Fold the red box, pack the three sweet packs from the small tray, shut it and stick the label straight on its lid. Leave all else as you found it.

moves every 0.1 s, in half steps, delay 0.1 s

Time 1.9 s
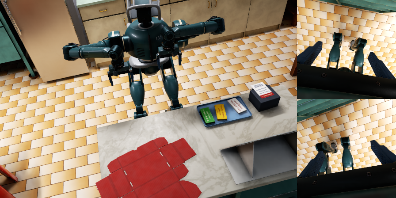C545 R433760540500600501401500487110e365716567 L504747556500600500401500487110e574705580

hold
R500496500 L500494500
R500482500e500482500 L500482500e500482500
R500464500e500464500 L500466500e500464500
R500452500e500454500 L500452500e500454500
R500448500e500454500 L500448500e498454501
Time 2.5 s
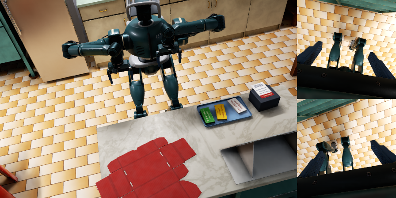C545 R433755540500600501401500487110e365712567 L504742556500600500401500487110e574701580

R500452500e500456500 L500452500e498456501
R500456500e500458500 L498456501e500458500
R500458500e500458500 L500458500e500458500
R500462500e500458500 L500462500e500460500
R500474500e497464499 L500474500e503464498
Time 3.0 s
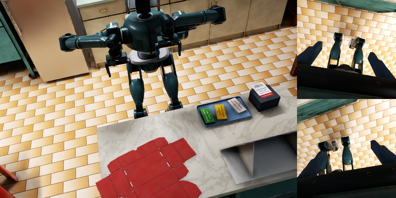C545 R433741540500600501401500487110e365698567 L504728556500600500401500487110e573687580

hold
hold
hold
hold
hold
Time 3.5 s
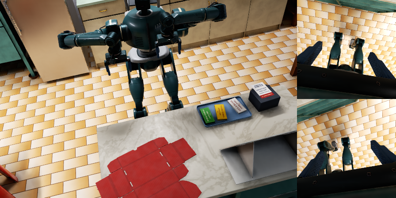C545 R433740540500600501401500487110e365696567 L504727556500600500401500487110e574685580

hold
L497500502501498502500
L490502504503496505500
L481506507505490511500
L470508509508486516500
L464506514511480521500e504506500
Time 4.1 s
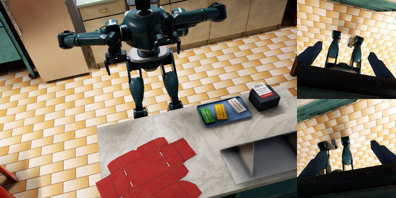C545 R433740540500600501401500487110e365696567 L501728557494600503402495482110e574686579

L454506517516474525500e506506501
L446504520521470529500e507510500
L439498523526464533500e508514497
L434492523531458537500e510516496
L430484524539452539500e512518497
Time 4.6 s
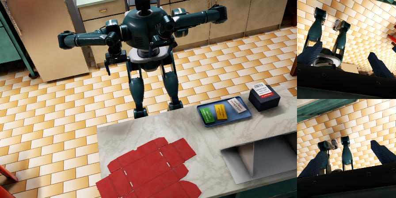C545 R433740540500600501401500487110e365696567 L487729562467593515415477453110e576689579

L425474520546448539500e511520495
R500500500 L425464512555444541500e510522496
L427454504562440541500
L434446493571436540500
L439438479581434541500
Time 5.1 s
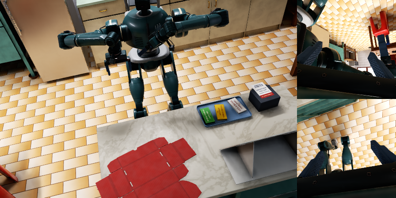C545 R433740540500600501401500487110e365696567 L470721566430567526453485413110e577693578

L449436461590432540500
L462438444597432540500
L477444427601434540500
L493456412607436541500
L511472398610436542500
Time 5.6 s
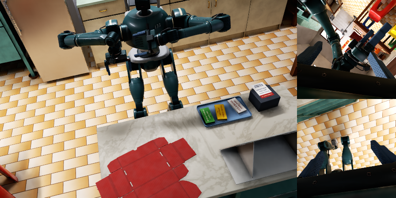C545 R433740540500600501401500487110e365696567 L457704551401515504507564424110e581702577

L526494388612436542500
L541516386611436543500
L555540389609436544500
L568560398606436544500e511526502
L576580411603436543500e509520504
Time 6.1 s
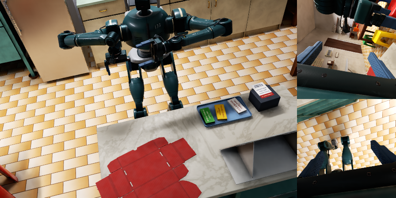C545 R433740540500600501401500487110e365696567 L467707522413501451490597520110e585709578

L584596427598434542500e510520505
L589612446592432541500e507524503
L592616465585432536500e504522502
L590618485577432532500e507522503
L588616503571434526500e504518502
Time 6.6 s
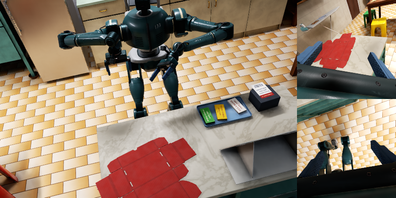C545 R433740540500600501401500487110e365696567 L490735507449534421432542561110e587715579

L584610520564436523500e505516504
L578600533557438518500e505514504
L571588540550442511500
L564576545543448508500
L558566546537454505500
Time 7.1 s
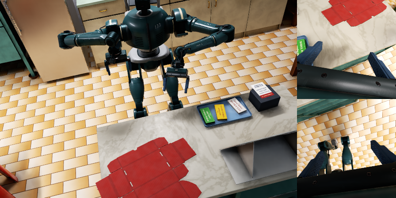C545 R433740540500600501401500487110e365696567 L511762514485570430403503524110e589720580

L551554546532458501500
L540542541526466500500
L531530534521474499500
L524522527515480498500
L515514519509486499500
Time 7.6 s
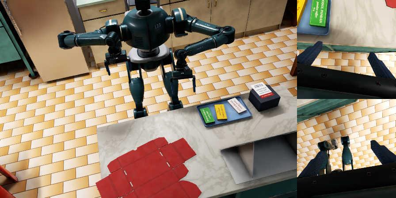C545 R433740540500600501401500487110e365696567 L522774525504585447400499491110e590722581

L506508510504492500500
hold
hold
hold
hold
R503502501502502499500
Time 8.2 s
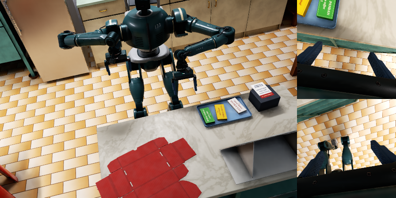C545 R433740540500600501401500487110e365696567 L524775527507587450401500486110e590723581

R509506504502506496500
R518508505505512492500
R524512508509516487500
R531514511511522484500
R537516514516528480500e502502499
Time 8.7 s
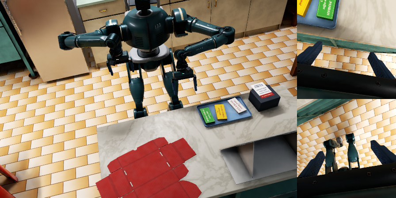C545 R439743542509599506400509500110e365698566 L524775527507586450401500486110e590723581

R547518518520534480500
R554516518524540478500
R558516520530544476500
R562512520536550475500
R567508519540558474500e501512494
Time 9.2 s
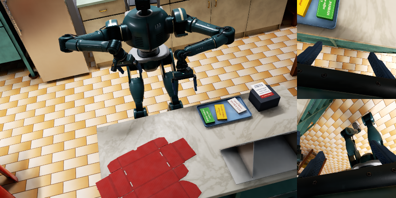C545 R453747547534592522412523541110e365701564 L524775527507586450401500486110e590723581

R572504516546564475500
R573500510554568477500
R573496506564572478500
R573486496570574476500
R577470487577576475500e502518492
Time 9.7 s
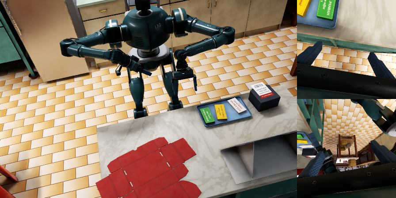C545 R472746549568566531460499592110e366706561 L524775527507586450401500486110e590723581

R579450476583578473500e505510492
R577436465588578470500
R566434451594578469500
R551440434600576467500
R536452422603574468500
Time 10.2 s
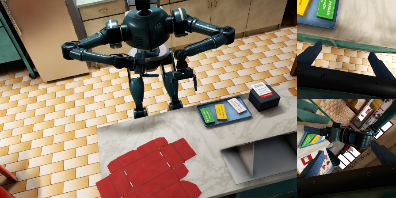C545 R491732538596526508514428568110e368709559 L524775527507586450401500486110e590723581

R521468413605572468500
R506486409608570469500
R491504408607570467500
R478520414603570468500e506518491
R468538423599568470500e509510492
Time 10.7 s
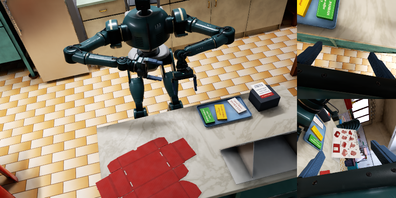C545 R491730514591514460501405469110e370713556 L524775527507586450401500486110e590723581

R458552434595568470500e509512492
R452566447590568474500e505514492
R447576465585566477500e509514492
R442580480577566479500e507514493
R442580494570564484500e507510493
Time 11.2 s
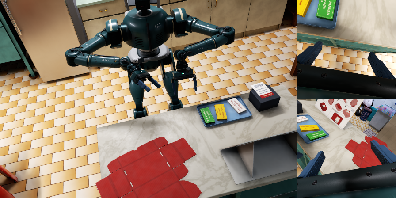C545 R478748503561541432446459427110e371717554 L524775527507586450401500486110e590723581

R442578506563562488500e507508493
R442574518557558492500e506510494
R445568526551554494500e508510495
R447558529544550498500
R452550533539544501500
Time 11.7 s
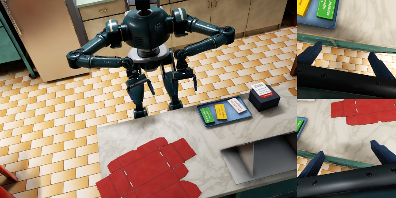C545 R463766508529572437411496455110e373720553 L524776527507587450401500486110e590723581

R458540534530538502500
R463532531524534504500
R470526527521528503500
R476518522517522504500
R482512516512516504500
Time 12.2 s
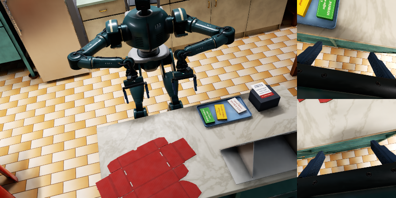C545 R453774516510585448402501483110e374721552 L524775527507586450401500486110e590723581

R489508509507508503500
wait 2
R500500500500500500500
hold
R501500497 L501500497
R502498463497496499500 L501500464497496499500
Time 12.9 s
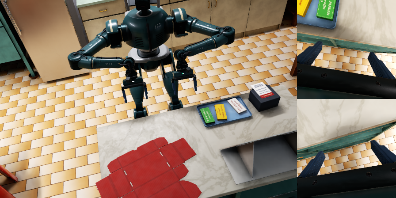C545 R452775517507587451401500486110e374721552 L524775527507586450401500486110e590723581

R504498421494490499500 L500500422494490499500e470498467
R504498395494488499500 L500500396493486497500e459496458
R502498392494488499500 L501498390493486497500e453496456
R504496391493488497500 L501496390493484497500
R504494391492488498500 L501496390492484498500
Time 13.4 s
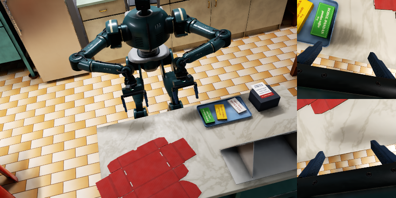C545 R453775494512585448402500478110e377723550 L524775504513584447403501476110e578722570

R503496389492488498500e531504482 L500498393492486498500
R504496391493486497500e536504479 L500498393492486498500
R504496391493486497500e542508480 L501498390491486496500
R502498392492488498500e553510476 L502500395491486496500
R504500391492488498500e565516475 L500500429494490499500
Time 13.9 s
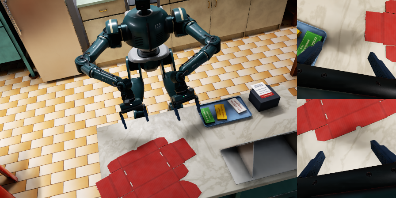C545 R454775465520582446406501466110e389725544 L524775475523580445407501463110e559725560

R505496392492488498500e574516479 L501496471
R503498430493492497500
R501500471
hold
hold
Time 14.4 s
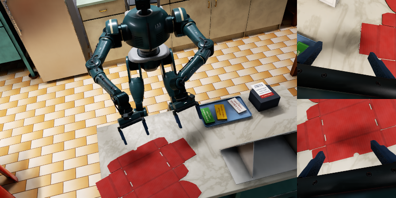C545 R454774447525579444409500460110e400727541 L524774469525579444408500460110e556725558

hold
B502498500
B506493501
B512486503
R499502498 B517480504
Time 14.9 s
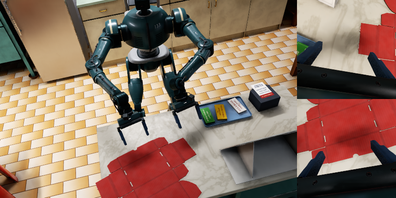C545 R453774446525579443409500460110e398727538 L523774467525579444408500460110e554725556

B522476504
B525472505
B528468506
B530465507
B532464507
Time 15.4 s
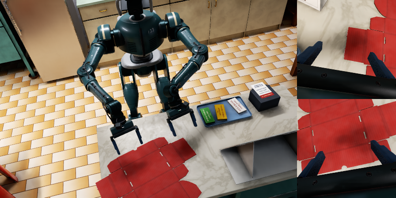C545 R444774430526579444409500458110e386727521 L513774453526579444409500458110e542725542

B532465507
B531466506
B529467506
B526470505
B523474505
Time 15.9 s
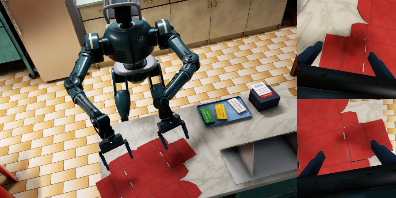C545 R433774411528579445410500456110e373727500 L502774435527579445410500456110e529725525

B519479504
B514484503
B508490502
hold
hold
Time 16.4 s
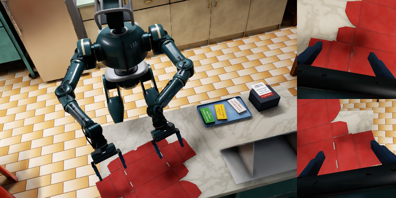C545 R428774401528579445411500455110e368727492 L496774427528579446411500455110e523725518

hold
hold
hold
R502532496 L503528498
R504566491 L507556496
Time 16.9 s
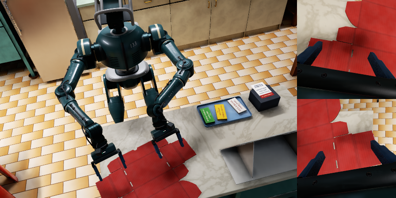C545 R428775402528578445411500455110e369728492 L496775427528579445411500455110e523726518

R504586488 L507572493
R505576490 L507564493
R502554496 L503548498
R502534499 L502532499
R500522500 L500522500
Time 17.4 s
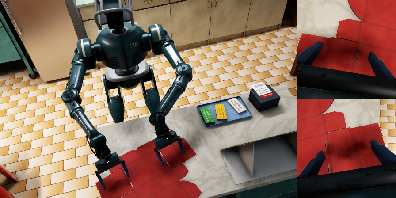C545 R429793399528579445411500454110e374737492 L498790425528579446411500455110e521734518

R500520500 L500520500
R500518500 L500516500
R500518500503500501500 L500516500502500499500
hold
hold
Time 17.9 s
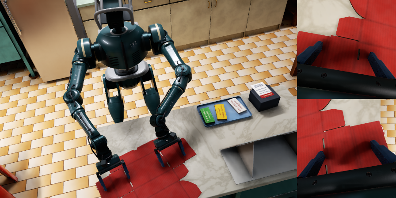C545 R429794399528578444411499454110e375738493 L498792425528578444411499455110e521735518

B496501500
B484501500
B468502500
R498516511 B454503500
B447503501
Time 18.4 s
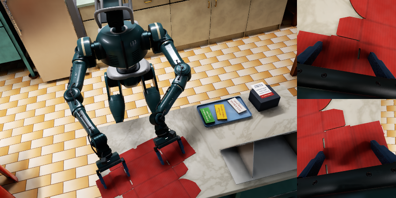C545 R428794407528577443411499454110e374738504 L497792433528578443411499454110e519735530

B449503501
B458502500
B472502500
hold
hold
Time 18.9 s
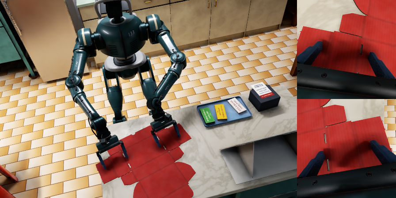C545 R425794430528578444411499454110e371738523 L494792456528578444411499454110e517735549

hold
hold
hold
hold
R498512511500502500500 L500512507500502500500
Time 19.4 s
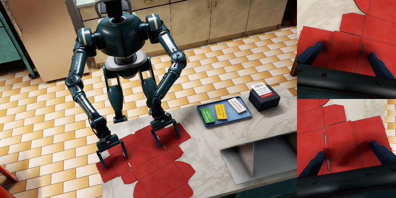C545 R425794429528578444411499454110e371738522 L494792456528578444411499454110e517735548

R496518527500504500500 L499518517500504500500
R494518542503504501500 L497520528503504501500
R492518550504504500500 L497520535506506501500
R491518556506506501500 L497520540506506501500
R489518561506508501500 L496520545504506502500
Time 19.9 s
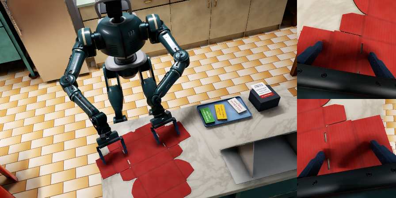C545 R424794437526577442410499457110e359737524 L494792460526577442409499458110e524735551

R487518565506508501500 L495520548506508501500
R488518567506508501500e456496514 L495520548506508501500
R488518570506508501500e459496514 L493520549506508501500
R487518572506508501500e460500516 L495518551506508501500
R488518574506510501500e463504516 L494518554506508501500
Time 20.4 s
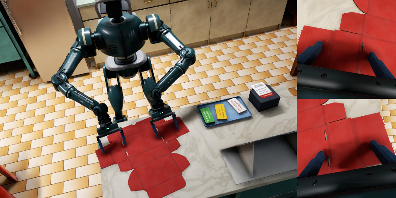C545 R421794453522577440407499464110e348736528 L492792472522577440406499465110e533734557

R487518572506510501500e469506515 L494518554507508503500
R489518571506508501500e474508514 L495518551507508503500
R488518570508508502500e475504513 L493518549506508501500
R489518569507508500500 L494518546506508501500
R490518566506508501500 L494518546507508503500e521498518
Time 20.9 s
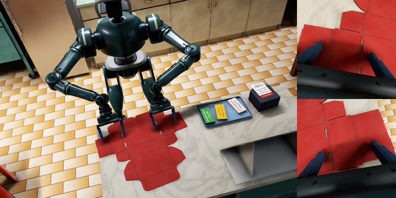C545 R419794469518577438404499471110e341736531 L491792482518576438404499471110e539734561

R489518561506508501500 L495518544508506502500e516496514
R491518556507506500500 L495518541506506501500e517500515
R492518550508506502500 L497518535506504501500
R492518543 L496518531506504501500
R494518528 L497518521
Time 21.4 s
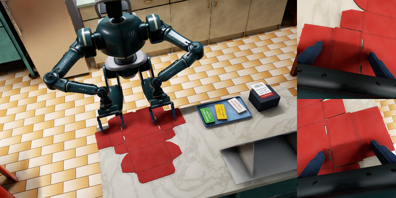C545 R417794484514577437403499477110e337738534 L490792492514576437403499478110e544733565

R497518514506502501500
R498518508 L501518509508500502500
hold
hold
R497500507 L500498507
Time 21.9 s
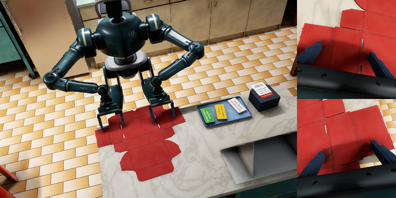C545 R417794485514576437403499478110e337738534 L490792493513577437402499479110e544733566

R499484503 L500482507
R505480478504498500500 L502480496503494501500
R512488452502494499500e514484489 L504488491502490499500
R516498440502494499500 L502498492502492499500
R517504442502494499500 L501502497
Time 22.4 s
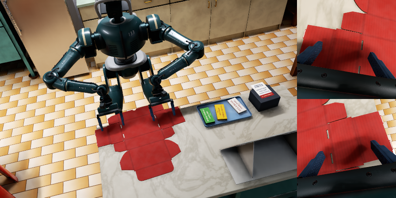C545 R418792479515578440403499475110e339735532 L490789493516579440403500474110e543731564

R511518465502496499500 L500518500
R504532488 L500534500
R500526500 L500528500
L500516500502500499500
hold
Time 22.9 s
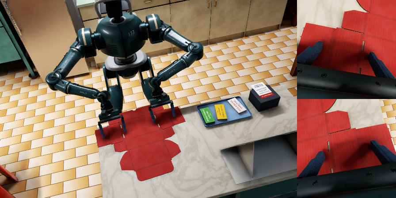C545 R420794473516578440404499473110e342737531 L490792493516578439404499474109e543733564

hold
R498518515504504500500 L500516507504504500500
R494518532504506500500 L501516516504506500500e506496506
R493518549504510500500 L501516523504510500500
R493518556506512498500 L501516528504510500500
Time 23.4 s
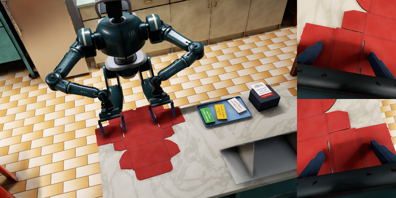C545 R419794477514577438403499477110e341738531 L490792494514578439403499477110e545732566

R493518552506510498500 L501516528504510500500
R494518546506508498500e493504504 L501516523506508498500
R496518531 L502516518
L502516511504502500500
hold
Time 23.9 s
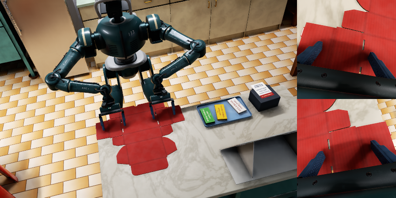C545 R419794485511577437402499482110e340738532 L490792498510578438402499483110e547732569

hold
R485486495531500490460 L488486522512500500500
R473458479556498476460 L472460537513498501500
R470448446553502457460 L440458543496500498500e477486475
R472460423543508442460 L415482552480500494500e456506457
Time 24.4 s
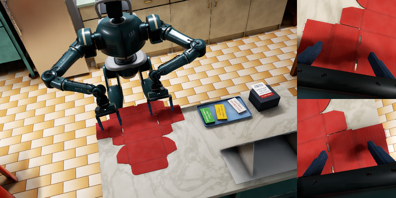C545 R415789482520589458402514483092e336734533 L486787503511580441402499482110e547730568

R471474410537512436460 L402496555471500495500e435528447
R471478407534512434460 L402500555468500494500e421540443
R484492408527510431460 L414518550468500494500e413550449
R499510413519510433460 L428536543472500497500e416556461
R512528426511510443460 L457536525485500498500
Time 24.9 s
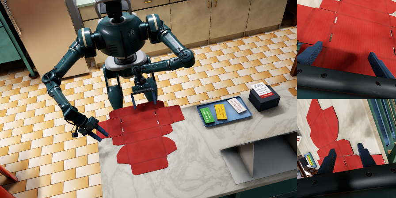C545 R410784456571568480432573506043e338742534 L461790518515560421402500482110e525741553

R519532440505508452460 L485524507494500499500
R521534451501506457466 L502520499
R517526468500506469500 L502524499
R510514486 L501528497
R532504494 L501520497
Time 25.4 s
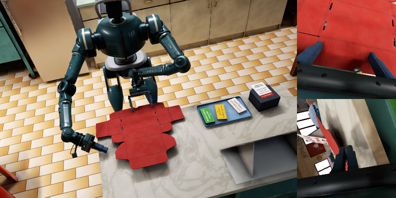C545 R414790445588542477459591511000e354753530 L459796519515558420402500481110e522745553

R575504490500500500500
R606504487
R608504488
R576502492501500502500 L502476489
R531502497 L504442473e513458494
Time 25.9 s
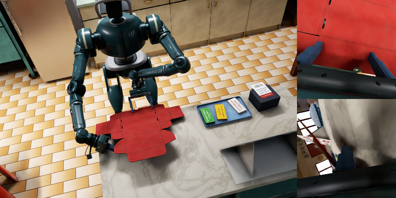C545 R436791442588542478459591511000e372752526 L459795518515558420402500482110e523745553

R503500498 L511436446e518448495
L515456419e519456500
L520486404e513474501
L518512405e503494501
L513528435e498510501
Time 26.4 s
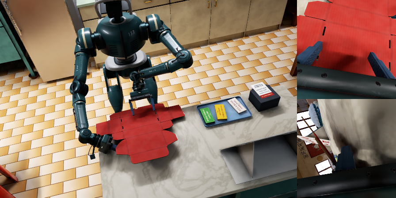C545 R437791442588543478459591511000e373751526 L462786500515558420402500481110e526736553

L506536472e496514500
L501538497
L499540503
L499540503
hold
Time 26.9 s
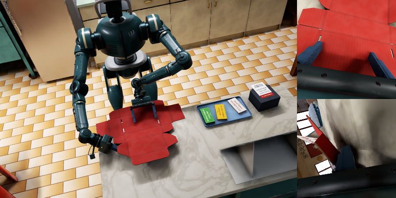C545 R437791442588543478459590511000e373751526 L463792493515555418402499482110e525739553

hold
R519486504497494492500
R535472513496490483500
R531464518496488479500
R521462522496486479500
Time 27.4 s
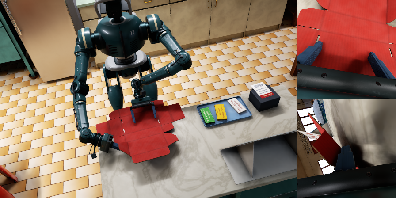C545 R440787444591535480466594508000e374751526 L463792493515554417402499482110e525739553

R511460521497484476500
R511460524497484476500
R506468532498482482500
R499478543498478489500
R496488550500476493500e473506506
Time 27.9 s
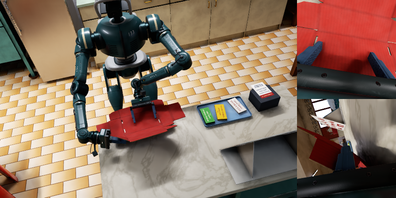C545 R440777450598518492482598502000e374752526 L463792493515554417402499482110e525739553

R495492551501476494500
R493498549500474500500
R493508549499472506500
R495512548499472510500
R495516548499472510500
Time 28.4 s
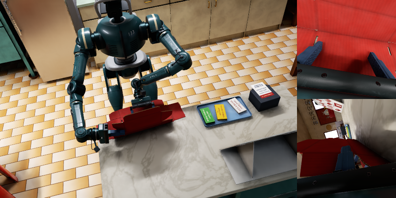C545 R438776464597518516482598497000e368753527 L463792493515554417402499482110e525739553

R498518542499476513500
R501522535497480514500
R500522531495482515500
R500526531495482515500
R502534537493486523500
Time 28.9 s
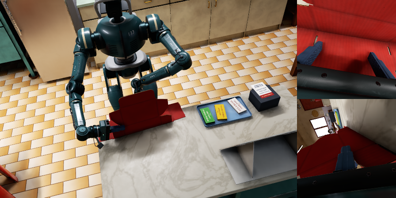C545 R437778472591527530474596491000e367752527 L463792493515554417402499482110e525740553

R502540544491490530500
R498538542492498524500e437508516
R494530532495504515500
R496518519500504507500
R494512506502502503500
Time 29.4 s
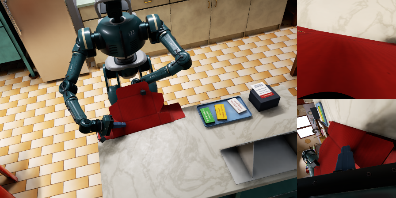C545 R436785482584545531458589484000e355753530 L463792493515554417402499482110e525739553

R477498475505506497500
R454484446505512492500
R431480440505518492500
R420482453503522493500 L503534505513500501500
R412488466501526494500 L504536507525500503500
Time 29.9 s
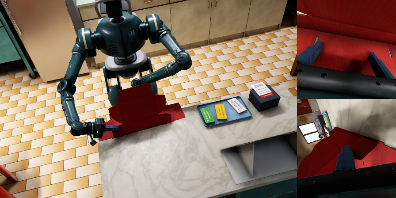C545 R426781473589540523461592490000e354752530 L463792493515554417402499482110e525739553

R414492477501526494500 L503536505539500506500
R438502514500524493500e414510555 L505538504548500508500
R464512556500520488500e400518578 L505538504548500508500
R479516582499520487500e398516593 L504538507548500508500
R482516587499520487500 L504540507548500508500
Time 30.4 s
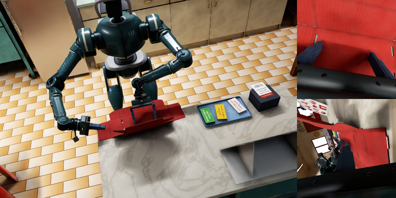C545 R409781481595532501468595499000e328755548 L463792493511579439402499482110e526734552

R482516587499520487500 L504540507546500506500
R482518587500518486500 L504540507546500506500
R482518587501518487500 L505540508546500506500
R481518586500520488500e449468580 L505540508545500507500e477508491
R485518573498516489500 L505540508538500504500
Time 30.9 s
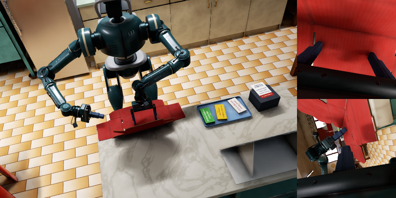C545 R404785505596520482480598503000e310751572 L463793492504596472402499482110e522732550

R487516558499512491500 L505540508531500504500
R491512549502510492500 L505540508527500502500
R493510540500508493500 L505538508523500502500
R495508522 L505538508
R499504506502502499500
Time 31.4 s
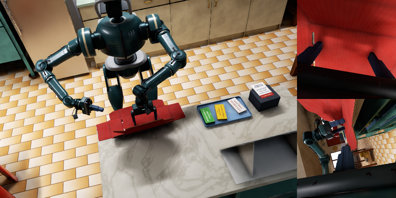C545 R402787517595514474487599503000e306751585 L463793492501599490402499482110e517733548

R501502497
hold
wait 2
R502504496
hold
hold
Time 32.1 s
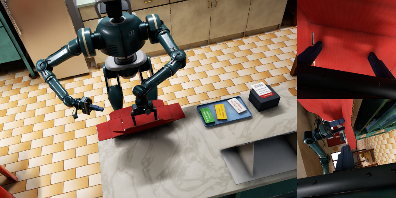C545 R402788517595514473487599504000e306751585 L463793492501599490402499482110e517733548

hold
R509536513498500497500e517548527
R520566528496500493500e537590550
R534572528498502494500e547596551
R548556517500502496500e550584534
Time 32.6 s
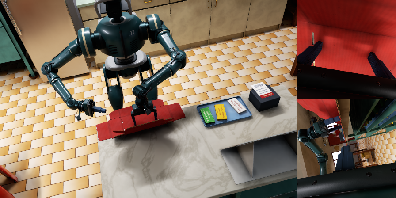C545 R405796521596510473490599502000e310761591 L463793492501599490402499482110e517733548

R568536502e550568508
R582516491
R589504479
R583494478
R552460486501500502500
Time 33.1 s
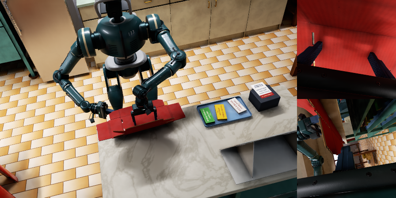C545 R426802519596508473492600502000e325779588 L463793492501599490402499482110e517733548

R519426493503500505500
R508416479505498511500
R513422461504498514500
R516442454504496517500 L505538508504498500500
R514468455504496517500e499442425
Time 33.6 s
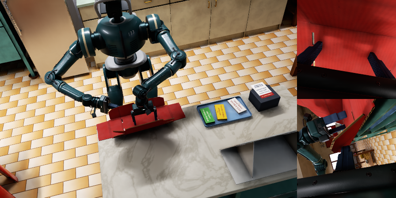C545 R430785513595520475480598505000e317762568 L463793492501599490402499483110e517733548

R511482455505496518500e508454438
R511488455506496520500
R512500448505492523500
R512512448504486526500
R509520454504482521500
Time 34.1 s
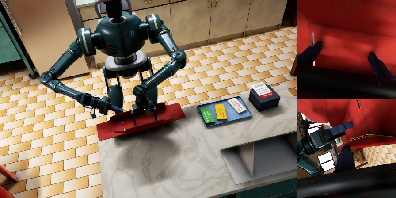C545 R433782502590540483461592507000e322753553 L463793492501599490402499483110e517733548

R507520462504484514500
R504514476502490506500
R497508492500498500540 L505538508
R475498521500498488540
R447492551504496481540
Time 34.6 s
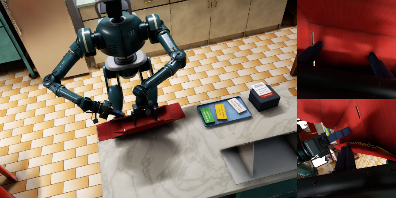C545 R434783499590543492457590504005e326754549 L463793492501599490402499482110e517733548

R423498566524500485540
R417502560543506494537
R422504552556508498500
R432506546561510499500
R454510529575512502500
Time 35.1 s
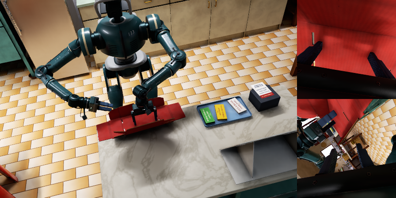C545 R413782516593537501466585540055e310746567 L463793492501600490402499482110e517733548

R477512512587514506500
R488514503592516510500e509494477
R489512502592516510500
R489512502592516510500
R490512504586514509500
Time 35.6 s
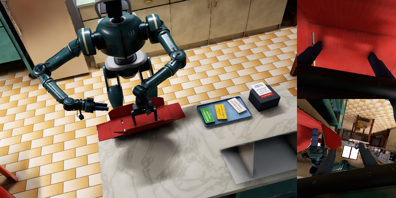C545 R408785518591537518471525593056e312745563 L463793492501600490402499482110e517733548

R496508500555510505500
R499504498521504503500
hold
hold
R514520489499500503500
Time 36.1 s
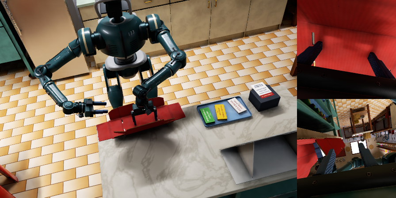C545 R407785518591535523475500597056e313746562 L463793492501600490402499482110e517733548

R527534476499498506500
R534526450499498506500
R533510429
R536498437501502497500
R538496459502502492500
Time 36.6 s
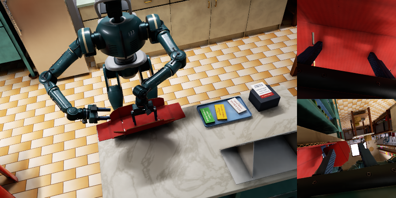C545 R415790507590537524474500597055e323753552 L463793492501600490402499482110e517733548

R545492481504502488500
R552488495505500485500
R553486509505500482500e521518492
R550488515505500482460e517516494
R547494510502500489500
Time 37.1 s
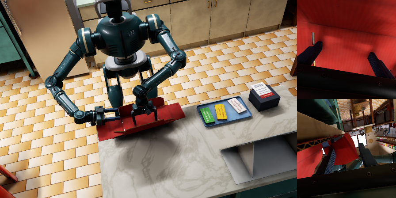C545 R428786506594523525475500597055e329758548 L463793492501600490402499482110e517733548

R543500501
R528500496
hold
hold
R501504497500500500490
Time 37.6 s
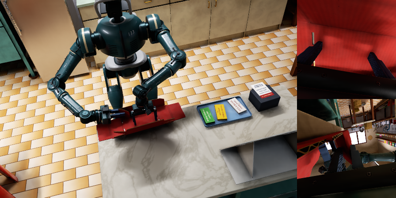C545 R434786507595521525474501597017e332760547 L463793492501600490402499482110e517733548

R501504497500500500492
hold
R501504494501502502497
hold
hold
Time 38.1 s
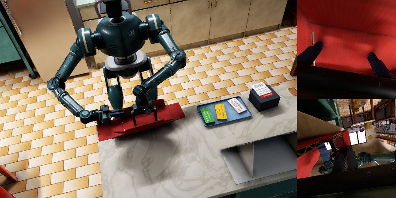C545 R434786507595521525475500597006e332760547 L463793492501600490402499482110e517733548

R497504495500500500540
R479504490500500500540
R455502486500500500540
R434500483500500500535e477496520
R425500479e477496520
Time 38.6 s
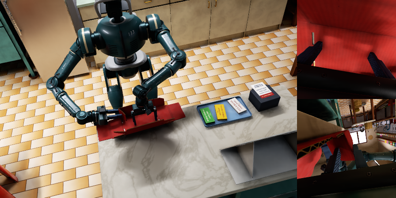C545 R425786505595521524475501597039e329759549 L463793492501600490402499482110e517733548

R432502453499504506500e490492504
R449502424499512510500
R467504407499516510500
R477508405499516510500
R494508402499518510500
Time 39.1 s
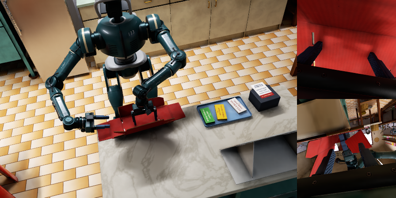C545 R413786488595527516483500599056e330757547 L463793492501600490402499482110e517733548

R511512398501522509500
R520514397500522507500
R521514399500522507500
R521512399501524509500
R525514401501522509500
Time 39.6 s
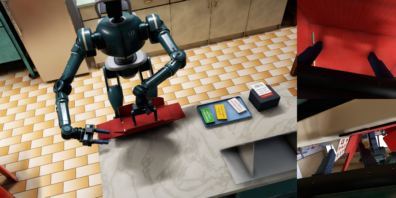C545 R416788460594534496504500600056e349755533 L463793492501600490402499482110e517733548

R545512426500516507500
R561510459500510504500
R543508501499496503500
R515504535498482501500e485500502
R498504553500476500500
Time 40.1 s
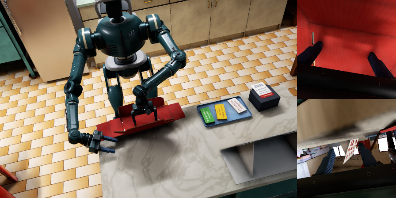C545 R425790452593537493507501600056e364752527 L463793492501600490402499482110e517733548

R499502555500474500500
R512502552501470497500
R527498547502466492500
R543492537503472486500
R552490529504480483500
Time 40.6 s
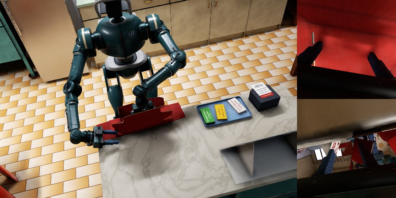C545 R428789466593534518481500598056e363752528 L463793492501600490402499482110e517733548

R556488517505490482500
R556490507504496483460
R547492510502500489500
R536498522
R518502521
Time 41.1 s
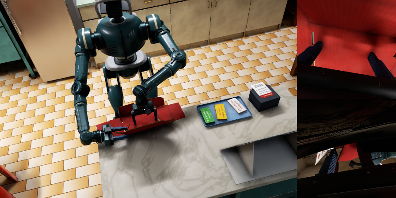C545 R441786471595521525475501597043e374754527 L463793492501600490402499482110e517733548

R511502510
hold
R503504498500500500490
R501504497500500500492
R501504497
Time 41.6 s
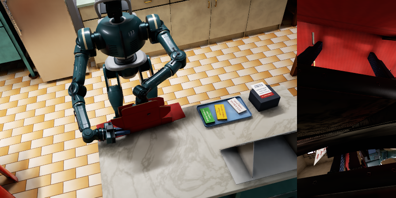C545 R442786474595521525474501597011e369757529 L463793492501600490402499482110e517733548

hold
R501504494500502500540
R486504490500502500540
R463504483500502500540
R443502477500502500535
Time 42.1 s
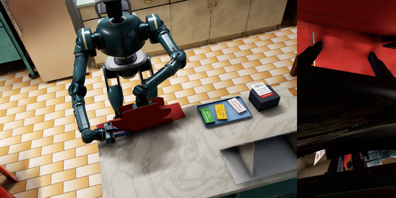C545 R439786472595521525474500597030e368756529 L463793492501600490402499482110e517733548

R433502474
R446500478
hold
R495502496
hold
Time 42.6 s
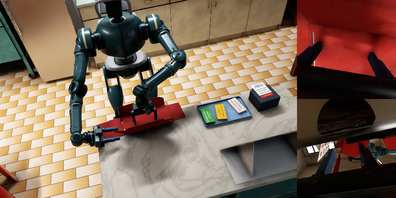C545 R428785468595521524475500597056e371752526 L463793492501600490402499482110e517733548

hold
hold
hold
R496492500495498503504 L506524510503498501470
R489480509489498505500 L509510513
R484476515487500506500e410508522 L510498515502496503500
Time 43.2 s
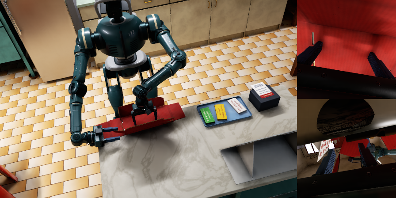C545 R428784469594523525474503597060e364754528 L464793492501600490402499481103e518733548

R483474518487500506500 L505484511500496504500
R486474519489500505500 L503470508500496504500
R486474519488500503500 L504466507499496503476
R486468526473494513500 L510452512498494508500
R489460538453490523500 L520428520497494518500e554470525
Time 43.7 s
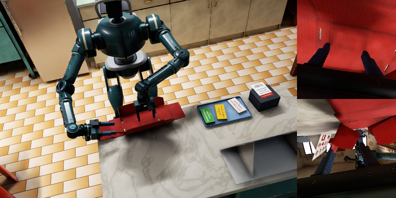C545 R424777474593530522473513595060e347752533 L465787495498600491403496478066e524730551

R499458543438484530500 L537420531499496532500
R509468544430480535500 L548426538499498543500
R521478536430474540500 L566448543504482547500
R527486530434468542500 L577468546510460546500
R531494523439462546500e522452474 L577484546519446545500
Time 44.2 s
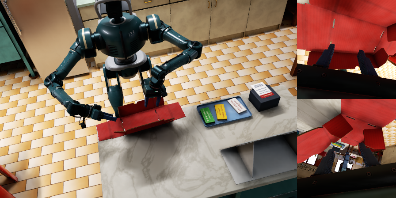C545 R425769484574566508447551568060e336741535 L478768505466593488413464467056e548730569

R537502517444456550500e542454466 L568492547526444545500
R539504513448454552500e556454462 L551502546533444548500
R541508512450454551500e565458464 L533514545539446551500
R541516509451454550500e571466466 L525520546542446551500
R545530507457456549500e576474470 L520518546545448552500
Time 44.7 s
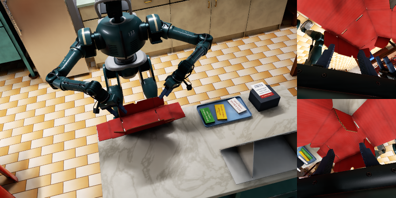C545 R435770488537592491408538512060e351730526 L492768517435575487462453420056e562735593

R547556503467458549500e592488472 L520518546545448552500
R550578497475460547500e602500478 L520518546542448551500
R537586495484474534500e578514488 L507536552537460543500
R517582496493490514500 L489558561530476533500
R502572499 L475572568524486527500
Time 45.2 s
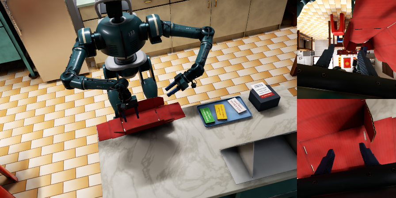C545 R446787488506596474403499475060e370731521 L495775530415547478516484403056e566737613

R497558499 L474574567522488524500
R501534502 L483552548515492516500
L492524521
R499516503
R498516508 L499502498502500499500
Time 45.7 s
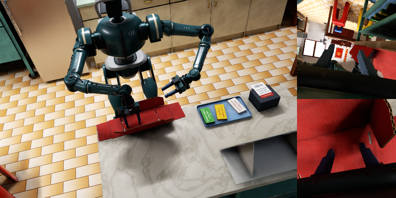C545 R446795487506596473403499475060e371734522 L491788542410537477525500403056e566739618

R499516513
R497516518
R497520514
R497526507 L502500499
R498528504
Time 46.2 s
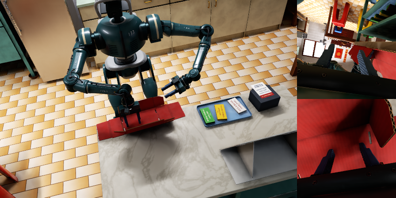C545 R445795489506596473403499475060e370734522 L491788542410538477525500403056e566739618

hold
hold
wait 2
L500502496
hold
hold
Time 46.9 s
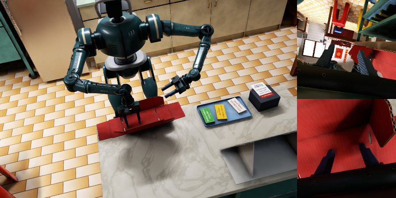C545 R445795489506596473403499475060e370735522 L491788542410538477525500403056e566739618

hold
L472498489
L450498477498500501500
L467500445e491522449
L499500417e486524438
L502496421499498503500
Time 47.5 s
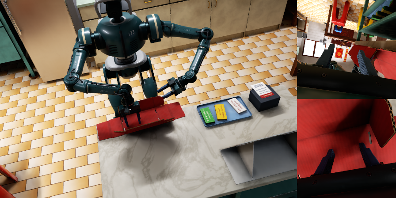C545 R445795489506596472403499475060e370735522 L485788534410537477525500403056e564744608

L487496442500498507500
L467492459499500513500
L455490470496500517500
L447488484495500518500e481542486
L449488490495500518460e480546494
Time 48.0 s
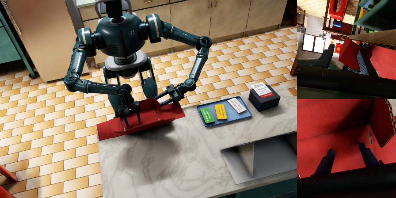C545 R445795489506596473403499475060e370735522 L478785522407527476525500403056e559752600

L455492481e477542486
L463498472e475532476
L476500477
L491500489
hold
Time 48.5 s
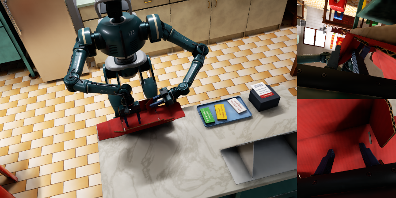C545 R445795489506596473403499475060e370735522 L469783518405521476525500403024e555759596

L501502497501500502492
hold
hold
hold
L506504501502500499540
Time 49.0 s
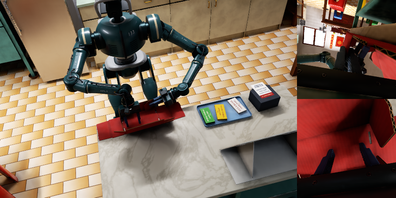C545 R445795489506596473403499475060e370735522 L469783517405520475525500403008e555759596

L523504507502500499540
R498528504 L548502512502500499540
L568500518500500500538
L577500520
L580500492502496496500e511492524
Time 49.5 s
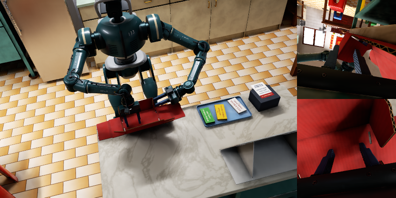C545 R446795489506596473403499475060e370735522 L482783521405521475526499403044e559756604

L582504457505488492500
L576508437505484490500
L567508426504484491500
L552510414504482491500
L540512406505478492500
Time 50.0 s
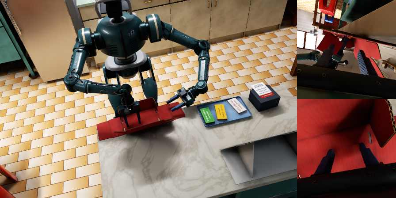C545 R446795489506596473403499475060e370735522 L501784505412529463538500408056e557755598

L533512403505478492500
L535512402505478492500
L535512402505478492500
L527514405503478493500e467492438
L497512414501482494500
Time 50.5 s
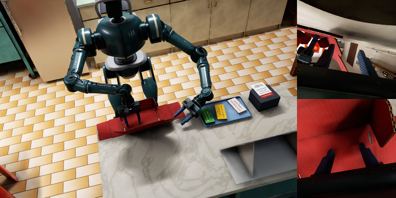C545 R446795489506596473403499475060e370735522 L509787480422535449555501417056e549756582

L469508432501490494500
L461504480501504497500
L470504527502518499500
L475502549500524500500
L472502549500526500500
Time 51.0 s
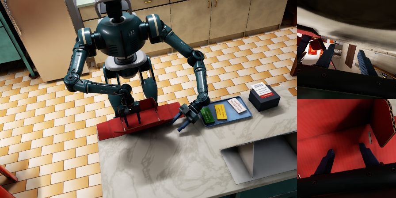C545 R446795489506596473403499475060e370735522 L502787478419537454550500413055e546756577

L462500541500530504500
L456496531498534508500
L445492514496530512500
L442490499495520518500
L444488486496508519500
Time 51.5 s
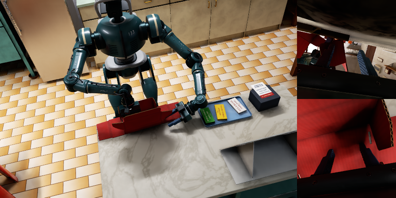C545 R446795489506596473403499475060e370735522 L489785485407529475526500403055e540758572

L449490480496502517460
L451492491496500509500
L454498506e503506508
L469500508e508502509
L487502501501500502500
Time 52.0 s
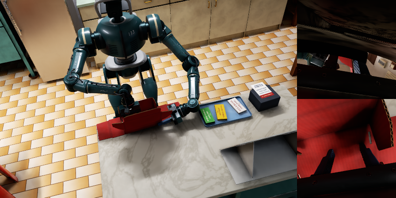C545 R445795489506596473403499475060e370735522 L478783484405521475525499403023e537761571

hold
L499504498500500500492
hold
hold
hold
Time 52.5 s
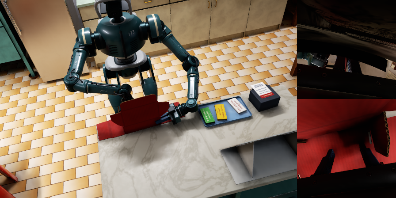C545 R445795489506596473403499475060e370735522 L478783484405520476524500403008e537761571

L505504497500498500540
L524504501500498500540
L549504507500498500540
L577502510502498499540
L582498517500498500540
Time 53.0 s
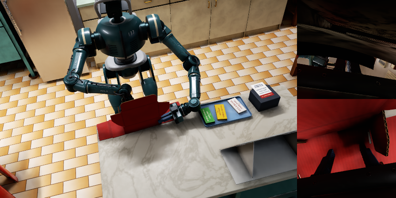C545 R446795489506596472403499475059e370735522 L483783486405520476525500403009e538761572

L543484541499500506540
L500468564499500513540
L476440548504498521540e528516555
L470426517510498527540e502522525
L478448500507500519540e490516504
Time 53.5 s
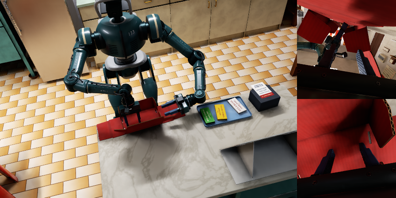C545 R446795489506596473403499475059e370735522 L488772497404508475526506404059e547763585

L491482496504500510540
L498500497501500502540
L501502497500500500533
hold
L501502497
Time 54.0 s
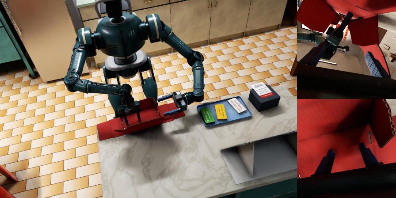C545 R446795489506596473403499475059e370735522 L487769497403505475525508404104e546764585

hold
L495504496
L479506492503500501500
L463512490
L471520492506498501500
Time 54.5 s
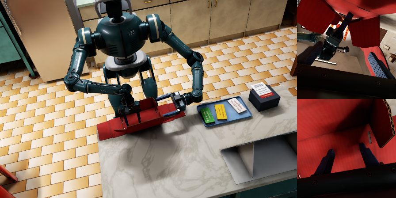C545 R446795489506596473403499475059e370735522 L483770496403505475525509404110e544765584

L488526500
L496520519503500501500
L491516539
L488520548
L488524548504500500500
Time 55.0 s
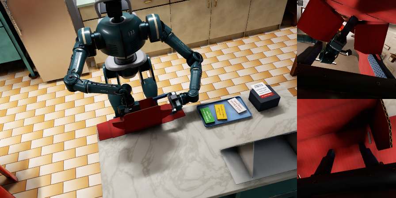C545 R446795489506596472403499475059e370735522 L479772502403504475526509404109e546767590

L492530531498500497500
L498532511491500494482
L502532499494502494500
L504532491498502494466
L505532485
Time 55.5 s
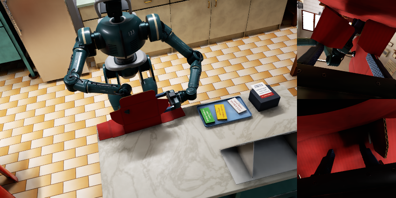C545 R446795489506596472403499475059e370735522 L479773505403502474526502403092e546769593

L504532488500500493472
L503530493
R497522502504500500483 L502528496504502495500
R495484503503500498500
R496440505501498497500e486464497 L501528502505500497508
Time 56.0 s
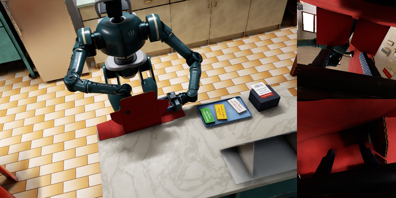C545 R445795489506596473403499475055e370735522 L479774503403502474526500403065e545769591

R499402498495498496500 L501526502
R492398498492502495500 L500528500506500494500
R461420494486516485500 L502530499
R430444490481530474500
R430468488498546463500
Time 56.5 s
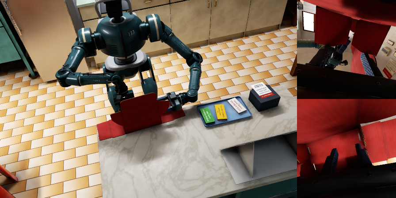C545 R437771489513591462402508484042e357725524 L479774503403502474526499403072e545770591

R448486486523556454500e423516528
R461494484536560449500e433518529
R464496485540562448500 Le504496500
R464496485540562448500
R463496483542562450500
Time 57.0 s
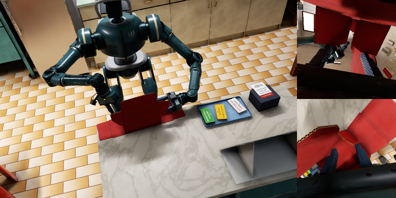C545 R426768486537589474422545544042e338730532 L479774502403502474526499403072e546769590

R465494479549560454500
R468490473556556457500
R472490471558554461500
R474490467562554463500
R491492456566552465500
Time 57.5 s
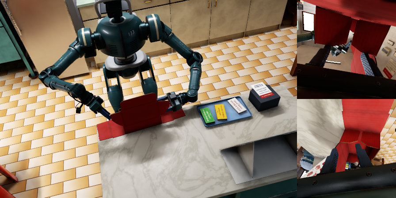C545 R417765480560579490478528593042e332735537 L479774502403502474526499403072e546769590

R509496447563546469500
R511500462541528483500
hold
R501502497500502500500
hold
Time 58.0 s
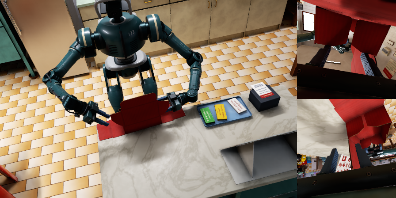C545 R418764473570572499502500600042e337737533 L479774502403502474526499403072e545769590

hold
R538504497500498500468
R574504498500496500465
R582504498501484502500
R563502495501472502500
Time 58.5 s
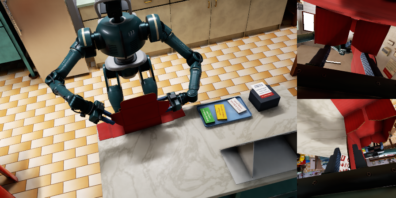C545 R430764473569572502497500600020e345737529 L479774502403502474526499403072e545769590

R537502495500466500500
R516504495500468500500
R503504493498470501500
R502504496498470501500
R502504496500470500500
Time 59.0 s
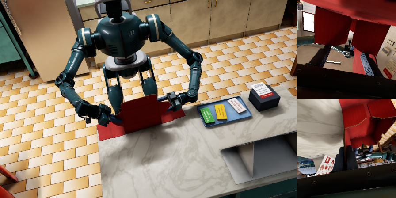C545 R434764472566572522468500595005e360735524 L479774502403502474526499403072e545769590

R504504495500468500500
R504506495500468500500
R502506496500472500531
R500504496501490502500
R491502494501510502500
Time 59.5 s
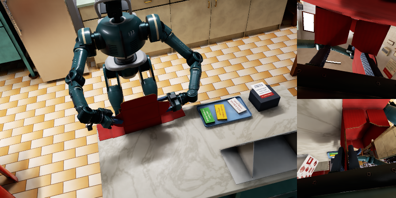C545 R435764472559572537447500585019e376730521 L479774502403502474526499403072e545769590

R459502484500526500500e420512508
R430504476499534498472
R411502479493530497500
R412504492482518497500
R433508514455492493500
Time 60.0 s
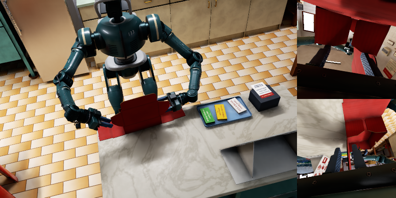C545 R417765468566573517468507594018e350735526 L479774502403502474526499403072e545769590

R458516534428468491500
R470516545415456490500
R474516548414452491500e405520575
R475520549413452498500
R476526548413454508500
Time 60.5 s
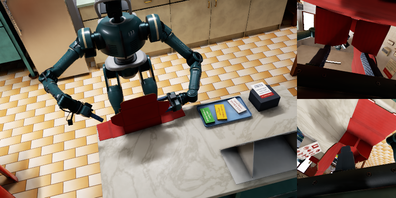C545 R408768479571570492444562555000e328741541 L479774502403502474526499403072e545769590

R479528549413456515500
R481530548413458520500
R481530548411460521500
R481532548412460523500
R481538545414460524500
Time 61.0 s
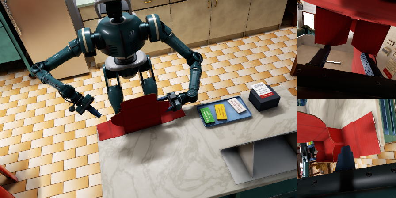C545 R402776494569561462428559464000e309738565 L479774502403502474526499403072e546769590

R484544539416464528500
R488546526431474525500
R494546516450482522500
R496548509459486521500e500526514
R497556507464488518500
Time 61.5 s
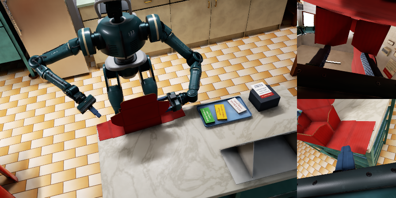C545 R399788501568549446434509425000e305737574 L479774502403502474526499403072e546769590

R497582502480494510500
R496590498
R498560497
hold
hold
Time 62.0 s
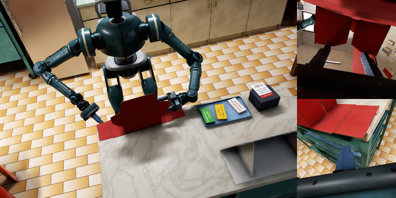C545 R398803502568547444436500423000e307748576 L479774502403502474526499403072e546769590

R501502497
R501502497500500500500
R504502488
R510500460
R514488444
R506454461
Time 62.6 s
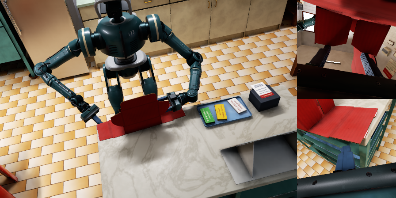C545 R400802497568546443436500423000e308748573 L479774502403502474526499403072e546769590

R498434475e493456485
R499444451501502502500e503470475
R504472424505502504500
R511480417511502502500
R515472431517502501530
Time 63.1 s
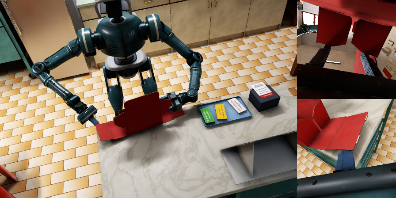C545 R400791483567549444435501424000e310741564 L479774502403502474526499403072e546769590

R517464460521504499500
R516458485521506496500
R516458492523508495500
R525456494525508494538
R542448495528512492500
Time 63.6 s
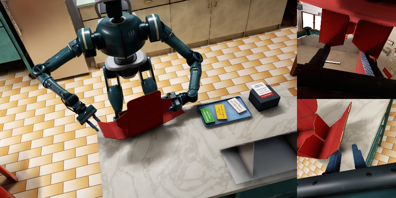C545 R404781476565558451432516428032e315738555 L480774502404502474526499404073e546769591

R562446501527514490500
R584456508523516492500
R597472514521516496500
R598492516516516499500
R589512517509516504500
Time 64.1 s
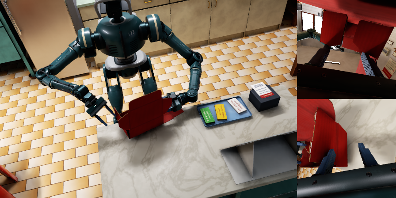C545 R425770478562565455424534445056e327738541 L479774502404502473527499404073e546769591

R570534517509518506500e557512459
R557552518510518508500e555520467 L498528504
R535562513510524508500e544530479
R518566513510526508494e536532486
R503560508507520515500
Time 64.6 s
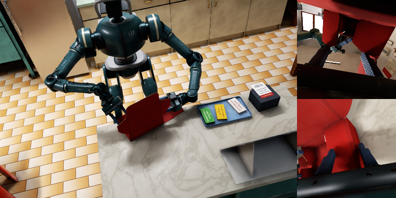C545 R437780482547572448412531463056e340743533 L479774502404502473527499404073e545769590

R495558508508512523485
R496554509510510531500
R498548511512508533490
R495544510514504536500
R495532503510500531490
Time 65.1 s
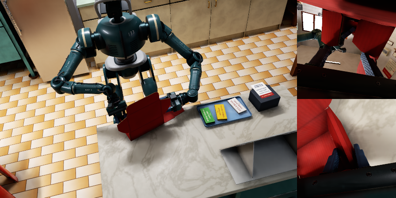C545 R434789482520583449404507473036e350743528 L480774502404503474526499404073e546769590

R496522500507500519464
R500514500
R500508500
R499504498
R499502498
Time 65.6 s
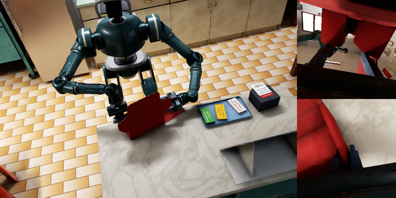C545 R432790483517586452404502471017e351742528 L480774502404503474526499404073e546769590

R498502497
hold
hold
R495502496
R495496496
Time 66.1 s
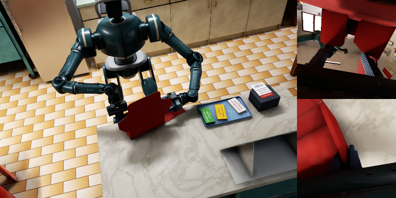C545 R432788483518586452405503470015e350741528 L480774502404503474526499404073e546769590

hold
hold
hold
hold
hold
R493506493500508507509
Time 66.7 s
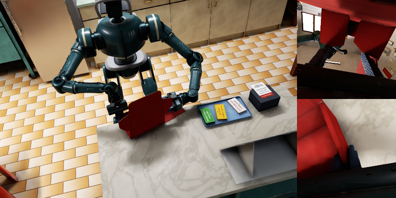C545 R433787483517586452405503470014e351741528 L480774502404503473527499404073e546769590

R493508493499508506500
R493514493488508503500
R495518492477504498509
R496520493472504494500e483514511
R497520495471504492509
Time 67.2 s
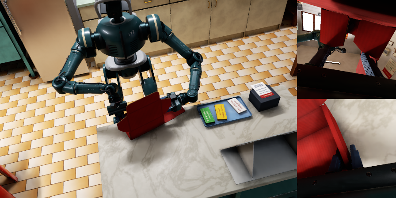C545 R432789482517581444404500471019e350743528 L479774502404502474526499404073e546769590

R498520497482504497500
R497524499493502500509
hold
hold
R497524502509500506490
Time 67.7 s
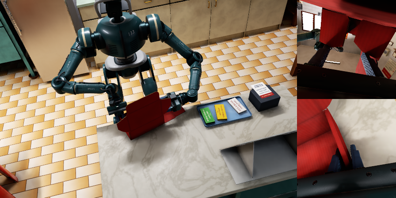C545 R432789482519574436404501473020e348744529 L479774502404502473527500404074e546769590

R499522503521500510500
R498520501528502511500
R502514499528502511491
R501506497518504510491
R500500496508504509491
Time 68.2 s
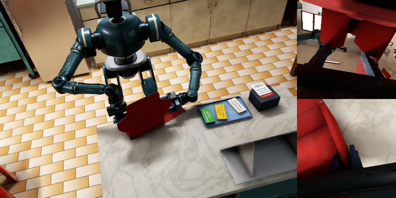C545 R432790483518585451404503471016e350742528 L479774502404502473527500404074e546769590

R497502495503506508492
R497502495503506508492
R496504493503508508493
R496506493503508508500
hold
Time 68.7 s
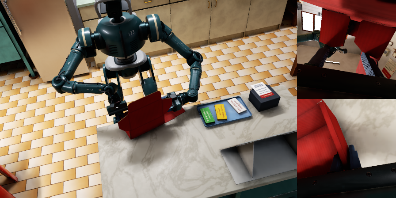C545 R433789483518586451405503470014e350741528 L480774502404502473527500404074e546769591

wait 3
R494508494503508508509
R494510494500508507500
R496510493488506503509
R496514493475504497500
R497514495467504493509
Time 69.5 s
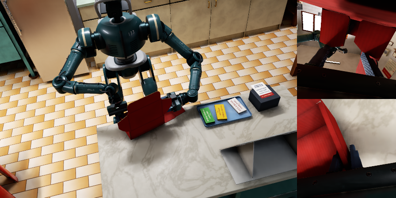C545 R432790483516584447404500472019e350743528 L479774502404502474526500404073e545769590

R498512494467504493500
R498516497479502497509
R497520499490502499500
hold
hold
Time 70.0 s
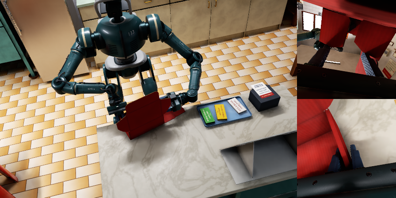C545 R432789482520572433404501473020e348745530 L479774502403502474526500403074e545769590

R497522502512502507490e508494495
R499522503525500510500e514484489
R501518502531500511500
R502512499532502513491
R502504496521504510491
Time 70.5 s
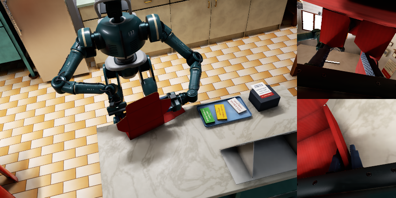C545 R432791483518582446404502471017e350742528 L479774502404502474526501404074e546769590

R500500496510506508492
R497502495505506508492
R497502495504506510493
R497504495503506508493
hold
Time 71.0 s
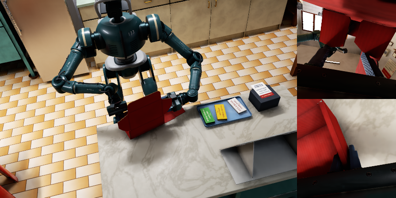C545 R432789483518585451405502470014e350741528 L480774502404502474526500404074e546769591

hold
hold
hold
R494506494503508508509
R494508494500508507500
R496510493487506501500
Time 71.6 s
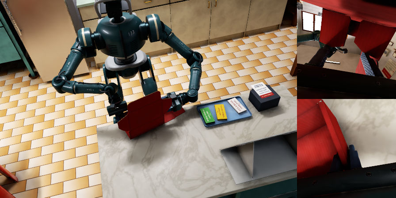C545 R432789483516586451404501472016e351741527 L480774502404502474526500403073e546769590

R496512493471504495509
R496514493461506491500
R498512494464504492509
R498514497476504496500
hold
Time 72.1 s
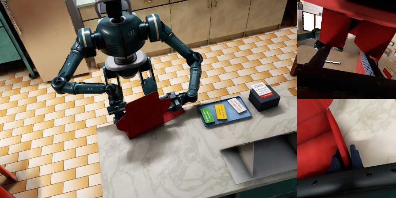C545 R432789482520571432404501472019e347745530 L479774502403502474526500403073e545769590

hold
hold
R501518497502490503510e497492499
R504512495509480506509
R507502493510476508500
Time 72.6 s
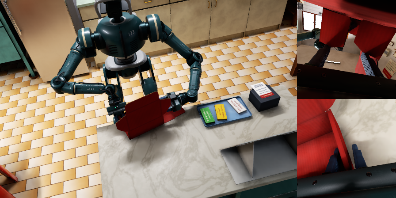C545 R432790481523572434405501468030e347744530 L479774502403502474526500403073e545769590

R507494488510476505500
R511494481513484506500
R514502474518494510500
R519508471521500510500
R517510475520500509500
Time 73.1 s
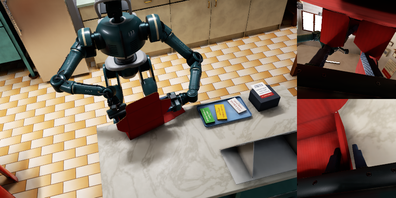C545 R436790477524583450410500456029e351738527 L479774502404502474526501403072e546769590

R511506484513500506500
hold
hold
hold
R502506496500498500471
R503506493
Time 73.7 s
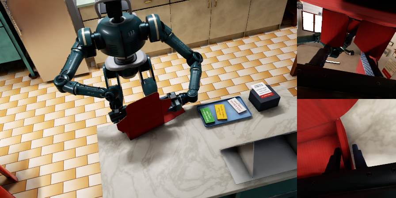C545 R437790475522586455410500455029e355738525 L479774502404502474526500403072e546769590

R502506492500496500500
R501506490
R503502493500498500500
R501498494
R500496496
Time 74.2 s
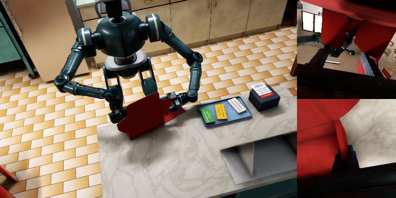C545 R437791474523586455412499453009e355738525 L479774502404502474526500404073e546769590

R500492496
hold
hold
hold
R498496497502500496509
R498498494500500496500
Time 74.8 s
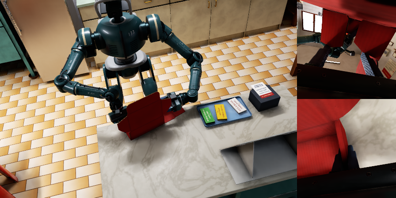C545 R437790474523586455412498453009e355737525 L480774502404502474526500403073e546769590

R500502493490500492500
R501506490481500489500
R501510490476500485500
R502510492477498486500
R501510494486498493500e484508508
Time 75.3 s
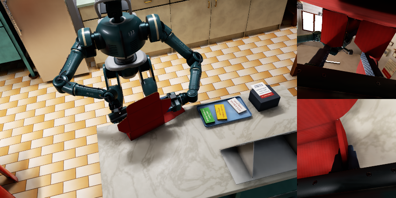C545 R438791473530578445412500452010e351741528 L479774502404502474526500404073e545769590

hold
R500512496495500496500
hold
hold
hold
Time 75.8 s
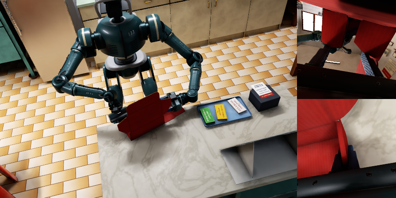C545 R438790472531576442413499451009e350741528 L479774502404502474526500404073e545769590

R498514497495500496506
R498516497
R497518495495500496500
R498520494494500494500
hold
R497522495
hold
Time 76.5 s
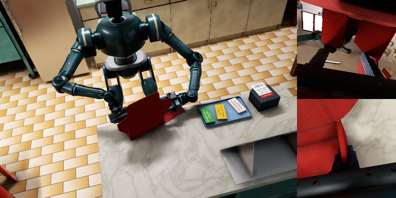C545 R438790472532575442413499451009e350741528 L479774502404502474526500404073e545769590

hold
R497522495495500496509
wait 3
R497524495
R497526495
R497528495
hold
hold
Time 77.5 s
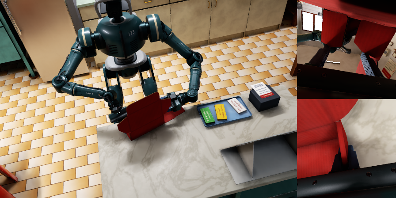C545 R438790472532574441413500451010e350741528 L479774502404502474526500404073e545769590

R497520495497500499511
R498512494500500500500
R500504493500500500500
R503496493500500500500
R503496493
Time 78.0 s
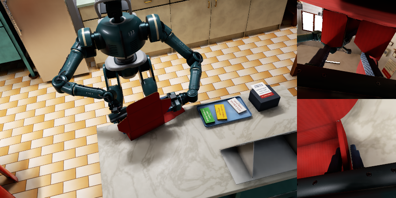C545 R438790472531576443413499451021e351740527 L479774502404502474526500404073e546769590

hold
hold
R501506497499500498500
R500512496499500498500
R500516496497500499500
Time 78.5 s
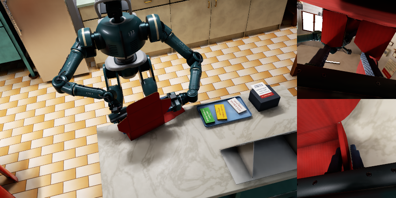C545 R438790472532575442413500451021e350741528 L479774502404502474526500404073e546769590

R500520496
hold
R501518497500500500495
hold
R498518497499502498495
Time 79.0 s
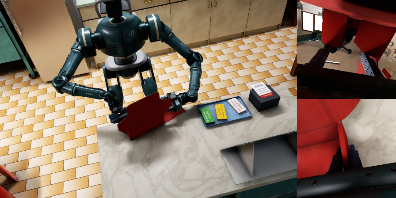C545 R439790472533575442413500451016e350741528 L479774502404502474526500404073e546769590

hold
R497518495498502501496
hold
R497518495497502502496
hold
hold
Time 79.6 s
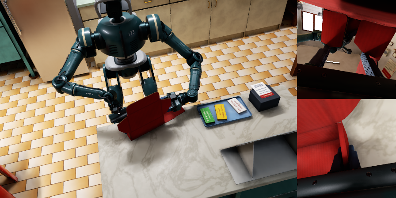C545 R439790472533575442413500451012e351741528 L479774502404502474526500404073e546769590

hold
R497518495498502501497
hold
R498518497497502499497
hold
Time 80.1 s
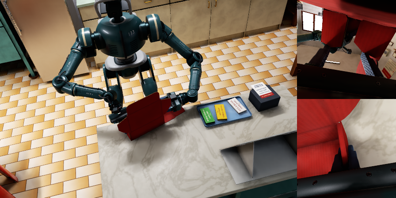C545 R439790472532575442413500451010e351741528 L479774502404502474526500404073e545769590

hold
R500512496500500500505 L499520503
R500508496 L499512503
R500502496500500500500 L499504503
R500498496 L501498502
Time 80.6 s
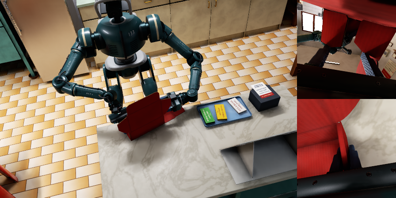C545 R438790472532575443413500451015e351741528 L479774502404504474526501404074e546769591

R501496494 L500498500
R501498497
hold
R501502502500500500500
hold
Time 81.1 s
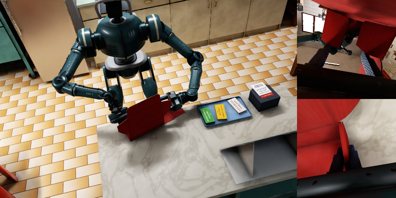C545 R438790471532575442413500451015e351741528 L479773502404505474526501403073e547768591

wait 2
R500500500
L501502502
hold
L501502502
hold
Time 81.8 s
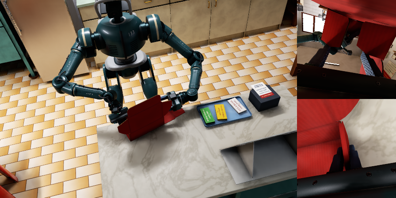C545 R439790471532575442413500451015e351741528 L479773503404505474526501403073e547768591

hold
hold
R499502498500500500497
R500502496
R500504496500500500497
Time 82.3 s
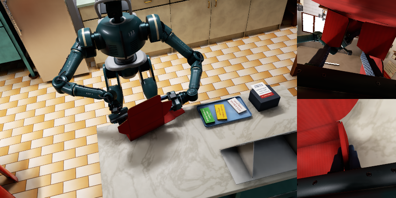C545 R438790471532575442413500451012e351741528 L479773503404505474526501403073e547768591

R498504497
R499508498500500500497
R499512498499500498500
R499518498
R499522498499502498500
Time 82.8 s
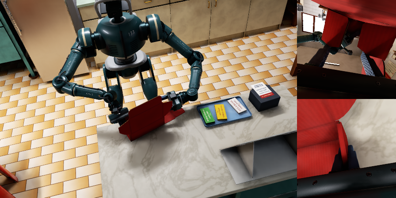C545 R438790470532575442413500451009e351741528 L480773503404505474526501403073e547768591

hold
R499522498499500498500
hold
hold
hold
hold
R499524498
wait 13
R499524498499500498500
R498524497498500497500
R498522497495502496500
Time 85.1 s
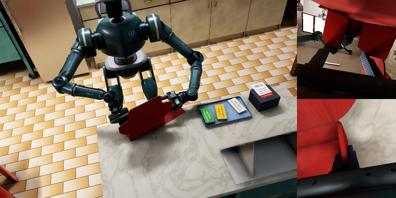C545 R438790470532574441413499451009e350742528 L480773503404505474526501403073e547768591

hold
hold
R499522498496500498500
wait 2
R501502497500500500500
hold
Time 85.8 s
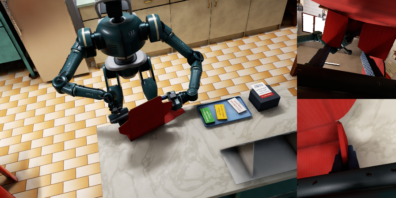C545 R438790470532574441413499451009e351741528 L479773503404505474526501403073e547768591

R501502497
hold
R500500500500500500500
hold
hold
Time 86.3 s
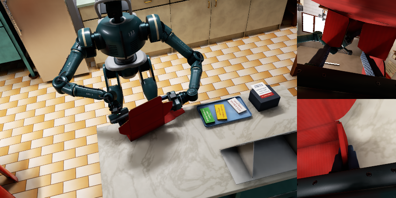C545 R438790470532574441413499451009e351741528 L479773503404505474526501403073e547768591

hold
hold
R500500500500500500504
hold
hold
hold
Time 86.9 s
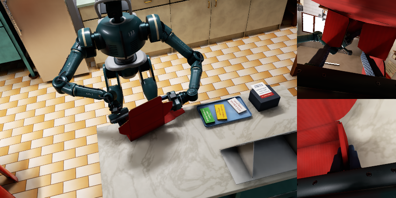C545 R438789470532574441413499451013e351741528 L479773503404505474526501403073e547768591

hold
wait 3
R499518498495502496500
R498530497493502493500
R494536499495502496500
R493540500498502497500
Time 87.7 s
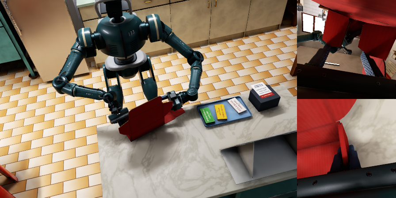C545 R439790470534571439413501451013e350743528 L480773503404505474526501403073e547768591

R494540502
R493540500497502499500
hold
R494538499
hold
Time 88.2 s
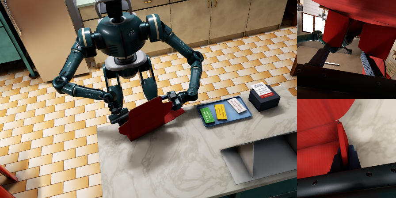C545 R439790470534573440412501452013e350743528 L480773503404505474526501403073e547768591

hold
R494536499493502497497
hold
R494536499493502497497
hold
R494536499493502497497
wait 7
R494536499493502497494
R494536499493502497494
R494534499493502497494
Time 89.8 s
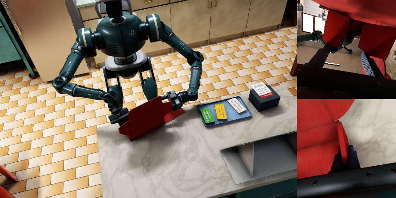C545 R439790470534573440412501452011e350743528 L480773503404505474526501403073e547768591

R494532499
R494528499
R494526499
R496524500
R496522500
hold
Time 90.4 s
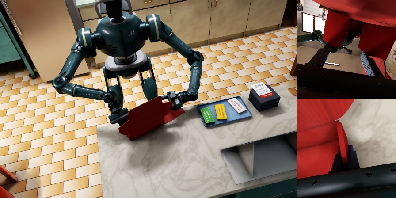C545 R439790470533573440412501452010e350743528 L480773503404505474526501403073e547768591

hold
hold
hold
R497518499497500499510
R497512499501500502506
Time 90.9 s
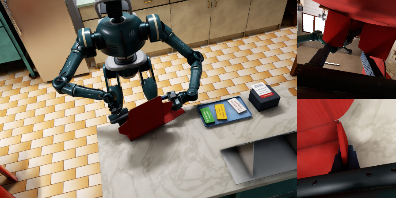C545 R439790470533573440412501452011e350743528 L480773503404505474526501403073e547768591

R499508498503500501500
R501504497504500502500
R502498496504500502500
R502494496506500501500
hold
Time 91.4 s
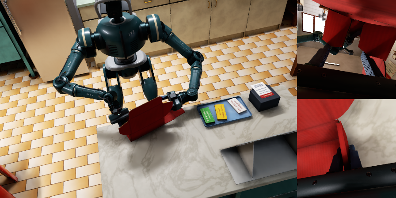C545 R439790470531577444412501452016e352741527 L479773503404505474526501403073e547768591

hold
hold
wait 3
R497498499
hold
hold
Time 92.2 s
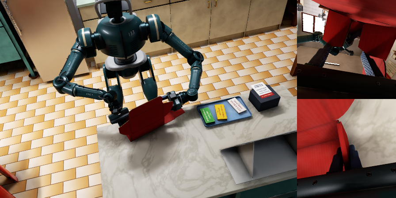C545 R438789470531577445412501452016e352741527 L480773503404505474526501403073e547768591

hold
R500500500500500500484
hold
hold
R503500501500500500500
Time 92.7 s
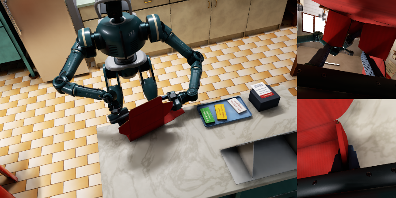C545 R438789470530578444412500453009e352741527 L479773503404505474526501403073e547768591

hold
R503498501
hold
hold
R501496502
hold
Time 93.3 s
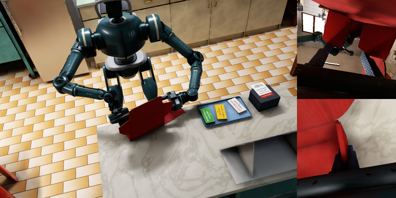C545 R438789470530578444412499452009e352741527 L480773503404505474526501403073e547768591

hold
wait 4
R502498503
hold
hold
hold
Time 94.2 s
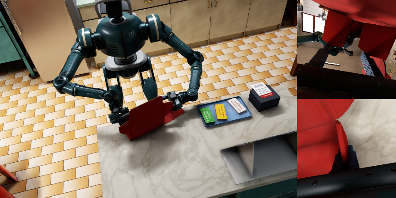C545 R438789470529578444412499453009e352740527 L480773503404505474526501403073e547768591

R501498502502500496509
hold
R500504500500500496500
R500508500498500497509
R500510500496500498500
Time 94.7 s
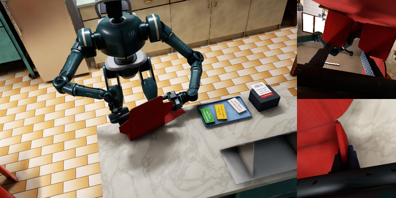C545 R438789470531577444412501453010e352741527 L480773503404505474526501403073e547768591

R500510500496500498500
R502512499496500498500
R502512499496500498500
R500514500
hold
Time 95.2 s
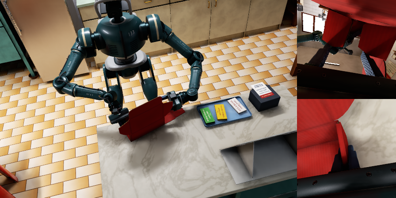C545 R439790470532575442412501453010e351742528 L480773503404505474526501403073e547768591

hold
hold
R500512500497500499490
hold
hold
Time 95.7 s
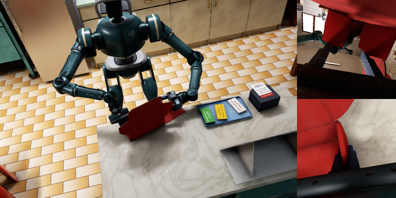C545 R439790470532575442412500452009e351742528 L480773503404505474526501403073e547768591

hold
R500510500
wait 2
R500512500498500497507
R500516500
R500518500
R500522500
R500524500496500498507e495506503
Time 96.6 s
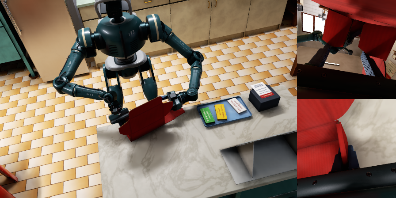C545 R439790470532575442412500452009e351742528 L480773503404505474526501403073e547768591

R500526500
hold
hold
hold
R500526500498500497509
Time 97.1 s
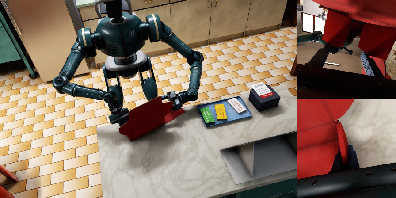C545 R439790470532574441412500452009e351742528 L480773503404505474526501403073e547768591

R500528500
R498530501
R498532501
R498536501
R498538501
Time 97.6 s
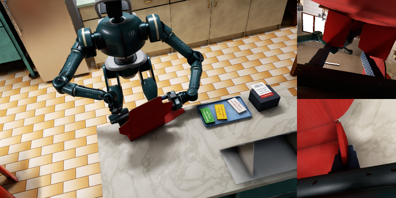C545 R439790470533574441412501452010e351742528 L480773503404505474526501403073e547768591

R498540501
R498542501
hold
hold
hold
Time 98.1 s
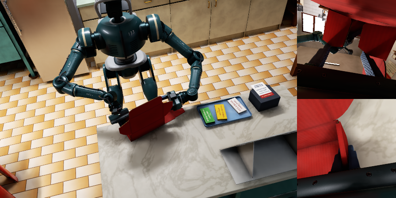C545 R439790470533574441412501452010e351742528 L480773503404505474526501403073e547768591

hold
hold
R498544501
R497548499
R497552499
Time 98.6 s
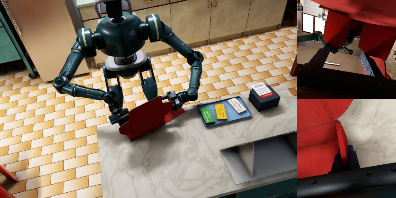C545 R439791470533574441412501452010e351742528 L479773503404505474526501403073e547768591

R499554498
hold
hold
hold
hold
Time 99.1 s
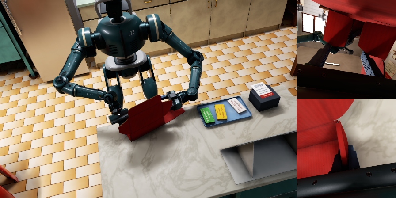C545 R439791470532575442412501452010e351742528 L479773503404505474526501403073e547768591

R499552498
hold
hold
hold
R499552498493502497490
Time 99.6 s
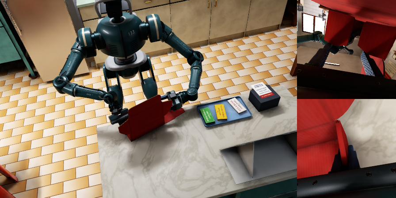C545 R439791470532575442412501452010e351742528 L479773503404505474526501403073e547768591

hold
hold
hold
hold
hold
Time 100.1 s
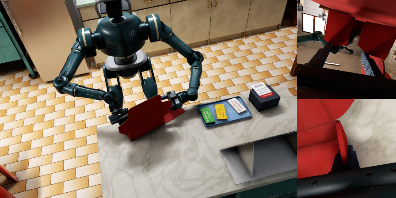C545 R439791470532575442412500452009e352742528 L479773503404505474526501403073e547768591

hold
R499538498495502496509
R499526498
R499512498
R499500498
R499500498495502496509
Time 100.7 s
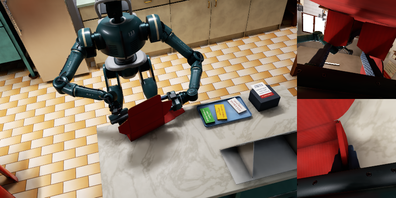C545 R439790470532574441412500452010e351742528 L480773503404505474526501403073e547768591

hold
R500504500
R500504500497500499500
hold
R500506500499500498490 L503502501500498500479
L523502507501486497500
L546502513502474492500
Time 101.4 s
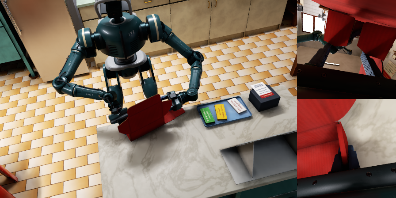C545 R439790470533573441412501452010e350742528 L480773503404505473528501404067e548767593

L558502517502468489500
R500506500499500498500 L555502515501470490500
L541518509504482488500
L524536504507494486500
L500542493507500488500
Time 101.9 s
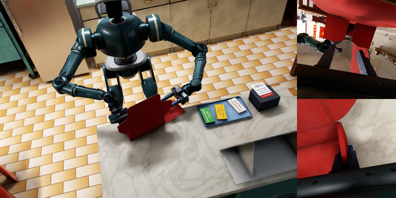C545 R439790470533573440412501452009e350742528 L493776506414516452548500412052e556762606

L476540485
L451526475
L439510468
L446500471
L469498482
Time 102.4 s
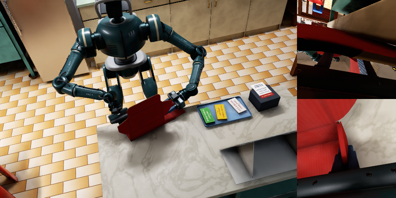C545 R439790470533573441412501452009e350742528 L483782501414520453548500412052e551766598

L517494508
R498506501 L556488533502496499460e532472543
R493506512499510498500 L559472548504480495460e552446571
R485506521499518498500 L537458550505466492460
R485506521500516500500 L515464538503470493460
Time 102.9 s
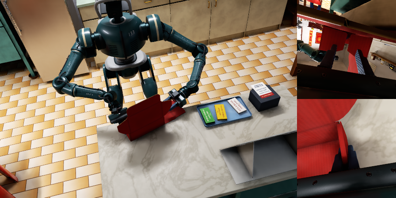C545 R438790471532573440411501454009e350743528 L489779505418522448554500416041e557760605

R490506514500510500500 L507478522501480497500
R494506509500508500500 L505486511502486499500
R494506509500508500500 L503488512503488498500
R492506510499508498500 L503486512502488496500
R493506512499508498500 L503486512501488497500
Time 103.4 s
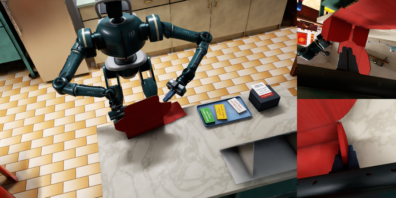C545 R436790475525573437407501464009e350744529 L492773512431527433570500429000e564745615

R492506510500508500500 L503488512502488496500
R494506509500506500500 L504490510502486496500
R491506513500508500500 L505486511494492490500e510452501
R488506522500514500500 L509494513475512461500
R486506523498518501500e503504501 L515506512460528430500
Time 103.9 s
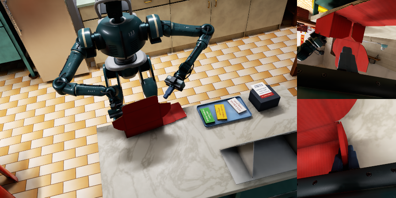C545 R434790478520574435404501471009e350745529 L493769516440530426576492435000e567734617

R493506514e500502500 L515512509452534417500
R496504505500504500521 L517512508451534415500
R496500500507502500500 L517510508451534415500
R494482502514500503500 L517508508451534415500
R494444506519500504500 L517510508452534417500
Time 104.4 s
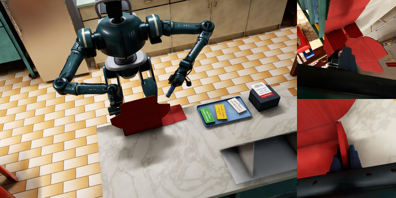C545 R432789481515576436403501478024e350744529 L497772518445541427520422441000e567732620

R498416511525500505500 L517510508450534418500
R506414510530500507500e523444480 L515510509449534416500
R522434512531500508508e543450478 L515512509451532415500
R555468519530498507500e570472476 L517512508451532415500
R575508521528498506520e589492479 L515518509453536416500
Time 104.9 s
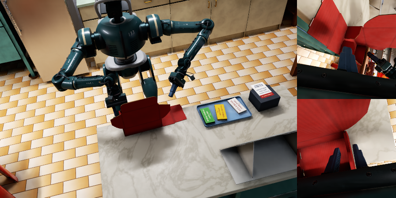C545 R435771483510590457402501478037e359732523 L501775521457544421441420487000e567731623

R557554511523500507500 L509534511460538414500
R526586500517500504500 L506548513466538413500
R505598497510500501500 L501558513470536415500
R499590498 L502566511474530429500
R499578498 L505588504484518460500
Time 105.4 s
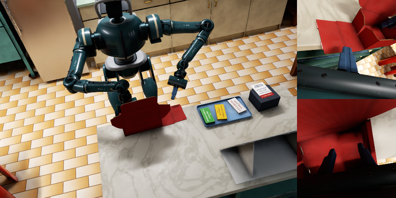C545 R445788485507596472403501478052e369741523 L504786523465547419406488533000e567735622

R499560498 L504594502
R500534500 L501560502e494528487
hold
hold
L502502499502500499500
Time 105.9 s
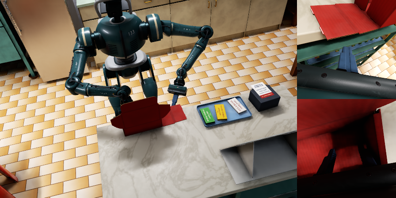C545 R445795485506595470403499478053e370743524 L504800524467546418407500538000e566741619

hold
hold
hold
hold
L501500494
hold
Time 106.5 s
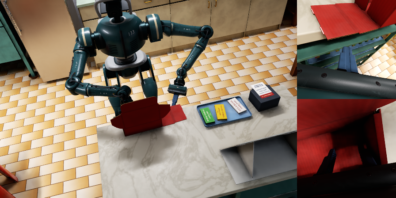C545 R445795485506595470403499478053e370743524 L504800524467547418407500538000e566741619

L500502496
hold
hold
L509502466
L515494438
L514462451
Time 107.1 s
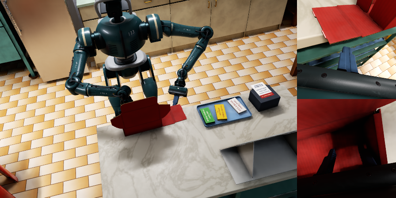C545 R445795485506595470403499478053e370743524 L506800517467547418407500538000e565742616

L512436478
L521446470502496499500
L531470445504496500500
L530482428511498502500
L521476429516498506530
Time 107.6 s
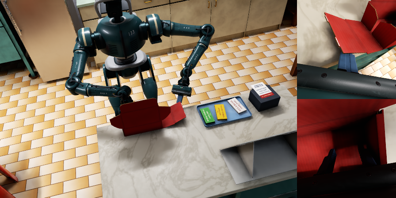C545 R445795484506595470402499478052e370743524 L512788507468550419407498536000e566733610

L507466448518496510500
L497458469518494513500
L491456482519492514500
L486456483519490514537e493456478
Re494508502 L471450476519488519500e490460466
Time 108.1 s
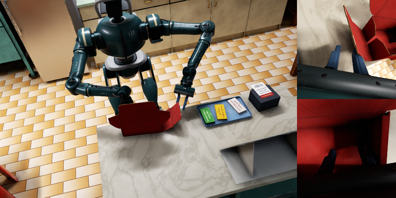C545 R445795484507595469403499478052e370743524 L511778499466558426406482530037e565721600

L452446469518484521500e484466456
L427452464519484519500
L409466465517484515500
L406486468513484509500
L412506470511484502500
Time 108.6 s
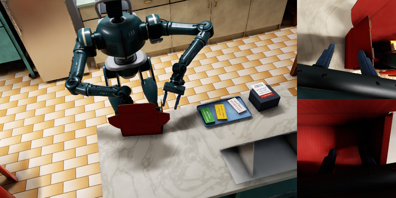C545 R445795484507595469403499477052e370742523 L492767491467565431407466513056e558715584

L428530477511484498500e455506426
L442546487511482498500e457514437
L463558495511476498500e463522450
L479564501511474498494e466528458
L495558503513478491500
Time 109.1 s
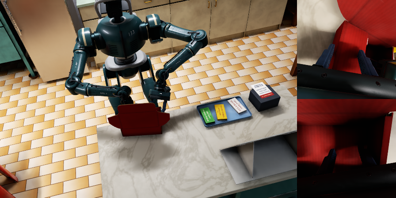C545 R445795484507595469403499477052e370742523 L480778489483572432406468491052e548719568

L496552509516486485489
L499550510521490477500
L498546511524492475490
L501540509527496476490
L497534507527502478490
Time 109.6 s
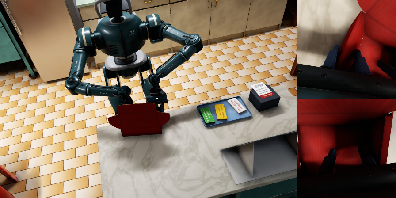C545 R445795484507595469403499477052e370742523 L483786491506583444403492477035e538717560

L499526506519502485490
L499516503510500496490
L501512502504498500490
L503508501503498498490
L503506501504498495490
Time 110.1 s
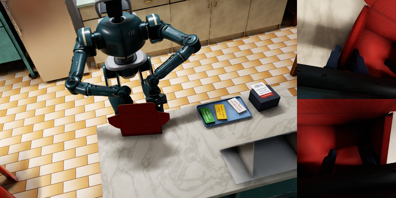C545 R445795484507595469403499477052e370742523 L484787491508586449402497479030e537716559

L504502500506496494490
L503502498506494494490
L505502497506494494490
L505504497504496495490
Le488488493
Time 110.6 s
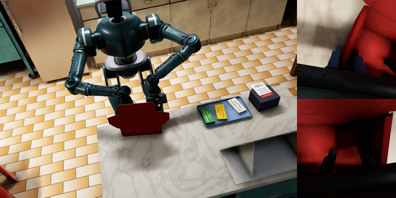C545 R445795484507595469403500477053e370742523 L484787492508586449402497480026e538716559

L503506498506494494490
L503504498506494494490
L502504496506494494490
L504506495
hold
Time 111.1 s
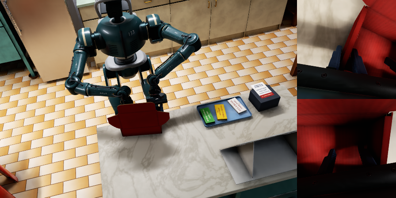C545 R445795484507595469403499477053e370742523 L484787492508585449402497480024e538715559

L504504495
L504500495
L504494495
hold
L502498496506494494490
hold
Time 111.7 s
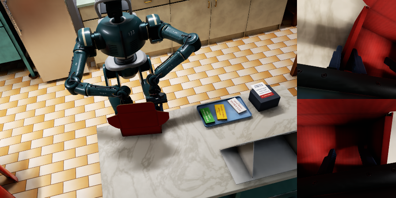C545 R445794484507595470403500477053e369742523 L484786492508586449402497480022e537715559

hold
hold
L503502493504506495510
L502502489504516495503
L502506473504518495500
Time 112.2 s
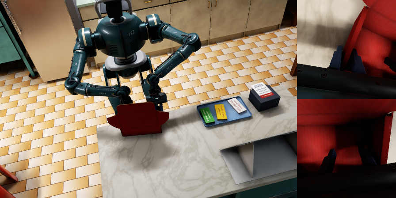C545 R445795484507595470403500477053e370742523 L484785491506586449401498485030e538715560

L505510456503516498500
L505512449502516499500
L505510452502516499476
L503514465
L509518477
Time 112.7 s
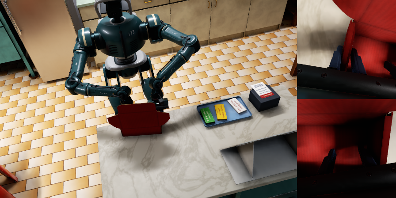C545 R445795484507595469403499477052e370742523 L483786482500587450400499499019e536717558

L506516487
L504512491
L504508491
L505506490501496497500
hold
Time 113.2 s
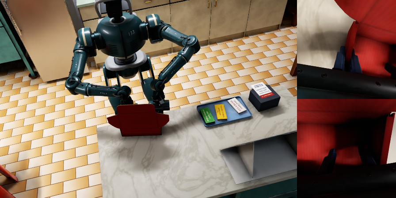C545 R445795484506595469403499478052e370742523 L484787480498587450400499502009e536717558

hold
L505506492
hold
L505506492501494497509
hold
L505506492498494497500
L504508488487500499509
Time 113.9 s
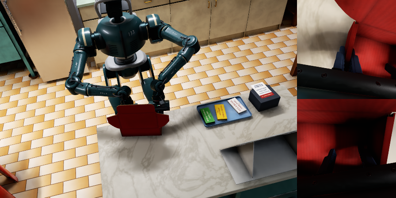C545 R445795484506595469403499478052e370742523 L484787480499587450400499501011e535717557

L504512483477504501500e513508509
L503516482472506501500e513512509
L502516485474506500500e513520509
L501520490483504499500
L502522496493502500509
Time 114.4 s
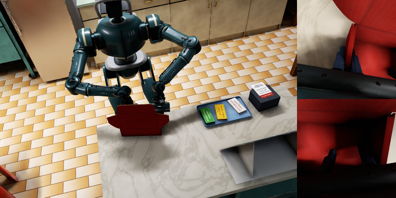C545 R445795484506595469403499478052e370742523 L484788477496575434400500506010e538720559

L503530498
L503538498
L503546498
L503550498
L503550498
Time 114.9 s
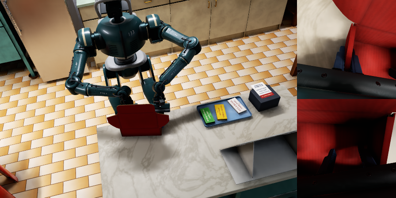C545 R445795484507595469403499477052e370742523 L484789477496575434400500506010e538721559

hold
hold
R497500507 L505536497493500500490
R497474507 L505524497
R498468501 L507512496
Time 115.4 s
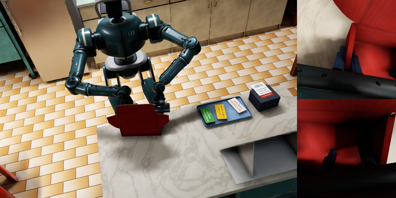C545 R445794485506595471403499477052e370742523 L484789477495576435400499507010e538721559

R499482498 L505502497
R499496491502492499500 L507498500493490500500
R501498483500484500500 L509500504494484499500e499504498
R500500478499478498500 L511502510497476499500e495498496
R501502476499474498500 L510504512497474499500
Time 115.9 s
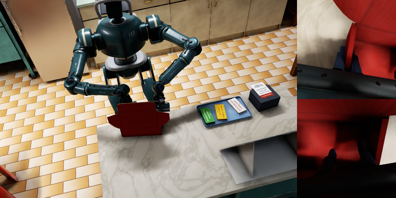C545 R445790483509596472405501470052e369740523 L485788477501574433400499498009e538721559

R499502477500476500500 L508506512499474498500
R500502478500480500500 L506504510499478498500
R501502487500488500500
R500500493497498499500 L504502502499494498521
R502490492497514499500 L504498500502498499500
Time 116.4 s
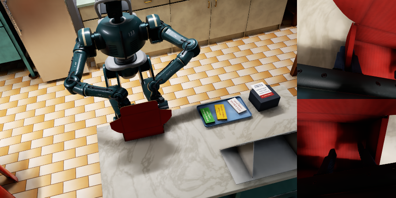C545 R446790479514596475411501455052e370740523 L486788480512574434402499481009e536722558

R504480488497530499500 L503488501508500502500
R507472486496538498500 L500452504517500504500
R507468488496536498500 L498418511524500504500
R500440493491522496500e504468495 L491410513529500505500e488442500
R491414496481508496504 L479428511530500507508e475452490
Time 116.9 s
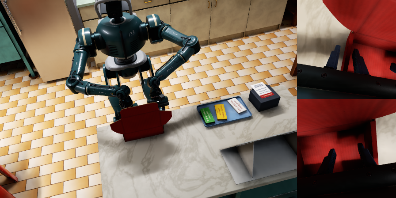C545 R447785475508595469402501478052e373737522 L486779481511582443402500481030e536716558

R453422497465502494500 L446462501530500507500
R420450497453502490500 L424502492529500505518
R414476495465510475500 L436548489525500505500
R427490494486520459500 L470582491519500504500
R450494492508528442500e409528544 L497596495e475548483
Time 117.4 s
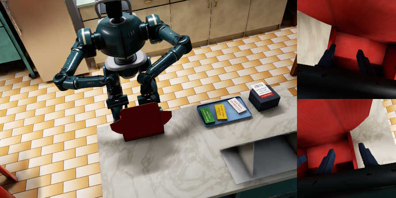C545 R431768475517579441402511486056e348735527 L473775481506595468402500481052e521715550

R462498493523534428500e420530546 L502594499503500501500e490542492
R468496494528536421500e426536552 L501582502e493538497
R471496495529536420500e435536554 L503568501
R469492492537532424500e444526550 L502540499
R467494485547528429500e458514539
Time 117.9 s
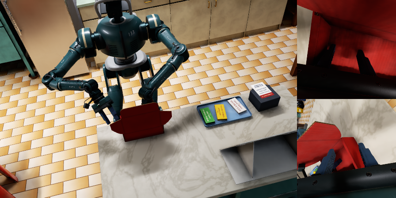C545 R422767474550568447431569523056e330743541 L473793480505595470402499481052e520723549

R467494478556524431500
R467492478557522430500
R469492477559522432500
R476494470561520435500
R494496447565514442500
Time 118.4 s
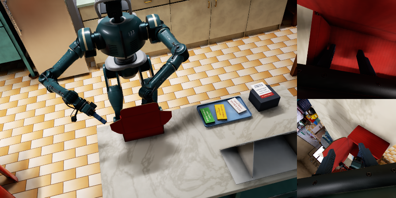C545 R413764469578550463490569571056e325748547 L473793480505595470402499481052e520723549

R509498425568506447500
R519498422564500455500
R517500430556500462500
R517500434551502465500
R540502444539502472500
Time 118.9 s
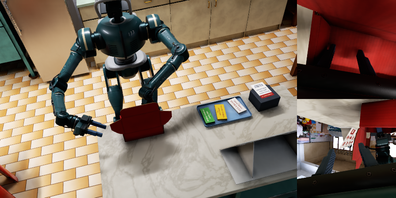C545 R416762452594528482514518597056e347752533 L473793480505595470402499481052e520723549

R568504454525502484500
R559506470513502494500
R525506484506502498500
hold
hold
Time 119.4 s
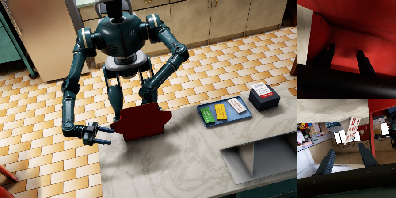C545 R426762445597520485516499599056e361749527 L473793480505595470402499481052e520723548

hold
hold
R497508535499486503500
R497510573499472503500
R507510571498468501500e475510513
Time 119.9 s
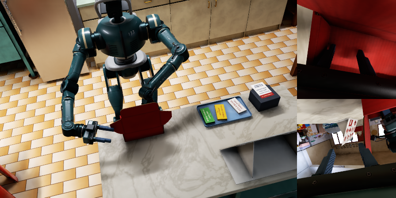C545 R426762453598521494506500600056e357752529 L473793480505595470402499481052e520723548

R526508552500470500500
R544506536500470500500
R558506527500472500500
R562508512501482502500
R564510500501494502460
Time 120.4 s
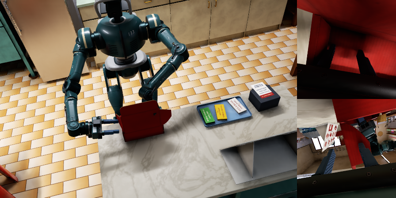C545 R436763463596521517482501598057e366749526 L473793480505595470402499481052e520723548

R561508492501500502460
R556504491501502502460
R548498493500502500460
R539492499500500500464
R524494497
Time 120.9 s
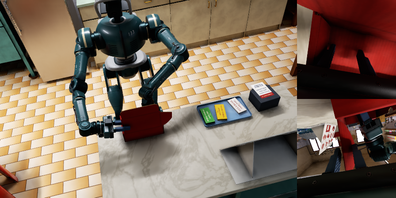C545 R449762463596521517482501598018e375747524 L473793480505595470402499481052e520723548

R511500495
hold
hold
R504502491
hold
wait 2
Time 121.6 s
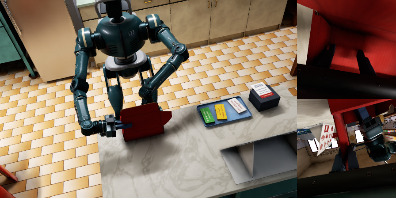C545 R449762463596522519480500598009e376747524 L473793480505595470402499481052e520723549

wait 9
R492506491499504498510
R480510494499504498529
R467514500500504500500
R464512504500502500524
R461510506
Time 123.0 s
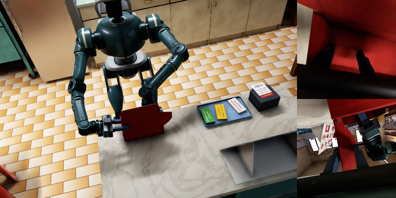C545 R444763464596521517482501598041e369750526 L473793480505595470402499481052e520723548

R456508502500500500515e459506510 L503532501
R441504493e461494506 L500508500502502499500
R431504492502500499528 L499480498499502498500
R451518524502500489500 L498452497496502498500
R481536560503500479500 L498428497492502498500
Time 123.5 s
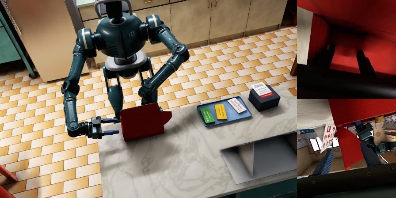C545 R430765466597518517482500598074e357753529 L472788480505595469402500482052e520720549

R508556561504500481500 L500414500489502498500
R522564543503500486500 L510404501482500497504e526444519
R520558523 L544420513465500494500e558446539
R507546507 L575448525454498494500
R501532502 L580476529460490511500
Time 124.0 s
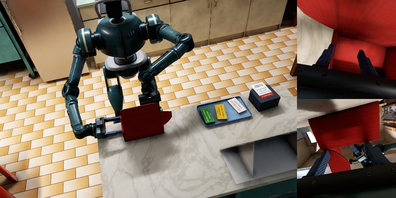C545 R433776476598505517483500598084e355765537 L481767483509584447402499482056e533708558

L568492518474482533500
L550500508486472556500e576532568
L538502507493466575500
L529500505496464583500
L531500504500464585500
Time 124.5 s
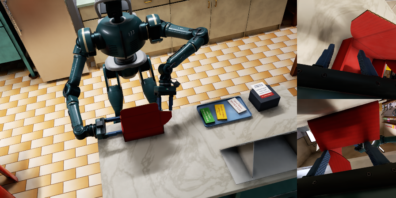C545 R433776476598503518482498598084e356765537 L494766486483573434425447461056e554718576

Re496502505 L532496501509466585500e539534561
L535494499519470583500
L536492496525474584500
L535494495528476584500
L532494491530476585500
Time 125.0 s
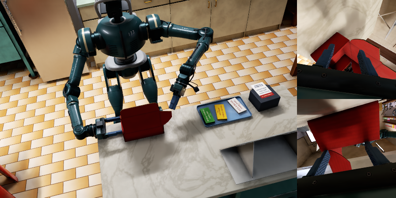C545 R433776476598503518482498598084e356765537 L503763487449557436494423436056e561727589

L530494483534478583500
L524496459540486577500
L514496432542494570500
L507496425541496561500
L506498432537496555500e435544420
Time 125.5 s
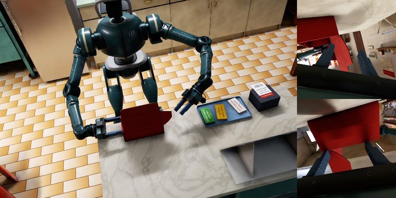C545 R433776476598503518482498598084e356765537 L508761474424535446543465417056e554738579

L511500439534496550500e426542421
L492506439530496540500e416528421
L459502436520498528500e410508422
L451504449512498516500
L473504472
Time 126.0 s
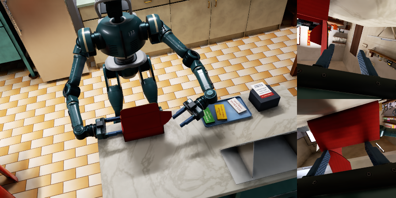C545 R433776476598503518482498598084e356765537 L503760459415520452549500413056e533744559

L496502490
hold
hold
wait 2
L502504496
hold
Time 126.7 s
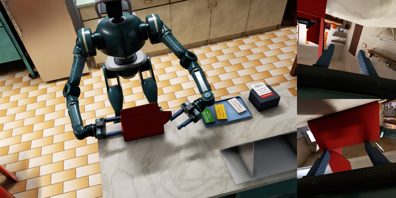C545 R433776476598503518482498598084e356765537 L502760458415521451550500413056e532744558

hold
hold
L485502536500516500500
L471502570500530500500
L465504568500534500500
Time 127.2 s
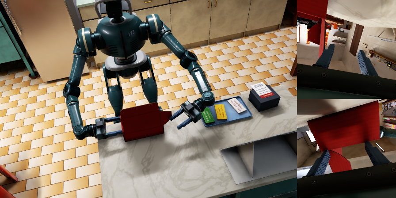C545 R433776476598503518482498598084e356765537 L500760463412521457544500410056e536746561

L456504542501532502500
L442504520501530502500
L436504508500528500500
L436506493502518499500
L439508479502506499460
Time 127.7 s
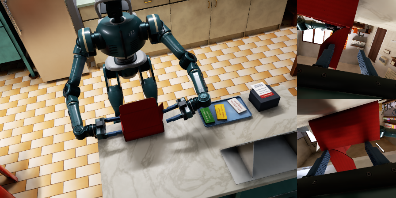C545 R433776476598503518482498598084e356765537 L488760472404520482518500402056e527744555

L445506473500500500460
L448502474500500500460
L454496480499498498460
L461492484499498498464
L480496491
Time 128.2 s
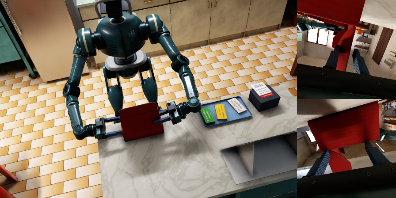C545 R432776476598503518482498598084e355765537 L476760468404520483517500401027e520743551

L491498494
hold
hold
hold
hold
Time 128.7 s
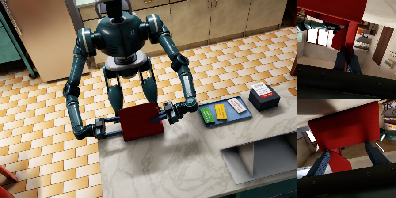C545 R432776476598503518482498598084e355765537 L473759467404521484517500401008e519743551

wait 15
L512506500501498502510
L520510506501498502530
L530512514
L529510519500498500528e547512525
L535508521
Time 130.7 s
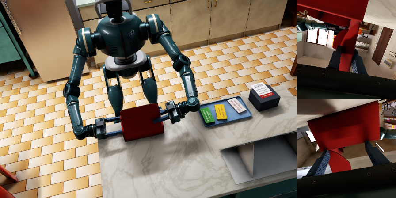C545 R433776476598503518482498598084e356765537 L478760470404520483517500401033e525745555

L541506519500500500518
L557502516
L571500514498500497509
L574496512478504476500
L570496512458508456500
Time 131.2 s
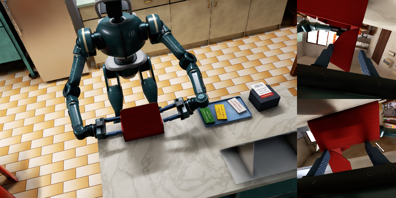C545 R433776476598503518482498598084e356765537 L492760475404523482518497402064e534744559

L562494512448510445500
L557498516449514442500
L543502520455524441500e543460530
L531506523463530438500
L526508526466534439500
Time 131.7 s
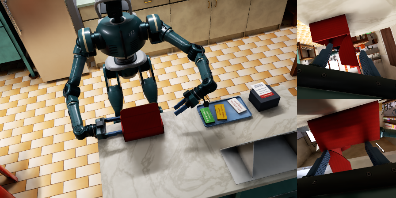C545 R433776476598503518482498598084e356765537 L506760480423559477489451413064e546735568

L524508527467536441500
L524508527468536439500
L523506525466534439500
L523506525466534439500
L529508527470534441500
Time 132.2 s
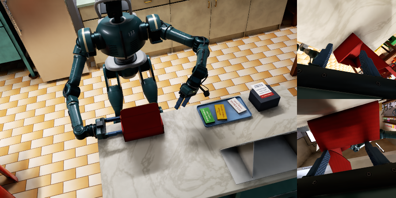C545 R433776476598503518482498598084e356765537 L512761488454584473440448439064e552729574

L558520524484532449500
L591534520499530458500
L607542519507528462500e512490519
L609542518507528462500
L607538519507528462500
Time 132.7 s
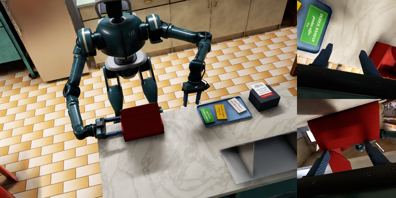C545 R433776476598503518482498598084e356765537 L530768494486594470408476468064e557727582

L602536518506524465500
L564524511505514478500
hold
hold
L498502497500500500500
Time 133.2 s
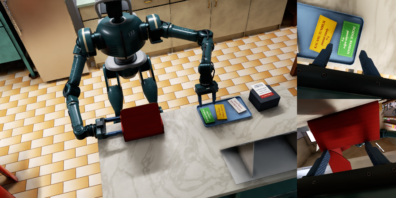C545 R433776476598503518482498598084e356765537 L550774498504597474401500484064e559727585

hold
L506506498500502500500
L538524497500510500500
L575546495502520499500
L593558497503524501500
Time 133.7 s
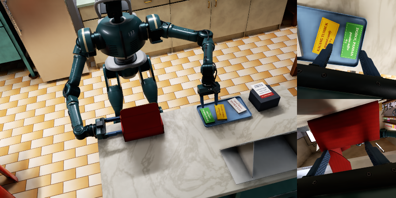C545 R433776476598503518482498598084e356765537 L555778498503596474401500489064e560728586

L588556496501524502500
L553548494500516500500
L518540491
L502530492
L500524496
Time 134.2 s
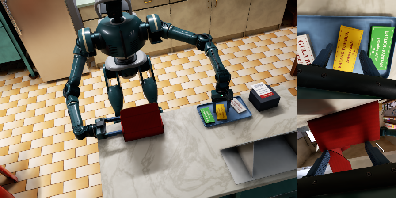C545 R433776476598503518482498598084e356765537 L570790496499597474400500503064e558733584

L499516498
hold
hold
L501504497500500500481
Le501492497
hold
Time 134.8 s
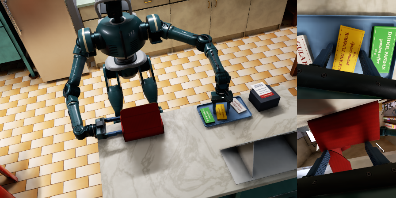C545 R433776476598503518482498598084e356765537 L569792496499596474400499503055e558733584

L502504499
L500496500
L500458504502500499493
L493418507500498500500
L458428508500496500500
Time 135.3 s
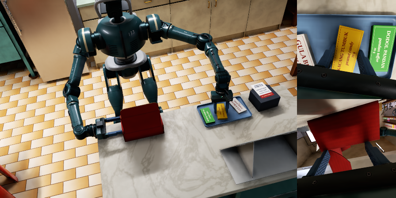C545 R433776476598503518482498598084e356765537 L569786497499597474400500503051e559730586

L418462505500496500500
R500530500 L398482503500496500500
L394484506501494502500
L394486506501494502500e496490490
L394486506500494500500e493488481
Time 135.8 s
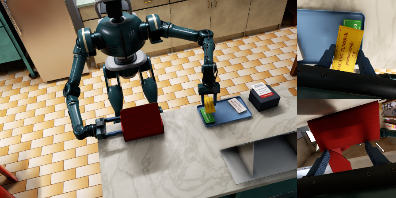C545 R433776476598503518482498598084e356765537 L547776500501596474400500498051e560728587

L394484506500494500500e490494480
L394484506501494502500e486492471
Re497500502 L393484504501494502500e480492465
L394486506501494502500e478494462
L394484506501494502500
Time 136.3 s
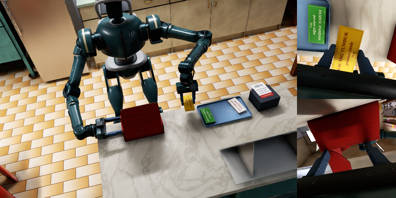C545 R433776476598503518482498598084e355765536 L518772502502597474400500492051e556725579

L393486504500494500500
L393490492500496500500
L391498482500494500500
L388502474501494502500
L390502473499494503500e425494434
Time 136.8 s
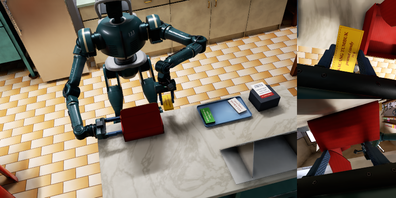C545 R433776476598503518482498598084e355766536 L490769501504597474401500486051e542725562

L392502469498494501500
L396502464
L402508451500498500500
L415508441
L449506457
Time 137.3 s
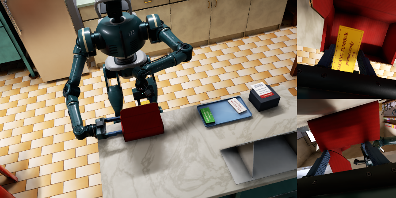C545 R433776476598503518482498598084e356765536 L462770491504597475402500482051e518724548

hold
hold
hold
hold
L503532475
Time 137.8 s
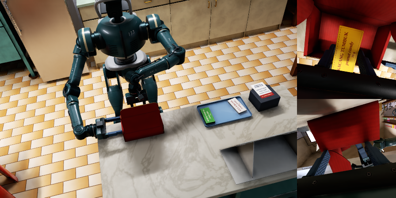C545 R433776476598503518482498598084e356765536 L458770488504596474402500483051e515724547

L505562456e476522492
L505586463
L503590479
L502574492
L500548496500502500513
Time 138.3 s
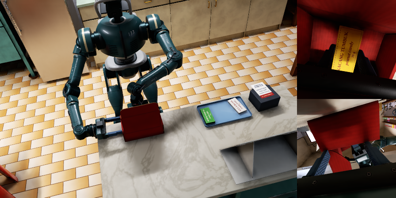C545 R433776476598503518482498598084e356765536 L459788481504597474402500482051e511733546

L501522497
hold
hold
L500496500
L499456506
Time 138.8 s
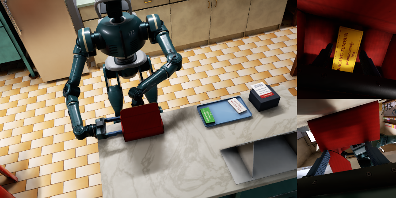C545 R433776476598503518482498598084e356765536 L459791481504597474401499483064e511735546

L499416513e512450497
L503402534e529446505
L513416551e544456513
L546448542
L575480528
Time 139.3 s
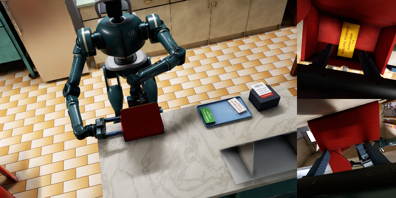C545 R433776476598503518482498598084e356765536 L460773488504596474401499483064e517725548

L591496520
L593500519
L592498517
L592498517
L593498519502498499500e561494551
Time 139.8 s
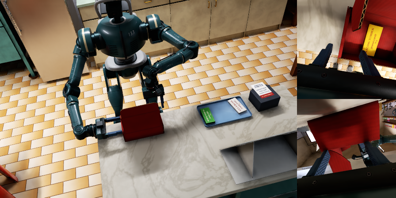C545 R433776476598503518482498598084e355765536 L485769496504596474401499483064e540725561

L595498518
L602504508
L612514500
L617520497
L617520497502502499500
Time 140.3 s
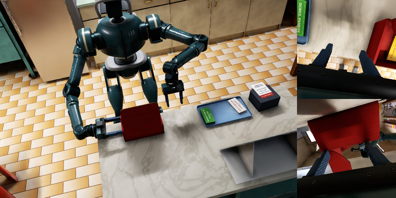C545 R433776476598503518482498598084e356765536 L512770499504596474402500483064e553726575

L617518497e529502546
L615518495e523498535
L617518494
L609516497
L569510496
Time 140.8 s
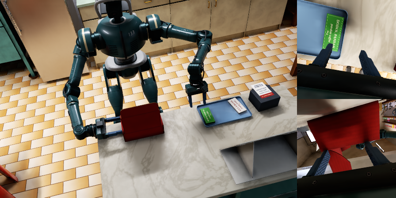C545 R433776476598503518482498598084e355765536 L543774498504597474401500483064e559727585

hold
L501502497
hold
L502506496
L512528485
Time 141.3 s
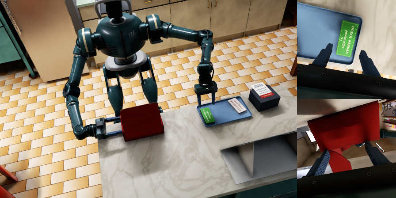C545 R433776476598503518482498598084e355765536 L549775498504596474401500483064e559727585

L526552474
L532564468
L530560469
L519546481
L507530493
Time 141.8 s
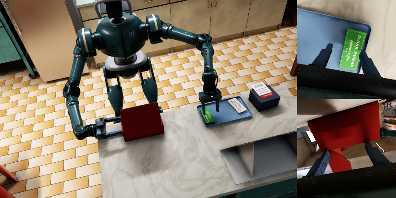C545 R433776476598503518482498598084e355765536 L555787491504597474401500483064e556732580

L509514499
L513512501502500499500
L518512503
L518510503
L513504501
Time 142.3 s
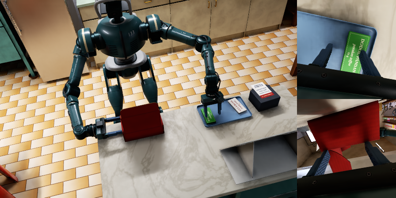C545 R433776476598503518482498598084e355765536 L557789491504596473401499484064e556733580

L504494500e501488502
L481482496
L460472490
L469482492
L488494496
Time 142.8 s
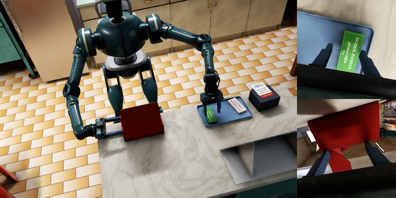C545 R433776476598503518482498598084e356765536 L554785491504596474401500483064e556730579

hold
hold
L499520503
L499538510
L500540507
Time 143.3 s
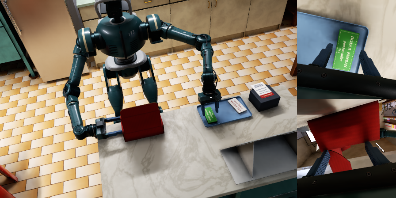C545 R433776476598503518482498598084e356765536 L553787492504597474401500483064e556732580

L501528502
L499516498
hold
hold
L501502497500500500481
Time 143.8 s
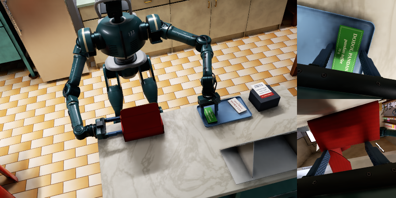C545 R433776476598503518482498598084e356765536 L553791492504597474401500483064e556733581

hold
hold
hold
hold
hold
L500496500501500502493
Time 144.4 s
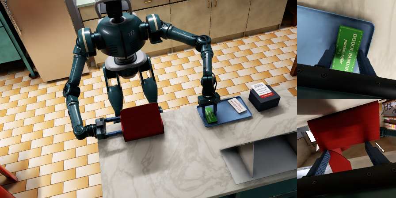C545 R433776476598503518482498598084e356765536 L553791492504596474401500483051e556733581

L499456503
L493418507
L458428512
L423462513e503478501
L407480514
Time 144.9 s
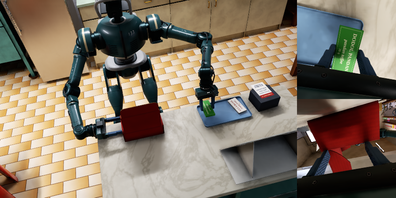C545 R433776476598503518482498598084e356765536 L545778496504596474401500483051e558728583

L404482516500500500500
L404484514
L404484514
L404482514
L404482516
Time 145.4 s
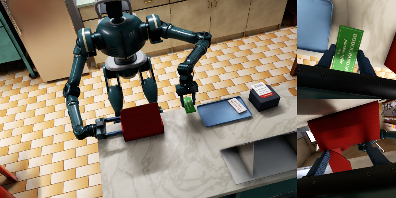C545 R433776476598503518482498598084e355765536 L522773500505596474401500483051e556727580

L403482515e477486465
L403484512
L399490498
L392498483
L388500474
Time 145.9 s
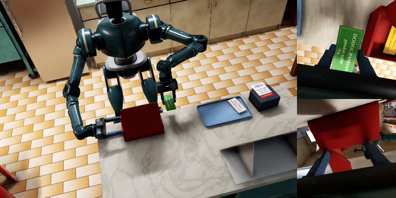C545 R433776476598503518482498598084e355766536 L492769502505597475401500483051e545724566

L390502473
L392502472498498501500e422494441
L395504465e415492445
L401506449e408496449
L416508440e407500458
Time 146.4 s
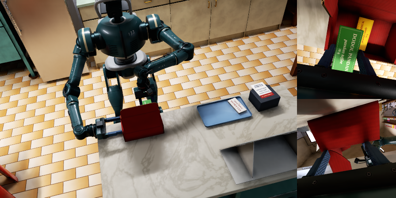C545 R433776476598503518482498598084e356765536 L464770493505597474402500482051e523724550

L450506458
L484504482
L501502494
hold
hold
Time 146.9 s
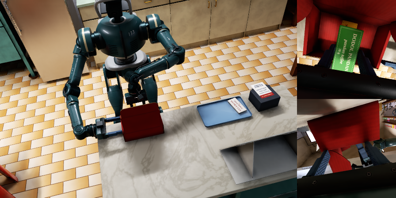C545 R433776476598503518482498598084e356765536 L458770488504596474402500482051e515724547

hold
L508522471
L510546449
L507572455
L504580476
L504568491
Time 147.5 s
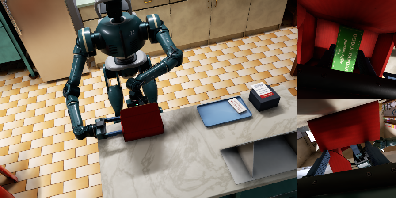C545 R433776476598503518482498598084e356765536 L459778481504597474402500482051e511728546

L502546496500500500513
L499522498
L499510498
hold
L500496500
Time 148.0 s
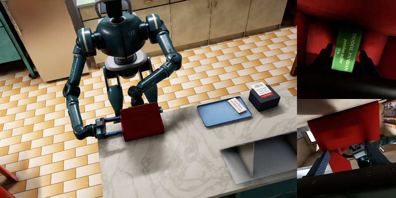C545 R433776476598503518482498598084e356765536 L459788480504597474402500482064e510733546

L499462506e510472501
L498428515
L504418536
L514430548
L546458542
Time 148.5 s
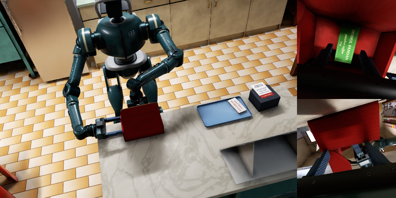C545 R433776476598503518482498598084e356765536 L459774486504596474402500483064e517725547

L575484528
L589496521
L592498522e575496543
L592498522e571494547
L591498520e563498547
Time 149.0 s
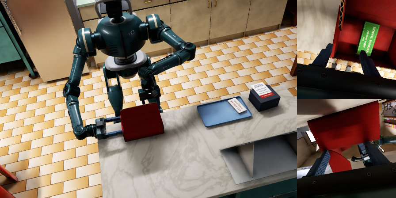C545 R433776476598503518482498598084e356765536 L478769494504596474402500483064e532724555

L591498520e561500551
L594498521e558498553
L599500518502498499500
L606506513502494499500
L607512512502492499500
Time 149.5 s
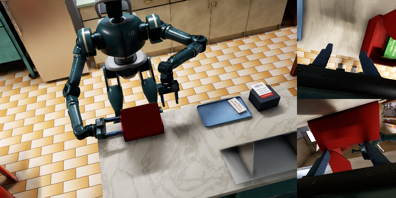C545 R433776476598503518482498598084e356765536 L505768500505596474402500482064e551724573

L610512513502492499500
L610512513500494500500
L610510513500494500500e532496553
L608510514502492499500
L607510512502492499500
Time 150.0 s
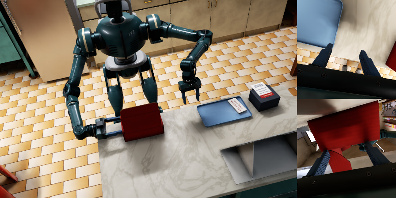C545 R433776476598503518482498598084e355766536 L535771504506596474403500475064e560725587

L608512514500492500500
L610510513500492500500
L610510513502494499500
L608510514502494499500
L606510513500492500500e505498516
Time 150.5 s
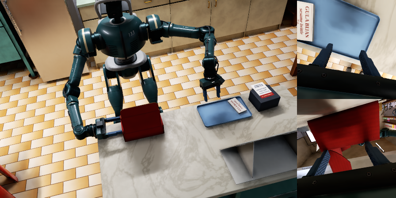C545 R433776476598503518482498598084e355766536 L564773508508597475405500469064e564726596

L607510512500492500500e503494508
L608512514502494499500
L600510512502494499500
L561506506
L522504500
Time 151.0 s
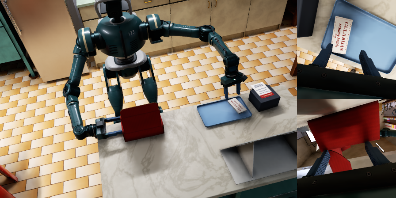C545 R433776476598503518482498598084e356765536 L591775511509597476407499463064e563726595

hold
hold
hold
hold
L499500498
hold
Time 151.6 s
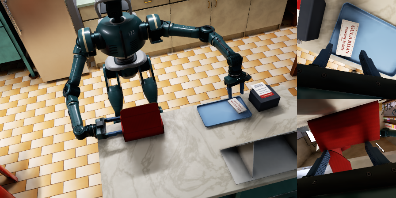C545 R433776476598503518482498598084e356765536 L592775511509597476407500463064e563726595

hold
hold
L506544480
L511582465
L510578467
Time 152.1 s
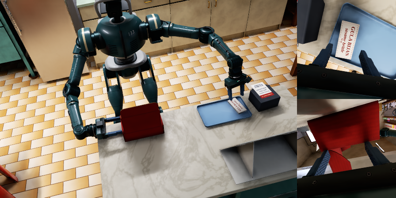C545 R433776476598503518482498598084e356765536 L593783508509597476407499463064e562729591

L505548482
L502530492
L500526496
L501516497
hold
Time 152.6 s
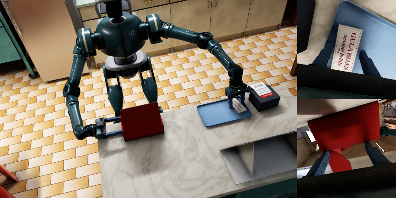C545 R433776476598503518482498598084e356765536 L594791506509597476407499463064e560732588

hold
L501502497500500500481
hold
hold
hold
L499496498
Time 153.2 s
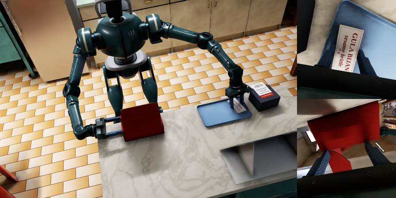C545 R433776476598503518482498598084e356765536 L594791506509597476407499463051e560733588

L497456502500500500493
L490418506
L454430503500502500500e514468526
L414468495
L395488491500504500500
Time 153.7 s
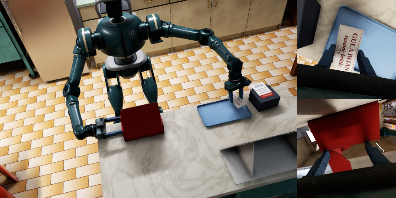C545 R433776476598503518482498598084e356765536 L587779507509596475407500464051e563727593

L393490492500506500500
L394490494
L393490492501504502500
L392490491501506502500e495494484
L392490491501506502500e492490477
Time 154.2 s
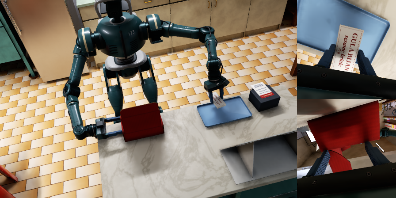C545 R433776476598503518482498598084e356765536 L558775506509596475405500468051e563727593

L393490492501504502500
L391490493501504502500
L393490492500506500500
L393488492500506500500
L393488492501504502500
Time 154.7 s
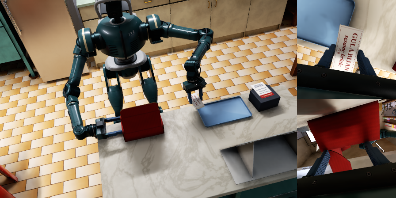C545 R433776476598503518482498598084e355765536 L530772505508596475404500472051e559726584

L393490492501504502500e469494448
L393490492500506500500e466488446
L390490492498506501500e460490445
L390494484500506500500e451494439
L391498477500506500500
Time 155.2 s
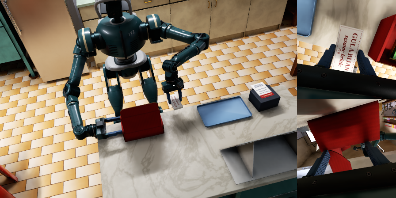C545 R433776476598503518482498598084e356765536 L501769504506596474403500476051e548724569

L390502476501506502500
L391502475501506502500
L392502472500506500500
L394502463498506501500e418496446
L401506449e409494451
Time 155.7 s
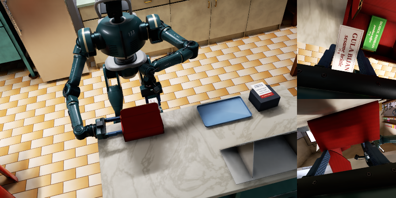C545 R433776476598503518482498598084e356765536 L475769498505597475402500481051e532724555

L416508440
L450506458
hold
L501502494
L502502496
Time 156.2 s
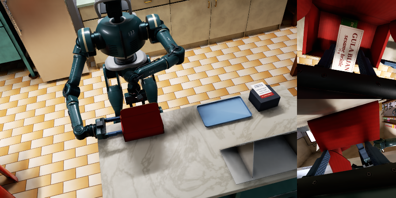C545 R433776476598503518482498598084e356765536 L457770488504597474402499482051e515724547

hold
L503504493
L506516472
L508534452
L506554458
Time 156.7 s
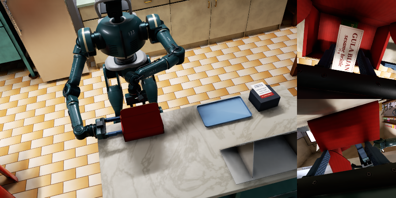C545 R433776476598503518482498598084e356765536 L458772485504597474402499482051e513725546

L504566476
L502558489499502498500
L502542496499500498513
L501522497500500500500
hold
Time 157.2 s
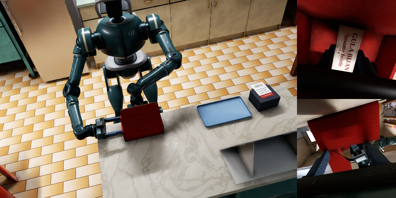C545 R433776476598503518482498598084e356765536 L459785480504596474402500483061e511732546

hold
L498496501
L500470512e509480499
L501444523e521464503
L504434536
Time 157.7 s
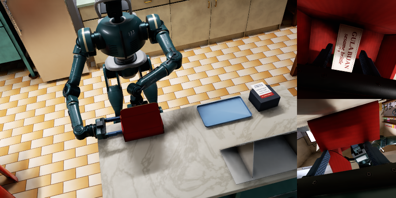C545 R433776476598503518482498598084e356765536 L459781482504596474401500483064e513728546

L507436541499504498460
L503432524485524484460
L493426504469546470460
L488422493460556464460
L492424491459558462460
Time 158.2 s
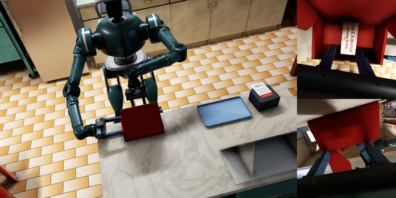C545 R433776476598503518482498598084e356765536 L459761489510590457401513505039e519717548

L495424484462554455466e508442512
L499424477464546447500e495434510
L502424470464542440500e487440509
L504424469465538437500
L506424468466538439500
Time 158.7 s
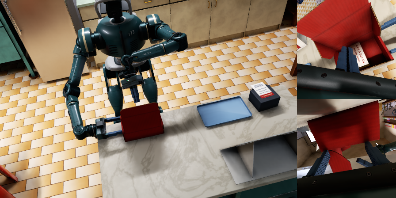C545 R433776476598503518482498598084e356765536 L458741484519561423429562532000e518702551

L506428465466536439500
L509440451468530442500
L510456434470524446500e490476506
L513474416475518450500e482490497
L514486410479512456500e476504489
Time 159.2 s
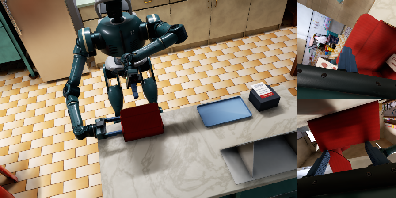C545 R433776476598503518482498598084e356765536 L461724471518524405481596521000e516694553

L511496439487506475500e484508489
L505502475495502492500
hold
hold
hold
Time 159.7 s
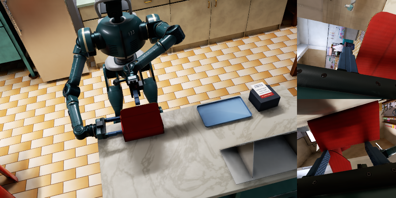C545 R433776476598503518482498598084e356765536 L462723461517514402498599513000e514695552

hold
R500532500 L501514497
R500536500 L499524498
L498526501
L499520506
L496518517
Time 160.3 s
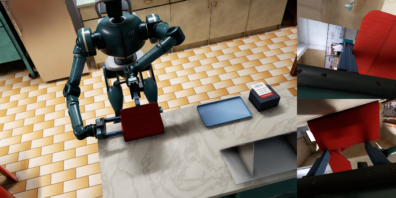C545 R433776476598503518482498598084e356765536 L462727463517514402497599513000e514697551

L494518528
L493524540
L491528546e505496504
L491536546e504500502
L493544540e502506499
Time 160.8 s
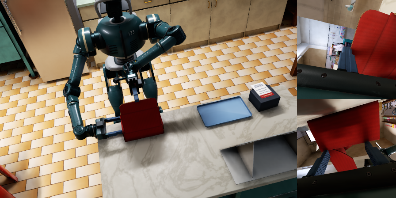C545 R433776476598503518482498598084e356765536 L460729474517511402498599511000e516696552

L494554532e498514494
L495564522e496520490
L496568509e495526489
L498556501e494524490
L499550498e494524490
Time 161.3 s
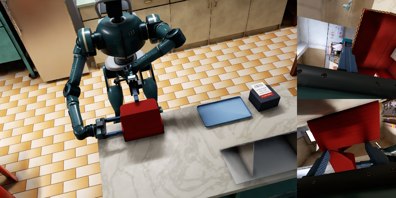C545 R433776476598503518482498598084e356765536 L459740481517513402498599513000e514701550

L500544496506500501540e497520492
L502520485527500504540e510494505
L505494475550500508540e522466519
L507486474561500511540
L507498477564500511540
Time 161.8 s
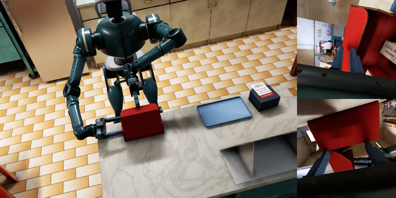C545 R433776476598503518482498598084e356765536 L459742478516541410493591541025e517698552

L506512480564500511537
L507520481564498511500
L506524484563498510500
L507528488563500510488
L503534501562500512500
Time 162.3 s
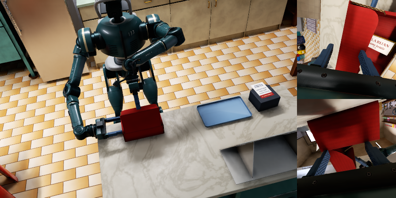C545 R433776476598503518482498598084e356765536 L460745474509585447485553583059e513699550

L500538514559500510500
L500528512537500505500
L500528504517500501500
R500536500
hold
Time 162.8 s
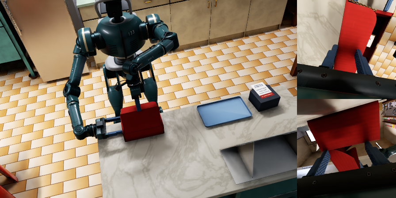C545 R433776476598503518482498598084e356765536 L459746477504596471483529594041e507702548

hold
hold
L503518498501500497500
L502510499498500497525
L504506488
L507506477e486500497
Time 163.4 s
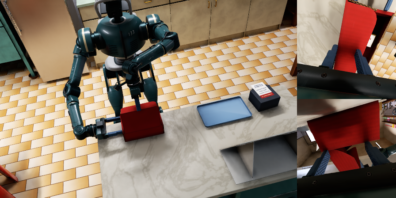C545 R433776476598503518482498598084e356765536 L459746477505595469484531594046e508702548

L506506480e486498497
L504508488502500499500
L505516492513500501500
L505524492527498502500
L505528490533498503500
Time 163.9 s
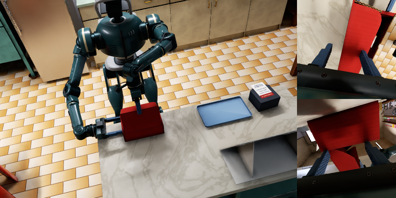C545 R433776476598503518482498598084e356765536 L460748474503598479483521596066e501704546

L504526491533500503500
L502520496523500502500
L501514497507500500474
L502508499492500498500
L501504502481500496500
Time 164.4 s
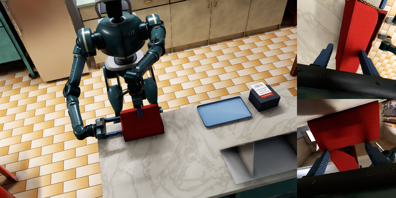C545 R433776476598503518482498598084e356765536 L460750474500600494483506598058e489708544

L500502507474500493500
L498504508471498492500
L500502507476500496500e553478516
L499502503487500499500
hold
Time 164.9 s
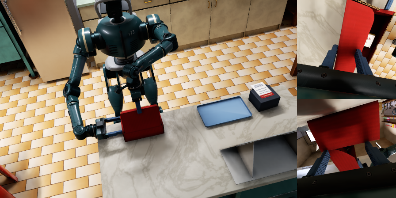C545 R433776476598503518482498598084e356765536 L460750477504596473483528595041e506702547

hold
L497518514486500497500
L493534533471500495500
L491546541465502494500
L491550539467502493500
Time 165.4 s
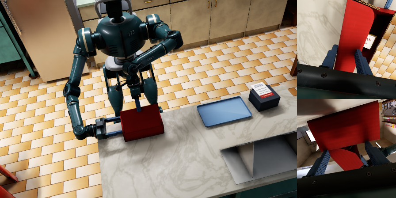C545 R433776476598503518482498598084e356765536 L459754483507590456484544588041e515701550

L493554533468500494500
L493556526471500495500
L496554517472500494500
L498548511473500496500
L499540506476500496500
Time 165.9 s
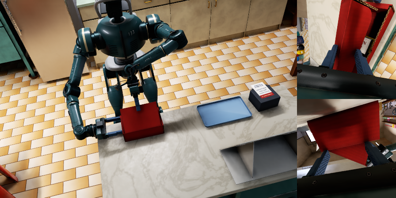C545 R433776476598503518482498598084e356765536 L457766490512574433487568572041e518703551

L499534503479500497500
L500522500486500497500
Le493502497
hold
L501506494
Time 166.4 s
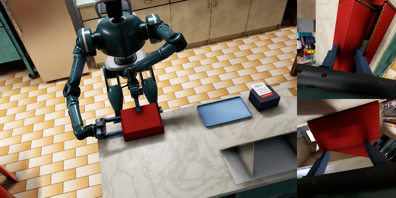C545 R433776476598503518482498598084e356765536 L457770491513566426488575565041e516705550

L501506494506500501500
L501506497521500503500
L501504502539500506514
L500508507543500508500
L499512513538500507522
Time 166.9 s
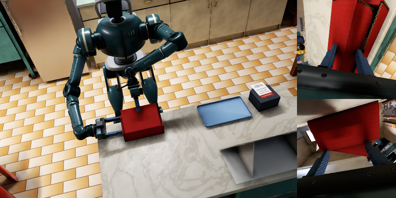C545 R433776476598503518482498598084e356765536 L457770493510581442486559579053e518704550

L497524518527500504500e499504498
L496538519518500503500
L497554514
L498558508
L499540503
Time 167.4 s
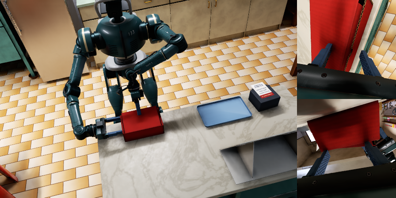C545 R433776476598503518482498598084e356765536 L456780497508588453484547587066e517709549

hold
hold
R490496499 L500458496497500499493
R475458497 L508418495494500499463e514452517
R450430492 L546428501492500498500e544454531
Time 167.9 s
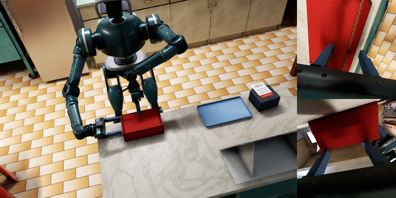C545 R430773475598506518482498598084e352764537 L457773496509587451485550586052e518705550

R434430490 L585468514492498498500e575478543
R454436491 L609492518492498498500e588492553
R483434496 L610494520493498497500
R498430501 L608492521494498499500
R501434502 L610492520494496499500
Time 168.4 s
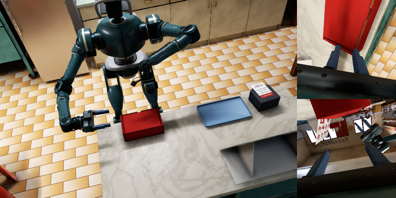C545 R421755474598507517483500598084e345756536 L482768501510583445484556582030e540702565

R500460500 L609494518493496497500
L607494519492498495500e566510581
R500500500 L608494521493498497500e561512589
L608492521492496498500e557518594
L608492521492496498500
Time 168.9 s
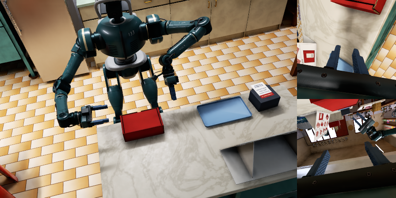C545 R421749474598508517483500598084e344755535 L508766506513579440483561577030e555705583

L608494521493498497500
L608494521493498497500
L608494521493496497500
L608492521493496497500
L608492521493496497500
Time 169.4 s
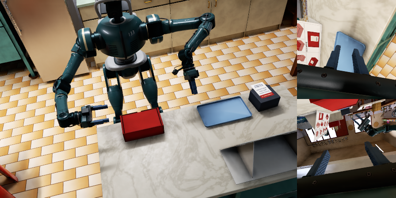C545 R421749474598507517483500598084e344755535 L540763512516574435483567572030e567716613

L608492521492498498500
L609492523492498498500
L609494523494496499500
L607492522493496497500
L606494520493498497500
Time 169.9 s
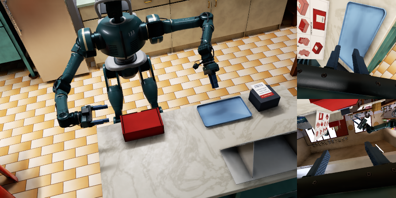C545 R421750474598507517483500598084e344755535 L569761517519569430482572567030e567724630

L607492522493498497500
L608492521493496497500
L600492519492496498500
L562496512e496510509
hold
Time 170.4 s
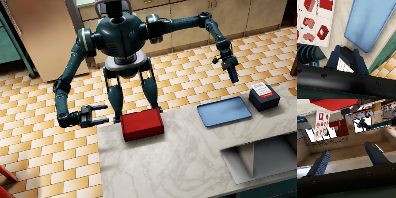C545 R421750474598507517483500598084e344755535 L594759522521564426482577561030e566726636

hold
hold
L500502500
hold
R499502498
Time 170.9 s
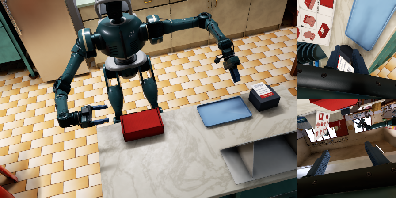C545 R421749474598507517483500598084e344755535 L594759522521564426482577561030e566727636

hold
R502502499
hold
hold
hold
B500502500
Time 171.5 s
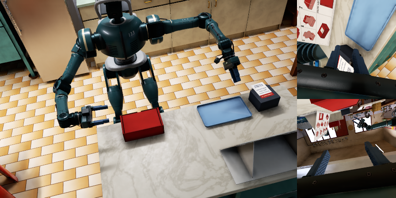C545 R421750474598507517483500598084e345755535 L594759522522564426482577561030e566727636

B498507500
B496514500
B494521500
B493526500
B492531500
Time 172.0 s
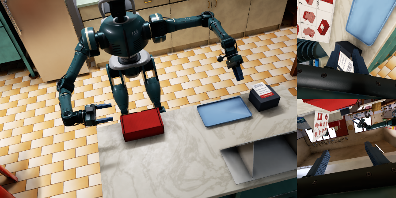C545 R428750477598507517483500598084e350755538 L600759525522564426482577562030e571727638

B491533499
B490534499
B491532500
B492530500
L500500500 B493525500
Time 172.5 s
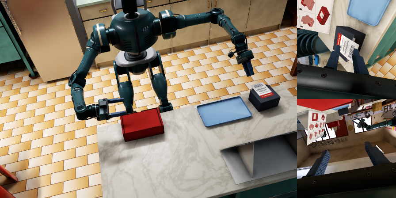C545 R445750486598507517483500598084e368755547 L618759534521564426482577561030e590727647

B495519500
B497512500
hold
hold
hold
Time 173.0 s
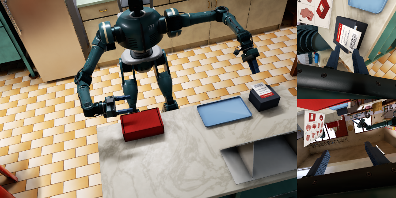C545 R451750488598508517483500599084e374755550 L623759536521564426482577561030e595727650

hold
hold
hold
hold
L502514503488490493500
L505528504476478489500
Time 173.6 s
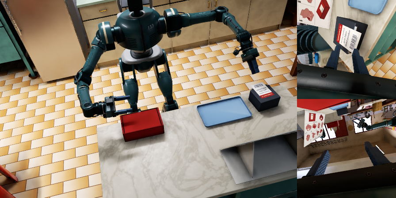C545 R450750488598507517483500599084e374755550 L623759536522563426482577561030e595727651

L503532505471476488500
L499528503471482488500
L501526502474488488500
L503526501474490488500
L502522499476496489496
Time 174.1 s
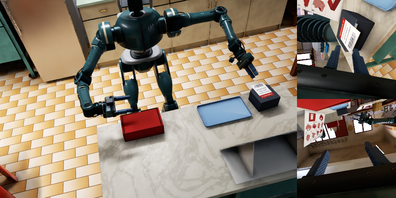C545 R450750488598507517483500599084e374755550 L624767537540543419482590539030e594730655

L501518494480504491500e497524502
L505514492483508492500e499516498
L504514491483510492500e502500489
L502516492486512493500e505486482
L503512486486514493500
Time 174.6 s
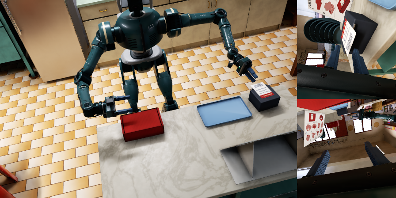C545 R450750488598507517483500599084e374755550 L625772535540522411491597520026e594732653

L506510472487518494500
L507506460488522496474
L502504470493518500500
hold
hold
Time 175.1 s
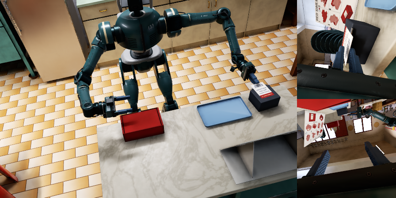C545 R450750488598507517483500599084e374755550 L626774529527513405497599512003e596726642

L499498503
L491492527497500499500
L484480553494500499500e488528579
L484450557494500499500e480522591
L489424543e476512582
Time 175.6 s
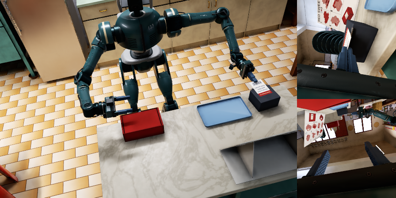C545 R450750488598507517483500598084e374755550 L624771536528510404497599510000e594730655

L492438521497500499500e483508548
L497474507e494504516
Le500500500
hold
hold
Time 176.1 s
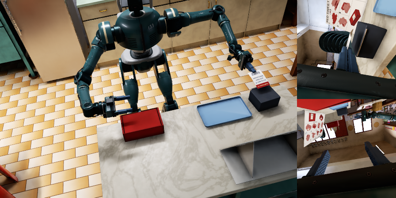C545 R450750488598507517483500598084e374755550 L623761540527509404498600508000e591731662

hold
hold
hold
L501498502
hold
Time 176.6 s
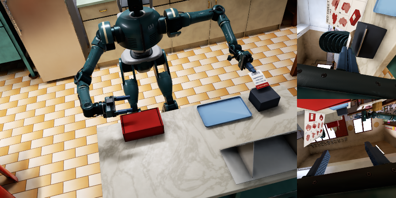C545 R450750488598507517483500598084e374755550 L623761540527509404498600508000e591731662

hold
hold
L457500480500504500500
L415498459500508500500
L395496451500508500500
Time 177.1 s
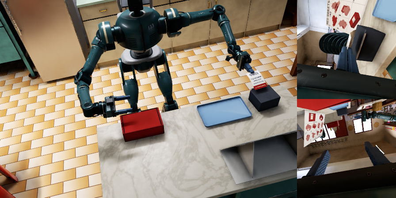C545 R450750488598507517483500599084e374755550 L614761537525508403498600508000e593729659

L398496451500508500500
L398498451500510500500
L396496452500510500500
L393498459
L393498466497504499500
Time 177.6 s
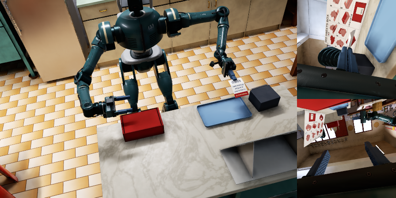C545 R450750488598507517483500599084e374755550 L587760524518509402498600509000e596726645

L392500472
L390498473
L388500474e498492400
R498502497499500503460 L388500474498500501500
R493514485499504513460 L390498473497500499500
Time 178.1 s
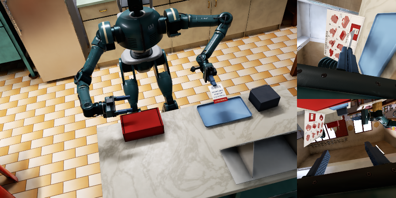C545 R450750488598508517483500599084e374755549 L557760517517508402499600508000e595725621

R487528473499508524460 L390500476
R484534463498512530460 L391500475498500501500e457506385
R482534461499512532460 L388500474e445508383
R484534463499510532460 L388500474497500499500e433514388
R484534463497510533460 L390500476e425520398
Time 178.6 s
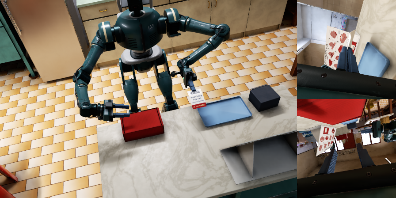C545 R446758479594533508492498600039e374748546 L528760511517507402499600507000e583728590

R484536463497512533461 L391500475498500501500e420522409
R484536463497512533500 L391498475e411522417
R484534463499510532500 L390500476e408522426
R483530466498510530500 L390500476e404520435
R490520480498506520500 L390504476e401524445
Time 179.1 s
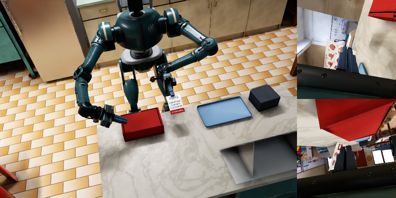C545 R441767469581559499502500600000e379741542 L499760504517506402499600506000e559734569

R496508493 L390504476497500499500e399520453
L392508476e397518461
L392508476e396520471
L391512477e397520480
L392512476e395518488
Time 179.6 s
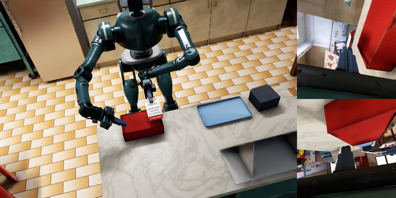C545 R441768468579562498503500600000e379741542 L472762498518505402499600505000e537738560

L403516479e405520496
L420526482e419522504
L448538488
L475544495
L494532499
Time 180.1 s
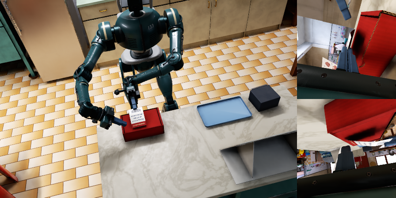C545 R441768468579562498503500600000e379741542 L451770493518505402499600505000e512746560

hold
hold
hold
L501494494
R506502501 L501490490
R534510505 L501496487
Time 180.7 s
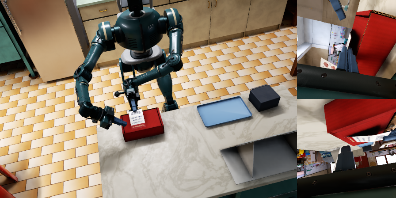C545 R441768468579562498503500600000e379741542 L451771493517505402499600505000e512746560

R563522510 L501504490
R577534513 L500508493
R569540511 L499506498
R542534506
R514524503 L500500500500500500514
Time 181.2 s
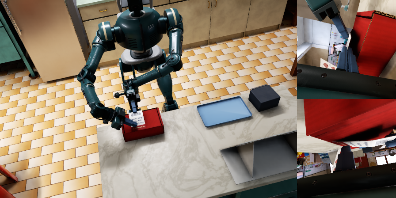C545 R456776471579562498502500600000e385746541 L452772491518505402499600505000e511747560

R498514501
hold
R497516499
L499502506
L493500540
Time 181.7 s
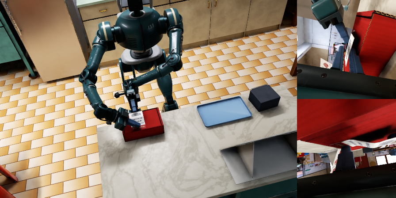C545 R457776471580560498503501600000e385746541 L452772491518505402499600505014e512747560

L486500571e501504502
L489500557e498500501
hold
R497514499
hold
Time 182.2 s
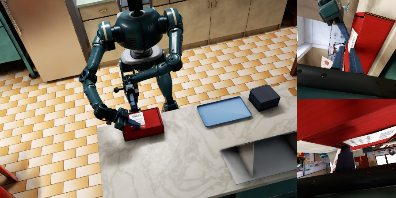C545 R457776471580560498503501600000e385746542 L450772502517505402499600505014e511747561

hold
hold
R495514510
R492514521
R489514528
R491514527
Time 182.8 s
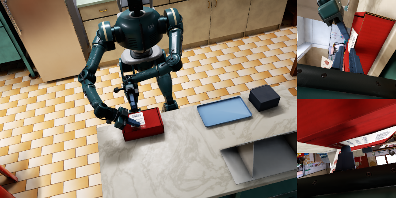C545 R457777473580561498503501600000e382747543 L450772502517505402499600505014e511747561

R495514518
hold
hold
hold
R494514520 L536492512519500504540
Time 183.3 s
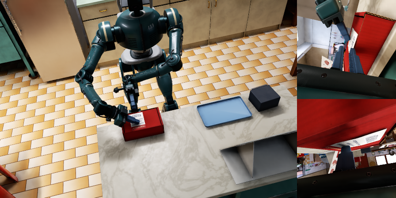C545 R456777477580560498503500600000e378749545 L450772502518505402499600505014e511747561

R491514541e454504525 L571482526538500507540
R487516551 L590474533544500510540
R487516551 L587474532546498509540e602472504
R487514551 L584472520555498508540e594468509
R494514546 L580470510561498511536e584464513
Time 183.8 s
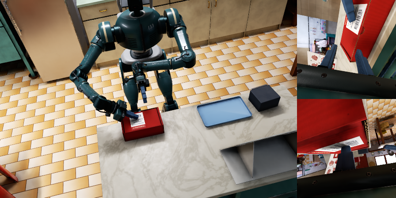C545 R454777489580560497503501600000e367750551 L470765509516544412492590544053e536740560

R517514523 L578468507565498513500e572468516
R538512492 L571468507561500511500
R537510457 L544482503539500506500
R524510433 L517494501514500503500
R515510419
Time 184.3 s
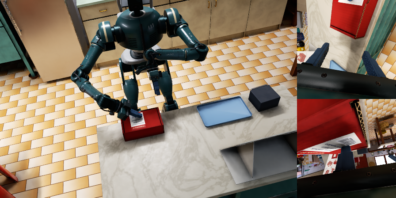C545 R460777486579561498503500600000e371750549 L484759511511577437487564575080e548735563

R507510422
R482512442
R451514467 L499502498
R440514495
R446514523
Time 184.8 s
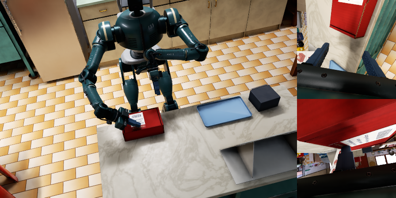C545 R455776472580560498503500600000e383747543 L484759511511576436487565575080e549735563

R461516551
R474516571e419514544
R481516581e420508549
R478510578502500503540
R465472546502500503540
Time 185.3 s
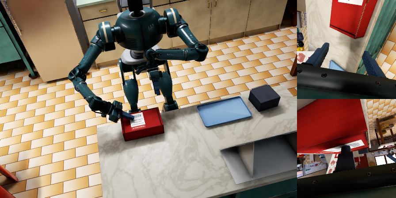C545 R448777489579561497503501600000e363749553 L484759511511576436487564575080e549735563

R450432511501500502540
R430412488500498500540
R414426484500498500540
R406436479500500500540
R411442479500500500540
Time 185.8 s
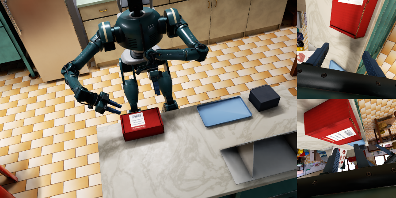C545 R429759488579561497503500600043e356741556 L484759511511576436487564575080e549735563

R445464488500500500537
R481488496
hold
hold
hold
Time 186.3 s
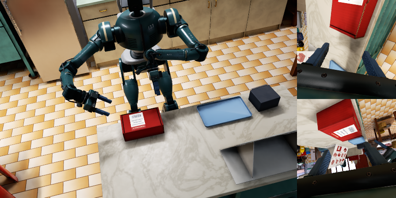C545 R421754486579561497503500600080e355739557 L484759511511576436487564575080e549735563

hold
R500500500
hold
hold
hold
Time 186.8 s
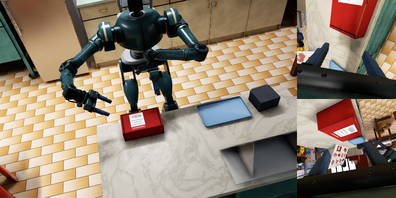C545 R421754486579561497503500600080e355739557 L484759511511576436487564575080e549735563

hold
hold
hold
hold
hold
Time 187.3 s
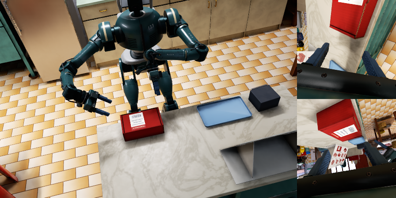C545 R421754486579561497503500600080e355739557 L484759511511576436487564575080e549735563

done
